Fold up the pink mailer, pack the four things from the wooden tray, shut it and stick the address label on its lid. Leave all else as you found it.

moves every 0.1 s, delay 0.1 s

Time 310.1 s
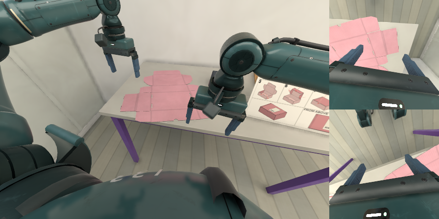C545 R536573302501600500407501538110e604526272 L459555359500600500407500537110e404513311 E522545

hold
B500502502
B500508507
B499515514
B499522521
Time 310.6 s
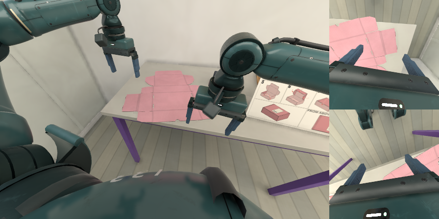C545 R535573302501600500407501538110e605526271 L459555359500600500407499537110e404513311 E522545

B499527525
B499531528
B498531529
B498530528
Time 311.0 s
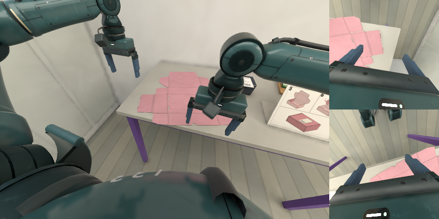C545 R536573302501600500407501538110e606526270 L459555359500600500407500537110e406513311 E522545

B499527525
B500522520
B500515514
B499508508
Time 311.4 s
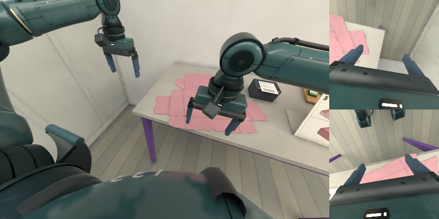C545 R536573302501600500407501538110e605526271 L459556359500600500407500537110e405513311 E522545

hold
hold
hold
hold
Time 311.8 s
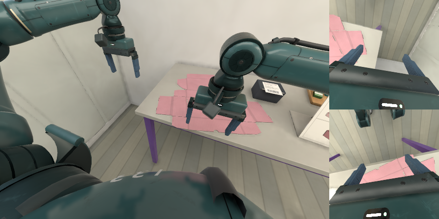C545 R536573302501600500407501538110e604526272 L459555359500600500407500537110e403513311 E522545

hold
E491500
E469500
E441501
E422501
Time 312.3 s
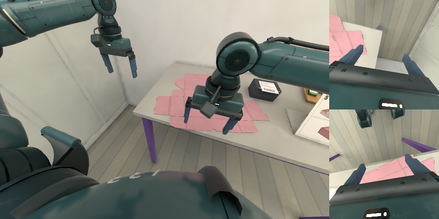C545 R532573303501600500406501534110e602526276 L453555357500600500406500533110e400513307 E520545

E424501
E447501
hold
hold
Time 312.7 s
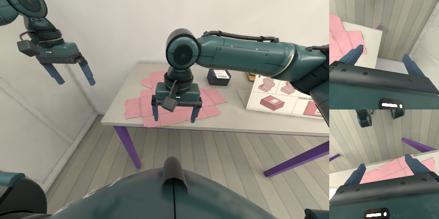C545 R508573309501600500400501503110e583526305 L417555336500600500400500503110e381513272 E502545

hold
hold
hold
hold
R511503521504498501488 L511509512502498500484
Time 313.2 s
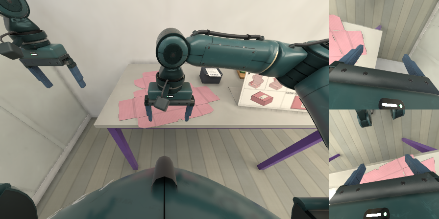C545 R505573309501600500400501500110e580526308 L413555333500600500400500499110e380513268 E500545

R522506542508497502475 L521518523504496501469
R527508550510496503500 L525521528505495502500
R526506549510496503477 L524520527505494501462
R525506549510496502500 L524519527505494500500
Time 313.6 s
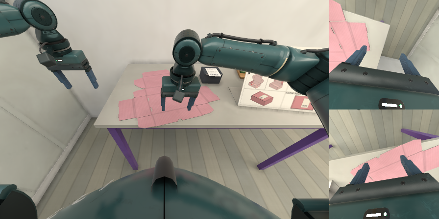C545 R514575327497599512400498494082e588528305 L421563343498600506400498493088e384512275 E500545

R526507549510496502483e519505491 L524520527505495500464e519499523
R526506549511496502500e518504491 L524520527505495501500e520499522
R526505549511496502485e515506492 L524520527505495501466e521502522
R526506549511496502500 L524520527505495500500
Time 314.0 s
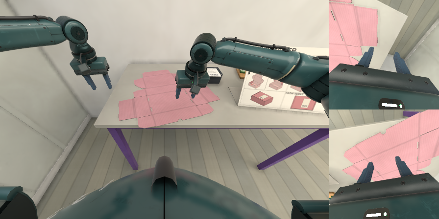C545 R526578348493596526401496487057e596531301 L432571355496599512401498485052e392512285 E500545

R526506549511497502484 L524520527506495500468
R525505548511497502500 L524519527506495500500
R525505548510496501484 L524519526505495500471
R525505549510496501500e501508500 L524520526505495500500
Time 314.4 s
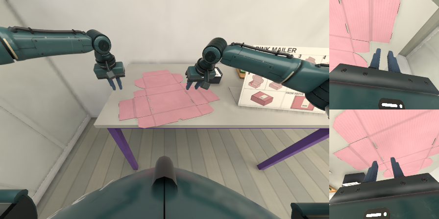C545 R537581370488591540402496481032e601536299 L442580367494598520403499477016e402515295 E500545

R525505549511497502485e499507501 L523519525505496500500
R525505549512497502500e496507503 L514511515504498500500
R525505549511497501484 L504503505
R524504548511497501500
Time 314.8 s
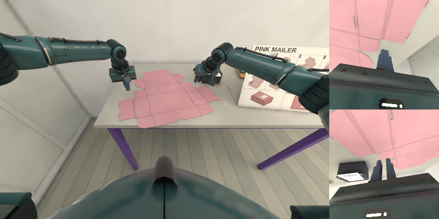C545 R549584392484583553403498475008e600539300 L450586375493597525404500472000e412519302 E500545

R523504544511497501500 L500500500500500500500
R514503528
R503500509503500500500
L499499499
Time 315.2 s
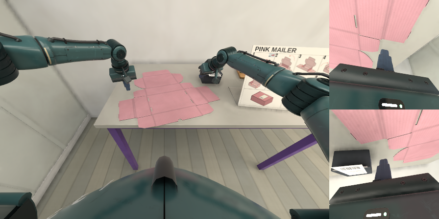C545 R557585407482577561404500471000e594544303 L450586375493597525404500472000e413519302 E500545

hold
R499502501 L499502501
R497514506 L498514505
R495526511 L496526510
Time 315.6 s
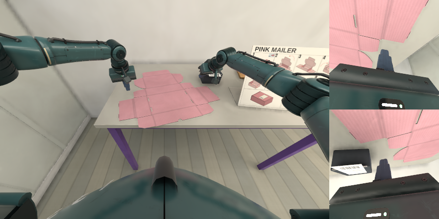C545 R557586407482576562404500472000e595544303 L450587376493597525404500472000e412520302 E500545

R494532513 L496532512e508517507
R495530511 L496531510500499500500e509516507
R497522506 L497522506e505512504
R499514502 L499513502e502507502
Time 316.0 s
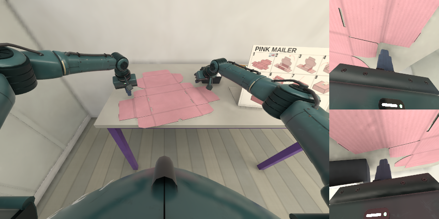C545 R555599412482577562404500472000e586550306 L448600380492597524404500471000e416527305 E500545

R500508501 L500508500e501504501
R500507500 L500506500
R500506500 L500506500
R500505500 L500507500
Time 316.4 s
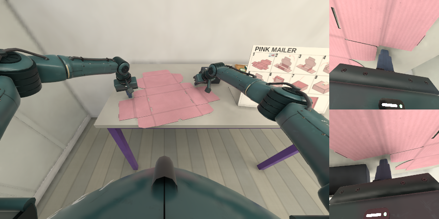C545 R554603412482576562404500472000e584552306 L448603381492597525404500471000e416529306 E500545

hold
R500502501
hold
hold
R499502492 L506506493
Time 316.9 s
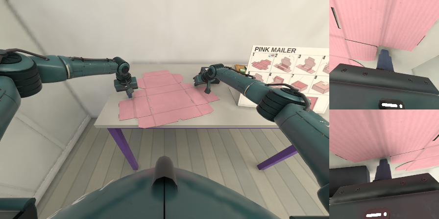C545 R554604412482576562404500472000e584553306 L448603381492596525404500471000e416529306 E500545

R497502483499500500500 L511504487
R498503479498501500500e522495492 L511503484499502499500
R500503478496502499500 L506503486499504499500
R501504474493503498500 L500503488498504499500
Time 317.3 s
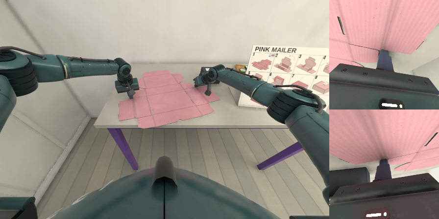C545 R554604407482576562404500473000e591552303 L450603377492596526404500472000e415528305 E500545

R501504469492505498500 L498503486498505500500
R502505466492505499500 L498503485498505500500
R502506466492505499500 L498503485498505500500
R502505467492505498500 L497503485499506500500
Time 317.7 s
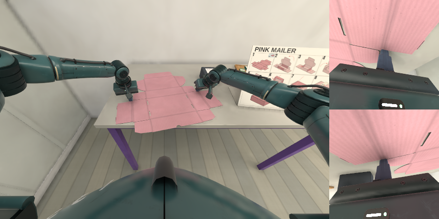C545 R554604394488582556402500479000e599549299 L450604372495596526402500479000e410526303 E500545

R502506466492505498500 L497503485499506500500
R502506466492505499500e513494491 L498503485498505500500e492496494
R502506466492505499500 L498503485498505500500
R501506466492506499500 L498503485498505501500
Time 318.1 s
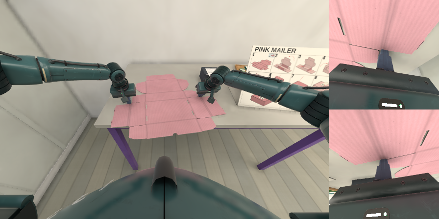C545 R555604380494587549401500487000e606547295 L450603367497596527401501487000e406525300 E500545

R501506465492506500500 L498503485499505501500
R501506464492505500500 L499503485499505500500
R501506466492505499500 L499503485499505500500
R500506473494504499500 L499503489499504500500
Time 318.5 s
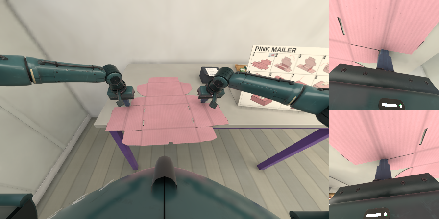C545 R556604366498592540400499496000e611545291 L449603361499596527400500495000e401523297 E500545

R500506482495502500500 L499503491499503500500
R500506490496501500500
hold
hold
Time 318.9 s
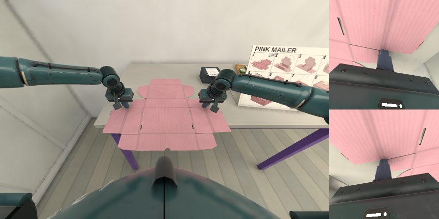C545 R556604358500593536400500500000e613545290 L449603358500596527400500500000e399523295 E500545

R501505498
R501504499 L499502499
R503497504 L497495504
R504489507e498490503 L496487509499501500510
R495478498500497499500e499487502 L503478507499508500500
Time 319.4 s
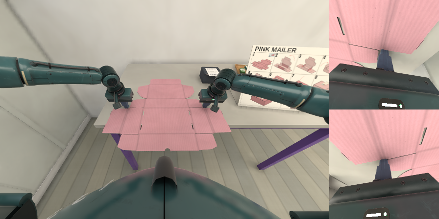C545 R556603358500594534400500500000e613545290 L448603358500596526400500500000e399523295 E500545

R484473483500492497500 L513476499498516500518
R475481470500485494500 L521483495497522499500
R470492463500478492500 L526493494497527499511e507500505
R468497461500475491500 L527498494498528499500e508502506
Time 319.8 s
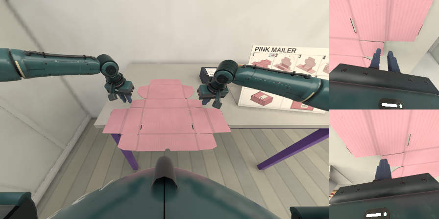C545 R550594352500594534401505487000e612540290 L453594359506597523402501522020e400521295 E500545

R467498461500474490500 L527498494499528498511e507505506
R467497461500474490500 L527498493500529497500e505507505
R467497460499475491500 L527499493501529496512e506508506
R467497460499475491500 L527499494501528496500e507508506
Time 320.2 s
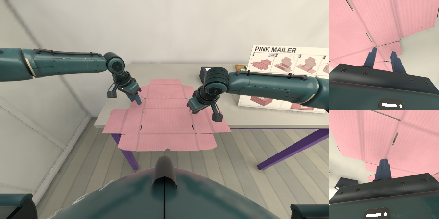C545 R536593334500594535415519450000e608538294 L465593356517597515421504562040e403523298 E500545

R467497461500474490500 L527499494502528496512e508507506
R469498460500474490500 L527499493503528495500e507510506
R471500459499475491500 L526500493504528494511e507511506
R475504457499475491500 L526502494505528494500e508511506
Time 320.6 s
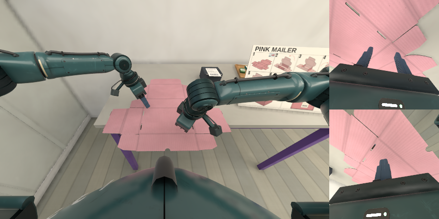C545 R522591317500594535445529422000e596534302 L477593353529596508455506589060e407527301 E500545

R480509455500475491500 L526506494505527494511e510513507
R483513454500475491500 L524515495504522494500
R486518457499476491500 L519523497504515495500
R491530473499485494500 L511521499502508497500
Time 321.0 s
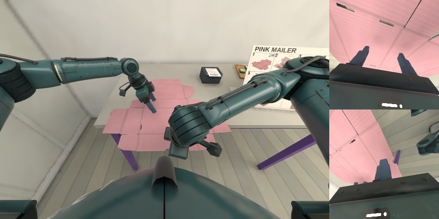C545 R512595297500594535483535408000e580534309 L489596351539592501494502600080e411533304 E500545

R495541491499494498500e485521503 L504514500e502507501
R498538505500498500500 L501509500
R500527512 L499507500
R500512512 L499509500
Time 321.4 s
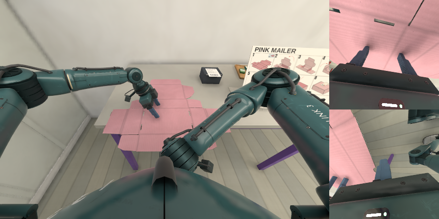C545 R509610291500594535499535406000e571542310 L492603350541591500501500600080e413538305 E500545

R500497509 L499511499
R500483508 L499512499
R500474508
R500471510
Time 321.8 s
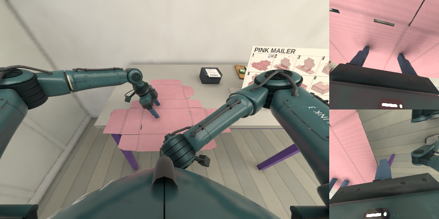C545 R509610295500594535499535406000e574541310 L492603351542591500501499600080e413539305 E500545

R500472516500500500500
R500474523 L499512499
R499477528
R499482531498500501500
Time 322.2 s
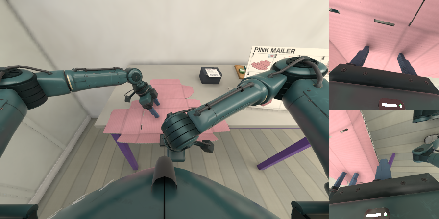C545 R510598300501594533500533406000e578533309 L491603351542591501500499600080e413539305 E500545

R499487532494500501500
R500492532491501500500
R501496531488501500500
R501501531487500500500
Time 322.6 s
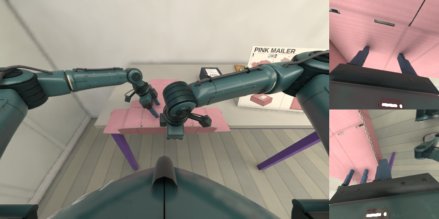C545 R509591312500597525499525403000e584530308 L492603351542591500500499600080e413539305 E500545

R501506531488500500500
R501510530488501500500
R502513528490501500500
R501513519495500500500
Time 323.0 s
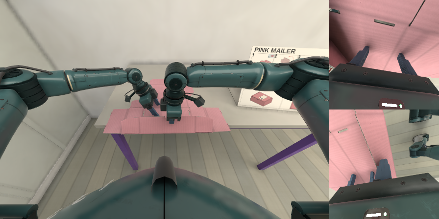C545 R509593324500600505499505400000e583534308 L492603351542591500500499600080e413539305 E500545

R501511511499500500500
R501513508 L500512497
R501515508e500503500
R501517507
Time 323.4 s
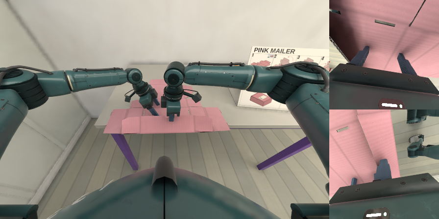C545 R509596328500600499500499400000e582537309 L491603352542591501500499600080e413539305 E500545

R501519506
R501518505
hold
hold
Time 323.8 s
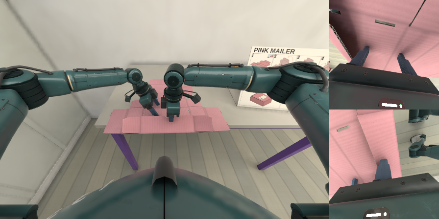C545 R509598329500600500500500400000e582537309 L491603352542591501500499600080e413539306 E500545

hold
hold
hold
hold
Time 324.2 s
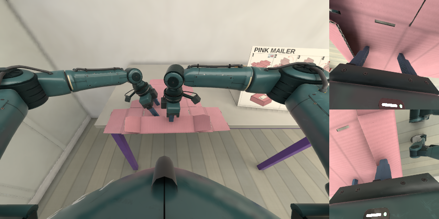C545 R509599330500600501500501400000e582537309 L491603352542591501500499600080e413539305 E500545

hold
hold
R501508500
hold
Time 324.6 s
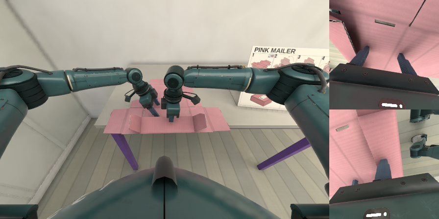C545 R509600330500600501500501400000e582538309 L492603351542591501500499600080e413538305 E500545

hold
hold
R501493489499501500500
R501480477499501501500
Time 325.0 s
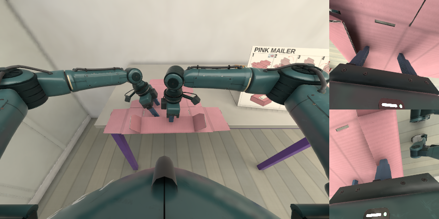C545 R509600330500600501500501400000e582538309 L491603351542591501500499600080e413538305 E500545

R502480468499500502500
R505488464499500502500
R516497468499500502500e523496490
R527505474
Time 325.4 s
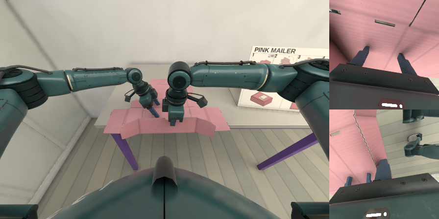C545 R510592317497600501499501400000e587534307 L492603351542591500500499600080e413538305 E500545

R534509479499500501500
R536510482499499502500
R538511485500499502500
R538511488500500502514
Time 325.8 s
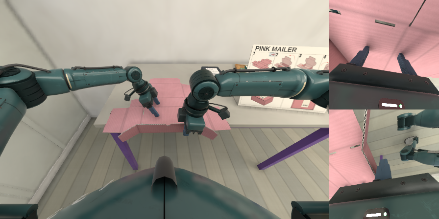C545 R524593307494600500500500400000e602534298 L491602351542591501500499600080e412538305 E500545

R538512492
R538512497500500502526e534504464
R533510506505500505500
R526507515511499509521
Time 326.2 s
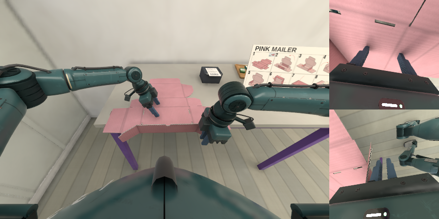C545 R541599303491600501500501400019e619538283 L492602351542591500500499600080e413538305 E500545

R517506520513499511500
R508504522513499511517
R499502522508499509500
R492499520502499506513
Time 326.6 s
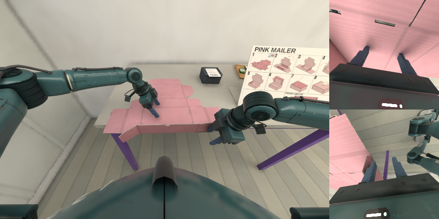C545 R549602310475595518500519402049e630541266 L491603351542591500500499600080e413538305 E500545

R484494515495500500500
R478491511490501494500
R475489507489501489500
R475489503490501488491e464486546 Le502504502
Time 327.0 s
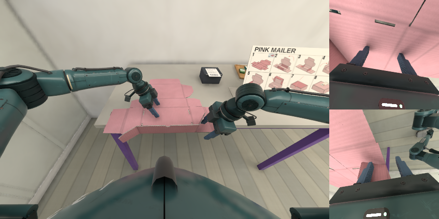C545 R543599317475596513500513401062e624541276 L491603351542591500500499600080e413538305 E500545

R476492504494500493500
R478497504497500497476
R478498503497500497500
R477498501497500495475
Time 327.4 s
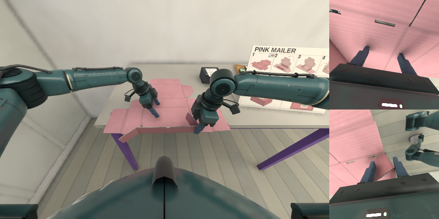C545 R533596318487599503500503400044e611537292 L491603351542591500500499600080e413538305 E500545

R478499497498500497500
R480500494
R483501496
R487501498
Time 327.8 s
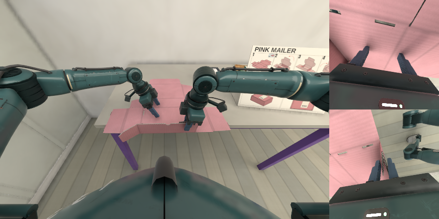C545 R523595317491600500500500400019e601536299 L491603351542591500500499600080e413538305 E500545

R493501500
hold
hold
hold
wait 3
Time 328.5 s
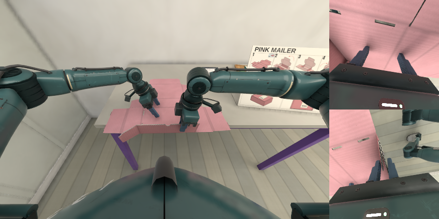C545 R520595316491600500500500400019e598536301 L491603351542591500500499600080e413538305 E500545

R500501501500500500515
R500501504
R498500507
R491500505
R484501502499500500490
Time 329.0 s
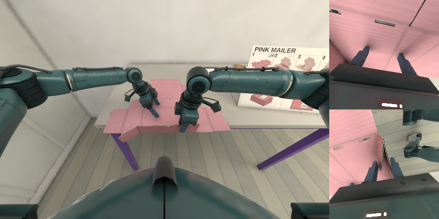C545 R519595318491600501500501400035e598536301 L491603351542591500500499600080e413538305 E500545

R478501499e480497510
R476501496500500500479
R485501494
R495501493
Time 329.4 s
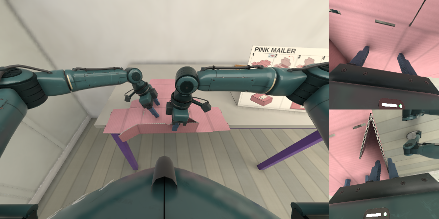C545 R511595317491600500500500400016e590536305 L492603351542591500500499600080e413538305 E500545

R500500496
hold
hold
R500501501500500500491
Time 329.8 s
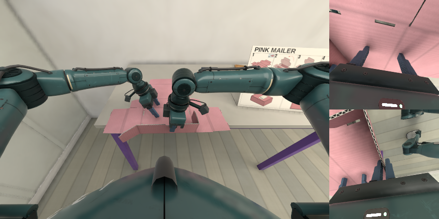C545 R509595315491600500500500400009e589536306 L491603351542591500500499600080e413538305 E500545

hold
hold
hold
hold
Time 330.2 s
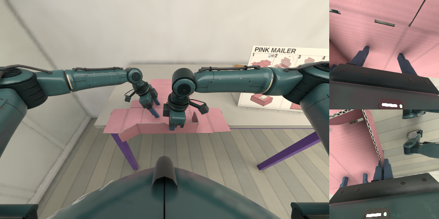C545 R509595316491600502501502400003e589535306 L492603351542591500501499600080e413538305 E500545

hold
L499493498503510499500
L498476499507520497500
L492466505510526495500
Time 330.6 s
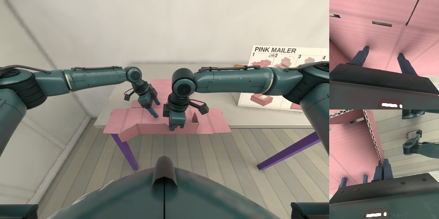C545 R509595315491600501500501400003e589535305 L491600350543590498512496599080e412538304 E500545

L483470509512529494500e490497495
L475480513513530492500e488502494
L470487516513530492500
R500503499503501500500 L468492516514530492500
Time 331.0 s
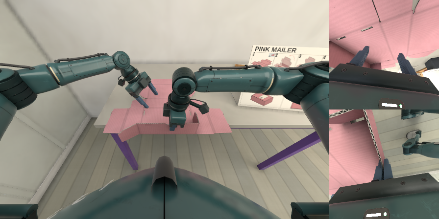C545 R509594315491600501500501400003e589535305 L483588355550587494551476582080e408537302 E500545

R500505497507501500500 L468493516515529491500
R500506497509500499500 L468494516516528491500
R500506497509500499500 L468494517516528491500e502504501
R501505497508500499500 L468497517517528490500
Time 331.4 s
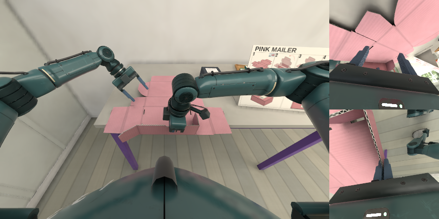C545 R509596314491599512500512401003e589535305 L468585362557581489576453545080e405542301 E500545

R501505497507500499500 L470502516517526490500
R500504498504500499500e499496501 L478519510514521492500
L490532506510515495500
L503526503505508497500
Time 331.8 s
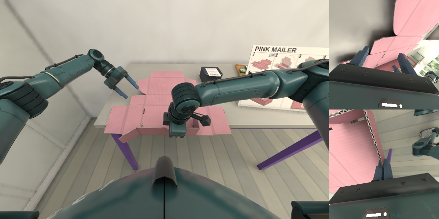C545 R509597313491597521500521402003e589534305 L457589367563576484577437505080e408546302 E500545

L513511501502502499500
L517503500
L516502500500500501486
R501499502494500500500 L510502500
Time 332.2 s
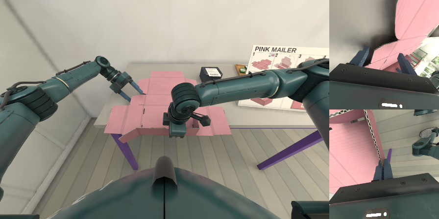C545 R509597313491597521500521402003e589534305 L462594368564576484576436500079e412550303 E500545

R500496504489500500500 L503501500500500500477
R499494505487499500500 L503502500
R499494504487499500500 L505504499500500500479
R499497502492499500500 L506505499
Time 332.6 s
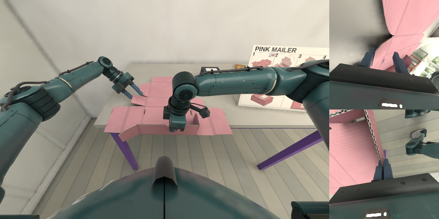C545 R509595314491600504499504400003e589534305 L464595368563576484577436500047e413550304 E500545

L506505498500500500480
L506505498
L506505499500499500481
L506505499
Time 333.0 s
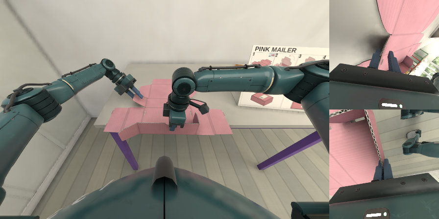C545 R509595315491600500499500400003e589534305 L467597367563576484577436500019e413551304 E500545

L505505499500500499486
L503503500
hold
hold
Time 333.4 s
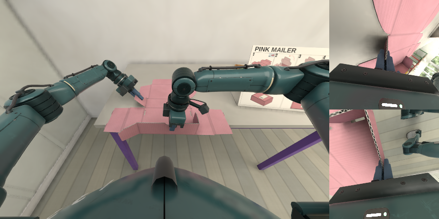C545 R509595315491600501499500400003e589534306 L469598367564575484576435499002e414552304 E500545

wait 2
L499501498510499502500e478496490
L499497496521499502500
L499495495526499501500
L499495494526499500500
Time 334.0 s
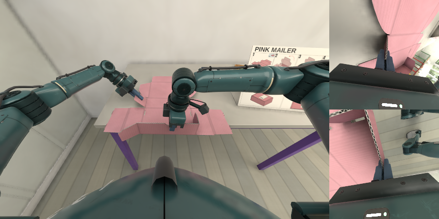C545 R509595315491600500499500400003e589535306 L469597366563577496577437489002e405551300 E500545

L498495493526499500500e466500473
L498495493526500500500e470499473
L498495492526500500500e474499474
L498496492527500501500
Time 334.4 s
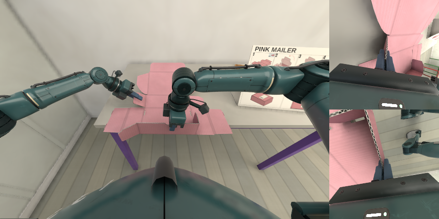C545 R509595315491600500500500400003e589535305 L469594363564573526576445467002e390551288 E500545

L498497491527500501500
L498498491526500501500
L498499490526500500500
L499499490526501500500
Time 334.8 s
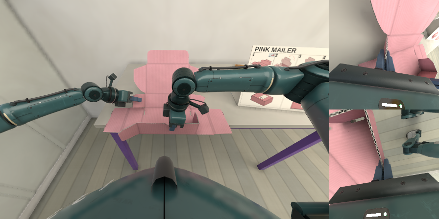C545 R509595315491600501500500400003e589535305 L469592358563557552577462448002e382552278 E500545

L499500490525500501500e494532474
L499501490525500501500e498542471
L498503490525500500500e502543469
L498504491524500500500e508544468
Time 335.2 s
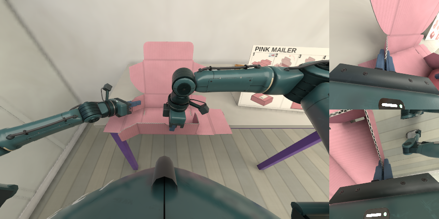C545 R509595315491600500500500400003e589535305 L469591354564533569576484438002e379565266 E500545

L498504494517500502500e508531477
R500500500500500500510 L499504498508499505500
L501504500502499507500
R501499501500500500522 L501505500500500508500
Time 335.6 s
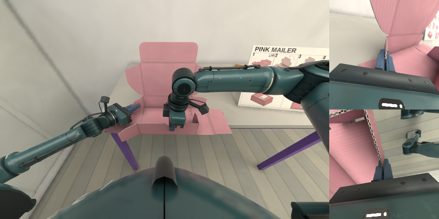C545 R509595315491600500500500400006e589535305 L469592351564516575576500435002e381578257 E500545

R501498501 L501505499
R500497500 L501504500500500504500
R502483500 L501504500500500504500
R506463501500500500506
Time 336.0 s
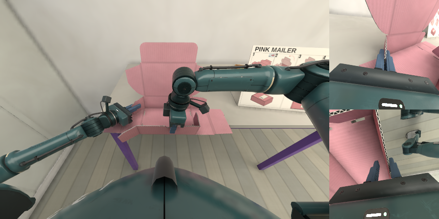C545 R509594315491600500500500400028e589534305 L469593351563518576576504436004e381577258 E500545

R516459507500500504500 L500504499
R527468514500500509500
R535482520500500512500e543502474
R539494524500500512506
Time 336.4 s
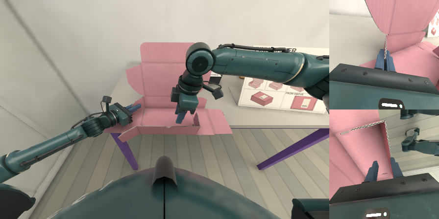C545 R516579318485599500499500400034e598530300 L470593351563518576576504436004e381577258 E500545

R541500526500500512500
R541501527500500513500
R541501527500500513500
R541501527501500513506
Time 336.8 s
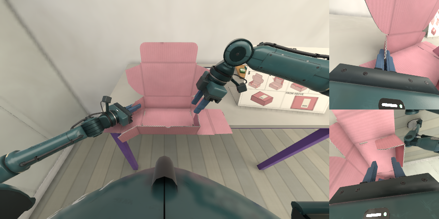C545 R534577329466594500500500400040e615535287 L469593351563518576576504436004e381577258 E500545

R538503531501500512500
R533506536500500512500
R524509541500500510500e493507509 L500504500
R516512544501500506500e484505520
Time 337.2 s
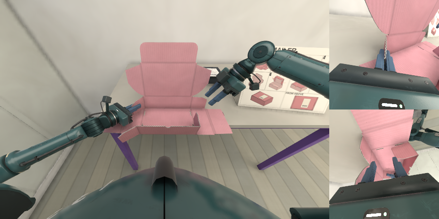C545 R551578343448585500500500400046e621541281 L469593351563519576576504436004e381577258 E500545

R508509533501500503500
hold
R500501502
hold
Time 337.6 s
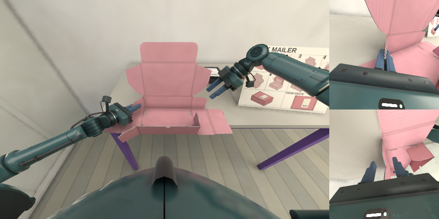C545 R555582356442581500500500400046e616543286 L469593351563519576576504436004e381576258 E500545

hold
hold
R497513495500502500500 L500504499501500503500
R494527490500504500486 L500504499503500503500
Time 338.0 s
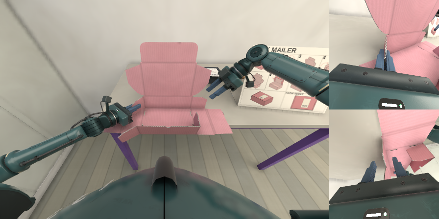C545 R555583356442582501499501400046e616543286 L469593351563518576576504436004e381577258 E500545

R491531492 L500505499503500503500
R488527497500502500472 L500505499503500503500
R490517499500506500500
R496506498499512500484 L500504500
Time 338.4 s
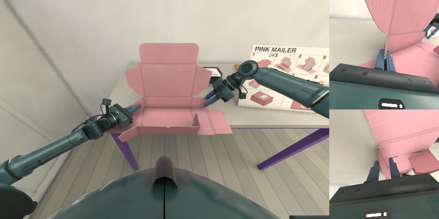C545 R551595353443582503494500400022e617548284 L470593350563514577576508436004e383580256 E500545

R499501495499518500500e512494486
R499500492500523500500 L500504500500500503500
R498499490500527500500
R496500488500530500500
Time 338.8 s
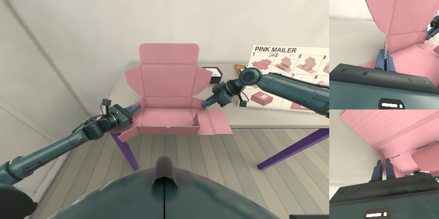C545 R550596350447582521464500407011e622546278 L470593350563513577576508436003e383581255 E500545

R494500487499530500500
R493499488499529501500
R491498490499530501500
R490496491499530500504
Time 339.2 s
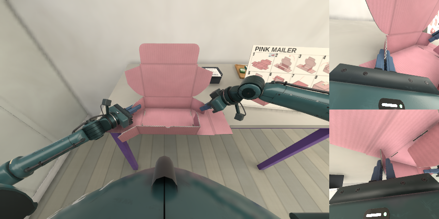C545 R547595345461582542427500432011e626544273 L470593350563513576576508436003e383581255 E500545

R488494493500529500500
R488493495500529501515
R488493497499528501500e480499527
R488494498499526500514
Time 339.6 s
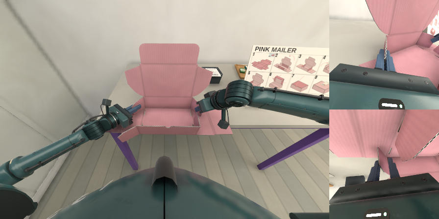C545 R542592342483582555405500470026e621545279 L470593350563514577576508436003e383581255 E500545

R488496498500522500500
R490499498500517500507
R493505495498511500500
R494510492496506500500
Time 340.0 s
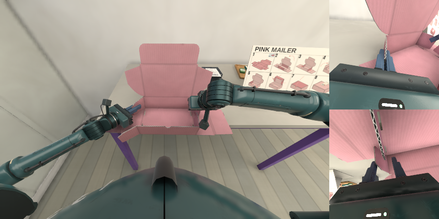C545 R537591341500582557400500500042e611546291 L470593350563514576576508436003e383581255 E500545

R497514490
R499517490499501500484
R500517491
R499515493500499500482
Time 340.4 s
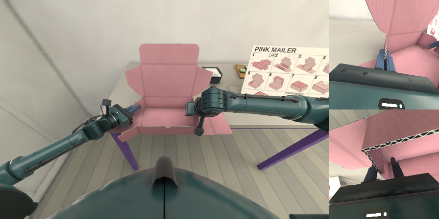C545 R536597336503584555400500504032e609549292 L470593350563514577576508436003e383581255 E500545

R500511500
R500506507500500500494
R501506509
R501506509e500498501
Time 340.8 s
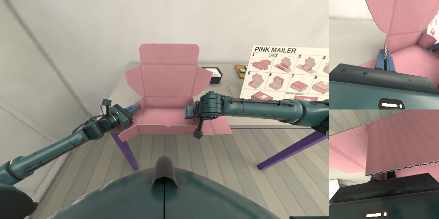C545 R536601337502584555400500504013e609551292 L470593350563514576576508436003e383581255 E500545

R500504504500500500500
R500501498500500500487
hold
hold
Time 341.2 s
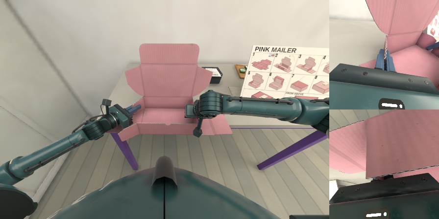C545 R536601338502584554400500504003e609550293 L470593350563514576576508436003e383581255 E500545

hold
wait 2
L497502500499500499512
L495501500499500495524
L495500500
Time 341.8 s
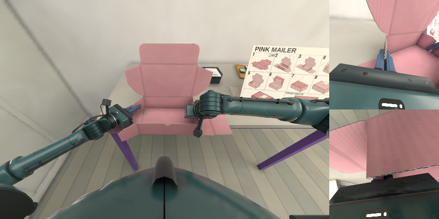C545 R536601338502584554400500503003e609550292 L469593350563513576576506436006e383581255 E500545

hold
L500499501500500500500
L500498499499500501500
L496488493493500506500
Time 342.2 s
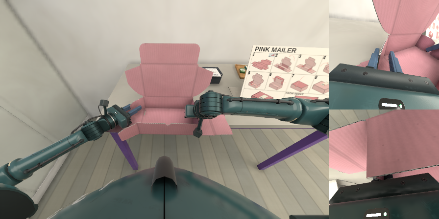C545 R536601338502584554400500504003e609550292 L468593350564511576576503436028e383582254 E500545

L490479487487500511500e473443513
R500502501 L484480488483499506500
R499502502500499500500 L481485495480497493500
R498502503 L482489502476493482496
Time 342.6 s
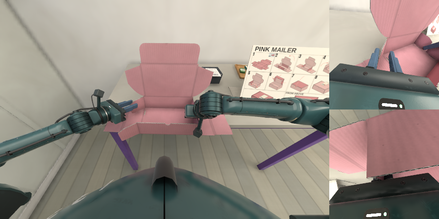C545 R536601338502584554400500503003e609550293 L464586346561530573577499436028e374563257 E500545

R497501504501499500500 L488494503470490475500
R497501504 L492496502467488473500
R497501505501499500500 L493496501467487473500
L493497500466486474495
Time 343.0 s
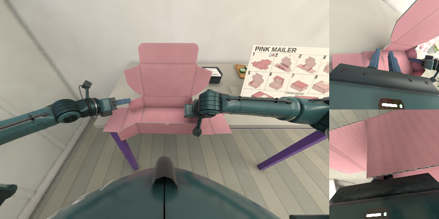C545 R535601339501584554400500502003e608550293 L458582347563539567576449459024e372553257 E500545

L493497501466486475500
L493496501466485476500
L493496501465484477500
L493497502465483478495
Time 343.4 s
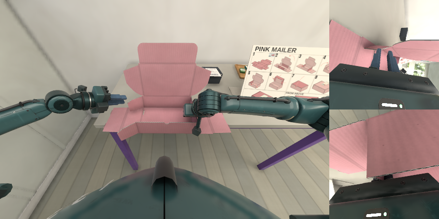C545 R535601340501584554400500501003e608550293 L454581347565547559551415511019e371551257 E500545

L493498503466482479500
L493498504466481480500
L493500505465480481500
L495502506464479482496
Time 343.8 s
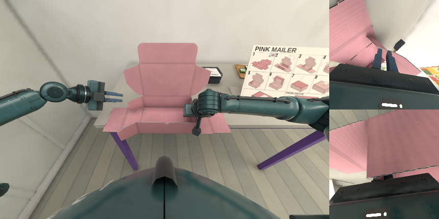C545 R535601340501584554400500501003e608550293 L451580348567555550512425565014e372550259 E500545

L497504507464479483500
L498506507465478484500e505498513
L499506507465477485500
L500506507465476486500
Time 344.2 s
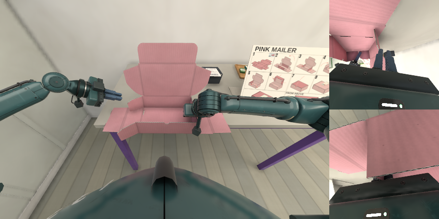C545 R535601340501584554400500501003e608550293 L449581351567562541470472591009e374551265 E500545

L501507506464476487500
L501507506464475488503
L502507506465474489503
L502508505465474490490e508495515
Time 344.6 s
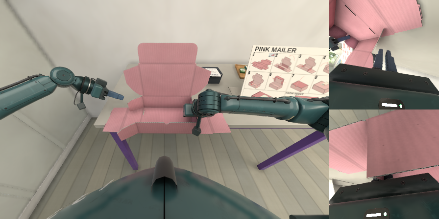C545 R535601340501584554400501501003e608550293 L449584354567568531437529572010e377551271 E500545

L502509504465474492500
L509517504474480494500
L521532505488490497500
L523533496498497501500
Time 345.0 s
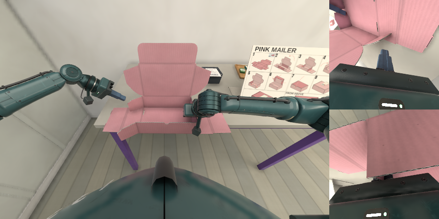C545 R535601340501584554400501501003e608550293 L451589356566572522425562524000e381550278 E500545

L514516481504498505500
R500501501 L510502472505498508500
L515499471503497509500
L522500475501497511500
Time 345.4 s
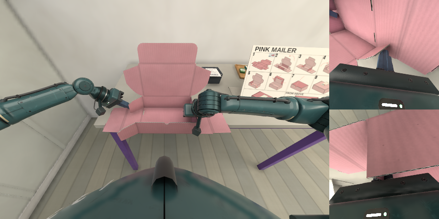C545 R535601340501584554400500501003e608550293 L459598349560575526420557521000e381551276 E500545

L527501480499496514500
L531501488499495516500
L533500496500494516500
L533500504500495513500
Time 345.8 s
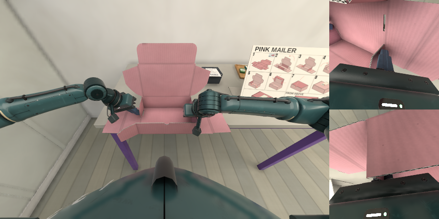C545 R535601340500584554400500500003e608550293 L470598341542586530409539516000e385548283 E500545

L532500512500497509500e538492534
L527500520500498505500e535494527
L522500528500499502500
L514500524
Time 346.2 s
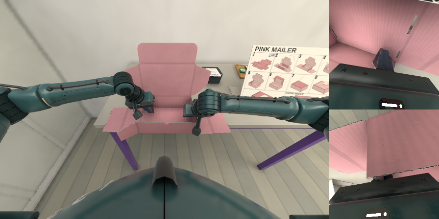C545 R535601340501584554400500501003e607550293 L484598346526591533404524510000e401546298 E500545

L506500511
hold
hold
hold
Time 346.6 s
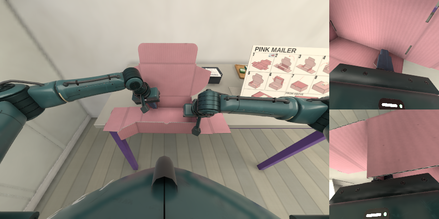C545 R535601340501584554400501502003e607550294 L488598352526591533404524510000e407547301 E500545

hold
L496484487497500501500
L491468473494500502500
L490460468494500503500
L489462468493500503500
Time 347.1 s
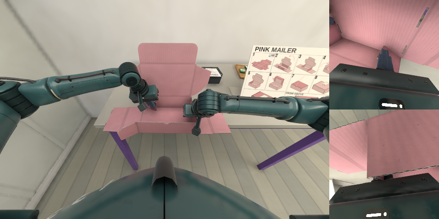C545 R535601340501584554400501501003e607550293 L486591346525592529403523509000e404543300 E500545

L487470463493499503500e488481492
L486480457493499504500e485485490
L485489453493500504500e486490489
L484496451493500503500e484495487
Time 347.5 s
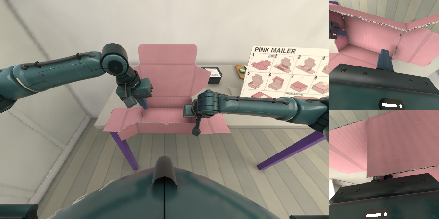C545 R535602340501584554400501501003e607550293 L480578330520596520402520506000e399536297 E500545

L483502451493500503500e483498486
L483509454493500503500e486502487
L483525468493499504500e487510489
L483540482492499504500e489517491
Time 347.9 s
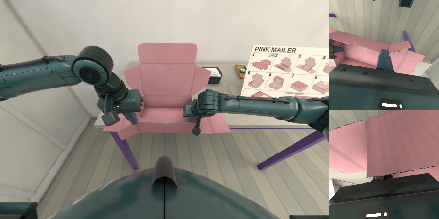C545 R535601340501584554400501501003e607550293 L473578309516598511401516504000e392534291 E500545

L479545489493500503500e487519486
L474539494494500502500
L475523505498500495500
L480507517503500488500
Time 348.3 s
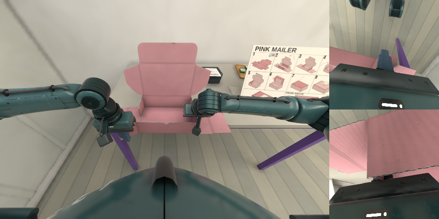C545 R535601340501584554400501501003e608550293 L464596303512599501401512502000e386542284 E500545

L485500522506500485500
L491499525506500485500
L497499529502500491500
L502500532496500497500
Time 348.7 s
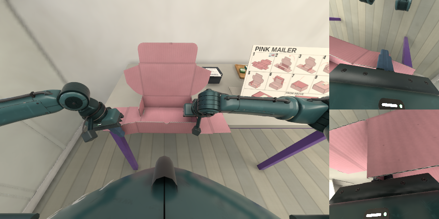C545 R535601340501584554400501502003e607550294 L457598312532595507405532503000e376544270 E500545

L511499531494500501500
L518499528495500504500
L526500523497500505500e528497536
L531500516499500505500
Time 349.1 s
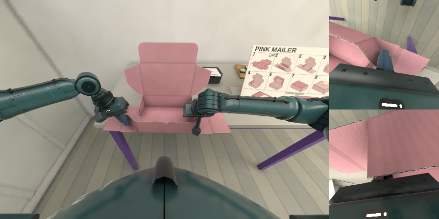C545 R535601340501584554400501502003e607550293 L461597325532595500405532501000e383545282 E500545

L534500507500500504500
L535500500501500502500
L533500491501500501500
L530500482
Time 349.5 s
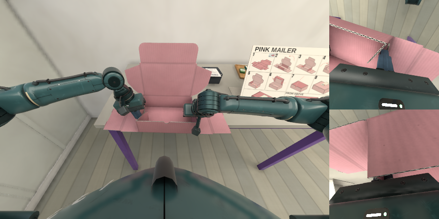C545 R535601340502584554400501502003e607550294 L476598329526597499403526501000e396545294 E500545

L524500474
L517500471
L509501481e503497502
R502502501500502500500 L504501492
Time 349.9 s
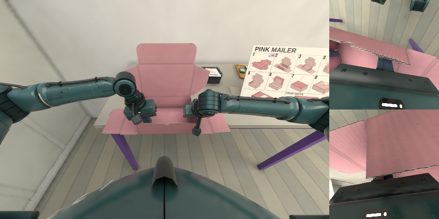C545 R534601339499584554400500499003e608550293 L486598319526597500403525501000e401545298 E500545

hold
hold
hold
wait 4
L496482513
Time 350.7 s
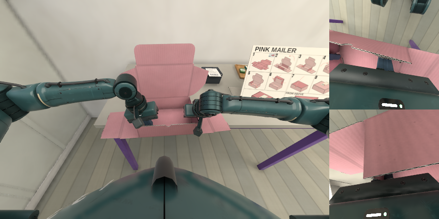C545 R534601339498584554400499498003e609550292 L487598317526597500403526501000e401544298 E500545

L490464526
L480457524
L470461514
L459476505501499498500
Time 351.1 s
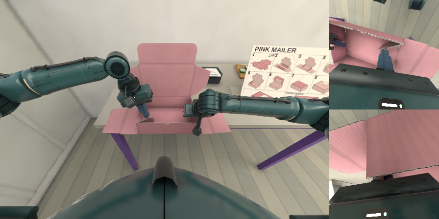C545 R535601339500584554400500500003e608550293 L480583326526597500403526501000e400539297 E500545

L451493498503498495500
L447501494505498493500
L447503494506497491500e457504443
L448505494506497491500
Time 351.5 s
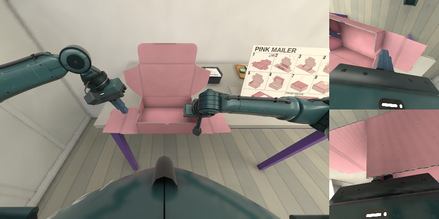C545 R535601340500584554400500500003e608550293 L459579324534594506406534500000e383539282 E500545

L449508495506497491500
L452516495506497491500
L455525496506497491500
L458531496506496491500
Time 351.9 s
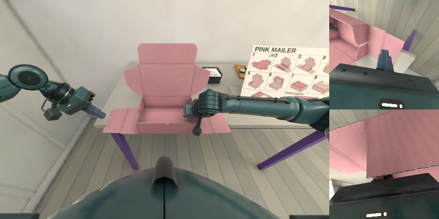C545 R535601340500584554400500501003e608550293 L437584322547587517412548500000e370541255 E500545

L461535497506497492500
L473541497505498494500
L489545498
L507540498
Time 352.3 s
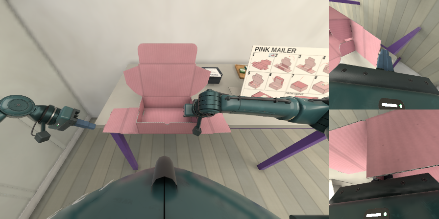C545 R535601340500584554400500501003e608550293 L423601320556579525418557501000e367540239 E500545

L521530499500500500500
L521515500
L515499499
L509480500498501500500
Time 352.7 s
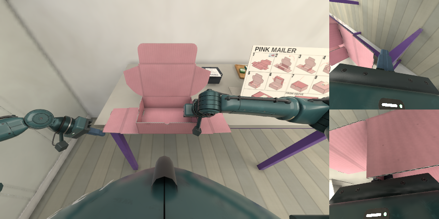C545 R535601340501584554400500501003e608550293 L430612319556579525418557501000e367543244 E500545

L506465501495503500500
L508459504492505500500
L513460508490507500500
L519464511490508501500e507499536
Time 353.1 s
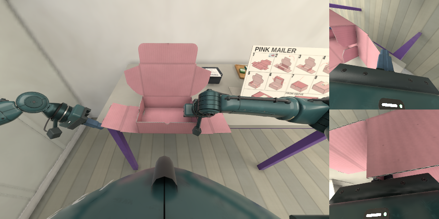C545 R535601340501584554400500501003e608550293 L434597321556581515418557500000e368542246 E500545

L523467513490507502500
L526469514493505507500
L529473513496503512500
L532477513498501514500
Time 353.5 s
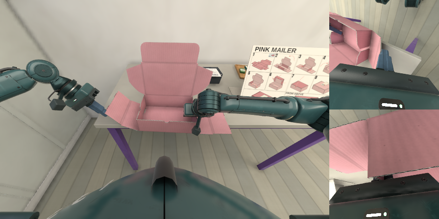C545 R535601340502584554400501502003e607550294 L443582326550586501414550501000e372541263 E500545

L533480513499501514500
L534483513500501514500
L536486512501500514500
L538490509501499514500e538479538
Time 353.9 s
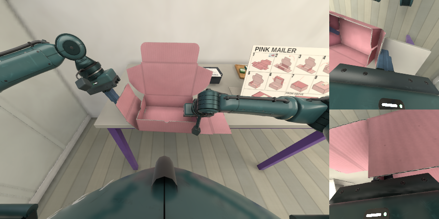C545 R535601340503584554400501503003e607550294 L457574332530595499405530502000e384536282 E500545

L536494506500500514500
L522497503500500508500
L507500501501500502500
hold
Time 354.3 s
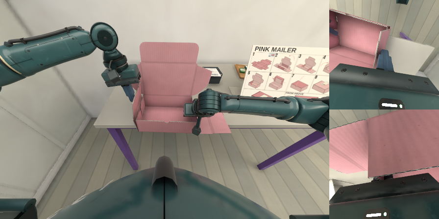C545 R535601340501584554400500502003e607550293 L469571334515599499401515501000e398529296 E500545

hold
hold
hold
L501500500
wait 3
L510499505500502503510
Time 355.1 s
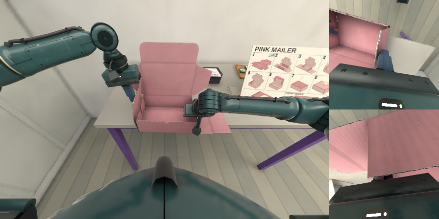C545 R535601340501584554400500501003e608550293 L469571334515599500401515501000e399529296 E500545

L519498508500504505525
L517501506500503505500
L510505502501500505534
L507508500501500505500
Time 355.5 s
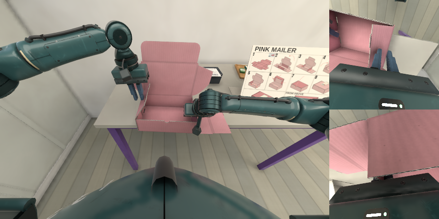C545 R535601340500584554400499502003e608550293 L475571336508600499400508505020e406528300 E500545

L506510500500500504531
L504512500500500503500
L502514500500500503525
L500515500500500502500
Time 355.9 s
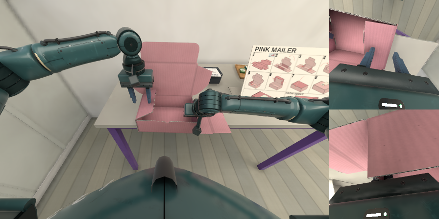C545 R535601340501584554400500501003e608550293 L477576336501600500400501505056e410528303 E500545

L498516500
L498518500
L499519500500500500495
L500518500
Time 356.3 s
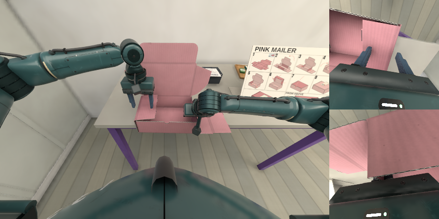C545 R535601340501584554400501501003e608550293 L477583336500600500400500505067e410531303 E500545

L500518500500499501484
L502518502503499500500
L506520505506500500486e501506501
L503519509510500501500e500502500
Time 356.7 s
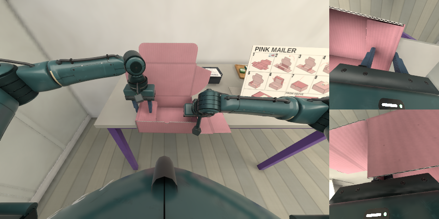C545 R535601340501584554400501501003e608550293 L477590337500600503400500504046e410535303 E500545

L504520511514501501492
L502519514516501502500
L502517515516501503490
L500514515515502503500
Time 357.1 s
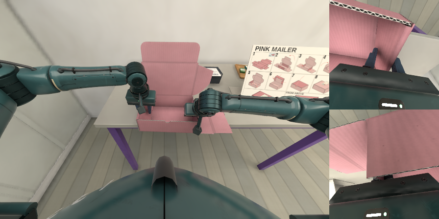C545 R536600340502584554400501502003e608550293 L476595342496597525400495504034e409535303 E500545

L500512513513502502490
L495509510508501502490
L492509506503500502490
L493509504501499502490
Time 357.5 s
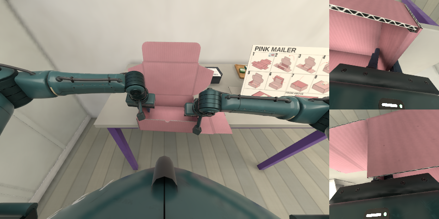C545 R536600340502584554400501503003e608550294 L476597346498592539400495506026e407536303 E500545

L494508503500498501490
L496508503500498500490
L497507503500498500490
L498507503500499499491
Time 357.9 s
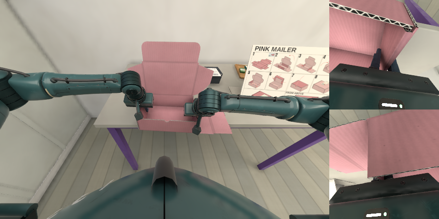C545 R536600340503584554400501503003e607550294 L475597346502592539400499506017e405537301 E500545

L499507503500499498492
L499507503500499499492
L500507502500500501493
L502507502500500501495
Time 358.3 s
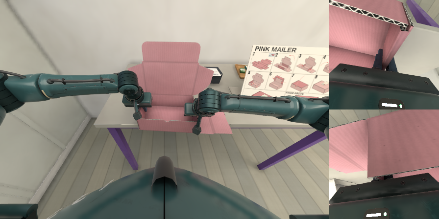C545 R536600340503584554400501503003e608550294 L474597346504592539400502505010e403537300 E500545

L502507502500500499495
R495502500 L502507502500500499495
L502508502500499500500
L501515502500499503500
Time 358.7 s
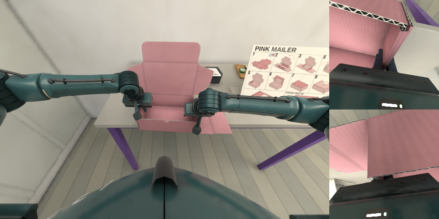C545 R536600340503584554400501503003e608550294 L474597346503592539400501505009e403537300 E500545

L500523502500500506509
L501524502500499506500
L502518502
L502511500
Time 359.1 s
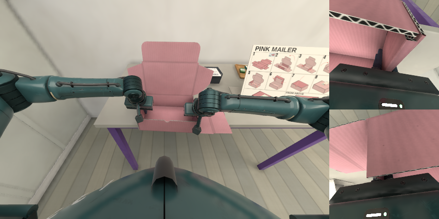C545 R536600340502584554400501503003e608550294 L474601347498592539400496505011e406538301 E500545

L502514500500500502510
L502515500500500501500
L502516500e506504503
L502516501501499501500e505502503
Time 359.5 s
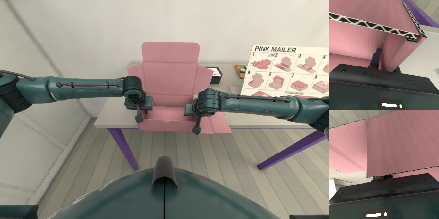C545 R536601341502584554400501503003e608550294 L474601347499592538400497506021e405539302 E500545

Le506505503
L501515501502498502492
hold
L501511501502499500500
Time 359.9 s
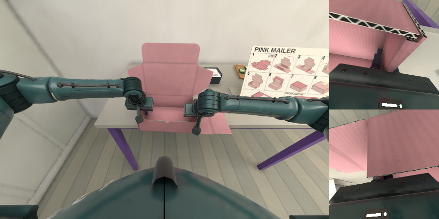C545 R536601341502584554400501503003e608550294 L474602347500593538400497506013e406539302 E500545

L502506501502499499500
L501501501502499499500
L501498501502499499487
L501497501502499499500
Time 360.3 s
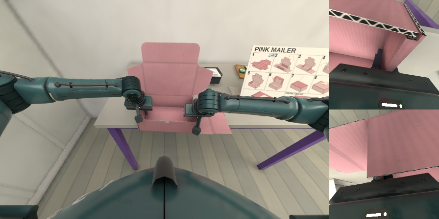C545 R536601340502584554400501503003e607550293 L474602346501593537400499505011e405539301 E500545

hold
hold
R496502499
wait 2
R496502499500498501519
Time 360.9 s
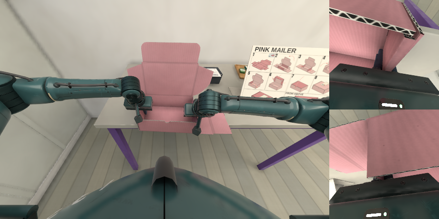C545 R536601340502584555400501503003e608550293 L474602346501593538400499505009e404539300 E500545

hold
hold
hold
R500502500500499500500
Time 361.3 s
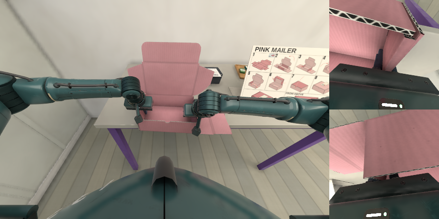C545 R535601340501584555400500502022e608550293 L474601346502592539400500506009e404539300 E500545

hold
R503495501500502500508
R508484504500506500500
R501480503500506501500
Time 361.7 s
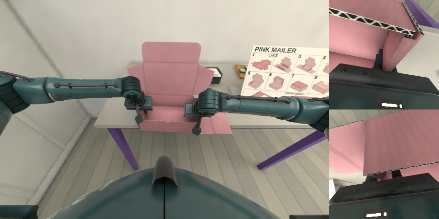C545 R536599340502584554400500504030e608550293 L474601346502592539400500505009e404539300 E500545

R486487499499502502500
R476494500498498503500
R474497506496497505500
R476498513495496507500
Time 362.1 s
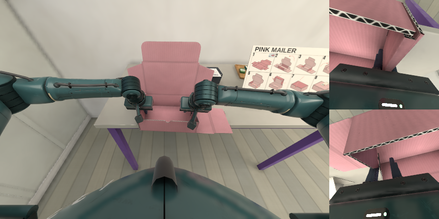C545 R529594341500585552400497506030e604548296 L474601346502592539400500505009e404539300 E500545

R480499518496496508500
R486499522496497507500e493497505
R492499524497497505500e495496504 L501500500
R496498520499498503500e497500502
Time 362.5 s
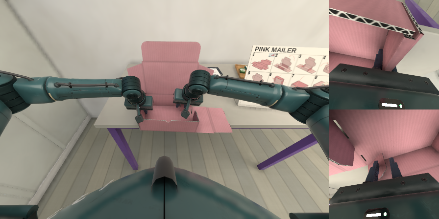C545 R522594349489588545401487501030e599548299 L474601346502592539400500504009e405539300 E500545

hold
R499500502500500501500
hold
hold
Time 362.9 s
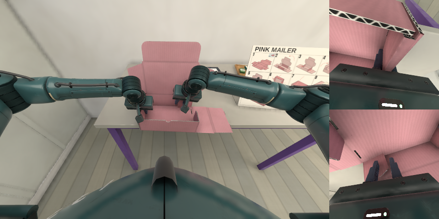C545 R521594353486588544401484500030e598548300 L475601346502592539400500505009e405539301 E500545

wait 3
R503490482
R507478465500500500490
R513470463
R521469470
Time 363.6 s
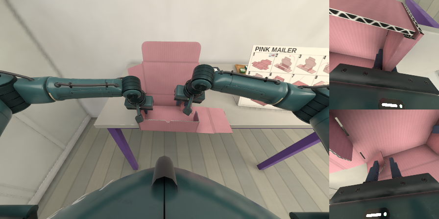C545 R522589345486588545401484500025e602547298 L475601346502592539400500505009e405539301 E500545

R532479475499500501500
R541490479498499503493 L500500500
R544498481497499506500e543498453 L498500497500498500500
R545501482497499509500e542498443 L497500495500497500500
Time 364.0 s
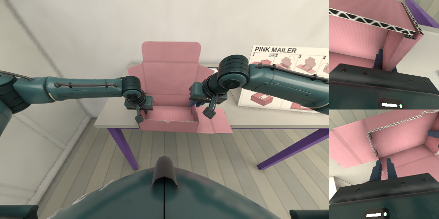C545 R536579334484588544402482500013e615543287 L475601346502592539400500505009e405539300 E500545

R545501483496498511500 L496499494500497500500
R545502483496498511495 L496500494500497499500
R544506484496499511500 L496500494500497499500
R543511486496499511500 L496499494500498500500
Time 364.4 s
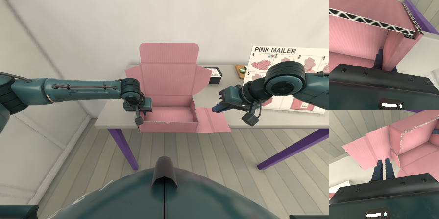C545 R555581326469587538406467499006e632542260 L473602344500592539400500500009e403539300 E500545

R541519489496498510500 L498499497500499500500
R538526491495498510494 L499500499
R536530493495498510500
R533532494496498510500
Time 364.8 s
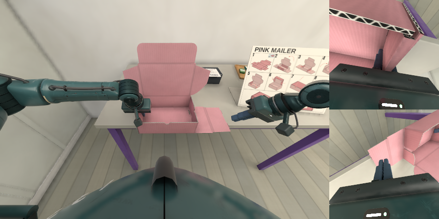C545 R574589321454583531413451500000e636539238 L472602342499592539400500498009e402539299 E500545

R522538495497499506500
R508542497
R490538498
R479529499500500500500
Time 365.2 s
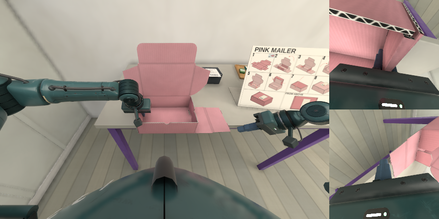C545 R583605318445579527418443501000e636539236 L472602342499592539400500498009e402539299 E500545

R479514500
R486499500
R491480500498498500500
R494464501495496500500
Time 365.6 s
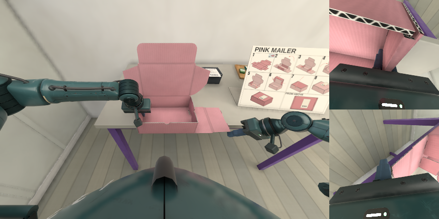C545 R575612318445579527418443501000e636541240 L472602342499592539400500498009e402539299 E500545

R491459504492495500500 L501500500500500499500
R487461507490493500500
R482464511490492500500
R477466513490493498500e492504541
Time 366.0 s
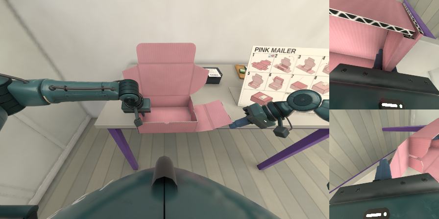C545 R572596320444582514418443501000e636542245 L471602342498592539400500497009e403539299 E500545

R474469513493495493500e488499544
R473472513496497488500e486495543
R470476513498499486500
R468479514499500486500
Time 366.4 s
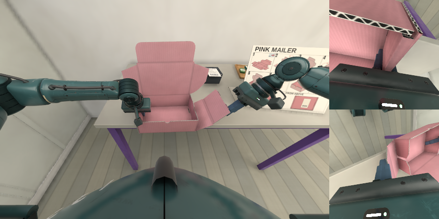C545 R562582325452588501412452500000e631541263 L472601342499592539400500497009e402539299 E500545

R466483515500500486500
R464486514500501486500
R462491511500501486500
R464495507500500487500
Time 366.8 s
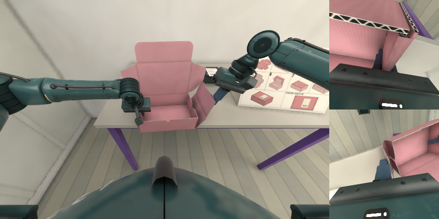C545 R547573331473596500404473501000e618536284 L471601342497592538400498495010e403539300 E500545

R477496503501500492500
R492498501501500497500
R500500500
hold
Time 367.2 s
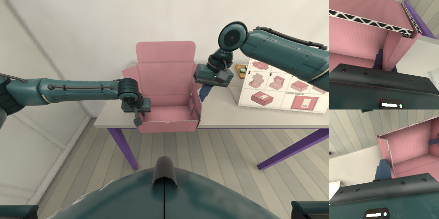C545 R537572333486599500401486501000e608533294 L472601342499592539400500498009e402539299 E500545

R499500501500500500510
R493498503500501498500 L500499500
R487497505500501496525
R487500504500500495500
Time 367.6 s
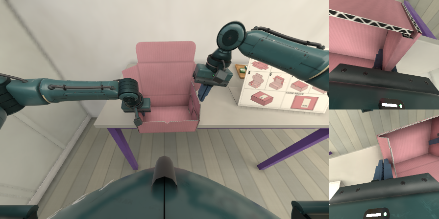C545 R536571334487599500401487501007e606532295 L472601342499592539400500498009e402539299 E500545

R491505502500500495525
R493508501500500495500
R494510500500501496522
R496512500500501496500e493498504
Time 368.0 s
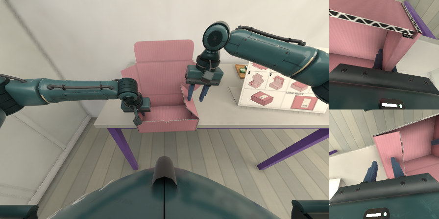C545 R532573335495600500400495501041e600531299 L472601342500592539400501497009e402539299 E500545

R498514500500500497518
R500515500500500498500
R502516500
R502517500
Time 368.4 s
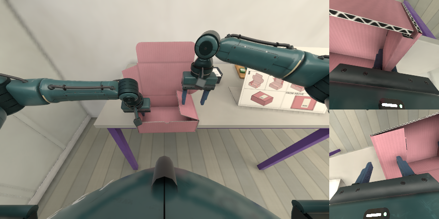C545 R531579335500600500400500502067e598532301 L472601342498592539400499498009e403539299 E500545

R501518500500500500495
R501518500
R500518501501500500481
R498518503503500500500
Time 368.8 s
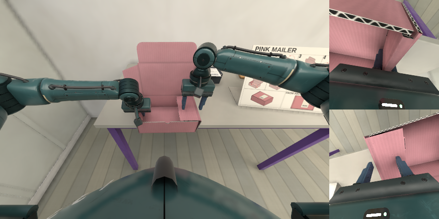C545 R532586335500600500400500502062e599535301 L472601342498592539400499498009e403539299 E500545

R496521505506500499484
R497521508510500498500
R499518511514500498494
R501518514516500497500
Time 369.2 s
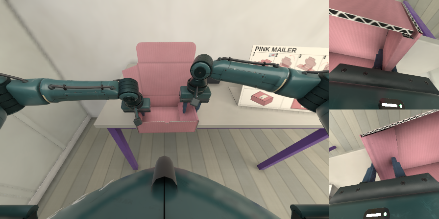C545 R531593337501600509400501501041e599538301 L471601342498592538400499497009e403539299 E500545

R501516515516500496490
R503510514515500496500
R504509513513499496490e500500500
R508509510508500496490
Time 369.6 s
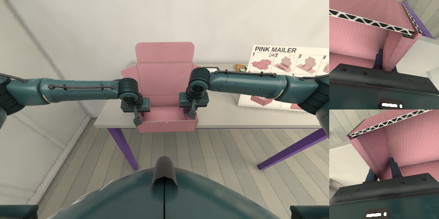C545 R532598343506595532400506501031e600540300 L471601343498593538400499496009e402539299 E500545

R511509506504502497490
R509509504502502498490
R507508503501503500490
R506508503500503500490
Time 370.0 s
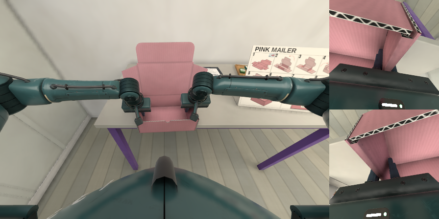C545 R533598345503592539400504499022e602540299 L471601343498593537400499495009e403539300 E500545

R505507503500502500490
R504507503501502500491
R503506502500503501492
R502506502500503500493
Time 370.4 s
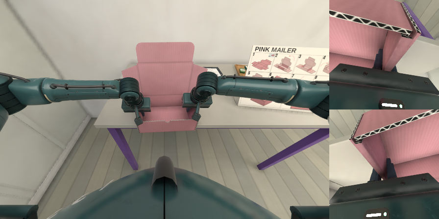C545 R534598345498592539400498499014e605541297 L471601343497593537400499495009e403539300 E500545

R501506502500502499494
R501506502499502499495
R501506502499502499495
hold
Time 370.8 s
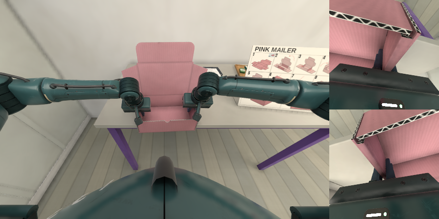C545 R534598345498592539400498500010e605541296 L471601343497593537400499495009e403539300 E500545

hold
R502515502500502496500
R503522502499502492508
R503523502499503492500
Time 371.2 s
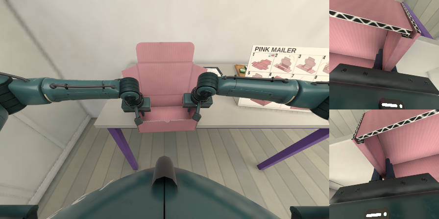C545 R534598345499592540400500499010e605541297 L471601343497593537400499495009e403539300 E500545

R503519502
R502512500
R501513500499503497510
R501515500499503498500
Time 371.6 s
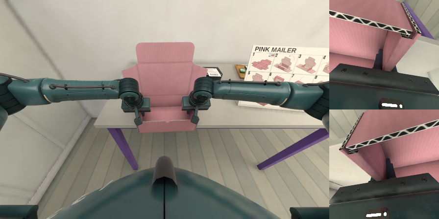C545 R534602345503592540400503499012e603542298 L471601343498593538400499496009e403539300 E500545

R500514501
R500514501501502499500
hold
R500514501501502499491
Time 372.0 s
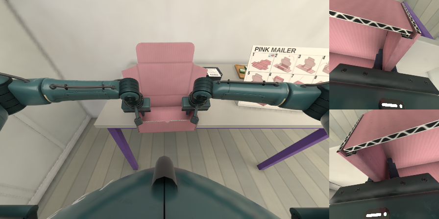C545 R534603345503592538400503500022e603543298 L471601343497593538400499496009e403539300 E500545

R500513502
R500509502
R500504502502501500500
R500500502502501502500
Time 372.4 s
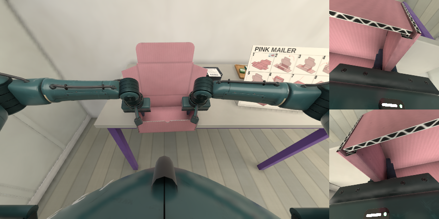C545 R534603345503593537400503500014e603543298 L471601343497593538400499496009e403539300 E500545

R500496502502502502487
R500496502
hold
hold
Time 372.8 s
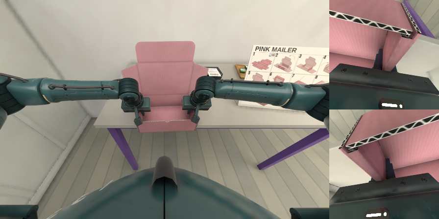C545 R534602345500592538400500501010e604543297 L471601343498592539400500496009e403539299 E500545

hold
hold
R500495501e499495501 L502496498
R500491501e500491501 L502492498
R500493502e499496501
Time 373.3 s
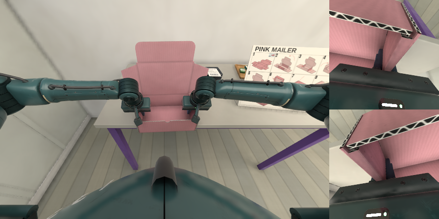C545 R534601345500592539400500500010e604542297 L471600343498592539400500496009e402539299 E500545

Re499499501
hold
hold
R505499515 L507500512
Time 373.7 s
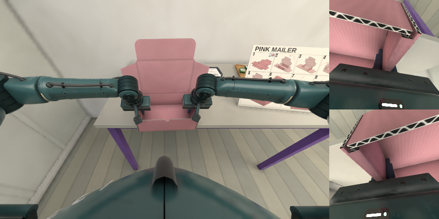C545 R534600345500592539400500500010e604541297 L471599343498592539400500496009e402538299 E500545

R510500529 L512501527e517499510
R511501535501503500500 L514502533500503499500e519500511
R511500535 L513502532e519502510
R511500534501504500500 L514502531e521503510
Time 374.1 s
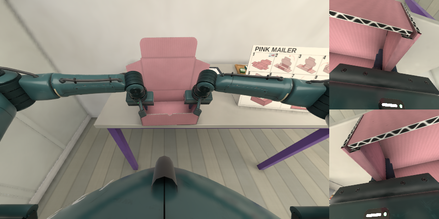C545 R538600354501592538400500500010e603541297 L475599353498592539400499497009e408538302 E500545

R511500532 L513502530500503499500
R506501521 L509503518
R502502509501503500516 L505504504500502499517
hold
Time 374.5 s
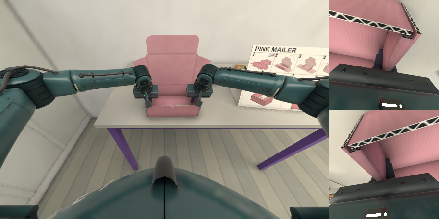C545 R542601366501592538400501501010e601542299 L479600365499592539400500498009e416539306 E500545

hold
hold
hold
hold
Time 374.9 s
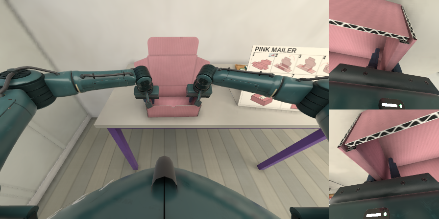C545 R542602367502592539400501503026e600542299 L480601365500592539400500500026e416540306 E500545

R500496499500500500504 L499497500500500500504
R499476498 L499478499
R500456495 L499457498
R505449489 L496450493e494473496
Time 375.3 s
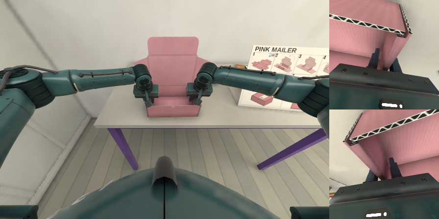C545 R542597366502592539400501504030e601540299 L479597365500592539400500500026e416538306 E500545

R511453484500500501506e514477489 L492454488499500501500
R520464474499501501500 L482465478497500501500
R529477466499503501500 L473476468496500500500
R534487461498508502500 L468486462496500500500
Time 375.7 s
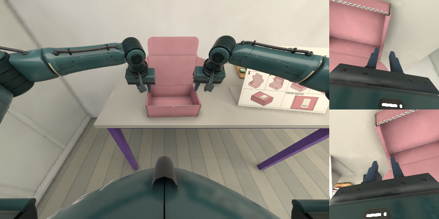C545 R547577359501592539400500504036e608531294 L475577359500593538400500500030e410528303 E500545

R536492459496512503505 L467493460496500500500
R536494459495514504500 L466496460496500500500
R536495459495514504500 L466496461496500500500
R537496459496514503500 L466496460495500501500
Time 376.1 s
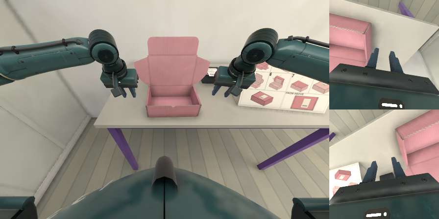C545 R562572341503594535402495520041e622531279 L461572341501594533400500500030e394527292 E500545

R539497460496515503505 L468496462495500501500e471499467
R540499462495515503500 L480498477
R541501463495515503500
R544504466496515502500 L500501500
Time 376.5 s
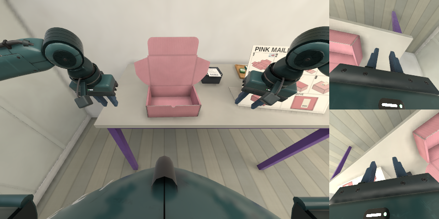C545 R579570324505596529409492541046e632533259 L449571327500596528400500501030e382527279 E500545

R545505467496515502505
R545506468496515502500
R545507469497514502500
R544507468497514501500e498511454 Le500499500
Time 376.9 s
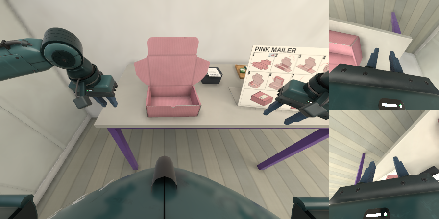C545 R599572308507597522421492561051e636537236 L449571326500596528400500500030e382527279 E500545

R544506468496515501504e496512457
R545506469497515501500e492510462
R545506469497515500500
R544506469497515500500
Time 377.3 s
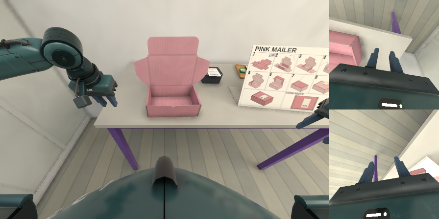C545 R619575294509598516437494578055e634542216 L449571326500596528400500500030e382527279 E500545

R545506468497514500505
R545505468497514500500e490505476
R544505468497515500500e490499477
R544505469498515499500e490492478
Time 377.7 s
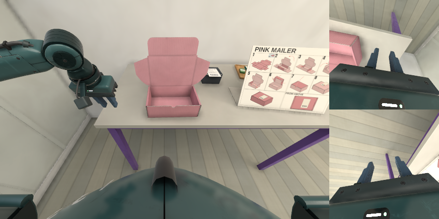C545 R639578280512599509456497590060e630545203 L449571326500596528400500500030e382527279 E500545

R541505471498514499500
R525503482498509499500
R508501495
hold
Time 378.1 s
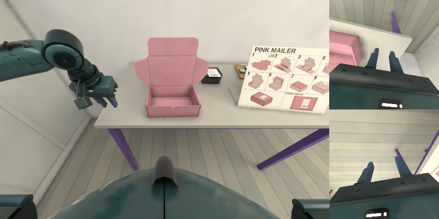C545 R655580268513599504474500597060e626543196 L449571326500596528400500500030e382527279 E500545

hold
hold
R500497500 L500497500
R500493500e500493500 L500493500e500495500
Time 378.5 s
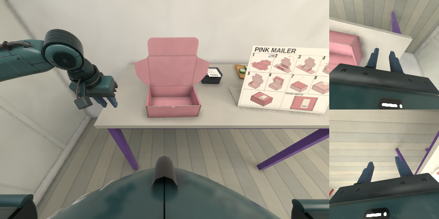C545 R655580268514599503474500597060e626542196 L449571326500596528400500500030e382527279 E500545

R500488500e500487500 L500488500e500489500
R500483501e500483500 L500483500e500484500
R500479500e500482501 L500479500e500481500
R500476500e500480501 L500476500e500479500
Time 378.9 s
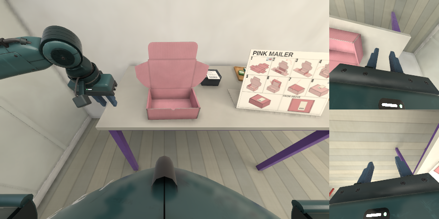C545 R655578268514599503474500597060e627543196 L449570326500596528400500500030e382528279 E500545

R500477500e500479500 L500477500e500479500
R500480500e500480500 L500480500e500480500
R500481500e500480500 L500481500e500480500
R500480500e500480500 L500480500e500480500
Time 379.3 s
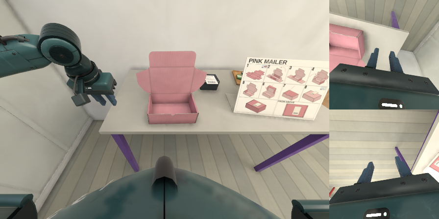C545 R655578268514599503474500597060e627543196 L449569326500596528400500500030e382527279 E500545

R500479500e500480500 L500479500e500480500
R500481500e500480500 L500481500e500480500
R500481500e500480499 L500481500e500480500
R500481500e500480499 L500481500e500481500
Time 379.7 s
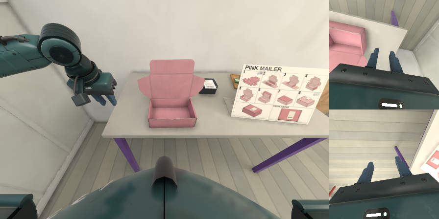C545 R655578268514599503474500597060e627543196 L449569326500596528400500500030e382527279 E500545

R500482500e500481500 L500481500e500481500
R500481500e500482500 L500481500e500481500
R500481500e500481500 L500482500e500481500
R500481500e500480500 L500481500e500481500
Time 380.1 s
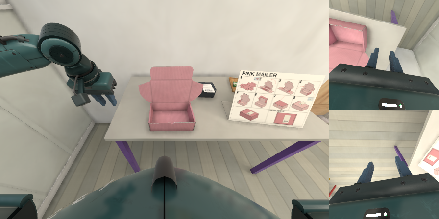C545 R655578268514599503474500597060e627543196 L449569326500596528400500500030e382527279 E500545

R500481500e500481500 L500481500e500481500
R500481500e500482500 L500481500e500481500
R500481500e500481500 L500481500e500481500
R500481500e500480499 L500481500e500481500
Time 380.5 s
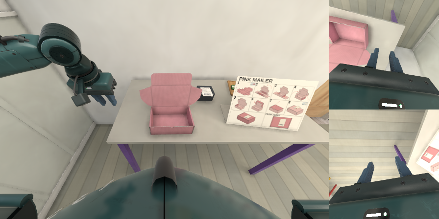C545 R655578268514599503474500597060e627543196 L449569326500596528400500500030e382527279 E500545

R500481500e500481500 L500481500e500481500
R500481500e500482500 L500481500e500481500
R500483500e500482499 L500483500e500482500
R500488500e499483499 L500488500e499484500
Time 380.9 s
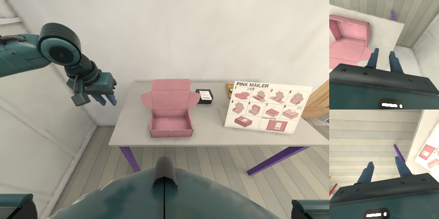C545 R655578268514599503474500597060e627543196 L449569326500596528400500500030e382527279 E500545

R500493500e499488499 L500493500e500488500
Le500496500
hold
hold
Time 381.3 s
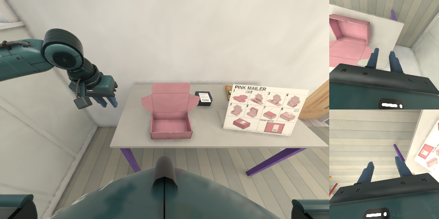C545 R655580268514599503474500597060e627542196 L449571326500596528400500500030e382527279 E500545

hold
L500499500
hold
B499498501
B499496504
R500500500 B498494507
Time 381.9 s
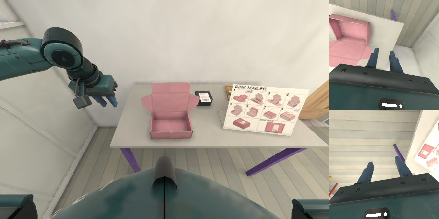C545 R655579268514599503474500597060e627542196 L449571326500596528400500500030e383527279 E500545

B497491509
B497489511
B496487514
B495485517
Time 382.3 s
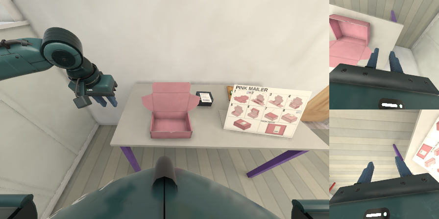C545 R655579268514599503474500597060e627542196 L449571326500596528400500500030e382527279 E500545

B495483519
B494481520
B493478522
B493476525
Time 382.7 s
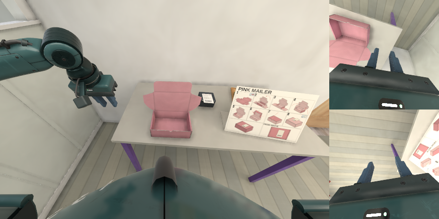C545 R655579268514599503474500597060e627542196 L449571326500596528400500500030e382527279 E500545

B493475527
B492473529
B492471531
B491470532
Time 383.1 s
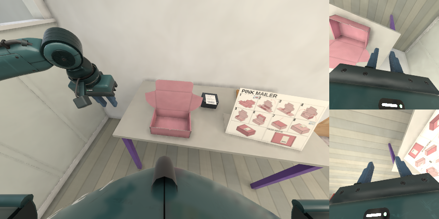C545 R655579268514599503474500597060e627542196 L449571326500596528400500500030e382527279 E500545

B491469533
B490467535
B490465537
B490464538
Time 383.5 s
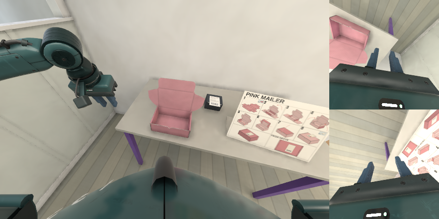C545 R655579268514599503474500597060e627542196 L449571326500596528400500500030e382527279 E500545

B490464538
B489463539
B489462540
B489461541
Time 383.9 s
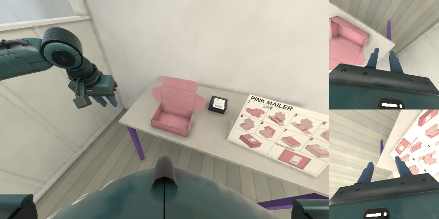C545 R655579268514599503474500597060e627542196 L449571326500596528400500500030e382527279 E500545

B489461542
B489461542
B489460542
B489460542
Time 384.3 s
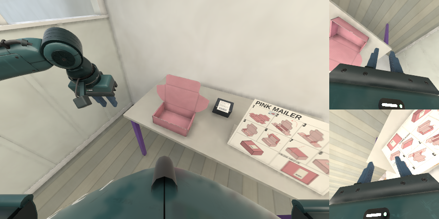C545 R655579268514599503474500597060e627542196 L449571326500596528400500500030e382527279 E500545

B489460542
B489461542
B489461541
B489462541
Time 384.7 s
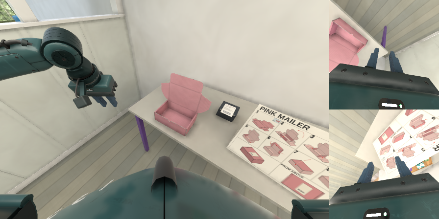C545 R655579268514599503474500597060e627542196 L449571326500596528400500500030e382527279 E500545

B489462540
B489463539
B490464538
B490465537
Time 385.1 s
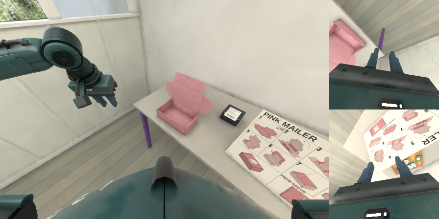C545 R655579268514599503474500597060e627542196 L449571326500596528400500500030e382527279 E500545

B490466536
B491468535
B491469533
B491471531
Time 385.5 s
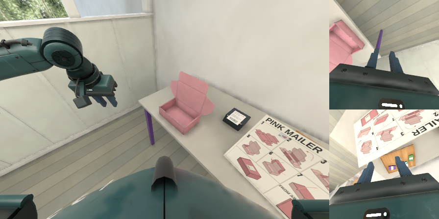C545 R655579268514599503474500597060e626542196 L449571326500596528400500500030e382527279 E500545

B492472530
B492474528
B493476526
B493478524
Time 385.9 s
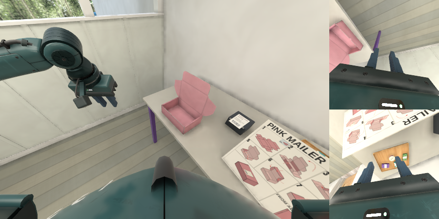C545 R655579268514599503474500597060e627542196 L449571326500596528400500500030e382527279 E500545

B494479522
B494481519
B495484517
B496486515
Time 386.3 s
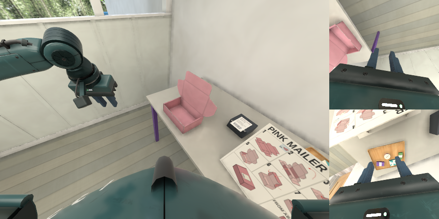C545 R655579268514599503474500597060e627542196 L449571326500596528400500500030e382527279 E500545

B496488513
B497490510
B498493508
B498495506
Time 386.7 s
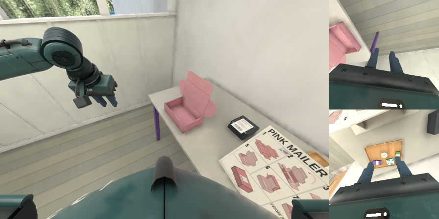C545 R655579268514599503474500597060e627542196 L449571326500596528400500500030e382527279 E500545

hold
hold
hold
hold
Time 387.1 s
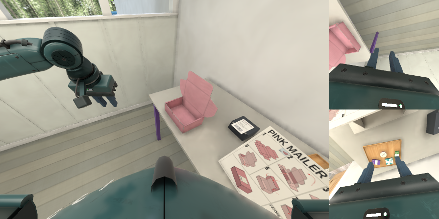C545 R655579268514599503474500597060e627542196 L449571326500596528400500500030e382527279 E500545

hold
hold
E494500
E472501
E440501
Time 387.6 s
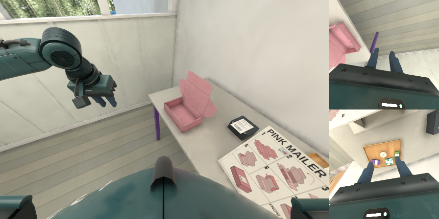C545 R654579271514599504473500596060e627542198 L447571325499596528400500499030e382527277 E499545

E407502
E384503
E376503
E385503
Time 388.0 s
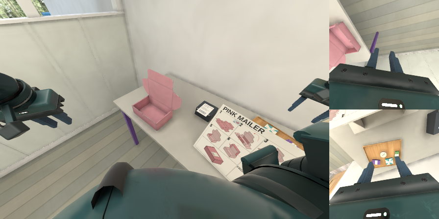C546 R626579327511599509437500578060e629542250 L414570296489596525408500460030e372527226 E476546

E410502
E445501
hold
hold
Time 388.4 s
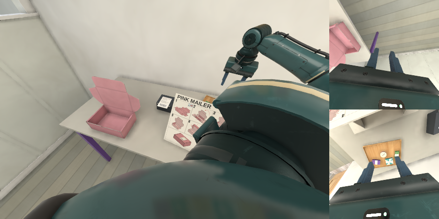C546 R581579366507599512413500550060e613542295 L395570260480596519430500429030e382526179 E455546

hold
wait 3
R500501500 L500501500
R500505500e500505500 L500505500e500505500
R500512500e500513500 L500513500e500513500
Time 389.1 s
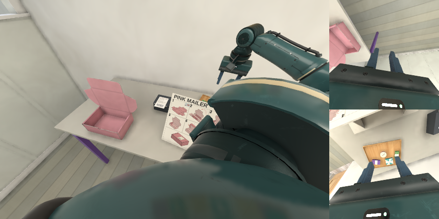C546 R578579367507599512412500548060e611542297 L394570258480596519431500428030e383526177 E453546

R500518500e500519500 L500518500e500518500
R500518500e500519500 L500517500e500518500
R500512500e500513500 L500512500e500513500
hold
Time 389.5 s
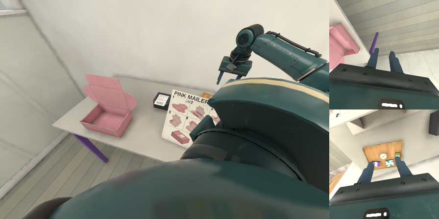C546 R578579367507599512412500548060e611542297 L394571258480596519431500428030e383527177 E453546

R500501500
hold
hold
R500500500
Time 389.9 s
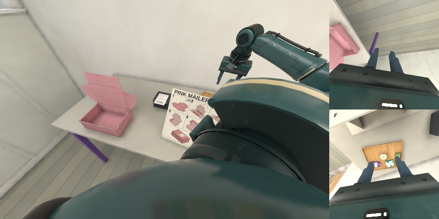C546 R578579367507599512412500548060e611542297 L394570258480596519431500428030e383527177 E453546

R502505504501500499506
R508521517503500498500
R513535528506501497508
R515540532507501496500
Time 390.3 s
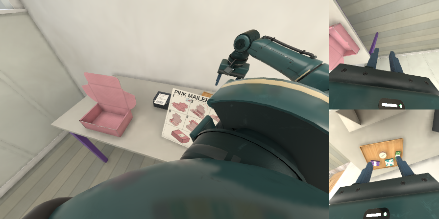C546 R581585372509598515412500548070e611542298 L394571258480596519431500428030e383527177 E453546

R515541532507501496505e496503511
R515541532507501496500e494505515
R515540533508501496505e493505516
R515540533508501496500
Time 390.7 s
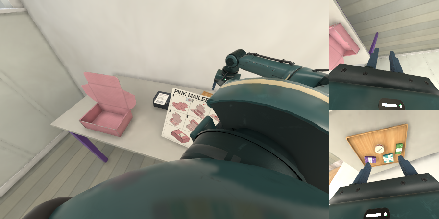C546 R587603387515596525413501550080e609542303 L394570258480596519431500428030e383526177 E453546

R515540532508500496506
R515540532507500496500
R515540532507501497505
R514540532507501497500
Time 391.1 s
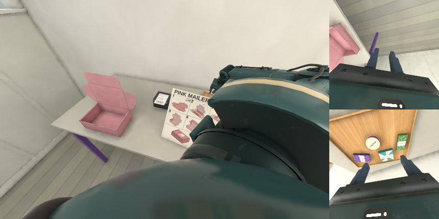C546 R594621401521591535413501550091e604543313 L394570258480596519431500428030e383527177 E453546

R513534528505501497500
R507518516503500499500
hold
R501500500
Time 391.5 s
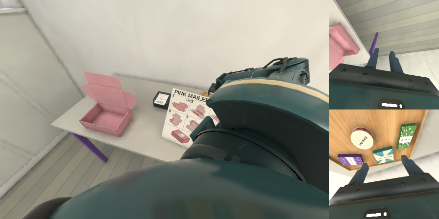C546 R599633410523589540414500550092e595542326 L394570258480596519431500428030e383526177 E453546

hold
hold
hold
R503508506
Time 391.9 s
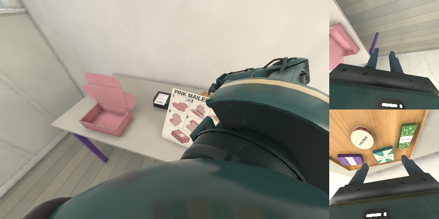C546 R599633410523589540414500550092e595542326 L394570258480596519431500428030e383527177 E453546

R507516512
R509519515500499499500
R509518515e473510521 Le499500500
R505517509501499500500
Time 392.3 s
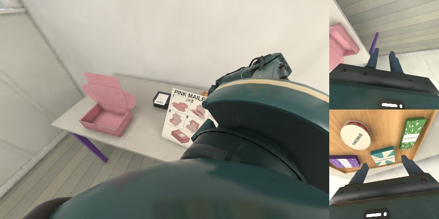C546 R602640415524588540413500550092e586542334 L394570258480596519431500428030e383526177 E453546

R503519503
R500514501
R500510500
R500506500
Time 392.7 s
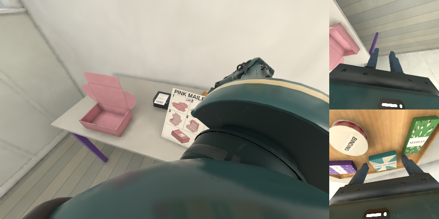C546 R602646416523588541413500549092e580547338 L394570258480596519431500428030e383526177 E453546

hold
hold
R500500499500500500466
hold
hold
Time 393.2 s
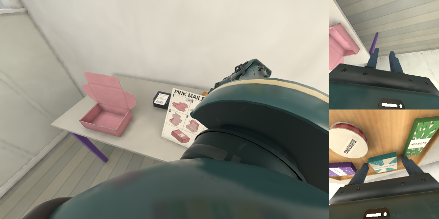C546 R602647416523588541413499549089e579549339 L394570258480596519431500428030e383526177 E453546

hold
hold
hold
R500499500
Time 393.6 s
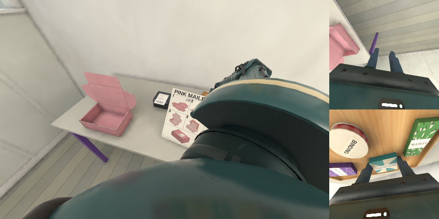C546 R602647416523588541413499549067e579548339 L394570258480596519431500428030e383526177 E453546

R500493500e508497495
R500483500
R500466500
R497453499499500500500
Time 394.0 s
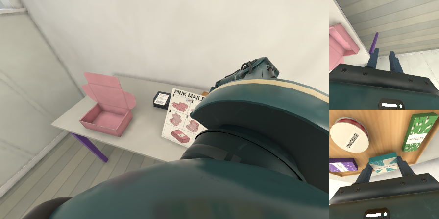C546 R602642416523588541413500549067e582547337 L394570258480596519431500428030e383526177 E453546

R496448496
R493447495499499500500
R491447494499498501500
R490447492498498501500
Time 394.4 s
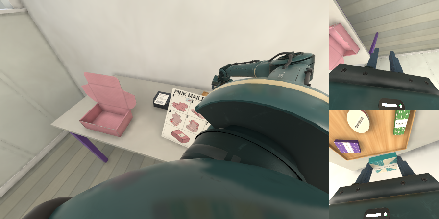C546 R600619415523589540413500549067e595539326 L394570258480596519431500428030e383526177 E453546

R489448492498497501500
R487449492498497501500
R486450491497497501500e507500490
R484450489e504501494
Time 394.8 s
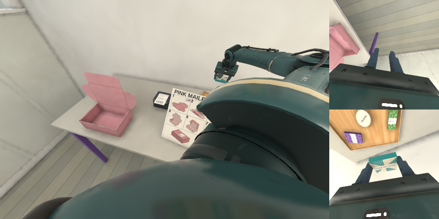C546 R595595411520590539411500546067e601536318 L394570258480596519431500428030e383526177 E453546

R478453486497498501500e502500497
R472459482497497501500
R465467479497497501500
R460476475497497501500
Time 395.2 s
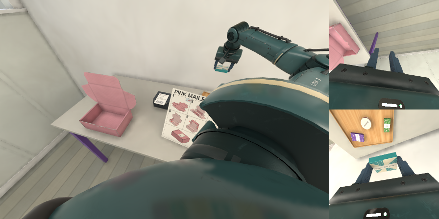C546 R585575405518591537410501543067e603536315 L394570258480596519431500428030e383526177 E453546

R455486472497497501500
R456494472497497501500
R472499483
R489501494
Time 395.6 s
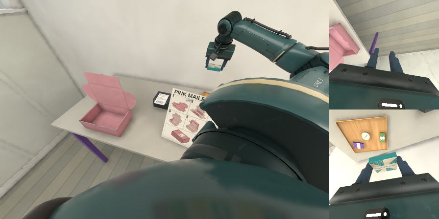C546 R568569393516592535408501540067e603535315 L394570258480596519431500428030e383526177 E453546

hold
hold
R499501500
R499501500
R499501500
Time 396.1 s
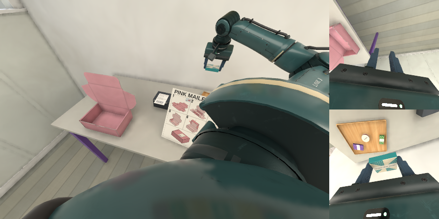C546 R567569393516593534408501539067e603535316 L394570258480596519431500428030e383526177 E453546

R498501500
hold
hold
hold
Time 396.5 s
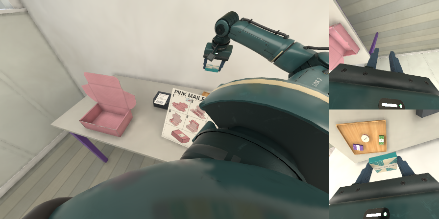C546 R566570393516593534408501539067e603535316 L394570258480596519431500428030e383526177 E453546

R480500487499499500500
R460500474499498500500e495503508
R453500470498497500500e493504511
R454500471498497501500e490502514
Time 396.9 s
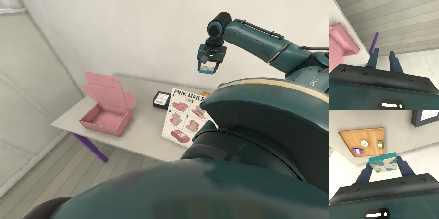C546 R555570386515593534407502537067e602536317 L394570258480596519431500428030e383526177 E453546

R454500471498498502500e487501517
R453500470497498501500
R453500470497497501500
R454501470498497501500
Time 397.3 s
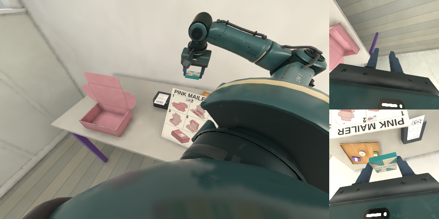C546 R534570372513594531406501534067e596536325 L394570258480596519431500428030e383526177 E453546

R454501470498497501500
R454500471498498501500
R454501471497498501500
R454502471498497501500
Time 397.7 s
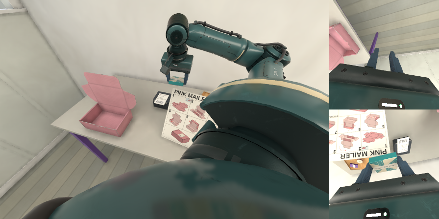C546 R514570359510595529405501530067e583537337 L394570258480596519431500428030e383526177 E453546

R453505473498497501500e456500523 Le500500500
R453509476498498501500e453500520
R452514478498498501500e452500517
R453520480e454494512 Le500500500
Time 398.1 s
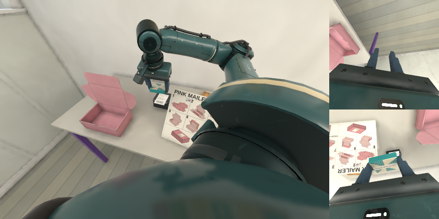C546 R493573348508596527404501527067e563538347 L394570258480596519431500428030e383527177 E453546

R454523485e455492508
R455526488
R456529490
R457531491
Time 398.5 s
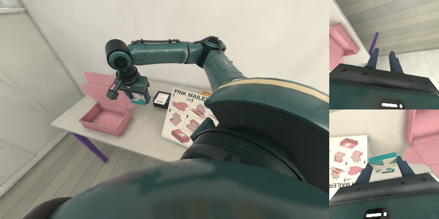C546 R472583341508596526403501526067e541536352 L394569258480596519431500428030e383526177 E453546

R457531492
R456531494
R456531497
R455531500
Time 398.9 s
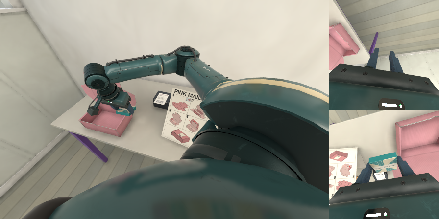C546 R453597337508596526403501526067e521542350 L394570258480596519431500428030e383526177 E453546

R455530506e464511486
R456528511e463510483
R456527516e465515480
R459525518
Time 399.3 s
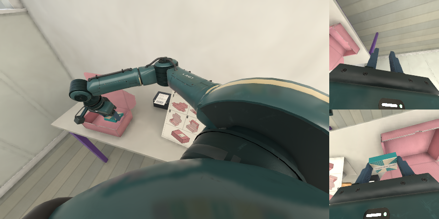C546 R433611340508596526403501526067e504549343 L394571258480596519431500428030e383527177 E453546

R476515512
R493505505
hold
hold
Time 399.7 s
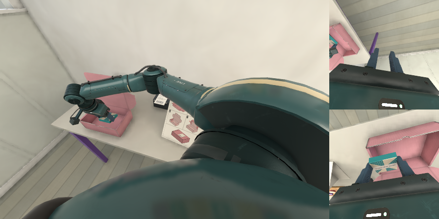C546 R424616344507596527403500525067e494553337 L394571258480596519431500428030e383527177 E453546

hold
hold
R501499501
hold
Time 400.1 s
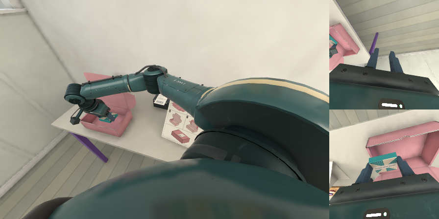C546 R424616344507596527403500525067e495553337 L394571258480596519431500428030e383527177 E453546

hold
hold
B504502499
B514507497
B527514495
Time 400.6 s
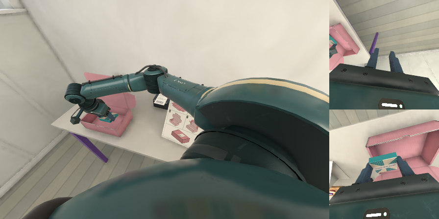C546 R424616344507596527403500525067e494553337 L394570258480596519431500428030e382527177 E453546

B539520493
B546523492
B548524492
B545522492
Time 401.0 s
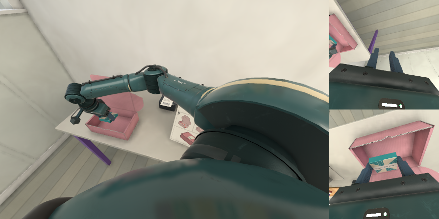C546 R424616344507596527403500525067e495553337 L394571258480596519431500428030e383527177 E453546

B538518493
B526513495
B511506498
R502498499500500501500
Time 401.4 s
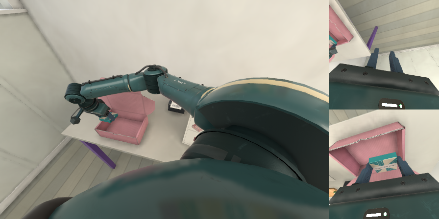C546 R425617344508596526403501526067e495553337 L395571258480596519431500428030e384526177 E453546

hold
hold
hold
R499500500
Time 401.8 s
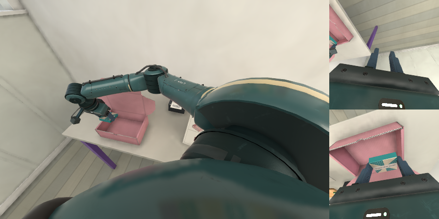C546 R424616344507596526403500525067e495553337 L394570258480596519431500428030e383527177 E453546

hold
hold
hold
R503505514
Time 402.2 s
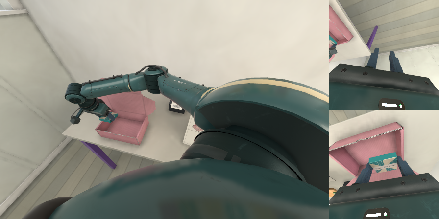C546 R424616344507596526403500526067e495553337 L394570258480596519431500428030e383527177 E453546

R506510527500499500500
R507514529500499500500
R505518524501499500500
R503527514
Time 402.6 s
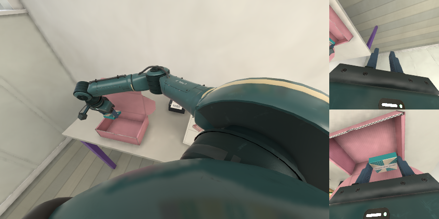C546 R426620353507596526403500525067e497554338 L394570258480596519431500428030e383527177 E453546

R501534504
R500537500
R500536500
R500531500e494512491
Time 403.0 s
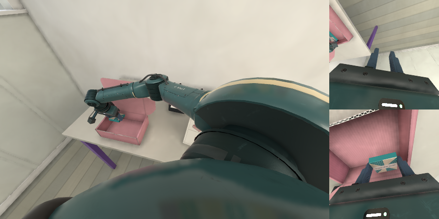C546 R427634357507596527403500524067e496561335 L394571258480596519431500428030e383527177 E453546

R500523501
R501514506
R502508511
R502507508
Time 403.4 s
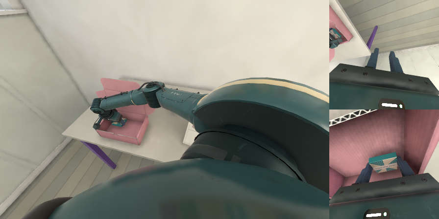C546 R428645358507596527403500524067e494566332 L394570258480596519431500428030e383527177 E453546

R501510502500500500513
R501510500
hold
hold
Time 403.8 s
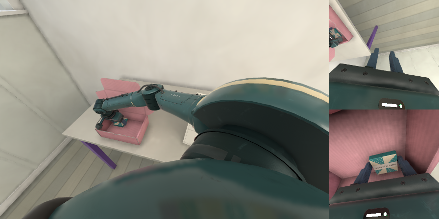C546 R428648360507596528403500524077e493568331 L394570258480596519431500428030e383527177 E453546

R500497499
R500492500
R500484500
R500471498
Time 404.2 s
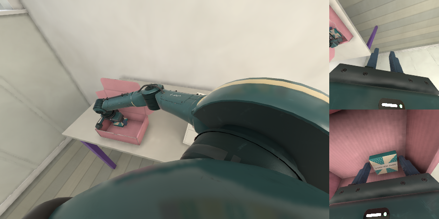C546 R428647360507596527403500524080e493567331 L394570258480596519431500428030e383527177 E453546

R500461496
R501457493e509478514
R504459489e510477514
R510463483
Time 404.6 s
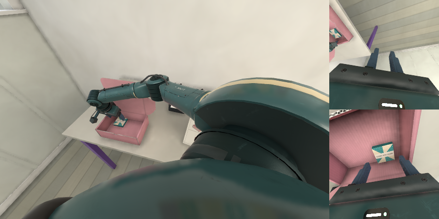C546 R428631358506596527403500524080e497560337 L394571258480596519431500428030e383527177 E453546

R515468477
R518472473
R518477473
R512487483
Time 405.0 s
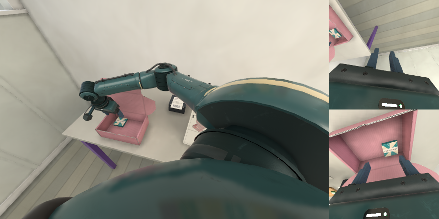C546 R434616348506596527403499524080e505553343 L394571258480596519431500428030e383527177 E453546

R504496494499500499500
hold
hold
hold
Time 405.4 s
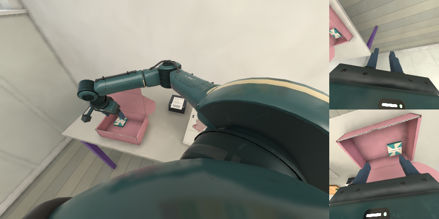C546 R437613344507596527403500524080e507552344 L394571258480596519431500428030e383527177 E453546

hold
R500501500
R500501499
hold
hold
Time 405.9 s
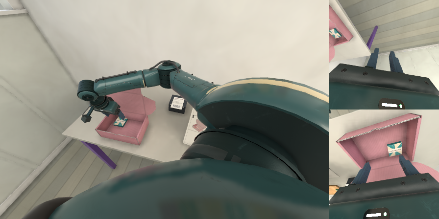C546 R437613344507596527403500524080e507552344 L394571258480596519431500428030e383527177 E453546

hold
B497498499
B488493498
B476486495
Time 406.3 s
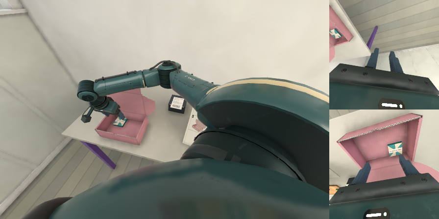C546 R437613344507596527403501524080e506552344 L395571258480596519431500428030e383527177 E453546

B465480493
B456475491
B451472490
B449470489
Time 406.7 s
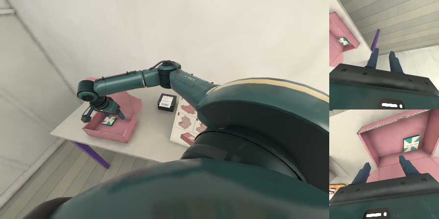C546 R437613344507596527403500524080e503552345 L394571258480596519431500428030e380527177 E453546

B450471489
B454474490
B462478492
B472484494
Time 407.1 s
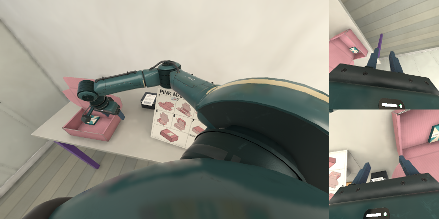C546 R437613344507596527403500524080e503552345 L394570258480596519431500428030e380527177 E453546

B483491497
hold
hold
hold
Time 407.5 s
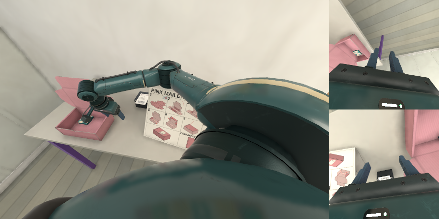C546 R437613344507596527403500524080e507552344 L394570258480596519431500428030e383527177 E453546

hold
hold
hold
hold
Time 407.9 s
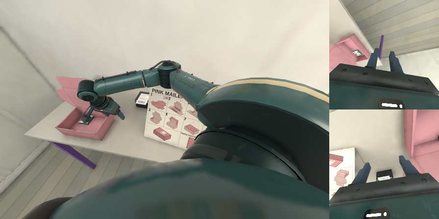C546 R437613344507596527403500524080e506552344 L394570258480596519431500428030e383527177 E453546

R514484490
R529468479
R535462476
R536464478
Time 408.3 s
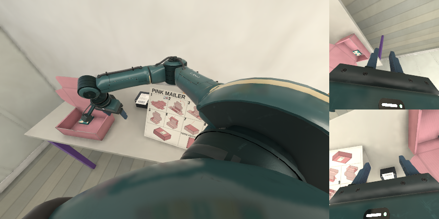C546 R445604338506596527403500524080e511549346 L394571258480596519431500428030e383527177 E453546

R540467483e527477509
R544469488e533472509
R548473493e540473507 Le500500500
R550477498500500499507e545477504
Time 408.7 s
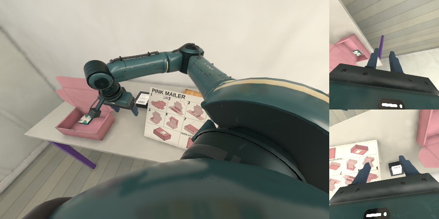C546 R463589331506596527403499524080e525540351 L394571258480596519431500428030e383526177 E453546

R551479501e550484501
R553481504
R553482505499501499500
R553483506499502499500
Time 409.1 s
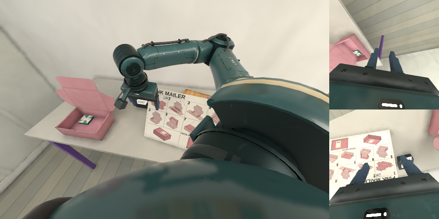C546 R486580332506596527403499524087e547533351 L394571258480596519431500428030e383527177 E453546

R553484509500504499500
R553485512500506499500
R552487517499506500500
R550490522499506500500
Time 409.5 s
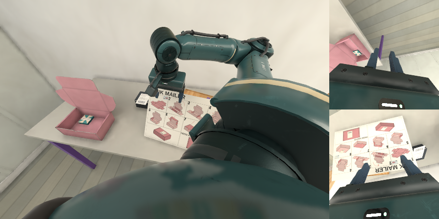C546 R509573337508596526405500530087e573534343 L394571258480596519431500428030e383527177 E453546

R548492527500507499500
R546494531500507499504
R543497535500506499500e529510468
R541499538501506500500e521510474
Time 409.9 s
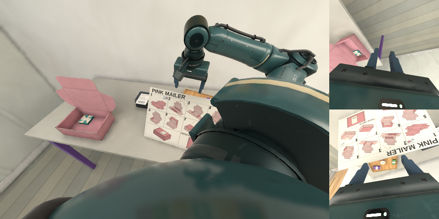C546 R530570349510597524408500539091e594538327 L394571258480596519431500428030e383527177 E453546

R540500539501506500500e516508479
R540500539501506499500
R540500539500506499500
R540500540500506500500
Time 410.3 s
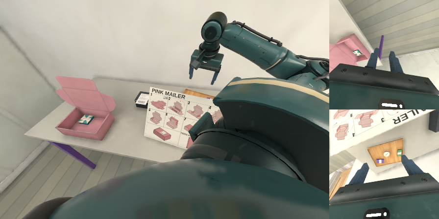C546 R548570366513596523412500547091e602541317 L394570258480596519431500428030e383527177 E453546

R540502540501507500500
R539504539501507499500e499501501
R537511538501506499500e498502503
R534520537501506500504
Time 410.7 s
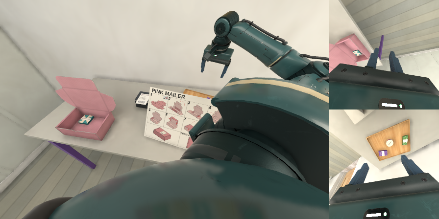C546 R565571383515597521417500556091e603541316 L394570258480596519431500428030e383526177 E453546

R530531532501506500500
R525540527502506499500
R520546522502506499500
R515550518501506499500
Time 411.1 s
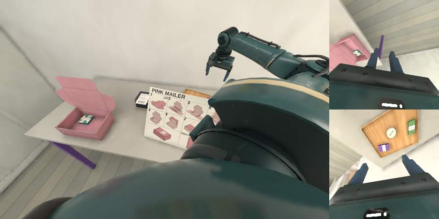C546 R578586396517596521423500563095e602540317 L394570258480596519431500428030e383526177 E453546

R511552516501504500500
R510553514501502500500
R510553514
R509553514
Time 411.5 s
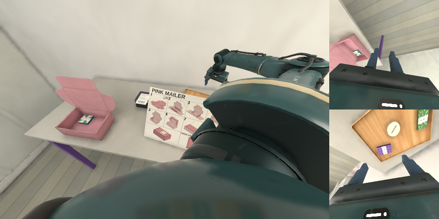C546 R584609403519596520426500567095e599539321 L394570258480596519431500428030e383526177 E453546

R509553514
R509550513
R506530508
R501510503
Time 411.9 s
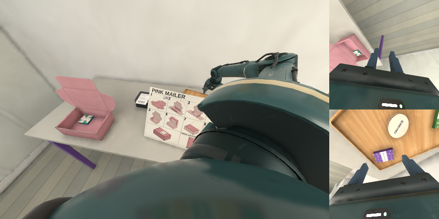C546 R588631408519596520426500567095e590541331 L394570258480596519431500428030e383526177 E453546

hold
hold
hold
hold
hold
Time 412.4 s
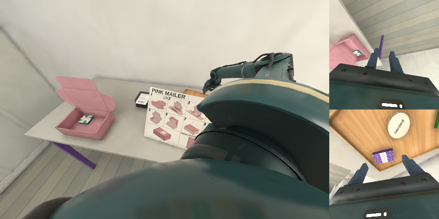C546 R588632408518596521426500567095e588541333 L394570258480596519431500428030e383526177 E453546

R499499501
hold
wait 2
R503510504
R507519508
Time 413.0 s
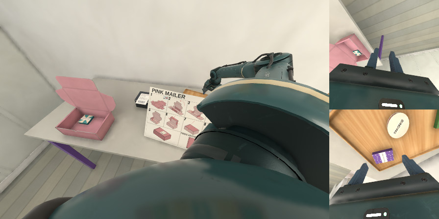C546 R588631408518596520426500567095e588541333 L394570258480596519431500428030e383526177 E453546

R509523509
R509522509
R506519506
R502516502
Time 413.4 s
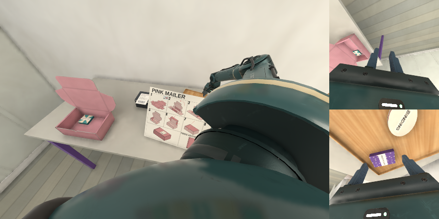C546 R591641412518596520426500567095e579545339 L394570258480596519431500428030e383526177 E453546

R500513500
R499510500
R500506500
hold
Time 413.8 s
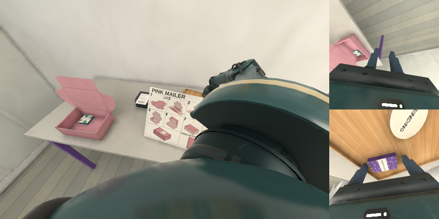C546 R592647412518596520426500567095e575550341 L394570258480596519431500428030e383526177 E453546

hold
R500500500500500500470
hold
hold
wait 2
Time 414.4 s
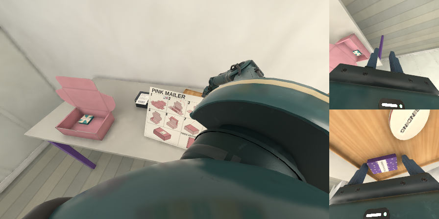C546 R592648412518596520426500567095e575550341 L394570258480596519431500428030e383526177 E453546

hold
hold
hold
R500498500
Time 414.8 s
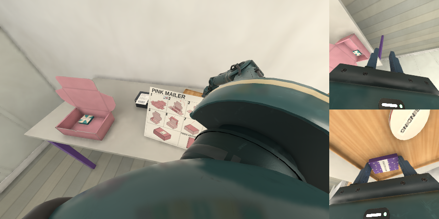C546 R592648412518596520426500567073e575550341 L394570258480596519431500428030e383526177 E453546

R500492500
R500484500500500500492
R499468499
R499453498
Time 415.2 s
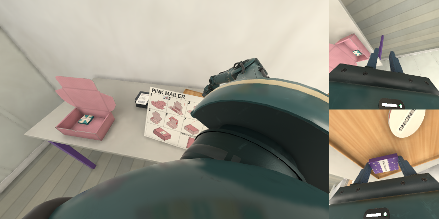C546 R592644412518596520426500567073e577548340 L394570258480596519431500428030e383526177 E453546

R497447496
R494448494500499500500
R491448493499496500500
R490448492499495500500
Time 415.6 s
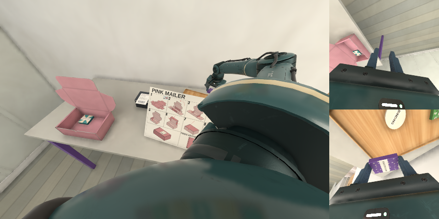C546 R590622411518596521425500566073e590540331 L394570258480596519431500428030e383526177 E453546

R490448491499495500500
R489449490499494500500
R487450489499494500500
R486450488499494500500
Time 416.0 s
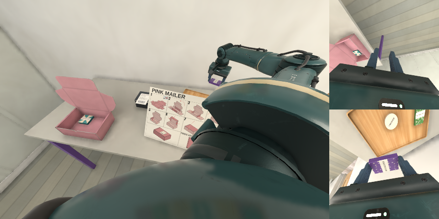C546 R586599407516596522420500560073e597539323 L394570258480596519431500428030e383526177 E453546

R481453485499494500500
R475458482499494501500e502502497
R468466477499494501500e500503498
R462475472499494500500e500501499
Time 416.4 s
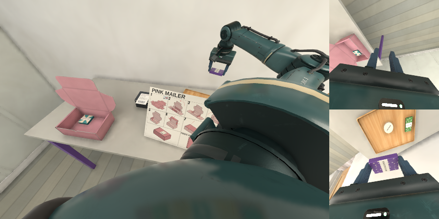C546 R577577401514596523415500553073e600538320 L394570258480596519431500428030e383526177 E453546

R458485470499494500500e500501499
R459493471499494500500
R474499481
R490501493
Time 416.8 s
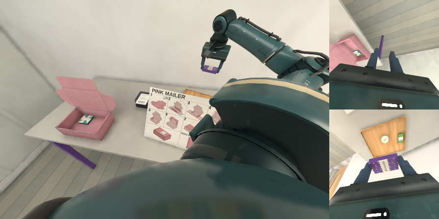C546 R561570389513596525411500546073e600539320 L394571258480596519431500428030e383527177 E453546

R498501499499499501500
hold
R496500497
R480500486500497500500
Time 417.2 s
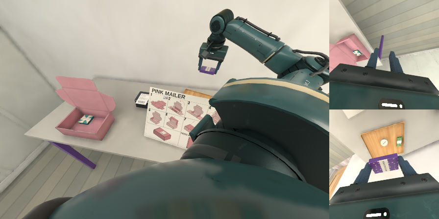C546 R558570387512596524411500545073e600539320 L394571258480596519431500428030e383527177 E453546

R464501474500495500500
R457500469499494500500
R456500468499494500500
R456500468499494500500
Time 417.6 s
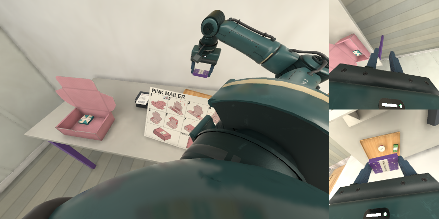C546 R545570377510596525408500539073e599539322 L394571258480596519431500428030e383527177 E453546

R456500468499495500500
R456501468500495500500
R456501468500494500500
R457500468500494500500
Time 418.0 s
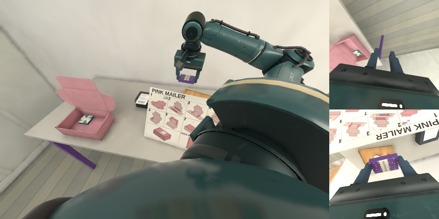C546 R526570363509596526405500531073e591537330 L394571258480596519431500428030e383527177 E453546

R456501469499494500500
R456504470499494500500e461492524
R455507472500495501500
R455511476500495501500
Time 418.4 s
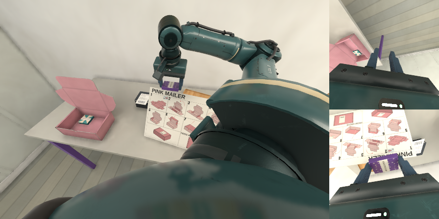C546 R506571349507596526403501522073e576535341 L394571258480596519431500428030e383527177 E453546

R455517479500496500500
R455523483500498500500
R456527486
R458530490
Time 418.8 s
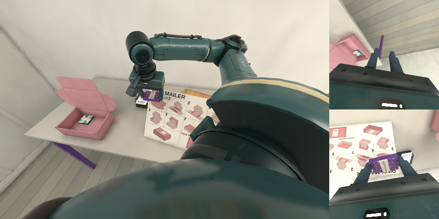C546 R486578340505596527401501517073e554535350 L394571258480596519431500428030e383527177 E453546

R458532493e457509503
R459533495
R459533496
R458533498
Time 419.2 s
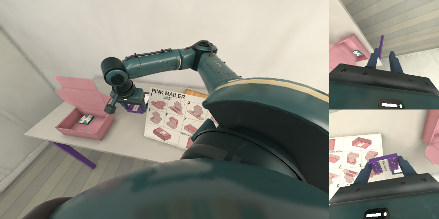C546 R467592336505596527401501517073e533539351 L394571258480596519431500428030e383527177 E453546

R457532501
R456530505
R456528509
R456527512e463510485
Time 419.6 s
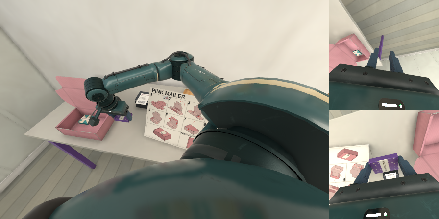C546 R448607335505596527401501517073e515547348 L394571258480596519431500428030e383526177 E453546

R459524514
R475514510
hold
R500499503
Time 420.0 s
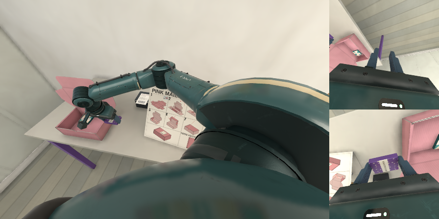C546 R432617339505596527401501517073e502551342 L394571258480596519431500428030e383527177 E453546

hold
R500500501 B501501500
B507505500
B518512500
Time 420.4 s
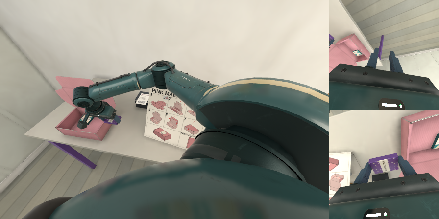C546 R432616340505596527401500517073e502551342 L394571258480596519431500428030e383527177 E453546

B531519500
B540525500
B545529500
B546530499
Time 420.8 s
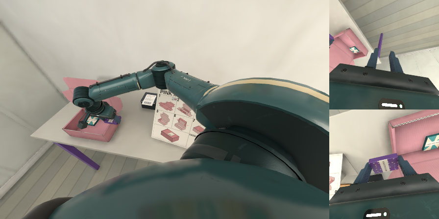C546 R432617340504596527401500517073e502551342 L394571258480596519431500428030e383527177 E453546

B543528499
B537523500
B526516500
B514509500
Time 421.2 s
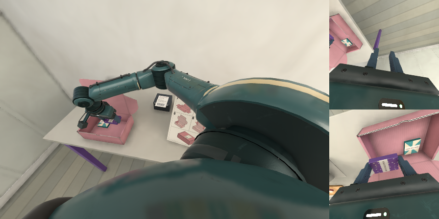C546 R432617340505596527401500517073e502551342 L394571258480596519431500428030e384527177 E453546

hold
hold
hold
hold
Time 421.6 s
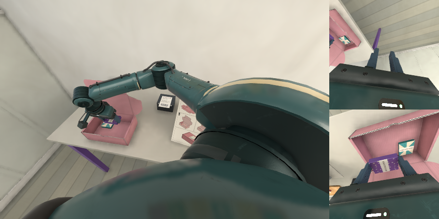C546 R432616340505596527401500517073e502551342 L394571258480596519431500428030e383527177 E453546

hold
hold
hold
R503504512
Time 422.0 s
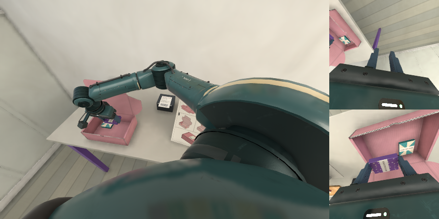C546 R432617340505596527401500517073e502551342 L394571258480596519431500428030e383527177 E453546

R506509524
R507514526
R505518521
R503528512
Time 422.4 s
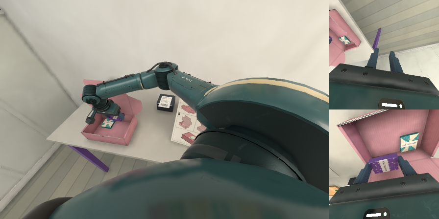C546 R434621349505596527401500517073e504552343 L394571258480596519431500428030e383527177 E453546

R501538503
R500542500e494518492
R499541500e493517491
R500533500
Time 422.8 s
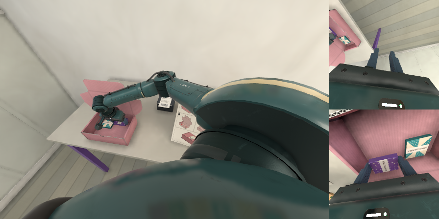C546 R435638351505596527401500517073e504559341 L394571258480596519431500428030e383527177 E453546

R500524500
R501514506
R502507511
R501503508
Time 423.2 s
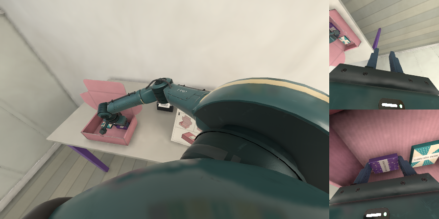C546 R435647353505596527401500516073e502565338 L394570258480596519431500428030e383526177 E453546

R500502502500501500514
R500501500
R500501500500500500500
hold
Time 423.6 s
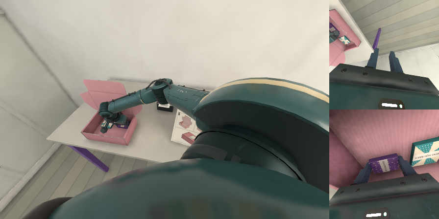C546 R435648354505596527402500517073e502566337 L394570258480596519431500428030e383526177 E453546

hold
hold
hold
hold
R500498500
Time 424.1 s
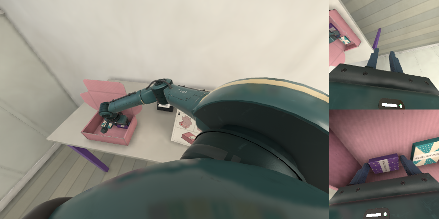C546 R435648354505596527401500517087e502566337 L394570258480596519431500428030e383526177 E453546

R500492500
R500486500
R500490500
hold
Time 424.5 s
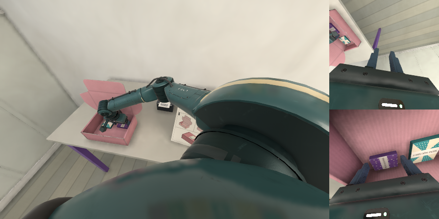C546 R435644354505596527401500517087e502564338 L394570258480596519431500428030e383526177 E453546

R500500500
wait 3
R501500500
hold
R501500500
hold
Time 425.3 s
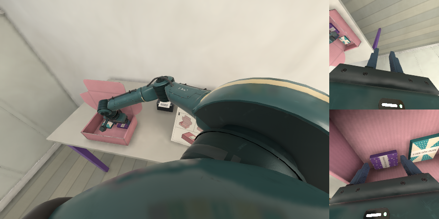C546 R435644354505596527401500517087e503564339 L394570258480596519431500428030e383526177 E453546

hold
R500477495
R501454490e508475512
R508448488e513473514
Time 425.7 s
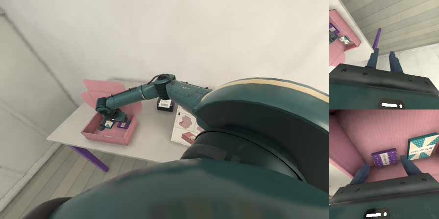C546 R435637352505596527401500517087e504562340 L394570258480596519431500428030e383527177 E453546

R517453486e521475515
R527458483
R535463482500500499495
R539467482
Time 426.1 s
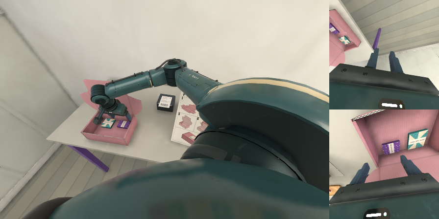C546 R444617346504596528401500517086e513551346 L394570258480596519431500428030e383527177 E453546

R541469483
R543470485
R544470489e539483506
R546471495
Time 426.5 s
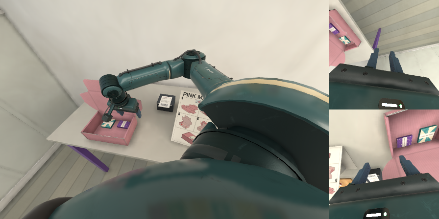C546 R463603339504596528401499517082e528545351 L394570258480596519431500428030e383527177 E453546

R546471501
R546472508499504500500
R546473513499507500500
R545473518498510500500
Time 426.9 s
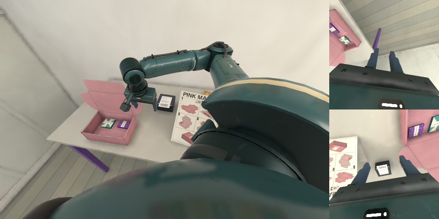C546 R483591341505596527402499521082e549539351 L394571258480596519431500428030e383527177 E453546

R543474521498512500500
R544475522499512500500
R544476522499512500500
R545479521499512500500
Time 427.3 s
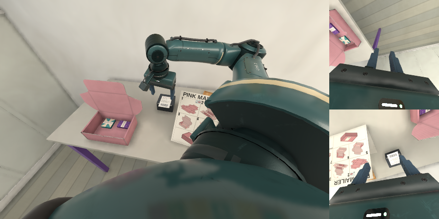C546 R502579350508597524407499537082e570536344 L394571258480596519431500428030e383527177 E453546

R547483521499512500500
R548487521499512500500
R549490520499512500500
R550494519500512500500
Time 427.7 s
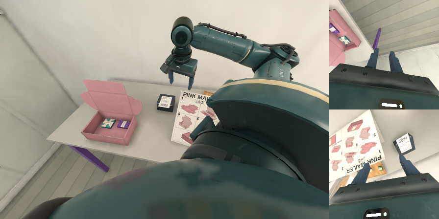C546 R523572359511597520416499554082e587537334 L394571258480596519431500428030e383527177 E453546

R551497519500512500496e527506473
R551499518500512500500e522508474 Le500501500
R551501517500511500500e518508475
R551503517500511499500e517501477
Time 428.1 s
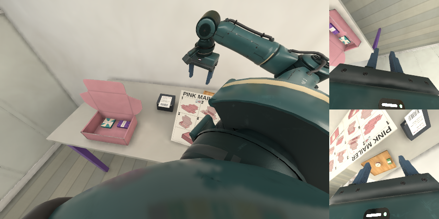C546 R546570367514598517427499568078e599539322 L394570258480596519431500428030e383527177 E453546

R551503517500512499500e515492478
R551504518500512499500e512489480 Le500499500
R551506518500512499500
R548513518501512499500
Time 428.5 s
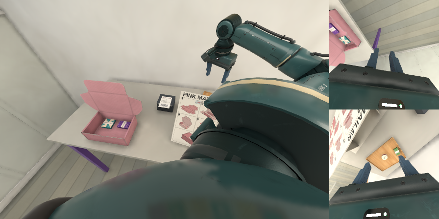C546 R569573375518598513440500580078e605538312 L394571258480596519431500428030e383527177 E453546

R544522519501512499500
R538531519501512499500
R532538518501512499500
R525543516500511499500
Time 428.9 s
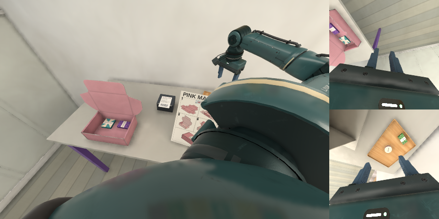C546 R588584383521597510456500590078e607536308 L394571258480596519431500428030e383527177 E453546

R519547515500510499500e495506511
R516550515
R514550516501502500500
R513550515
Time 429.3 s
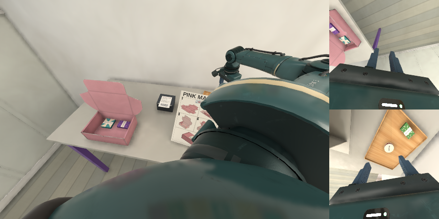C546 R597605389523597507467501594078e604538313 L394571258480596519431500428030e383527177 E453546

R512551515
R513551515
R512547514
R507528509
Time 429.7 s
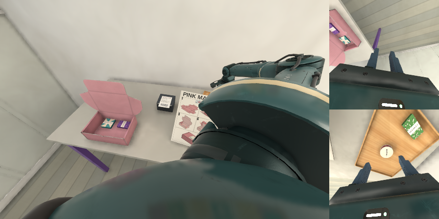C546 R604627395523597507468501595078e597539323 L394571258480596519431500428030e383526177 E453546

hold
hold
hold
R499501501
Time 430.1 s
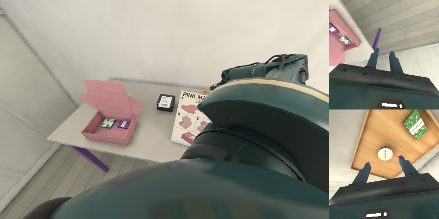C546 R605631397523597508467500594078e593540328 L394571258480596519431500428030e383526177 E453546

hold
R501506501
R504515503
R506522505
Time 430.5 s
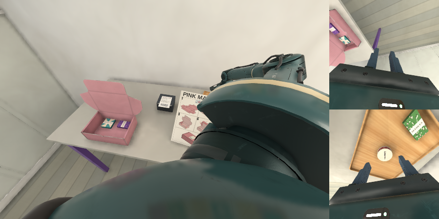C546 R606633397523597508467500594078e593540329 L394571258480596519431500428030e383526177 E453546

R508523506
R506521504
R503518502501500500500
R501515501e492511504
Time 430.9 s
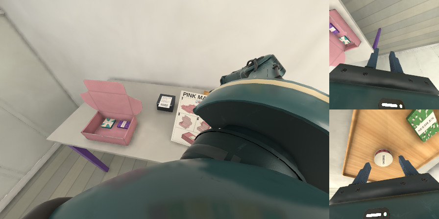C546 R608643399523597507467500594078e584544336 L394571258480596519431500428030e383526177 E453546

R500512500
R500509500
hold
hold
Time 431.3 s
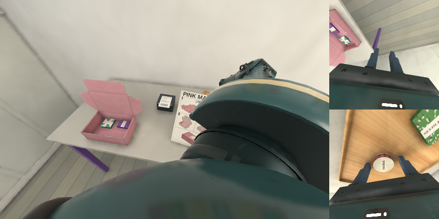C546 R608648399523597508467500594078e581548337 L394570258480596519431500428030e383526177 E453546

hold
R500500500500500500466
R500500500
hold
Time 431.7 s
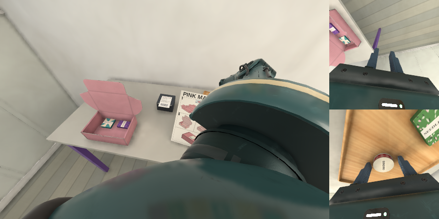C546 R608648399523597508467500594069e581548337 L394570258480596519431500428030e383526177 E453546

hold
hold
hold
R500496500
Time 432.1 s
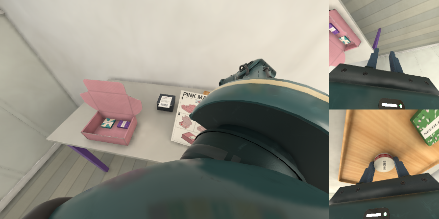C546 R608648399523597508467500594052e581548337 L394570258480596519431500428030e383526177 E453546

R500489500500500500491
R500475499
R499459498
R497450496499499500500
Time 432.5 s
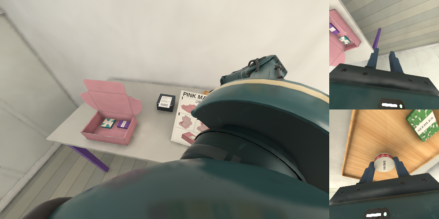C546 R608640399523597508467500594052e585544335 L394570258480596519431500428030e383526177 E453546

R493447494499498500500
R490448492499496500500
R489448491499493501500
R488448490499491501500
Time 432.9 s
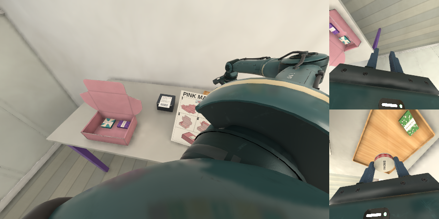C546 R605616397522597509463500593052e598537323 L394570258480596519431500428030e383526177 E453546

R487449489499490501500
R485450488499489501500
R483451488499489501500
R479453487499490500500
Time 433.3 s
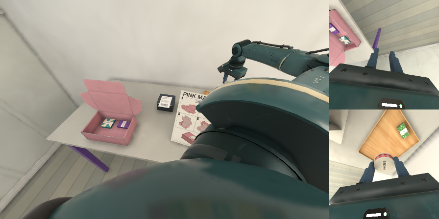C546 R599593392519597512449500586052e604534313 L394570258480596519431500428030e383526177 E453546

R473456485499490500500
R466463483498489501500
R459472481498489501500
R454481480499489501500
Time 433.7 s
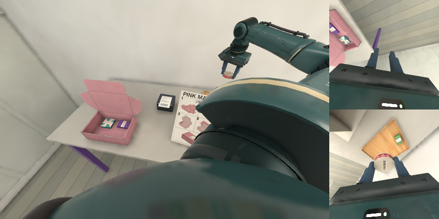C546 R586575385517598514436500577052e606532309 L394570258480596519431500428030e383526177 E453546

R450489480499489501500
R460495484499492501500e496503508
R480499492e497503506
Re499501502
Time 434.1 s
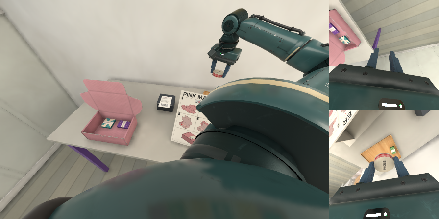C546 R569570378515598516427500568052e606532310 L394570258480596519431500428030e383526177 E453546

R499501500499499500500
hold
hold
hold
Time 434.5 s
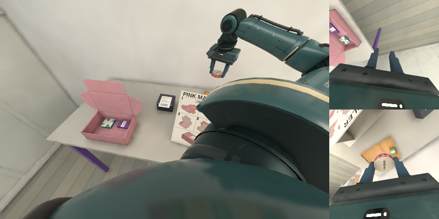C546 R568570378515598516427500568052e605532311 L394570258480596519431500428030e383526177 E453546

R478500492500496500500
R456499483500492500500
R448498480500490500500
R448499481500490501500
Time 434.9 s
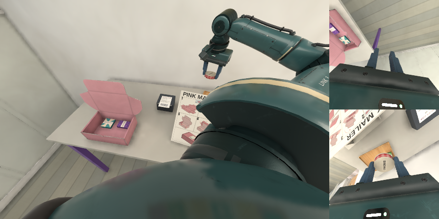C546 R556570373514598517421500562052e604532314 L394570258480596519431500428030e383526177 E453546

R449500481500490500500
R449499480500490500500
R450501480500490500500
R450504480500489500500
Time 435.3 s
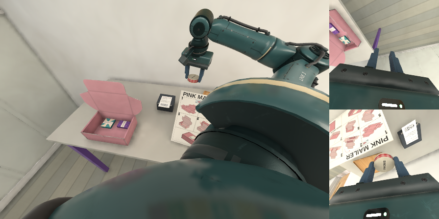C546 R533569364511597520413500549052e596534324 L394570258480596519431500428030e383526177 E453546

R451508479500490500500
R452512479500490500500
R453516478500490500500e464507525 Le500500500
R454519478500490500500
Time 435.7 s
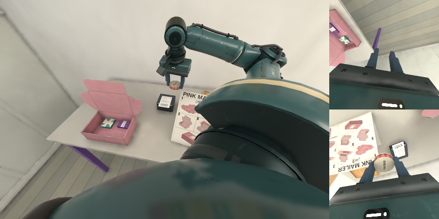C546 R511574355508597521406500534052e582538338 L394570258480596519431500428030e383526177 E453546

R456521478501490500500
R457524478501490500500
R457525478501492500500
R457525479500495500500
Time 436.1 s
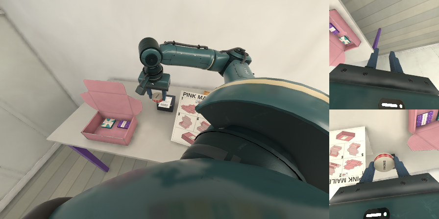C546 R491584345505597524402500520052e564543347 L394571258480596519431500428030e383527177 E453546

R457525481e453513508
R456526484
R455526487
R454526490
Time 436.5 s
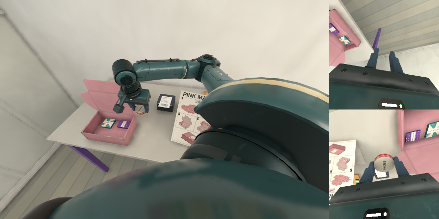C546 R472595337505597524401501517052e542550351 L394571258480596519431500428030e383527177 E453546

R453525494
R453525497
R453525501
R452525502
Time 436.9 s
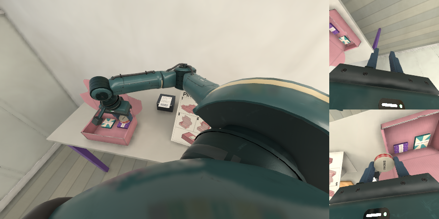C546 R451607334505597524401501517052e521557348 L394571258480596519431500428030e383527177 E453546

R452525503e461506484
R452525503
R452524503
R456523503
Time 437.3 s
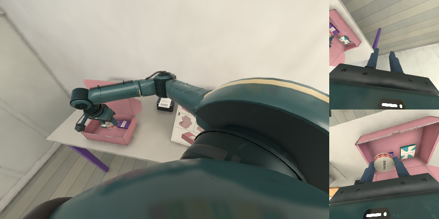C546 R429618335505597524401501517052e502560340 L394570258480596519431500428030e383527177 E453546

R473514503
hold
R500500502
hold
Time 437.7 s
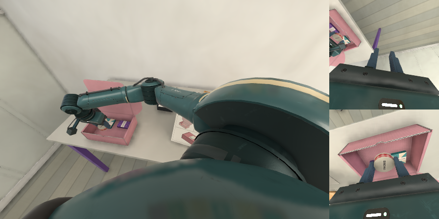C546 R420623336504597524401500517052e492562332 L394570258480596519431500428030e383527177 E453546

R500503501
R499518501
R498534502
R497541502
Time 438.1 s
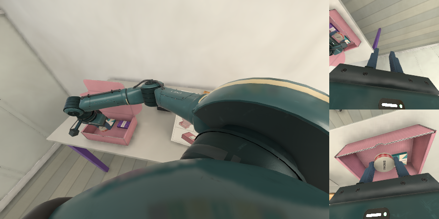C546 R420629336505597524401500517052e491564331 L394570258480596519431500428030e383527177 E453546

R497540502e494514487
R498532501e495510489
R500524501
R501514506
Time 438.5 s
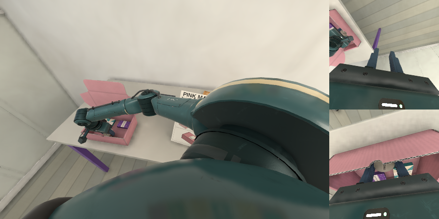C546 R419645337505597524401500517052e489570326 L394570258480596519431500428030e383527177 E453546

R502507511
R501503508
R501503503500501500513
hold
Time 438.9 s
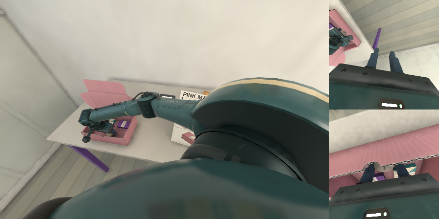C546 R419648340504597524401500517052e489572324 L394571258480596519431500428030e383527177 E453546

hold
hold
R500498500
R500492500
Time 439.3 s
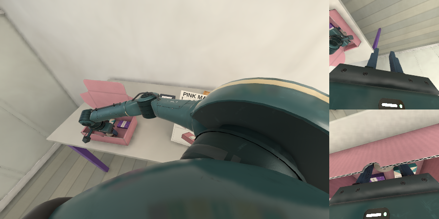C546 R419648340505597524402500517065e488572324 L394571258480596519431500428030e383527177 E453546

R500483500
R500467500
R501456500
R501469500
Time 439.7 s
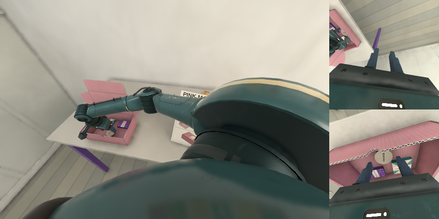C546 R419637340504597524402500517065e490569327 L394571258480596519431500428030e383527177 E453546

hold
hold
hold
hold
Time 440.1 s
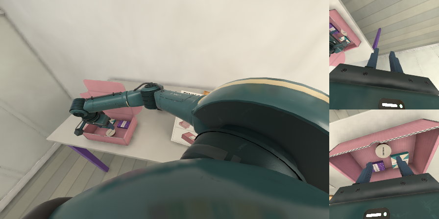C546 R420632340505597524402500518065e491566330 L394571258480596519431500428030e383527177 E453546

hold
R511480498500499500497e513490514
R524462497e526482526
R535460497
R542467495
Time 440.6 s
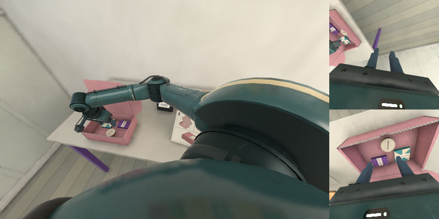C546 R427622339504597525401500517065e497562336 L394571258480596519431500428030e383527177 E453546

R546471494
R548474494
R549476495
R549476496
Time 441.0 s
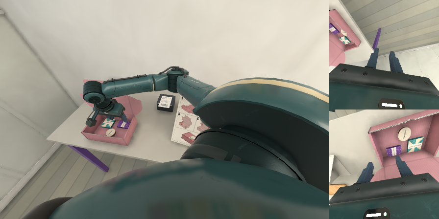C546 R447609337503597524401499517062e514558345 L394571258480596519431500428030e383527177 E453546

R549476499e543486511
R549476502500501499496
R549475505500502499500
R548474509499503499500
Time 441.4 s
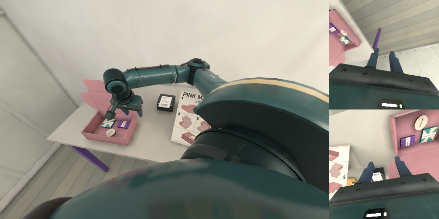C546 R468598337504597525402500517058e533553350 L394571258480596519431500428030e383527177 E453546

R546474514499504499500
R545474517500504500500
R544474520500504500500
R543475522500504499500
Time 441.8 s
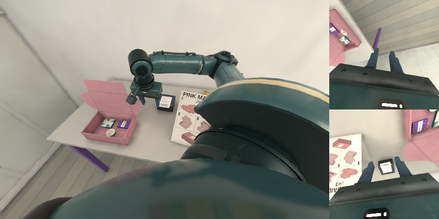C546 R489587343505597524403499523058e555546349 L394571258480596519431500428030e383527177 E453546

R543476523500505499500
R543477524501505499500
R543479526501504499500
R544483527500504500497
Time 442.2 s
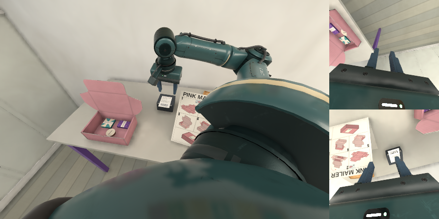C546 R508576354508597524404500530058e575540342 L394571258480596519431500428030e383527177 E453546

R544487528500505500500
R544491529501504499500
R544495531501504499500
R543498532501505500500
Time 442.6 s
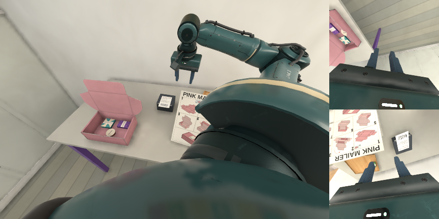C546 R527571366509597524406500535055e590536331 L394571258480596519431500428030e383527177 E453546

R543500533501505500500e516498483
R543502533501504499500
R543504533501504499500
R542508532501504500500
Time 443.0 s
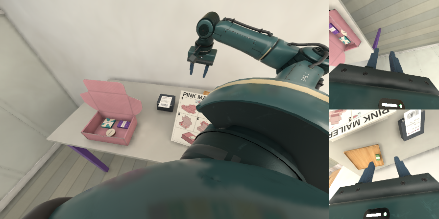C546 R547572381511597523409500542055e598534323 L394571258480596519431500428030e383527177 E453546

R540515531501504500500
R538522530501505499496
R532531528501505499500
R527538524501504500500
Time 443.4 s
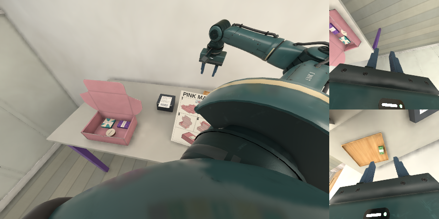C546 R565579395513596523412500548051e600533320 L394571258480596519431500428030e383527177 E453546

R522544520501504500500
R518547517501504500500
R515549516
R514550515
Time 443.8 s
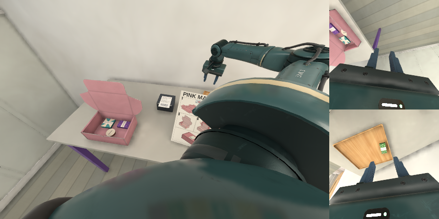C546 R575599403514596523415500553051e598533322 L394571258480596519431500428030e383527177 E453546

R514551514501500500500
R513551514
R513551514
R512547513
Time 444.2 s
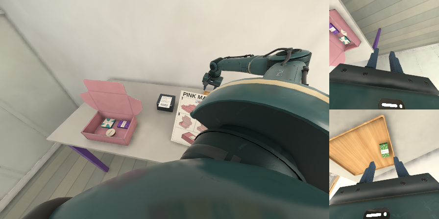C546 R582621409514596523415500553051e592537329 L394571258480596519431500428030e383527177 E453546

R506529508
R501510503
hold
hold
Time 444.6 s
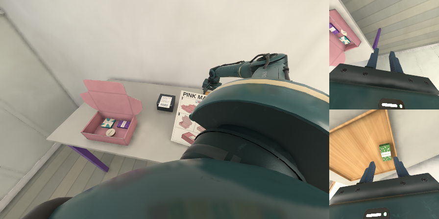C546 R585631412514596523415500553051e586542334 L394571258480596519431500428030e383527177 E453546

R498501500
hold
R500506502
R503516507500501500500
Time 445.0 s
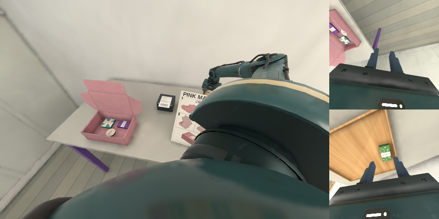C546 R584632412514596523415500553051e586542334 L394571258480596519431500428030e383527177 E453546

R504522511500502500500
R504523512
R504521509
R502519504e483514508
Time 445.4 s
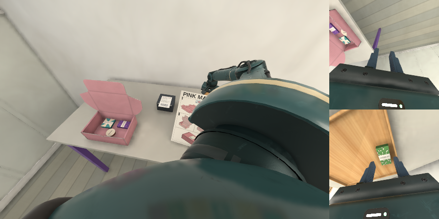C546 R586641417515596523416500554051e579549339 L394571258480596519431500428030e383527177 E453546

R501514501
R500508501
R500504500500501499500
hold
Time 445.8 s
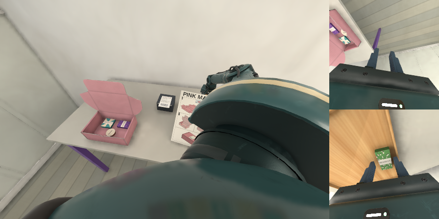C546 R587646418515596523416500554051e573554341 L394570258480596519431500428030e383527177 E453546

R500502500500500500500
hold
hold
hold
R500502500500500500496
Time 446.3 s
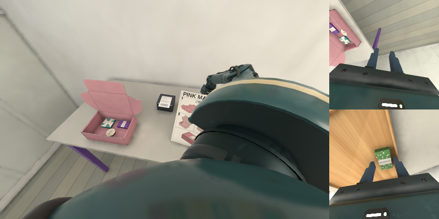C546 R587646418515596523416500555051e573554341 L394570258480596519431500428030e383527177 E453546

hold
hold
R501501499499500499500
R501501499499500499495
hold
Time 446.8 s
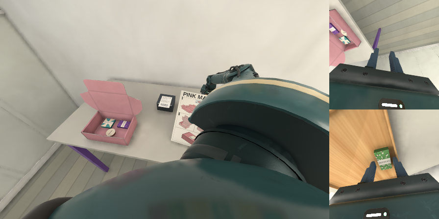C546 R586646418515596524416499555047e574554341 L394570258480596519431500428030e383527177 E453546

hold
hold
R501503500499500500495
R501506500
R500507499500500499500
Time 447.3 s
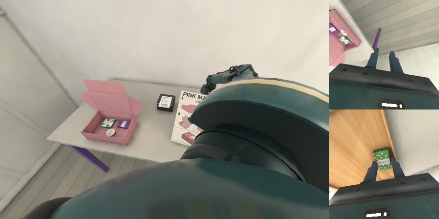C546 R587646418514596523416499555037e573554341 L394570258480596519431500428030e383527177 E453546

R500507499500500499488
hold
hold
hold
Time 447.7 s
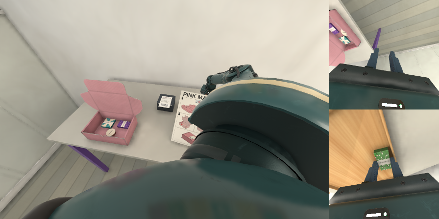C546 R587646418514596525416498555034e574554341 L394571258480596519431500428030e383527178 E453546

R501503498
R501496498
R501480498
R499459499499500500500
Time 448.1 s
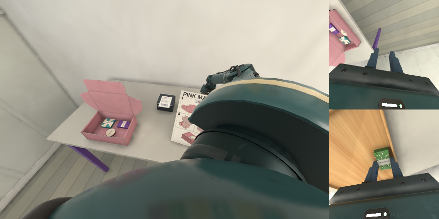C546 R586646417515596524416499555033e574553341 L394570258480596519431500428030e383527177 E453546

R497447497
R494446494500499500500
R491448492500498500500
R488449490499496500500
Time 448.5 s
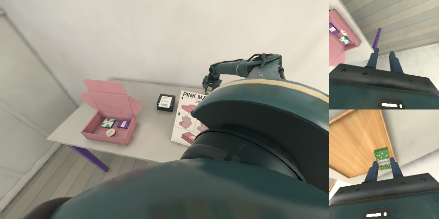C546 R585625416515596524416500554033e585542335 L394570258480596519431500428030e383526177 E453546

R487448489499496500500
R487448489499496501500
R486449489499496501500
R484450488500495500500
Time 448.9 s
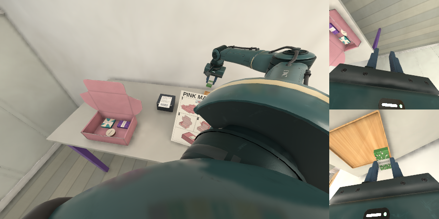C546 R580602412514596524413500549033e594537327 L394570258480596519431500428030e383526177 E453546

R487462490
R494483495
R499497499499499500500
hold
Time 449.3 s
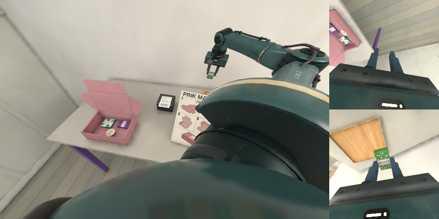C546 R575586408513596525411500546033e596535325 L394570258480596519431500428030e383527177 E453546

hold
R488482490500498500500
R475466480500497500500e504502497
R468466473500496500500
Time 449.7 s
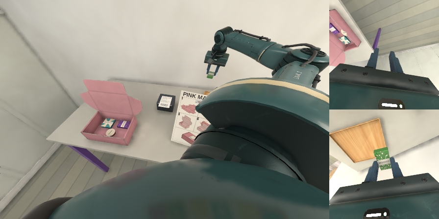C546 R573583406512596525410500544033e596535324 L394570258480596519431500428030e383527177 E453546

R464475470499496500500
R462485467499496500500
R459491465499495500500
R458495464499495500500
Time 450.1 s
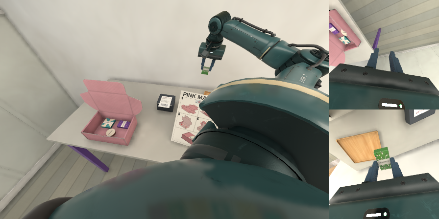C546 R557571393511596526408500538033e598536322 L394571258480596519431500428030e383527177 E453546

R458498464499496501500
R458499465499496501500
R457500465499496500500
R457501464499496500500
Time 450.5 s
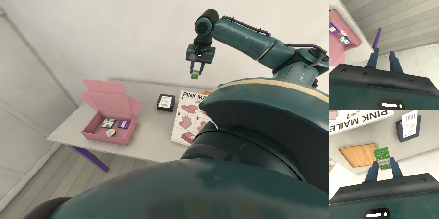C546 R539569378509596526405500532033e596536325 L394571258480596519431500428030e383527177 E453546

R457503465500495500500
R457507467500495500500
R456510469499496500500
R456514471499496500500
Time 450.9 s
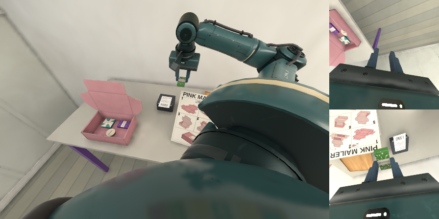C546 R520571363507596527403500526033e588537333 L394570258480596519431500428030e383527177 E453546

R457517472500496500500e464503523 Le500500499
R457520474500496500500
R457522476500496501500
R457526477499497501500
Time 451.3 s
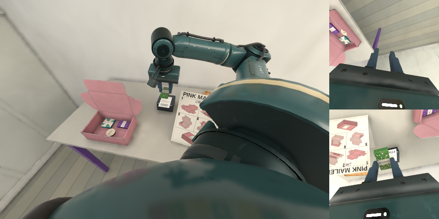C546 R501578350506596527402501520033e571539344 L394570258480596519431500428030e383526177 E453546

R458526478
R458527480500500500500
R457527482e452514507
R457529486e452513502
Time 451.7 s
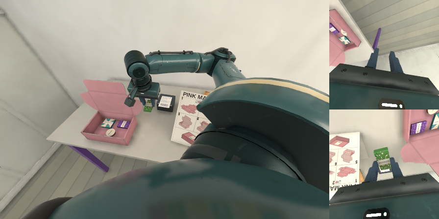C546 R482590340505596527402500518033e549545350 L394570258480596519431500428030e383526177 E453546

R457530490e456514499
R457531494
R457532497
R458533500
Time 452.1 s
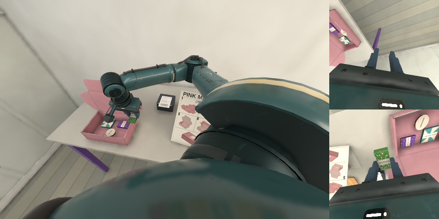C546 R462603335505596527402501518033e529551350 L394570258480596519431500428030e383526177 E453546

R458534503
R458534505
R462531504
R477519503
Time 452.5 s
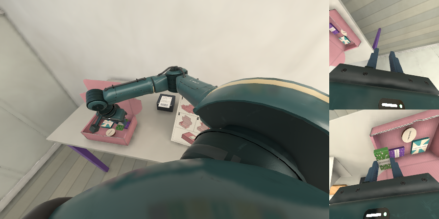C546 R443618336506596527402501518033e512559344 L394570258480596519431500428030e383526177 E453546

R493506502
hold
hold
hold
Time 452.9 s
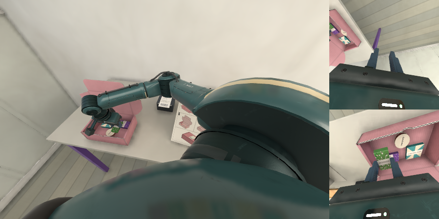C546 R438623336505596528401500517033e507561342 L394570258480596519431500428030e383526177 E453546

hold
R500518501e497505497
R499536501e497512494
R499543500
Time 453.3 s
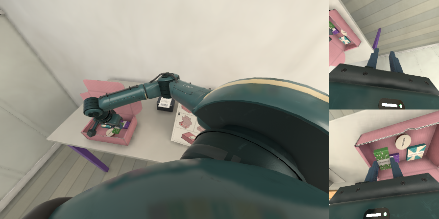C546 R437629337505596527402500517033e507562341 L394570258480596519431500428030e383527177 E453546

R500540501
R500532500
R500524501
R501515506
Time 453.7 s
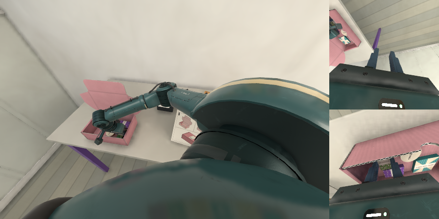C546 R437645337505596527401500517033e505570337 L394570258480596519431500428030e383526177 E453546

R502507511
R502505510
R502506505500500500514
R502507503
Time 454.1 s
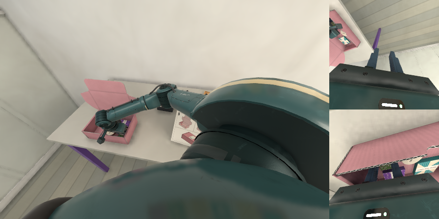C546 R437647340504596527401500517033e505571337 L394570258480596519431500428030e383527177 E453546

R501505502
hold
R500497499
R500491500
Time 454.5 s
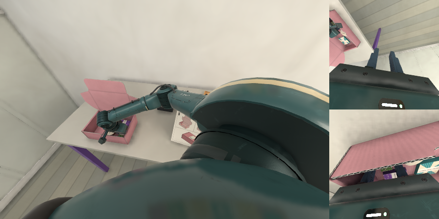C546 R438648340504596527401500517047e506572337 L394570258480596519431500428030e383526177 E453546

R500483500
R500468499e501483509
R500454498e501477511
R503448497e505477511
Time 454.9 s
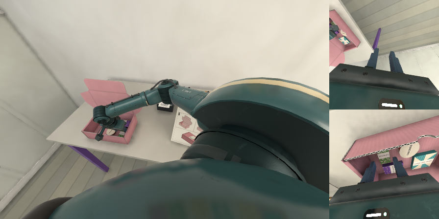C546 R438637340504596527401499517047e507567339 L394570258480596519431500428030e383526177 E453546

R507449497500499499492e510476512
R513451497499490499500
R519453496498481499491
R523454496498476500500
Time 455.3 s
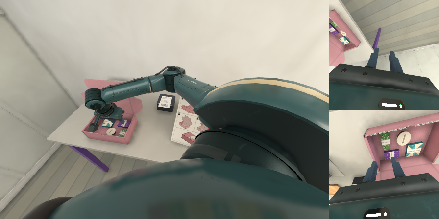C546 R442615338502596527400500506036e512557345 L394571258480596519431500428030e383527177 E453546

R525455496498474500500
R526456496499474500500
R526456496500474500495
R526456496500474500500e533476505
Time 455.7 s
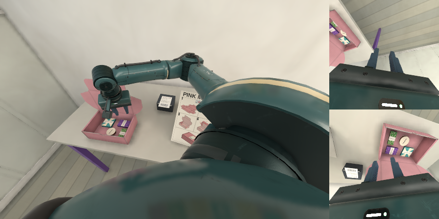C546 R453595336491597524405499468031e526548350 L394571258480596519431500428030e383527177 E453546

R526457496501474500500
R526456495502474500500
R524459496502476500500
R515475498501485500500
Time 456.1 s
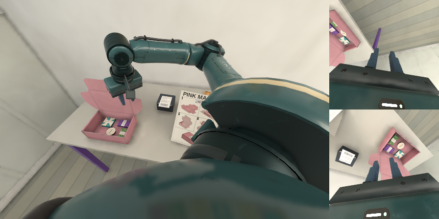C546 R465575334482596521425500434030e541538352 L394570258480596519431500428030e383526177 E453546

hold
hold
hold
R500500500
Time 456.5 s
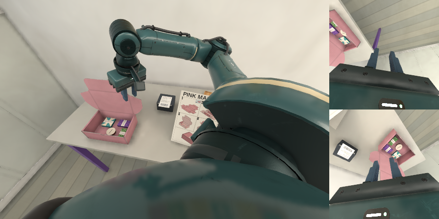C546 R467571334480596519431500428030e546536351 L394570258480596519431500428030e383526177 E453546

B500501498
B501504495
R500500500500499500500 B502507491
B503510487
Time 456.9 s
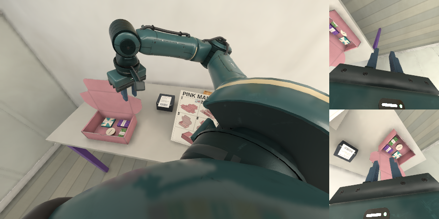C546 R467571334480596519431500428030e545536351 L394570258480596519431500428030e383526177 E453546

B504513483
B505516479
B506519476
B507521473
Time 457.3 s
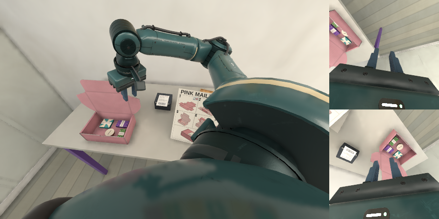C546 R467571334480596519431500427030e546536352 L394570258480596519431500428030e384526176 E453546

B508523470
B509526467
B510528464
B511530462
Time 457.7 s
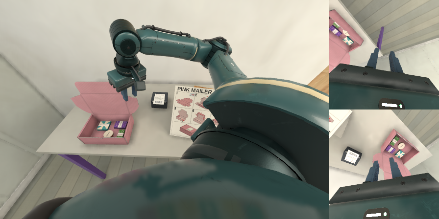C546 R467571334480596519431500427030e546536352 L394570258480596519431500428030e385526176 E453546

B511531460
B511533458
B512534455
B513535454
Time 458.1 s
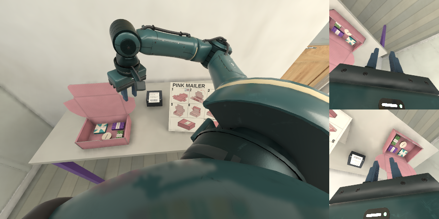C546 R467571334480596519431500427030e545536353 L394570258480596519431500428030e385526176 E453546

R499500500 B513536453
B513537452
B513538451
B514538451
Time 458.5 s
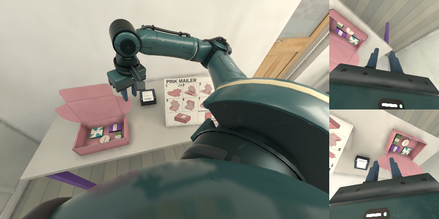C546 R467571334480596519431500427030e545536353 L394570258480596519431500428030e386526176 E453546

B514538451
B513538451
B513537452
B513536453
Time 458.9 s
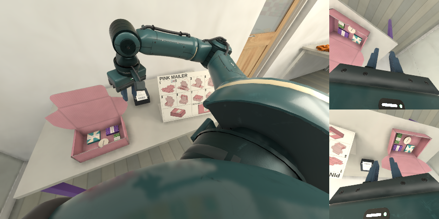C546 R467571334480596519431500427030e545536353 L394570258480596519431500428030e386526176 E453546

B513536453
B512535455
B512533457
B511532459
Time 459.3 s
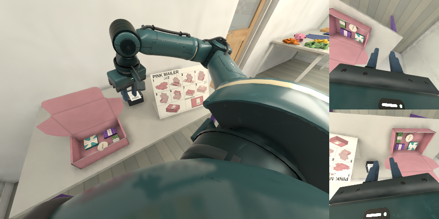C546 R467571334480596519431500427030e546536353 L394570258480596519431500428030e385526176 E453546

B511530461
B510528463
B509526466
B508524469
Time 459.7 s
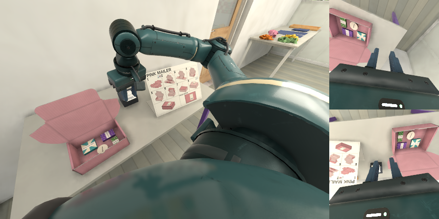C546 R467571334480596519431500427030e546536352 L394570258480596519431500428030e385526176 E453546

B507522472
B506519475
B505517478
B505514482
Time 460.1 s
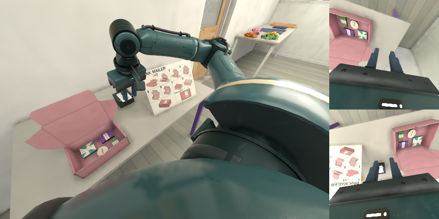C546 R467571334480596519431500427030e546536352 L394570258480596519431500428030e384526177 E453546

B504511486
B503508490
B501505493
hold
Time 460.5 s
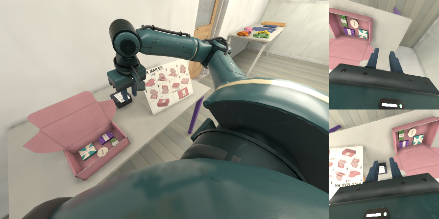C546 R467571334480596519431500427030e546536351 L394570258480596519431500428030e383526177 E453546

hold
hold
hold
hold
hold
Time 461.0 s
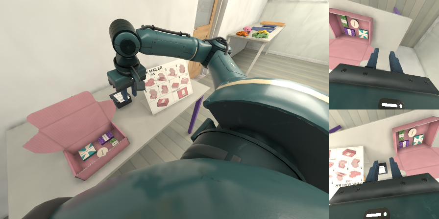C546 R467571334480596519431500427030e546536351 L394570258480596519431500428030e383526177 E453546

R500502500 L500502500
R500507500e500507500 L500507500e500507500
R500513500e500514500 L500513500e500514500
R500518500e500519500 L500518500e500519500
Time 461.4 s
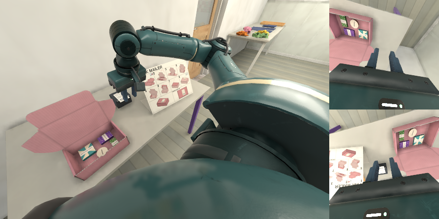C546 R467571334480596519431500427030e546535351 L394571258480596519431500428030e383526177 E453546

R500522500e500521500 L500521500e500521500
R500526500e501523500 L500526500e500523500
R500525500e501523500 L500525500e500523500
R500523500e500522500 L500523500e500522500
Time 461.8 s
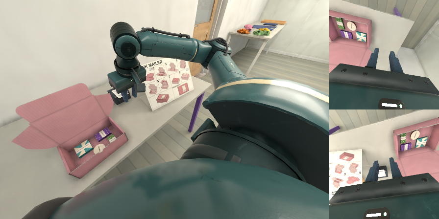C546 R467572334480596519431500427030e546535351 L394572258480596519431500428030e383526177 E453546

R500521500e500521500 L500521500e500521500
R500521500e500521500 L500521500e500521500
R500521500e500521500 L500521500e500521500
R500521500e500521500 L500521500e500521500
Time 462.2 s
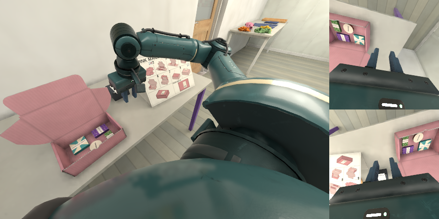C546 R467573334480596519431500427030e546536351 L394572258480596519431500428030e383526177 E453546

R500520500e500521500 L500520500e500520500
R500520500e500520500 L500520500e500520500
R500519500e500519500 L500520500e500520500
R500519500e500519500 L500519500e500520500
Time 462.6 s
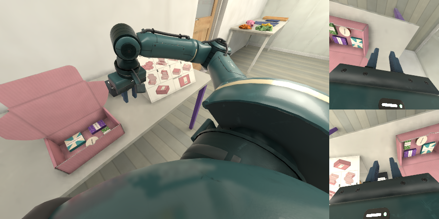C546 R467573334480596519431500427030e546536351 L394572258480596519431500428030e383526177 E453546

R500519500e500520500 L500519500e500519500
R500519500e500519500 L500519500e500519500
R500518500e500519500 L500518500e500519500
R500518500e500519500 L500518500e500519500
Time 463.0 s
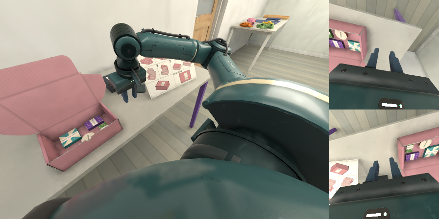C546 R467573334480596519431500427030e546536351 L394572258480596519431500428030e383526177 E453546

R500516500e500518500 L500516500e500518500
R500511500e499514500 L500511500e500514500
R500505500e500508500 L500505500e500507500
hold
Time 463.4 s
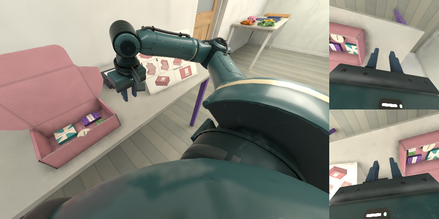C546 R467571334480596519431500427030e546536351 L394571258480596519431500428030e383526177 E453546

R500501500
hold
hold
hold
E511499
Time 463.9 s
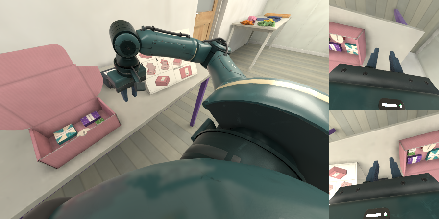C546 R467571334480596519431500427030e546537351 L394571258480596519431500428030e383527177 E453546

E537497
E570495
E600493
E618491
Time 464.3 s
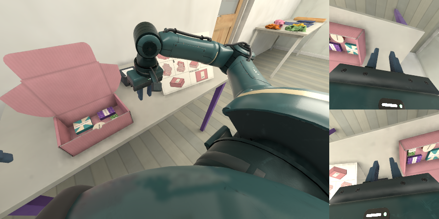C545 R487572339484596523419500441030e568537341 L402571277484596522419500442030e375527200 E464545

E621491
E606492
E576494
hold
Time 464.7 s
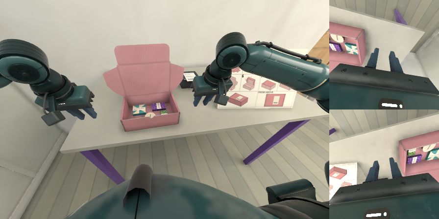C543 R542573331497596527401500488030e614538295 L437572319497596527401500488030e377528264 E493543

hold
hold
hold
hold
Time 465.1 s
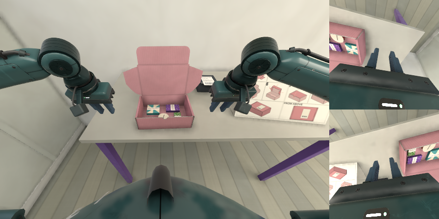C543 R552573327500596528400500497030e619538283 L446572325499596528400500498030e381528276 E499543

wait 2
R499490508499488501505 L502490507499512499505
R499480515497475502500 L505481515498524498500
R499478518497472502500 L506478517498528497500
R498478518499472503505 L506477517498528497505
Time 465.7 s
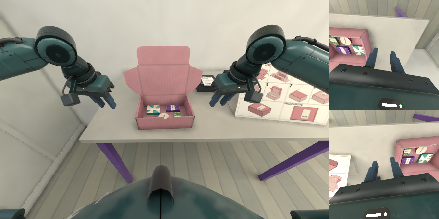C543 R552567331492597523404498474035e619537283 L448567329507597525402502521035e382528276 E499543

R498477518500471504500 L506477517499528496500
R499478518501471504500 L506478517501528496500
R498479519502472504500 L505480519503528496500
R497480521503472504505 L505481520503528495505e510496510
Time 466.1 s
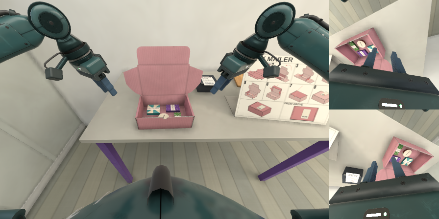C543 R551557339477596516424493435040e617536286 L450556336522596518421507560040e384527280 E499543

R497482522504472505500e487495513 L505482522503528494500
R497484523504472506500e486495513 L505484523505528494500
R496486525506472507500e485496513 L505488524506527494500
R495490526507473507505 L505490526507526493505
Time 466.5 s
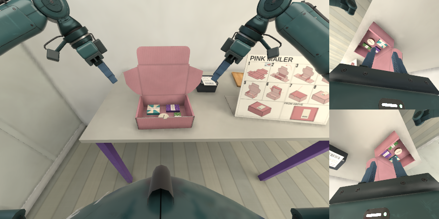C543 R549549349463593507460491409045e611534292 L452549346536593510454508588045e390525285 E499543

R495492527507474507500 L504491527508526493500
R494493528508475507500 L504493528508525493500
R494493534506482506500 L504494533506517494500
R493494538504491503494 L505496537504509497494
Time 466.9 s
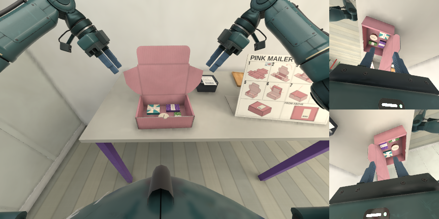C543 R547545362451587500498498400050e601533299 L454544359548587503491502600050e399526294 E499543

R488510525502496501500 L510510526502504499500
R483527508501499500494 L517527509501501500494
R485528501 L515527502
R490518500501501500494 L510518500501499500494e497505501
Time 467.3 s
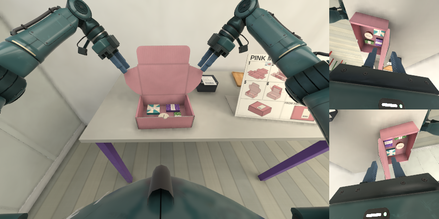C543 R541552370450586498504500400040e590532305 L459551367550587501497500600039e409528300 E499543

R492512500 L508513500
R493512500500500500494 L507511500500500500494
R496508500 L504508500
R499503500500500500494 L501503500500500500494
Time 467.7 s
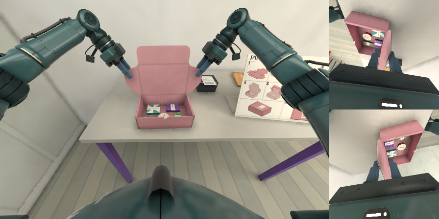C543 R538557370450586499504501400028e591537305 L463557368550587502497499600027e409531300 E499543

hold
R500500500500500500494 L500499500500500500494
L500500500
R500500500500500500494 L500500500500500500495
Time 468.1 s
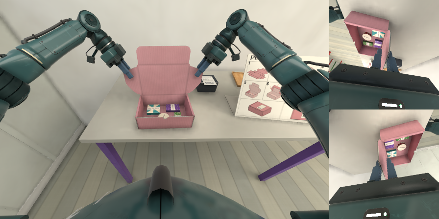C543 R538558370450586499504501400016e591537305 L463557368550587502497499600015e409531300 E499543

hold
R500500500500500500497 L500500500500500500497
hold
R500500500500502500497 L500500500500499500497
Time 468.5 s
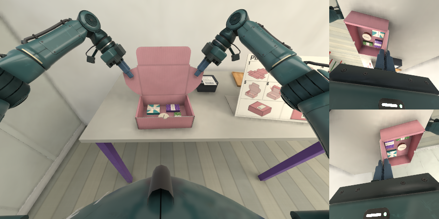C543 R537558370450586499504501400003e591537305 L463557368550587502497499600004e409531300 E499543

R500500497500511500500e514501494 L500500497500489500500
R499500494500521500500 L501500493499478500500
R499500492499527500504 L502500492499473500500
R498500492499528500500 L503500492499473500500
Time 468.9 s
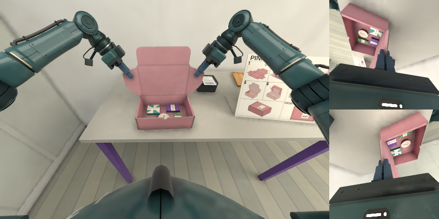C543 R537558369451586510481501402002e596538303 L463557366549586514474499597002e403532297 E499543

R497500492499528500500 L503500493499473500504
R496500492499527500500 L504499493499472500500
R495499493499527500500 L505499494499472500500
R495499494499528500500e504492497 L506499494499472500500e499487497
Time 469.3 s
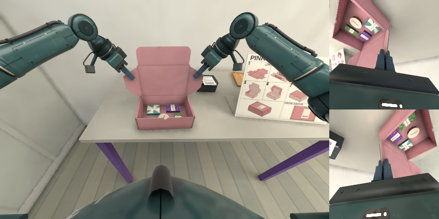C543 R536558365459586530442501418002e604540297 L465557363539586533437499577002e396531292 E499543

R494499497500528500500e501491499 L507499497499472500500
R493499500501527501500 L507499499500473500500
R492500500503527501500 L507500500502473500500
R492501499506526502500 L507501499505473499500
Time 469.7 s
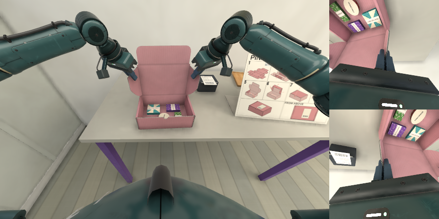C543 R533557364475585546413501450003e605536297 L467556362522585548410498544002e397526292 E499543

R492502498507526503500 L508502498507474498500
R492503499507526503500 L509503499507474498500
R493505499509523504500 L508505500509477497500
R494506498513518504500 L506507499513482497500
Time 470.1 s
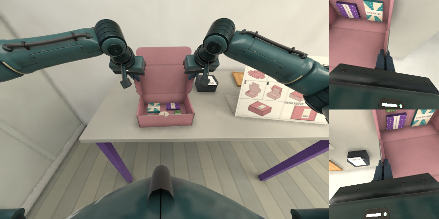C543 R530558363494579562401501489003e601536300 L470557361501578562400498504002e402523295 E499543

R496511496519510503500 L503511496519489498500e501504502
R499516495525503502500 L501516495525496500500
R501520495527500501500 L500520496527500501500
R500521498527500500500e509526492 L500523497526500500500
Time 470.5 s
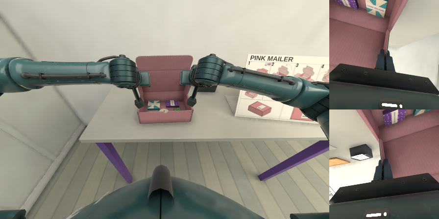C543 R529564361500554584400497501003e602542300 L472562359494554584400502491002e403525297 E499543

R500523501527501500500e504527494 L500525500526500500500
R501524502525501500500e500529495 L500526501525501500500
R500516501516500500500 L501518501516501500500
hold
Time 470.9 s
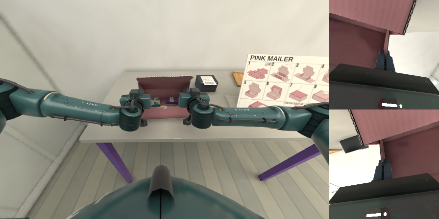C543 R529573361498517598400495499003e604554296 L472571359494516599400504493003e405538299 E499543

hold
hold
R500500501500501499523 L500503501499501500522
hold
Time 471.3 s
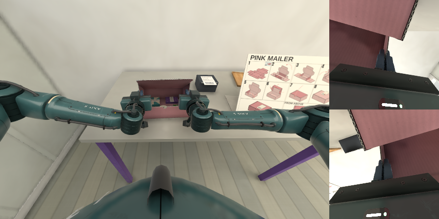C543 R529573361499516599400495499003e604556296 L472572359493515599400504493003e405540299 E499543

hold
R500499501500500500500
hold
hold
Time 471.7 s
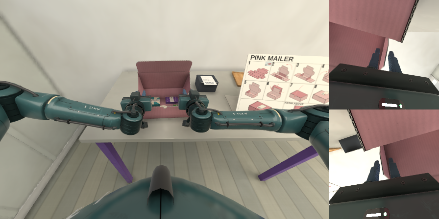C543 R529573361499516599400496500026e604556296 L472573359494516599400504494025e405540299 E499543

R501499498500500500505 L500499498500500500506
R501496481 L501497480
R501494463499500499507 L501493461499500501509e500498500
R508496471494496495500 L494485460496501507500
R516500489488490490505 L486478469492503514504
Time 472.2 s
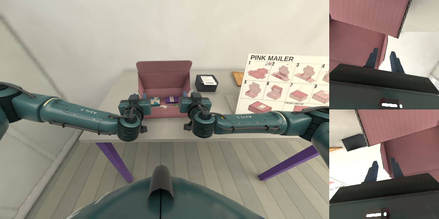C543 R529572352499516599400496499036e605556295 L472571350494516599400504494035e405540299 E499543

R519501498485486486500 L489473478488505520500
R517501498484484485506e530468473 L498469485485507524504e493455489
R515501498484482486500 L506467491484509525500
R514502498484480486505 L511466495484510525505
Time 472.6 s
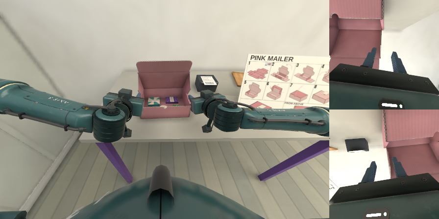C543 R537572349486538591403514479047e618545284 L469560339495531595403475503043e399525294 E499543

R514503499485479487500 L514467498484512524500
R514502502485479488506 L516468498484514523504
R510503506486478489500 L518469499485515522500
R505505509487476490506 L520470501485516522505
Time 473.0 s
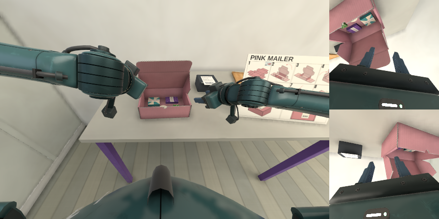C543 R543573349470562572419523447058e626536274 L474545338496552585421446529052e403509290 E499543

R499506511488475491500 L524474503484518521500e523476500
R494506511488475492505 L527478505484519520504e527480503
R491506510489475493500 L530482508485520518500
R490506510489474494506 L532487510486521517505
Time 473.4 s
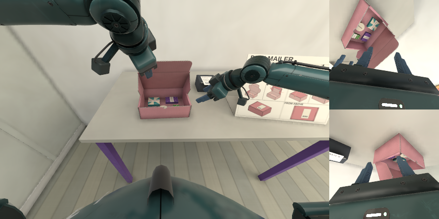C543 R544576354458579545447519417069e622532279 L485533339497570571453436561061e413498290 E499543

R490506509490473496500 L534491512486522516500
R489506509490473498505 L535493513487522514504
R488506514492477499500 L539492517492514509500
R486506518494482500500 L541490519e550497504
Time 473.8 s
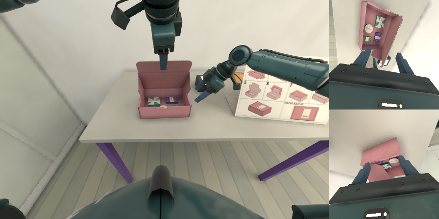C543 R539578358451586512486506401080e611534292 L500528344498584555492445583070e430497295 E499543

R491504512496490501500 L529493513e532497500
R497501504
R500500500501500500500 L500499501501500499500
hold
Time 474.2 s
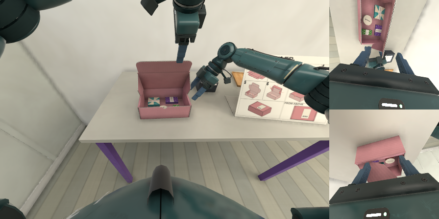C543 R535580363450586498504499400080e601535300 L512526350498585552497448585070e445496296 E499543

R501501501 L500502501501500500489
R499504500 L500512505
R496508498 L501524510502500500480
R495510497 L502530512502501500500
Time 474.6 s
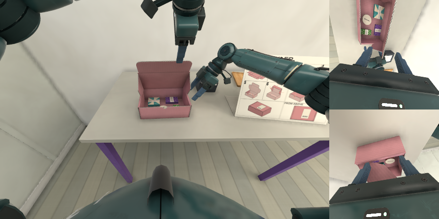C543 R535581363450586498504500400080e601536300 L512528351498585553497447585059e445497297 E499543

R496510497500501499500 L502530512502501500480
R498511498e501500499 L501524511
R499512500 L500516509
R500508500 L500508505
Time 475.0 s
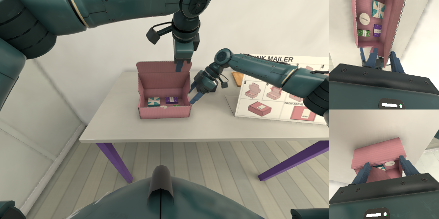C543 R533586362450587499503500400080e602537299 L512540356498583556498444583030e444503301 E499543

R500508500500500500500
hold
L500500501500500500480
hold
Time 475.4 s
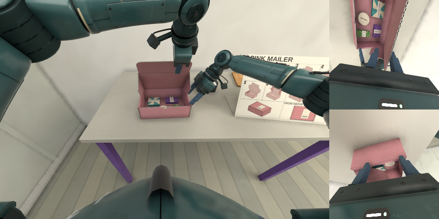C543 R533586362449586498503499400080e601537300 L512542357499583556498444583030e444504302 E499543

hold
hold
L500501500500500500490
hold
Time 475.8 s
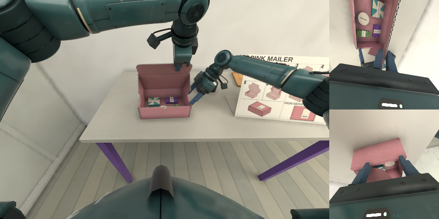C543 R533586362449586498503499400080e601537300 L512542357499583556498444583010e444504301 E499543

hold
hold
hold
hold
L499505496512500501500e493493496
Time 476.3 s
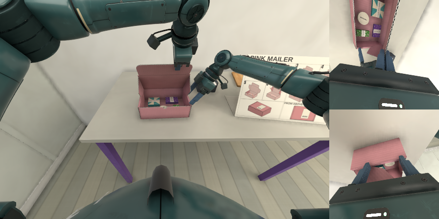C543 R533586362449586498503499400080e601537300 L512542357499583556497444582002e444504301 E499543

L499509492525500502500
L499511491530500502500
L498512493530500502500
L498513494531500502500
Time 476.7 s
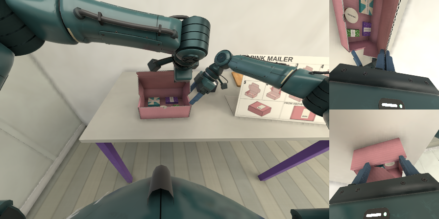C543 R533586362449586498503499400080e601537300 L513546354498557582497418557002e441501300 E499543

L498514496531500502500
L499514498531499502500
L499514499531499502500
L499514500531499501500e539521504
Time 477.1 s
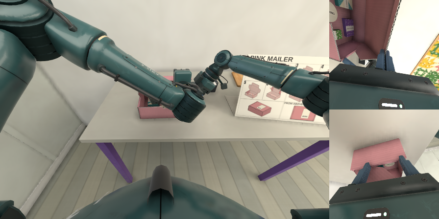C543 R533586362449586498502499400080e601537300 L513551351498512599499401512002e450503301 E499543

L499514500527499501514e533528506
L499519500508499500500
L499527500486499500528
L499533501472499500500
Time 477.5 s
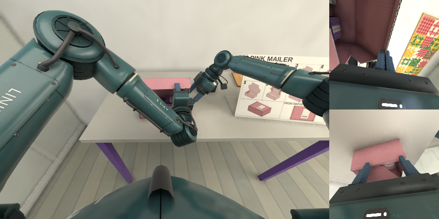C542 R533586362449586498502499400080e601538300 L513558350498487599500401487002e462513304 E499543

L499536502464499499540
L500531502462499499540e471499503
L501524499464500499540e474497501
L501521495465500499538e476500502
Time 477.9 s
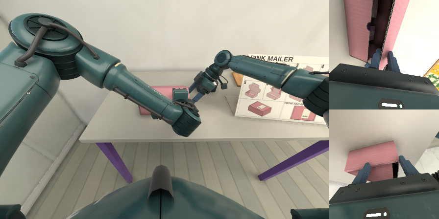C543 R533586362449586499502500400080e602537300 L513570349497535593499406535025e452514305 E499543

L501519492466500499540e481503502
L501517491471500499532
L501517491477501499500
L501518492484500499500
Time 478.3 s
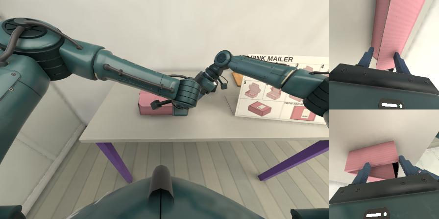C543 R533586362449586499502500400080e602537300 L513578345498573568498431573060e444515306 E499543

L500519494490500499500
L500520494494500500500
L500519494496500500500
L501512497
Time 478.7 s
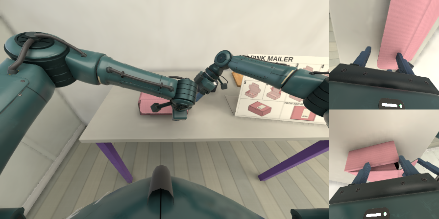C543 R533586362449586499502500400080e602537300 L513586341498581558498442581070e443520307 E499543

L500505499
hold
hold
L501496493504500500500
L502491486509500500495
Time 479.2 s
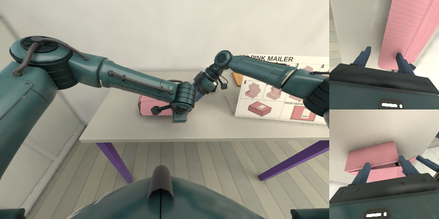C543 R533586362449586499502500400080e602537300 L513588341499582557498443582070e443521308 E499543

L502489486513500500500
R500504500 L501488489515500501500
R500498500 L502487490515500501500e516488496
R500491501 L501486491516499501500e518487495
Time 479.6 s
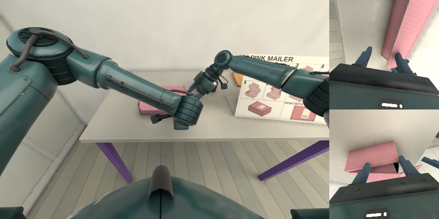C543 R533586362449586499502500400080e602537300 L514583335499570572498428570065e446518307 E499543

R502489506 L500485491516499500500
R505493511 L500484492516500500500
R505496513 L501483493516500501500
R505496512 L500483493516500501500
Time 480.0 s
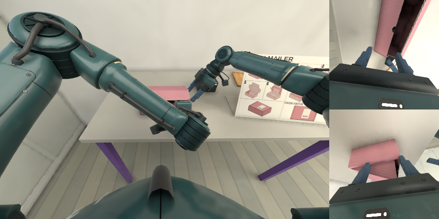C543 R534583365450587499503500400080e600536300 L514577331498550586498414550065e454513304 E499543

R503497507 L500483493516500501500
R501499502 L500483494515499500500
L500490496509500500500
L500497498
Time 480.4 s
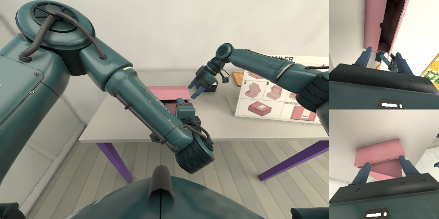C543 R536582368450587499503500400080e598536302 L514569328497528596499404528065e462510302 E499543

hold
hold
R498503501500499500500 L498499512506499501493
R496505501 L495498523512499501487
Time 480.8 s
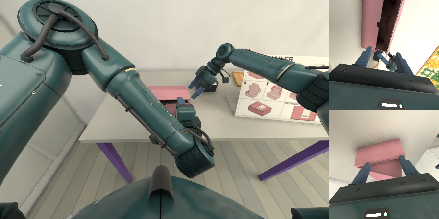C543 R536582368450587499503500400080e598536302 L514568328498524597499403524065e462510302 E499543

R495506501 L494499527515500500500
R496507501 L494499525514500500476e507502499
R498510500 L496499521508500500500
R499512500 L499500517502500500472
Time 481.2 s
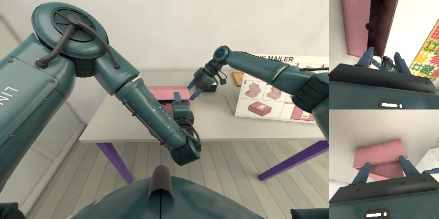C543 R534585368450587498504500400080e596537303 L511567339497504600500400504054e465511301 E499543

R500508500 L499501516
R500504500 L499501514
L500501509
hold
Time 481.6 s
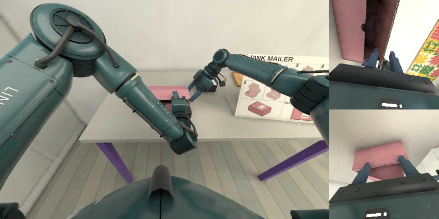C543 R534586368449586498504500400080e597539303 L511567346497504600500400504030e463512302 E499543

hold
L500500500500500500480
hold
hold
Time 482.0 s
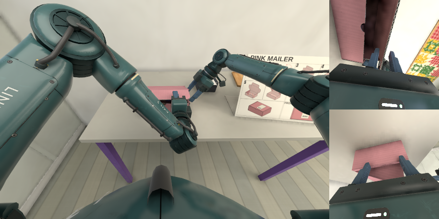C543 R534586368449586498504500400080e597539303 L511567346497504600500400504023e463512302 E499543

hold
L500501500500500500490
hold
L500501501
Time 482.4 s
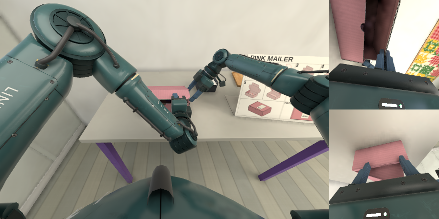C543 R534586368449586498503500400080e597539303 L511567346497503600500400503003e463512302 E499543

hold
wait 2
L500491508504500500500
L500481515509500500500e497497500
L499478519511500500500e494501502
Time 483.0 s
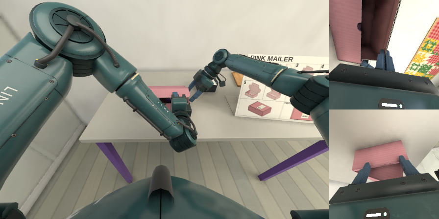C543 R534586368449586498503500400080e597539303 L511564348497499600500400499002e463511302 E499543

L499480520511500500500e494502502
L499482521510500500500e494505503
L500486521508500500514e492508505
L500503513497500500500
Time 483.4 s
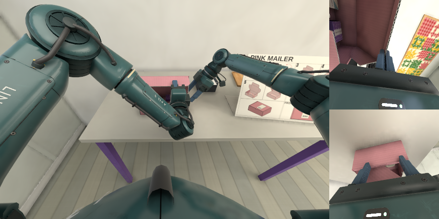C543 R534586368449586498503500400080e597539303 L511556356497484599500401484003e461512303 E499543

L499521504483500500522
L500529499473500500500
L500529497468499499519
L500527497466500499500e478496501
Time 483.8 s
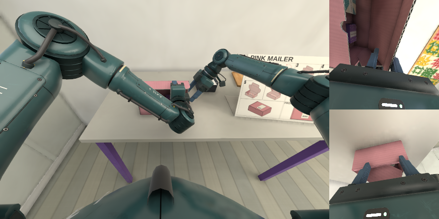C543 R534586369449586499503500400080e597539303 L511564358496512599500401512035e454514305 E499543

L500524497466500499519e479496500
L500520494467500499500e481501501
L501518492470501498500e484503501
L501511495481501499500
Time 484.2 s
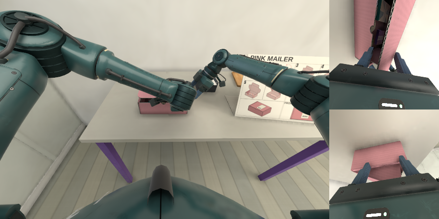C543 R534587369449586499503501400080e597539303 L511573355497558581498419558058e445513305 E499543

L501504500493500500500
hold
hold
L501499501499501500512
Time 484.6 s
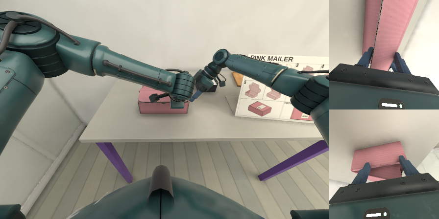C543 R534586369449586499503501400080e597539303 L511575354498567574497426567058e443513305 E499543

L501497501498502500525
L500497505494501500500
L500498507490500500524
L500499509487500500500
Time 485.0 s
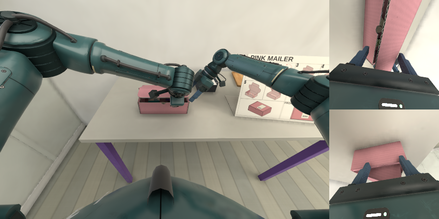C543 R534586369449586499503501400080e597539303 L511574355499572569498431572085e442513305 E499543

L499501511485500500520
L499502512485500500500
L500503511485500500500
L501504509485501499500
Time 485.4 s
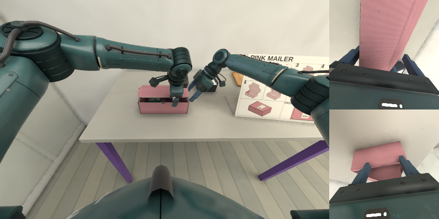C543 R534586369449586499503501400080e597539302 L511574360499586551498449586110e442516306 E499543

L501505508487501499500
L500503505493500500500
hold
hold
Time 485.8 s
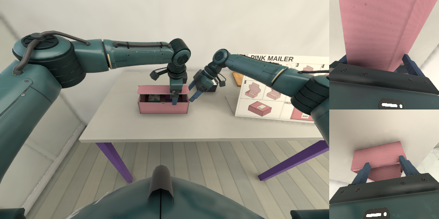C543 R534586368449586499503501400080e597539302 L511576362500593537499463593110e445520307 E499543

L499501501
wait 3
L499500501
hold
hold
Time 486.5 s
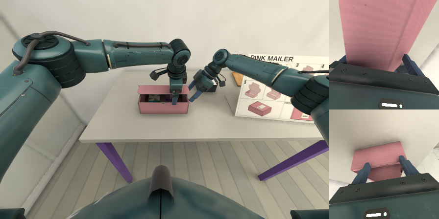C543 R534586369449586499503501400080e597539303 L511576362500593538498462593110e445520307 E499543

hold
L498498492498500500500e498494499
L497494484495500500500
L496490482490500500500
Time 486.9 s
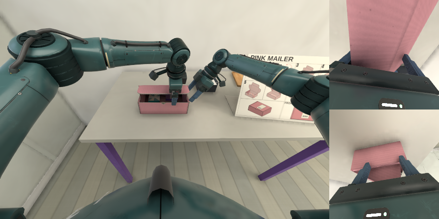C543 R534586368449586499503501400080e597539302 L510575360499593535498465593110e445519307 E499543

L496488483486500500500
L495489485485500500500
L494490487486500500500
L494493492487500500500
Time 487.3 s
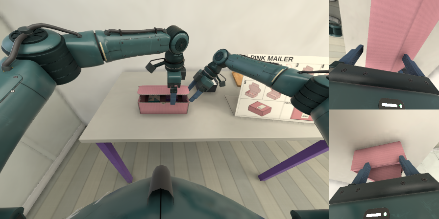C543 R534586368449586499503501400080e597539303 L508570353500599516498484599110e444518307 E499543

L496495497489500500500
L498498499494500500500
L499500500498500500500
hold
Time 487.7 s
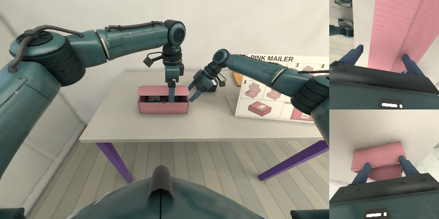C543 R534586368449586499503501400080e597539303 L506568351500600504498496600110e446519307 E499543

hold
L500502503
L500502506
L500502507499500500500
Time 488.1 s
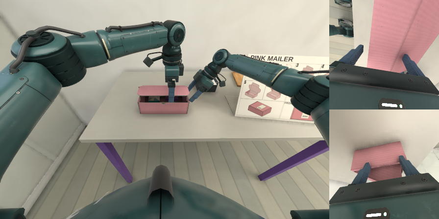C543 R534586369449586499503501400080e597539303 L506568352500600503498497600110e446520307 E499543

L500502507
L500501506501500500500
L500500504502500500500
L500500504502500500500
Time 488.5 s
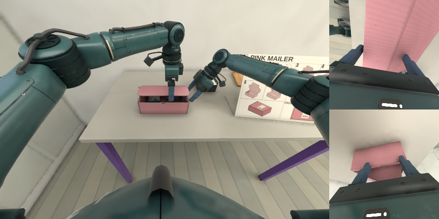C543 R534586368449586499503501400080e597539303 L506569354500600504498496600110e448521307 E499543

L500500504502500500500
L500500504503500500500
L500500503
L499500503
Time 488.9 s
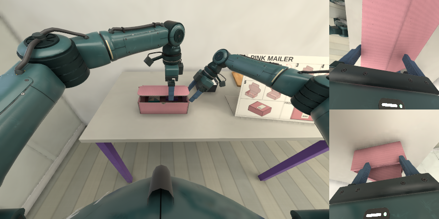C543 R534586369449586499503501400080e597539303 L506568356500600507499493600110e448520307 E499543

hold
hold
hold
L500502502503500500500
L501503503505500500500e496495499
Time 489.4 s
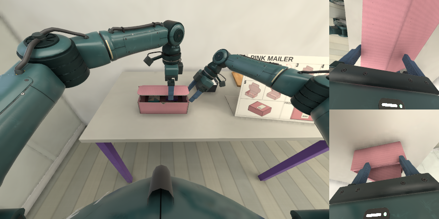C543 R534587369449586499503501400080e597539303 L506568356500600507498493600110e448520307 E499543

L500503504506499500500
L500503504506499500500
L500503504506500500500
L500504505505500500500
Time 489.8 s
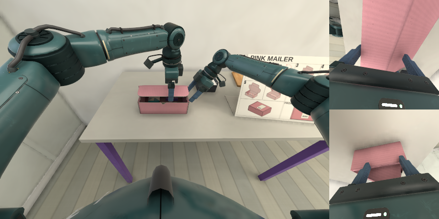C543 R534587369450586499503501400080e597539303 L506569357500599515498485599110e445519307 E499543

L500505505505499500500
L500505505506500500500
L500504505506500500500
L499504505505499500500
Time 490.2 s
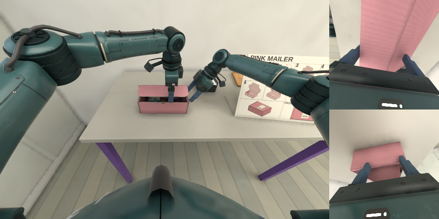C543 R534587369449586499503501400080e597539303 L506571359500597523499477597110e443519307 E499543

L499505505504499500500
L500505505504500500500
L500505505503500500500
L500504505503500500500
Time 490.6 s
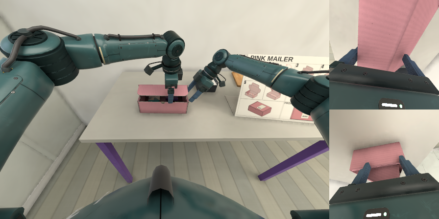C543 R534587369449586499503501400080e597539303 L506573360500596529498471596110e442519307 E499543

L500503505503500500500
L500503504503500500500
L500503503
hold
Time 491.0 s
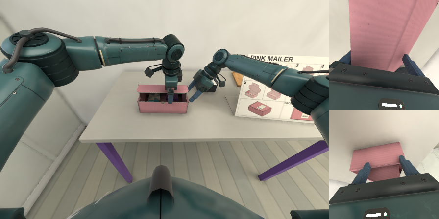C543 R534587368449586499504501400080e597539303 L506574362500594534498466594110e442519307 E499543

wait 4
L501500500
hold
hold
hold
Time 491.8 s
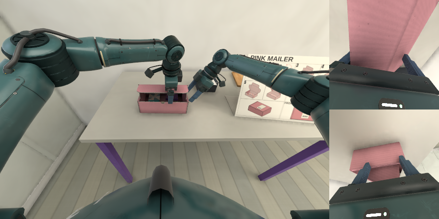C543 R534587368449586499504501400080e597539303 L506575362500594534498466594110e442520307 E499543

L497493494496503500500
R500503500499500499508 L494485487493506500500
R499499502499502497500 L495481485492504500500
R498494505499504495512 L498482487492501501500
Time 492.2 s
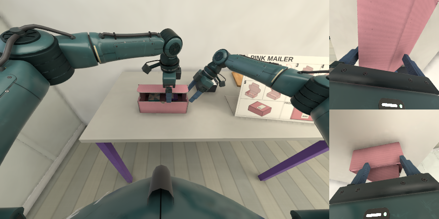C543 R533587369450587499503501400087e597539303 L505570359501596528503472596110e440518307 E499543

R497489507499504494500e489485505 L500481490492500501500e506490497
R498489506499504494507 L500479494492500500500
R498494505500503493500 L500481503492500500500
R498501506500501492508 L500487510493500501500
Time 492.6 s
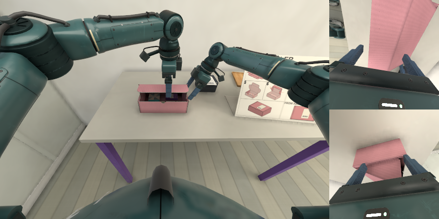C543 R533583371458591501497500400102e593534304 L504561355501599516503484599110e442515306 E499543

R498503506499500492500 L501494507496500501500
R499503505500500493500 L500498502499500500500
R499505503500500496500
R499508501
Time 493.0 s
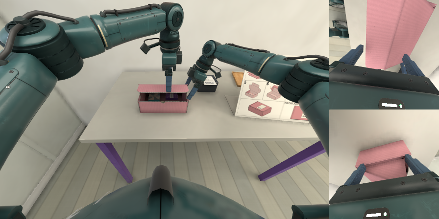C543 R532584373468595501497500400110e586532307 L504558358500599510503490599110e447515306 E499543

R500510501
R500509500
R500510501501500499500 L500501501
hold
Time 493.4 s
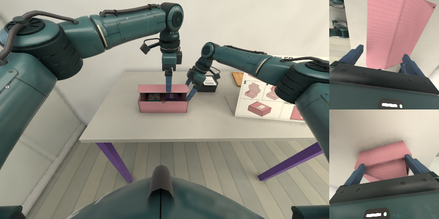C543 R532585374468595500496499400110e585533308 L504558358500599511503489599110e447515306 E499543

hold
L501503511500499500500
L501506518500498500500
L500515511501498500500
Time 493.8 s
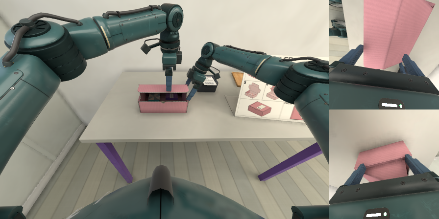C543 R532585374468595500497499400110e585533308 L505559361500599511502489599110e449515306 E499543

L500524499503499500500
L499527494505499500500e481505502
L500528493507500500500e481503501
L500527495509500500500
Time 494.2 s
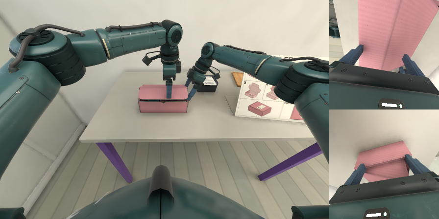C543 R532585374468595500497499400110e585533308 L505569360500599516501484599110e446519307 E499543

L500528496510500500500
L500528499512500500500
L500528501513500500500
L500521503512500500500
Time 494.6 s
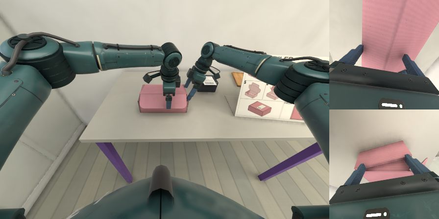C543 R532585374468595500497499400110e585533308 L505581358500594533501467594110e439521308 E499543

L500512506510500500500
L500508506509500500500
L500507505509500500500
L499506503509500500500
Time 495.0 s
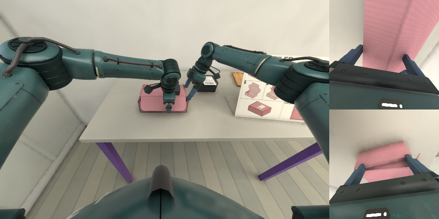C543 R532585374468595500497499400110e585533308 L505586360500588548501452588110e437522308 E499543

L499507501509500500500e498496499
L499508502509500500500
L500509502507500500500
L500508501503500500500
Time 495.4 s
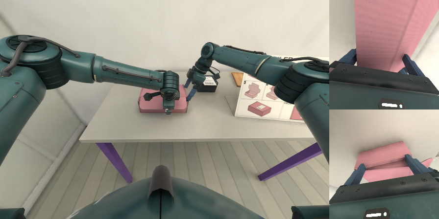C543 R532586374468595500497499400110e585533308 L505588360501579561501439579110e437521307 E499543

L499505501
R500509501 L499501501495500500500
L500497503492500500500
L500493505492499501500
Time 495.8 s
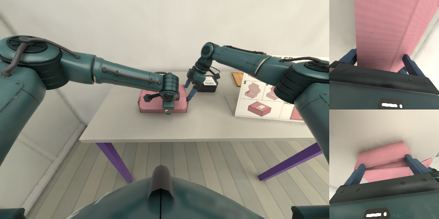C543 R532586374468595500497499400110e585533308 L505588361501580561501439580110e437521307 E499543

L500490505492500501500
L500489505493500500500
L500491505493500500500
L501492506493500500500
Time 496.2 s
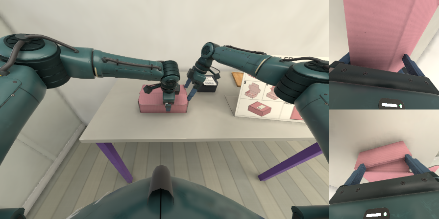C543 R532586374468595500497499400110e585533308 L504584362500586551501449586110e437520307 E499543

L501492506492500500500
L500493507492500500500
L500494507493500500500
L500498505495500500500
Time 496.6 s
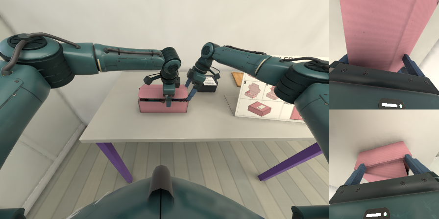C543 R532586374468595500496499400110e585533308 L505579364500591542501458591110e439521308 E499543

L500501503
hold
hold
L500493495502500500500e497490497
L499484487504500500490
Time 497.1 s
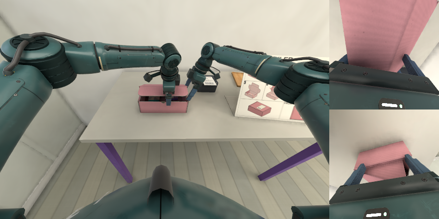C543 R532586374468595500496499400110e585533308 L505578365500592539501461592110e440521308 E499543

L499482484505500500488
L499486486506499500477
L500488486506500500500
L500489486506500500465
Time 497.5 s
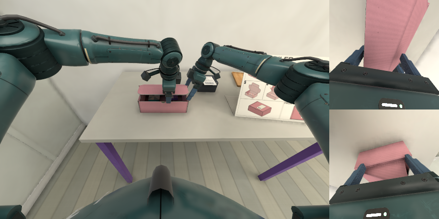C543 R532585374468595500496499400110e585533308 L504571358501588547501453588090e436514305 E499543

L500490485510500500500
L500492484513500500500
L500496490508500500500
L500500497
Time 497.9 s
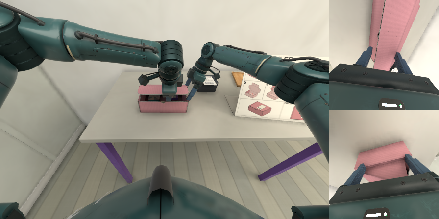C543 R532585374468595500496499400110e585533308 L504566351501580560501440580059e433508302 E499543

L500501500500500500500
hold
hold
L501502500500500500481
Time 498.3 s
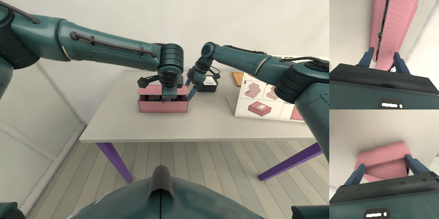C543 R532585374468595500496499400110e585533308 L504566350501579562501438579055e433508302 E499543

L501502498501499500463
L501503496e503496499
L501502496
hold
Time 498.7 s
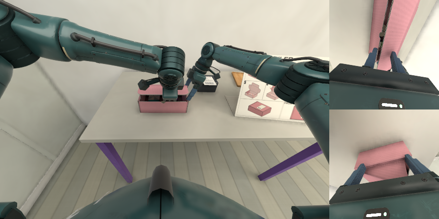C543 R532586374468595500496499400110e585533308 L505567348500578563500437578033e434507302 E499543

hold
L500501501501500500500
hold
L500500504505500500500
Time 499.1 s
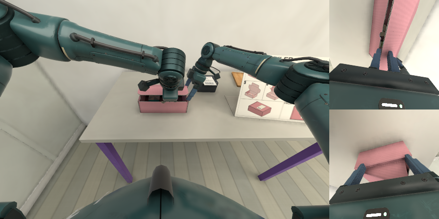C543 R532586374468595500496499400110e585533308 L505567348500577563500437577019e434507302 E499543

L500498508509500500500
L500498510511500500500
L500499510512500500500
L500501509513500500500
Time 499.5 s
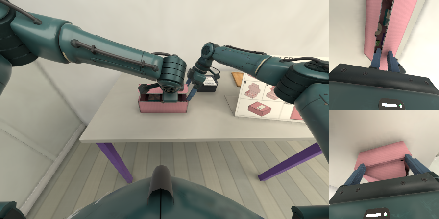C543 R532586374468595500496499400110e585533308 L505566350501568573500427568019e434506302 E499543

L500502508513499500500
L500504508512499500500
L500504508512500500500
L499504509512500500500
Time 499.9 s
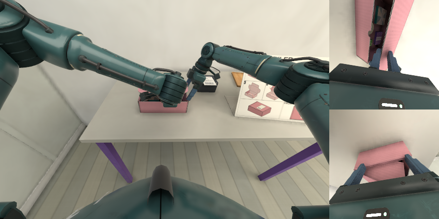C543 R532586374468595500496499400110e585533308 L505566353500553585500415553019e437507302 E499543

L499504510511500500500
L499504510511500500500e510505502
L500505510512500500500
L500505510512500500500
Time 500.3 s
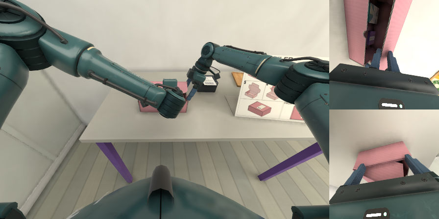C543 R532585374468595500496499400110e585533308 L505566355501536593500407536019e440508304 E499543

L500505510512499500500
L500506510512499500500
L501506510511500500500
L500507512511500500500
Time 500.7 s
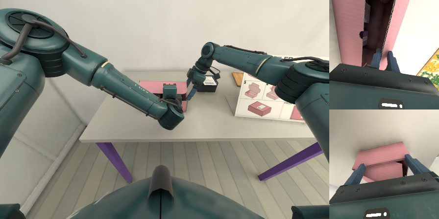C543 R532585374468595501496500400110e585533308 L505567358500518598500402518019e445513305 E499543

L500508513511500500500
L500509513509500500500
L500510513506500500500e511510502
L501508509503500501500e508506501
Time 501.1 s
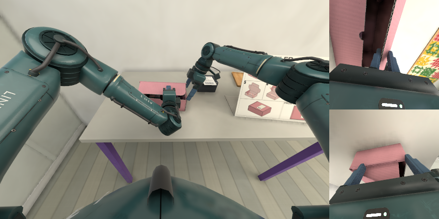C543 R532585374469595502496501400110e586533308 L505570362500502600499400502019e449519307 E499543

hold
hold
hold
hold
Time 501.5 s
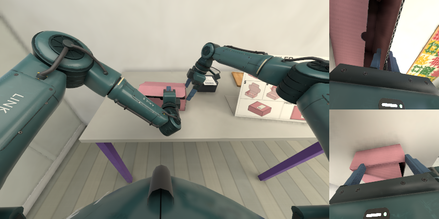C543 R532586374469595503496501400110e586533307 L505571364500500600500400500018e451520307 E499543

R500501501500500500500 L500501501500500500500
hold
hold
hold
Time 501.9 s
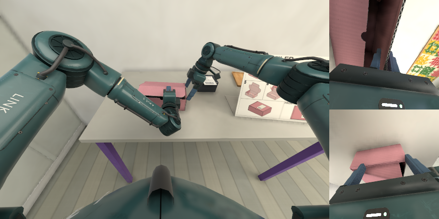C543 R532585374469595503496501400110e586533307 L505571363500500600500400500018e451520307 E499543

hold
R501495499 L504499494500502500500
R502489499 L507497488501503500506
R503486500 L509496486502504500500
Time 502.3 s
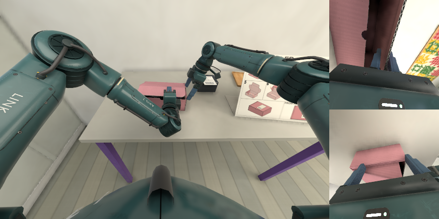C543 R532584374469595502496501400110e586532307 L506571362502500600500400500019e451520307 E499543

R503487500 L509497487502504500500
R502493500 L508497487502504500500
L508496488502504499490
L505497492
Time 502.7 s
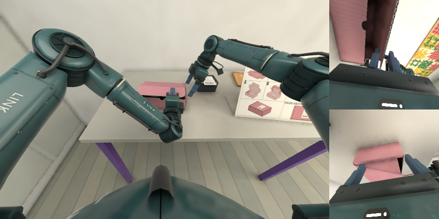C543 R533580374469595503496501400110e587530307 L510569356509496600500400496024e453519306 E499543

L501499496
R500500500 L500500498
hold
hold
L500500500500500500486
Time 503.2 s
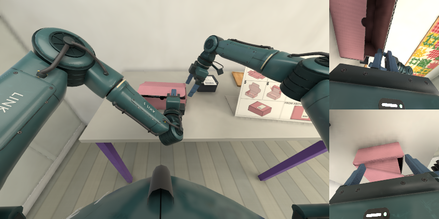C543 R533580374469595503496501400110e587530307 L511568354510496599499400496014e453519306 E499543

hold
hold
hold
hold
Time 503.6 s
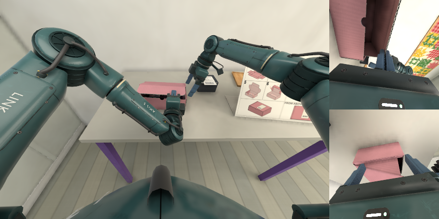C543 R533580374469595503496501400110e587530307 L511568354510496599499400496002e453519306 E499543

hold
R500500501499500500500
R500499502496500500500
R499499503495500499500
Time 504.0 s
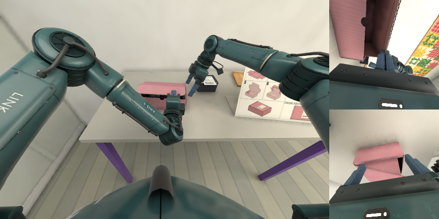C543 R533580374469595501496500400110e586530307 L511568354510496599499400496002e453519306 E499543

R498499503495500499500
R498499502494501499500 L499501497
R499499502494501499500 L499500492e502496499
R499499503495500499500 L499499488
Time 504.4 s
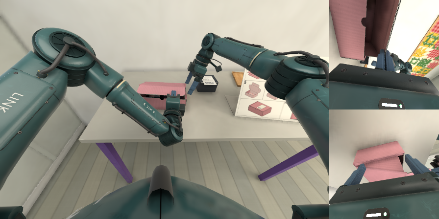C543 R533579375470595493495491401110e579531309 L510569353510496599499400496002e453519306 E499543

R499499503495500499500 L499499486
R499499502496501500500 L498500486
R499499501 L498499486
L499499486
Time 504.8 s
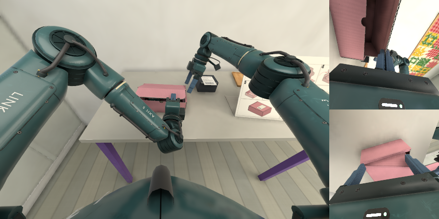C543 R532579376470595487494484401110e569531311 L510568347510496599499400496002e454518306 E499543

L499499487
L499499490
hold
hold
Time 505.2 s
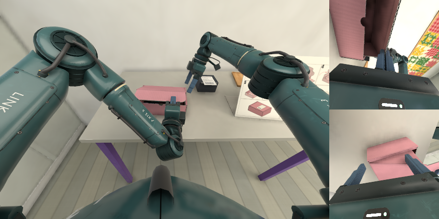C543 R532579376470595487494485401110e569531311 L509568342510496599499400496002e454518306 E499543

L500500500
hold
R500504500
R499511500499499499500
R498516500
R497517500499499499500
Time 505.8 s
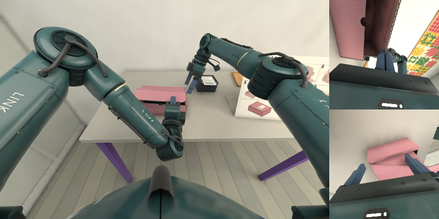C543 R532581377471595486494484401110e568532312 L509568342510496599499400496002e454518306 E499543

R499514499
R498510497
R498507496
R498507497
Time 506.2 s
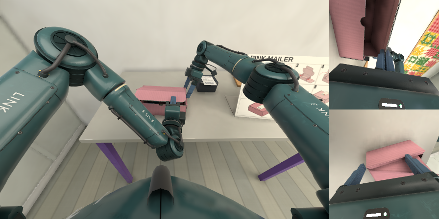C543 R531587376472595485495483402110e568536312 L510568342510496599499400496002e455519306 E499543

R498508499
R497512498
R497513499
R497513499
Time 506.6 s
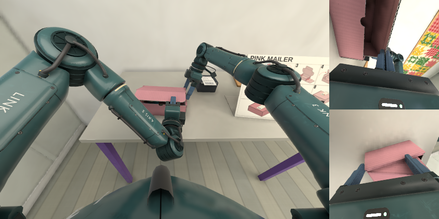C543 R531588375471595485495483402109e569536312 L509568342510496599499400496002e455519306 E499543

hold
hold
L500497504503500500500
L501493508507500500500
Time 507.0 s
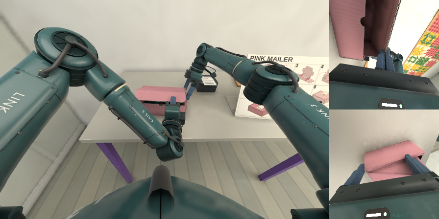C543 R531588375471594484495482402110e568537312 L509568342510496599499400496002e455519306 E499543

L501491510509500499500e507498498
L501492511509500499500
L501492511509500499500
L502492512508500499500e500506502
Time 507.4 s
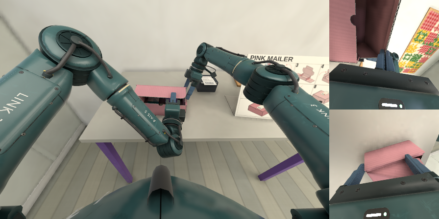C543 R531588375471594484495482402110e568536312 L510564345510483598498401483002e457518306 E499543

L502493513508500499500e498509503
L502494514509500499500e498510503
L502495515509500499500e498512503
L502496516508500499500e495515504
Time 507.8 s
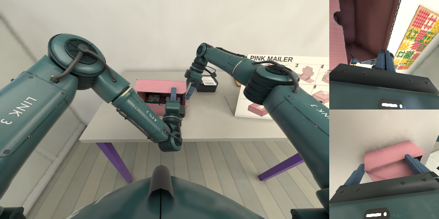C543 R531588375471594484495482402110e568537312 L510561350509470595497405470002e457522307 E499543

L502498518508500499500e492519505
L503500519507500499500e494520504
L503503520506500499500e495519503
L503506519505500499500e495522503
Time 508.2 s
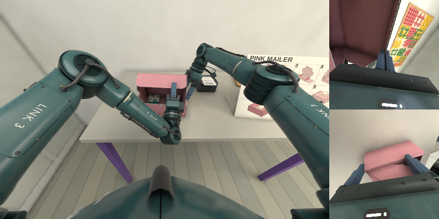C542 R531588375471594484495482402110e569537312 L511558356509455589495411455002e455529309 E499543

L502508514501500500500
hold
hold
hold
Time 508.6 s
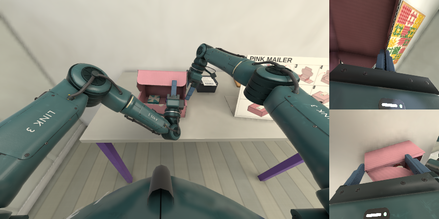C542 R531588375471594485495483402110e569537312 L511558360508446584495416446002e455535310 E499543

L501512506493500501511
L501515507491500501500e493506501
L501512505491500501500e491507501
Re504501500 L501509503493500501503e490507501
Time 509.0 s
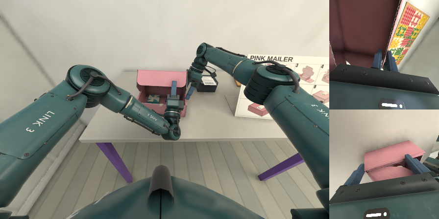C543 R531587375471594484495482402110e569536312 L511560361508451587495413451014e453536309 E499543

L501509503493500501500e490507502
L501510503492501501504e490505501
L501511503491501501500e490505501
L500510503490500501504e490504501
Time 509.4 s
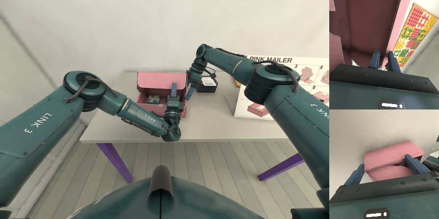C543 R531589375471594484495482402110e568536312 L511564361509460591496408460022e449540310 E499543

L500510502489500501500e487505501
L500510501488500501503e485509500
L500511501486500501500
L500511501486500502503
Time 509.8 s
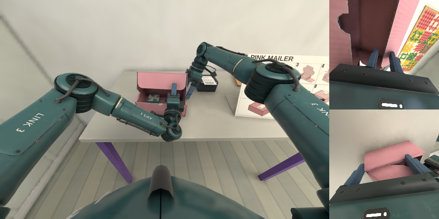C543 R531588375471594484495482402110e568536312 L511567361509475596497403475031e444542310 E499543

L500511501484500502500
L500508500482500502500
L499507499481500502500
Re505504500 L499507499481501502500e490488499
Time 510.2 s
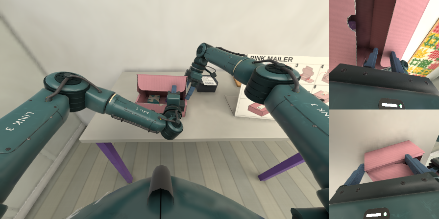C543 R531588375471594484495482402110e568536312 L511570360509499600500400499034e440540310 E499543

L499506499481500502500
L499505498480500502500
L499504498480500502500
L500504498481500502500
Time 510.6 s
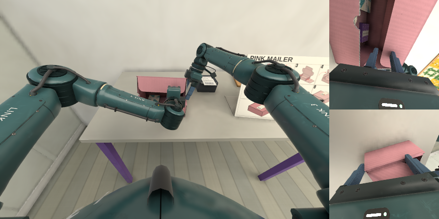C543 R531588375471594484495482402110e568536312 L511571359509526596503404526034e436536309 E499543

L499505497481500502500
L499505496481500502500e495489498
L499504497481500502500
L499505496481500501509
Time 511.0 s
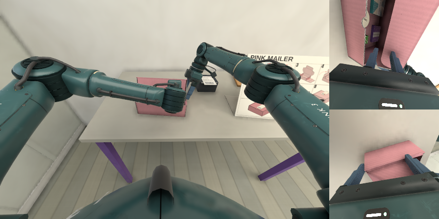C543 R531587375471594484495482402110e568535312 L511571356508552585506414551034e434530309 E499543

L499509493480500501500
L499514491481500502520
L499517490484500502500
L499520489487500501514
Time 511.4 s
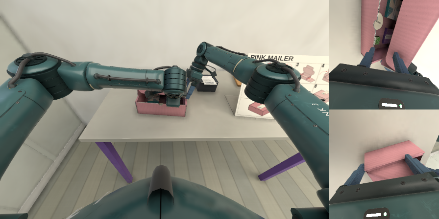C543 R531587375471594484495482402110e568535312 L510575352506573568507431572055e433529309 E499543

L499521490489500501500
L499520492491500501507
L499520495
L499519497e500505501
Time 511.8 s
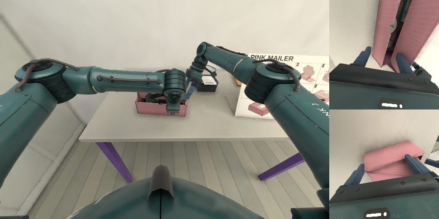C543 R531587375471594484495482402110e568535312 L510583348505581558508442581070e434533309 E499543

L500512499
hold
hold
hold
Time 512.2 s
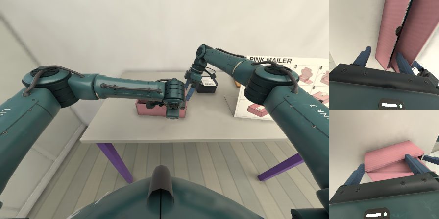C543 R531589375471594484496482402110e568537312 L510589347505582558508442581070e434536309 E499543

L499501498
L499500494
L498499492
L498496492499500500500
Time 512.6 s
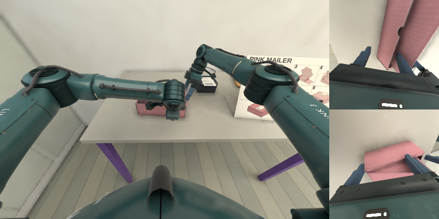C543 R531589375471594484496482402110e568537312 L510588344505582557508443581070e433536309 E499543

L496486492498500500500
R498511501 L493474493496500500500
R500503503 L493465497494500501500
R503493506 L493462506493500501500
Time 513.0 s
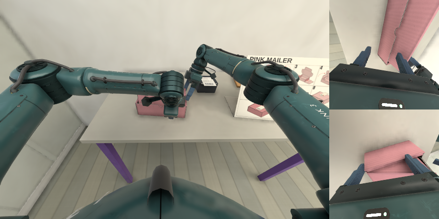C543 R531589375471594483496481402110e568537312 L508580340505584554508446584070e431533309 E499543

R507479507 L494477520493500500500
R510469504503500499492 L495496530493500500500
R515472503507501497500 L498515523494500501500
R520479503511503495484 L501526510496500501500e505509502
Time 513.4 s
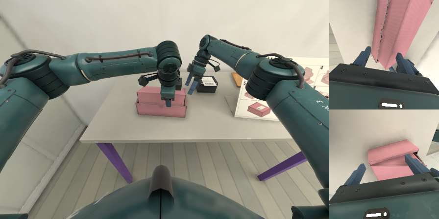C543 R534580377473595487495485401106e568533312 L505573349504590544508455589070e431529308 E499543

R520486503516505493500 L501524502
R517492503521505491493e546482482 L499518499
R515495503522505491500e539483481 L499516498
R516496503522505491492 L499514498
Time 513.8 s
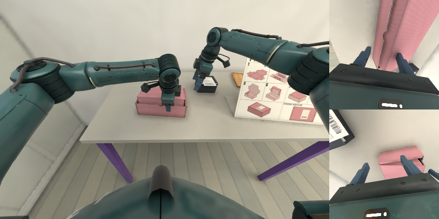C543 R543574378484598516488514402087e587525306 L505582350504591542509458590070e432533308 E499543

R517497503522505490500 L500513498
R517498502522505490492 L500513499499500500500
R516498502522505491500 L500511500
R517499502522505491493 L500509500
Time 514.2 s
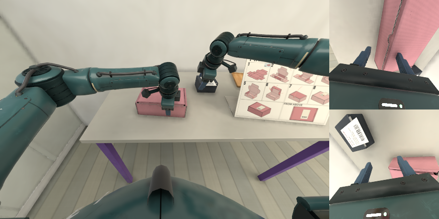C543 R550572379501587549485548414071e600520298 L505587350504591542509458590070e431535309 E499543

R518499502522505490500 L500506500
R518499502522505490492 L499501500500500500492
R517498503522506490500e507503496 L497483502
R517499504522506490492e503506500 L495466504499499499488
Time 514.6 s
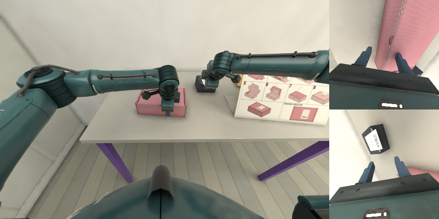C543 R558572380516564575489576436056e606520293 L505588350504591542509458590063e431537308 E499543

R516500505523506490500e501512503 L487467509499493497500
R516502506522505490493e497515506 L478480514498486494492
R513507512519504492500 L474490517496480492500
R511513518514503494500 L474495516496477491493
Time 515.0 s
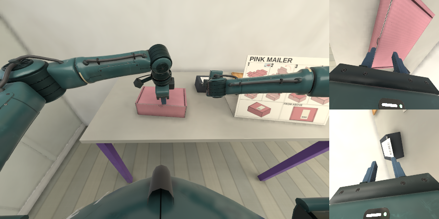C543 R565572383530533589498594466041e607525294 L498576354504591540492460591046e427532307 E499543

R508511513508502497500 L475497516496476490500
L474497516496476491492
R500500500 L474497515496476491500
L475498516496476491492
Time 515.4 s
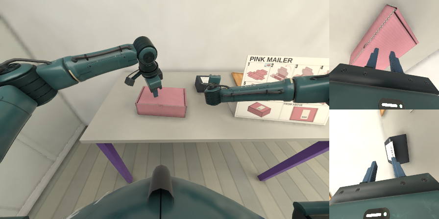C543 R567575387533522592500597476041e604530297 L486574361503593536454469583031e421533306 E499543

L475498516496476492500e492498497
L474497516496475492493
R500499500 L474496516496475492500
L474497516496476493493
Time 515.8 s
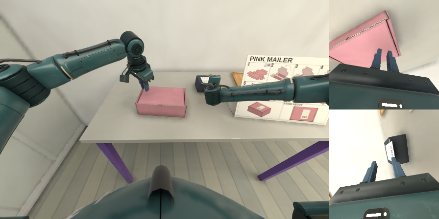C543 R567576387533523592500597476041e604530297 L475573368503595532423482561016e417533304 E499543

L475498515497476493500
L475497515497475493492
L474497516496475494500
L476497516496476494500
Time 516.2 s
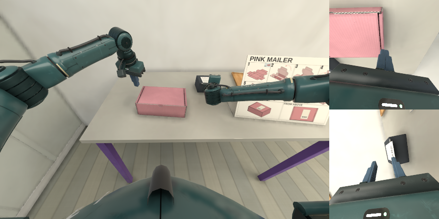C543 R567575387533523592500597476041e604530297 L463571375503596527404495528000e415534304 E499543

L485498510498485496500
L495500503500495499500
hold
hold
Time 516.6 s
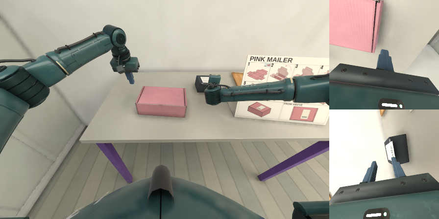C543 R567575387533523592500597476041e604530297 L458571378503597525400500510000e416534304 E499543

R502508506
R505516513500501500494
R505519515 L500500500
R504518515e491509507
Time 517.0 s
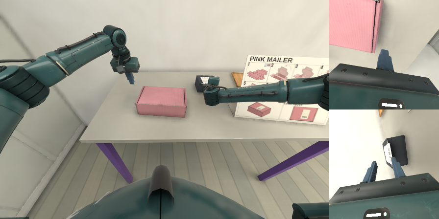C543 R569580391534523591500597476036e603532298 L458571378503597526400500510000e416534304 E499543

R506515516e489507508
R507513518
R507509519
R507505519500501500488
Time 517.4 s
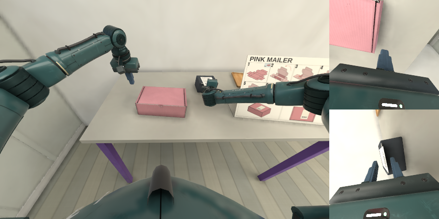C543 R571587399534523591500597476035e599536301 L458571378503597526400500510000e416534304 E499543

R505503512
R501502504499500500476
R500501500
R500500499500500500484
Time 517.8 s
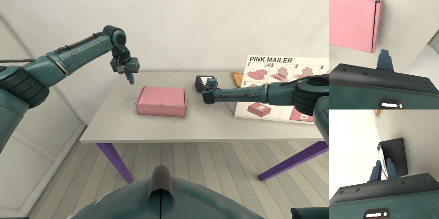C543 R573588403535523591500597475011e596538303 L458571378503597526400500510000e416534304 E499543

R500501499
hold
hold
hold
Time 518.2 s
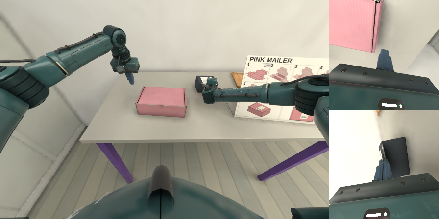C543 R573587403535521591500597477000e596538303 L458571378503597526400500510000e416534304 E499543

R498504495
R497500490
R494495483
R493489481
R494486485
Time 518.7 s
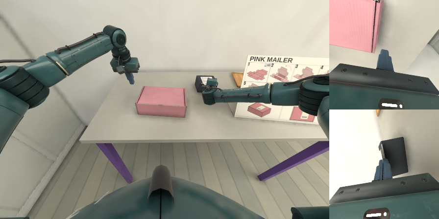C543 R571586399535522591500597476000e598537302 L458571378503597526400500510000e416534304 E499543

R494484484
R490474479e508482493
R486466475500498500500e509478491
R482472480499490500500e513480487
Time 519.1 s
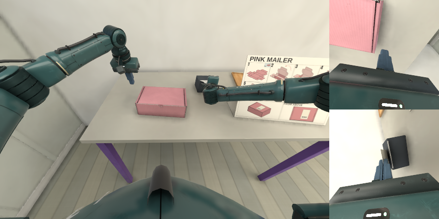C543 R568577391535523591500597475000e602531299 L458571378503597526400500510000e416534304 E499543

R480485488497482500500e517487484
R478493492496479500500e519494483
R476495492497478500500e516497485
R474497492498478500500e513497487
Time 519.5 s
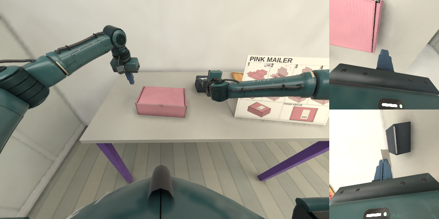C543 R559569384513527595506596472000e609525292 L458571378503597526400500510000e416534304 E499543

R473498493498478500500
R474499493498477501500
R474499492499477501500
R474500491500478501500
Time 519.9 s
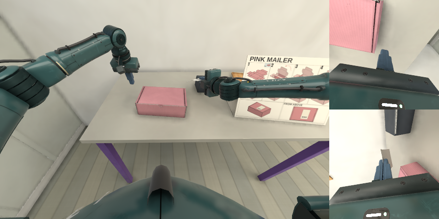C543 R548568381481530593515595473000e614524287 L458571378503597526400500510000e416534304 E499543

R474501491500478501500
R475502492501477501500
R475502491501477501500
R475502490501478501500
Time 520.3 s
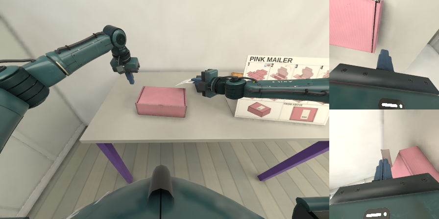C543 R536568377450529581522595480000e617528285 L458571378503597526400500510000e416534304 E499543

R475502490502478501500
R476503489502478502500
R476504489502479503500
R471505488502483502500
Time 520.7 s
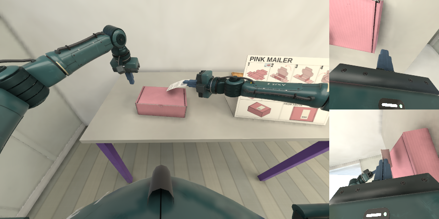C543 R525570372425527560526596490000e616536287 L458571378503597526400500510000e416534304 E499543

R468506488502487502500
R479503492
hold
R500499500500500500500
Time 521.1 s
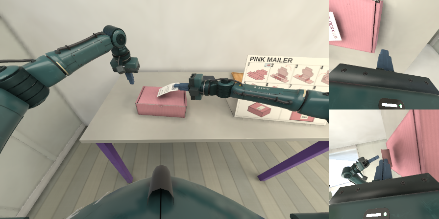C543 R513572368414523545524597497000e613543291 L458571378503597526400500510000e416534304 E499543

R500500500
hold
hold
R501507500 L518502498
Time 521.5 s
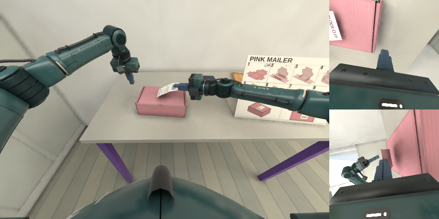C543 R513572368414523545524597497000e612543291 L458571378503597526400500510000e416534304 E499543

R502514500 L536504495500501500500
R503518501 L543505494e522498507
R502517500 L542505494500501500500
R501514499 L542506494500501500500
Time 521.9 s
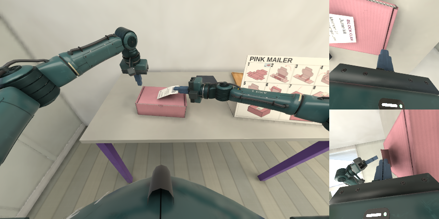C543 R514577368414523545524597497000e612547290 L470573377503597526401500511000e422534306 E499543

R502511500 L541509494500501500500
L537515495500501500500
L530522496500501500500
L517520498
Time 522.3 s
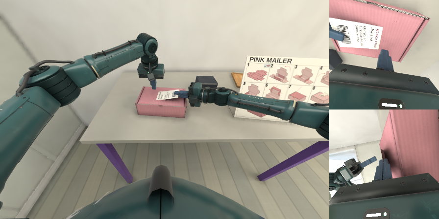C543 R514582368414523545524597497000e612551290 L488577375503597526401499512000e434536309 E499543

R500500500 L505514499
L501510499
R500500500500500500513 L500509500
R500498500
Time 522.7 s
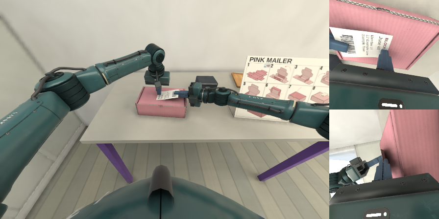C543 R514582368414523545524597497000e612551290 L493584374503597526401500513000e437540309 E499543

R500497500 L499504500
hold
R503499500 L500501500500500500511
R515498498 L503489500
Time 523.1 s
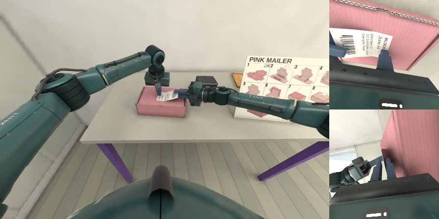C543 R514581368414523545524597497013e612550290 L493585374503597526401500513000e437541309 E499543

R529497495500500500513 L508477499500500500520e509485501
R537492488 L520478497e518483501
R538487483500500500526 L529490496500500500512
R534478483 L528504496
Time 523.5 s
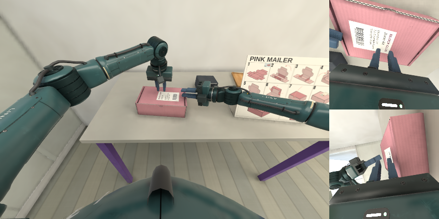C543 R525579365414523545524597497023e619548283 L497578373503597526401500513022e441535309 E499543

R528474485 L521514497
R515482491 L511515498500500500500
R504494497 L503512499
L500511501
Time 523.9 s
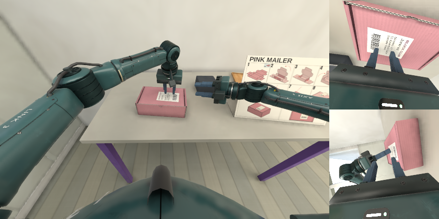C543 R537570359414523545525597497040e626542273 L507582372503597526401500513032e449537310 E499543

L500510500
L500506500
hold
hold
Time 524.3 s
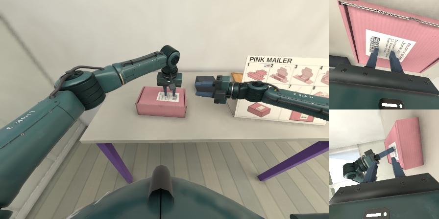C543 R537570359414523545525597497040e626542273 L507585372503596526401500513032e449539310 E499543

hold
hold
R500501502
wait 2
R500500500
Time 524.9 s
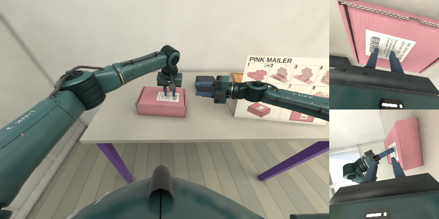C543 R537570359414523545524597497040e626542273 L507585372503596526401499513032e449539310 E499543

hold
R502499500499500499500 L500501500499500500504
R514492498496500493500 L497483499
R528485496493500487500 L492463499
R534481494492500484500 L481457497
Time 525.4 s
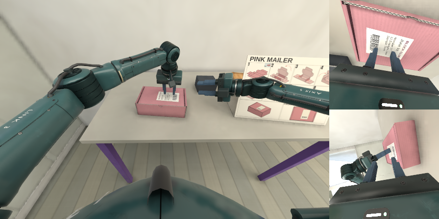C543 R542567358416531544531595493040e627539272 L506580372503597525401499513036e449538309 E499543

R535483495491500483500 L469464496500500500504
R535483495491500483500 L461470496e465483497
R533483495491500484500 L459472496
R520489497494500490500 L459473495
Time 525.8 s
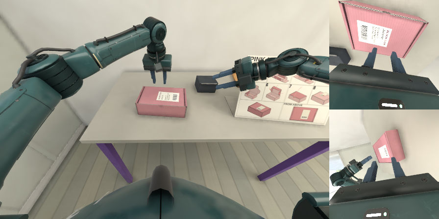C543 R558559356427556539554582481040e629527266 L491564370503597526401499513040e438529309 E499543

L461476495
R500501500 L476486498500500500500
L493496499
hold
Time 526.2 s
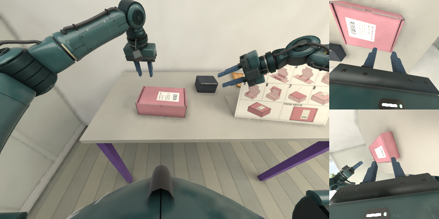C543 R561557356431562537559578478040e628524266 L479555368503596526401500513040e425526306 E499543

hold
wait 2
R499500500
R499500499
hold
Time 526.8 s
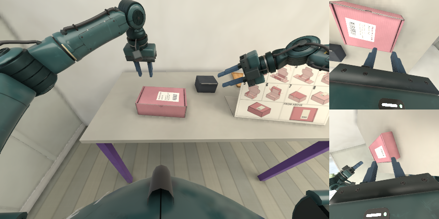C543 R561557356431562537558578479040e628524266 L478556368503597526401500513040e425526306 E499543

hold
hold
hold
hold
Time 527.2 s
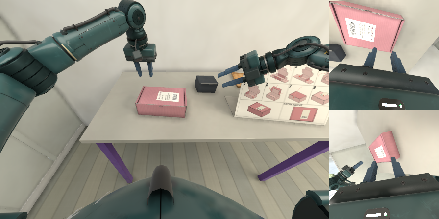C543 R561557355431562537558578479040e628524266 L479556368503597526401500513040e425526306 E499543

hold
hold
hold
hold
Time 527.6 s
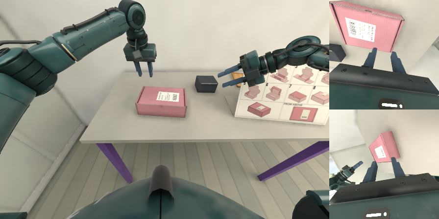C543 R561557355431562537558578479040e628524266 L479556368503597526401500513040e425526306 E499543

done
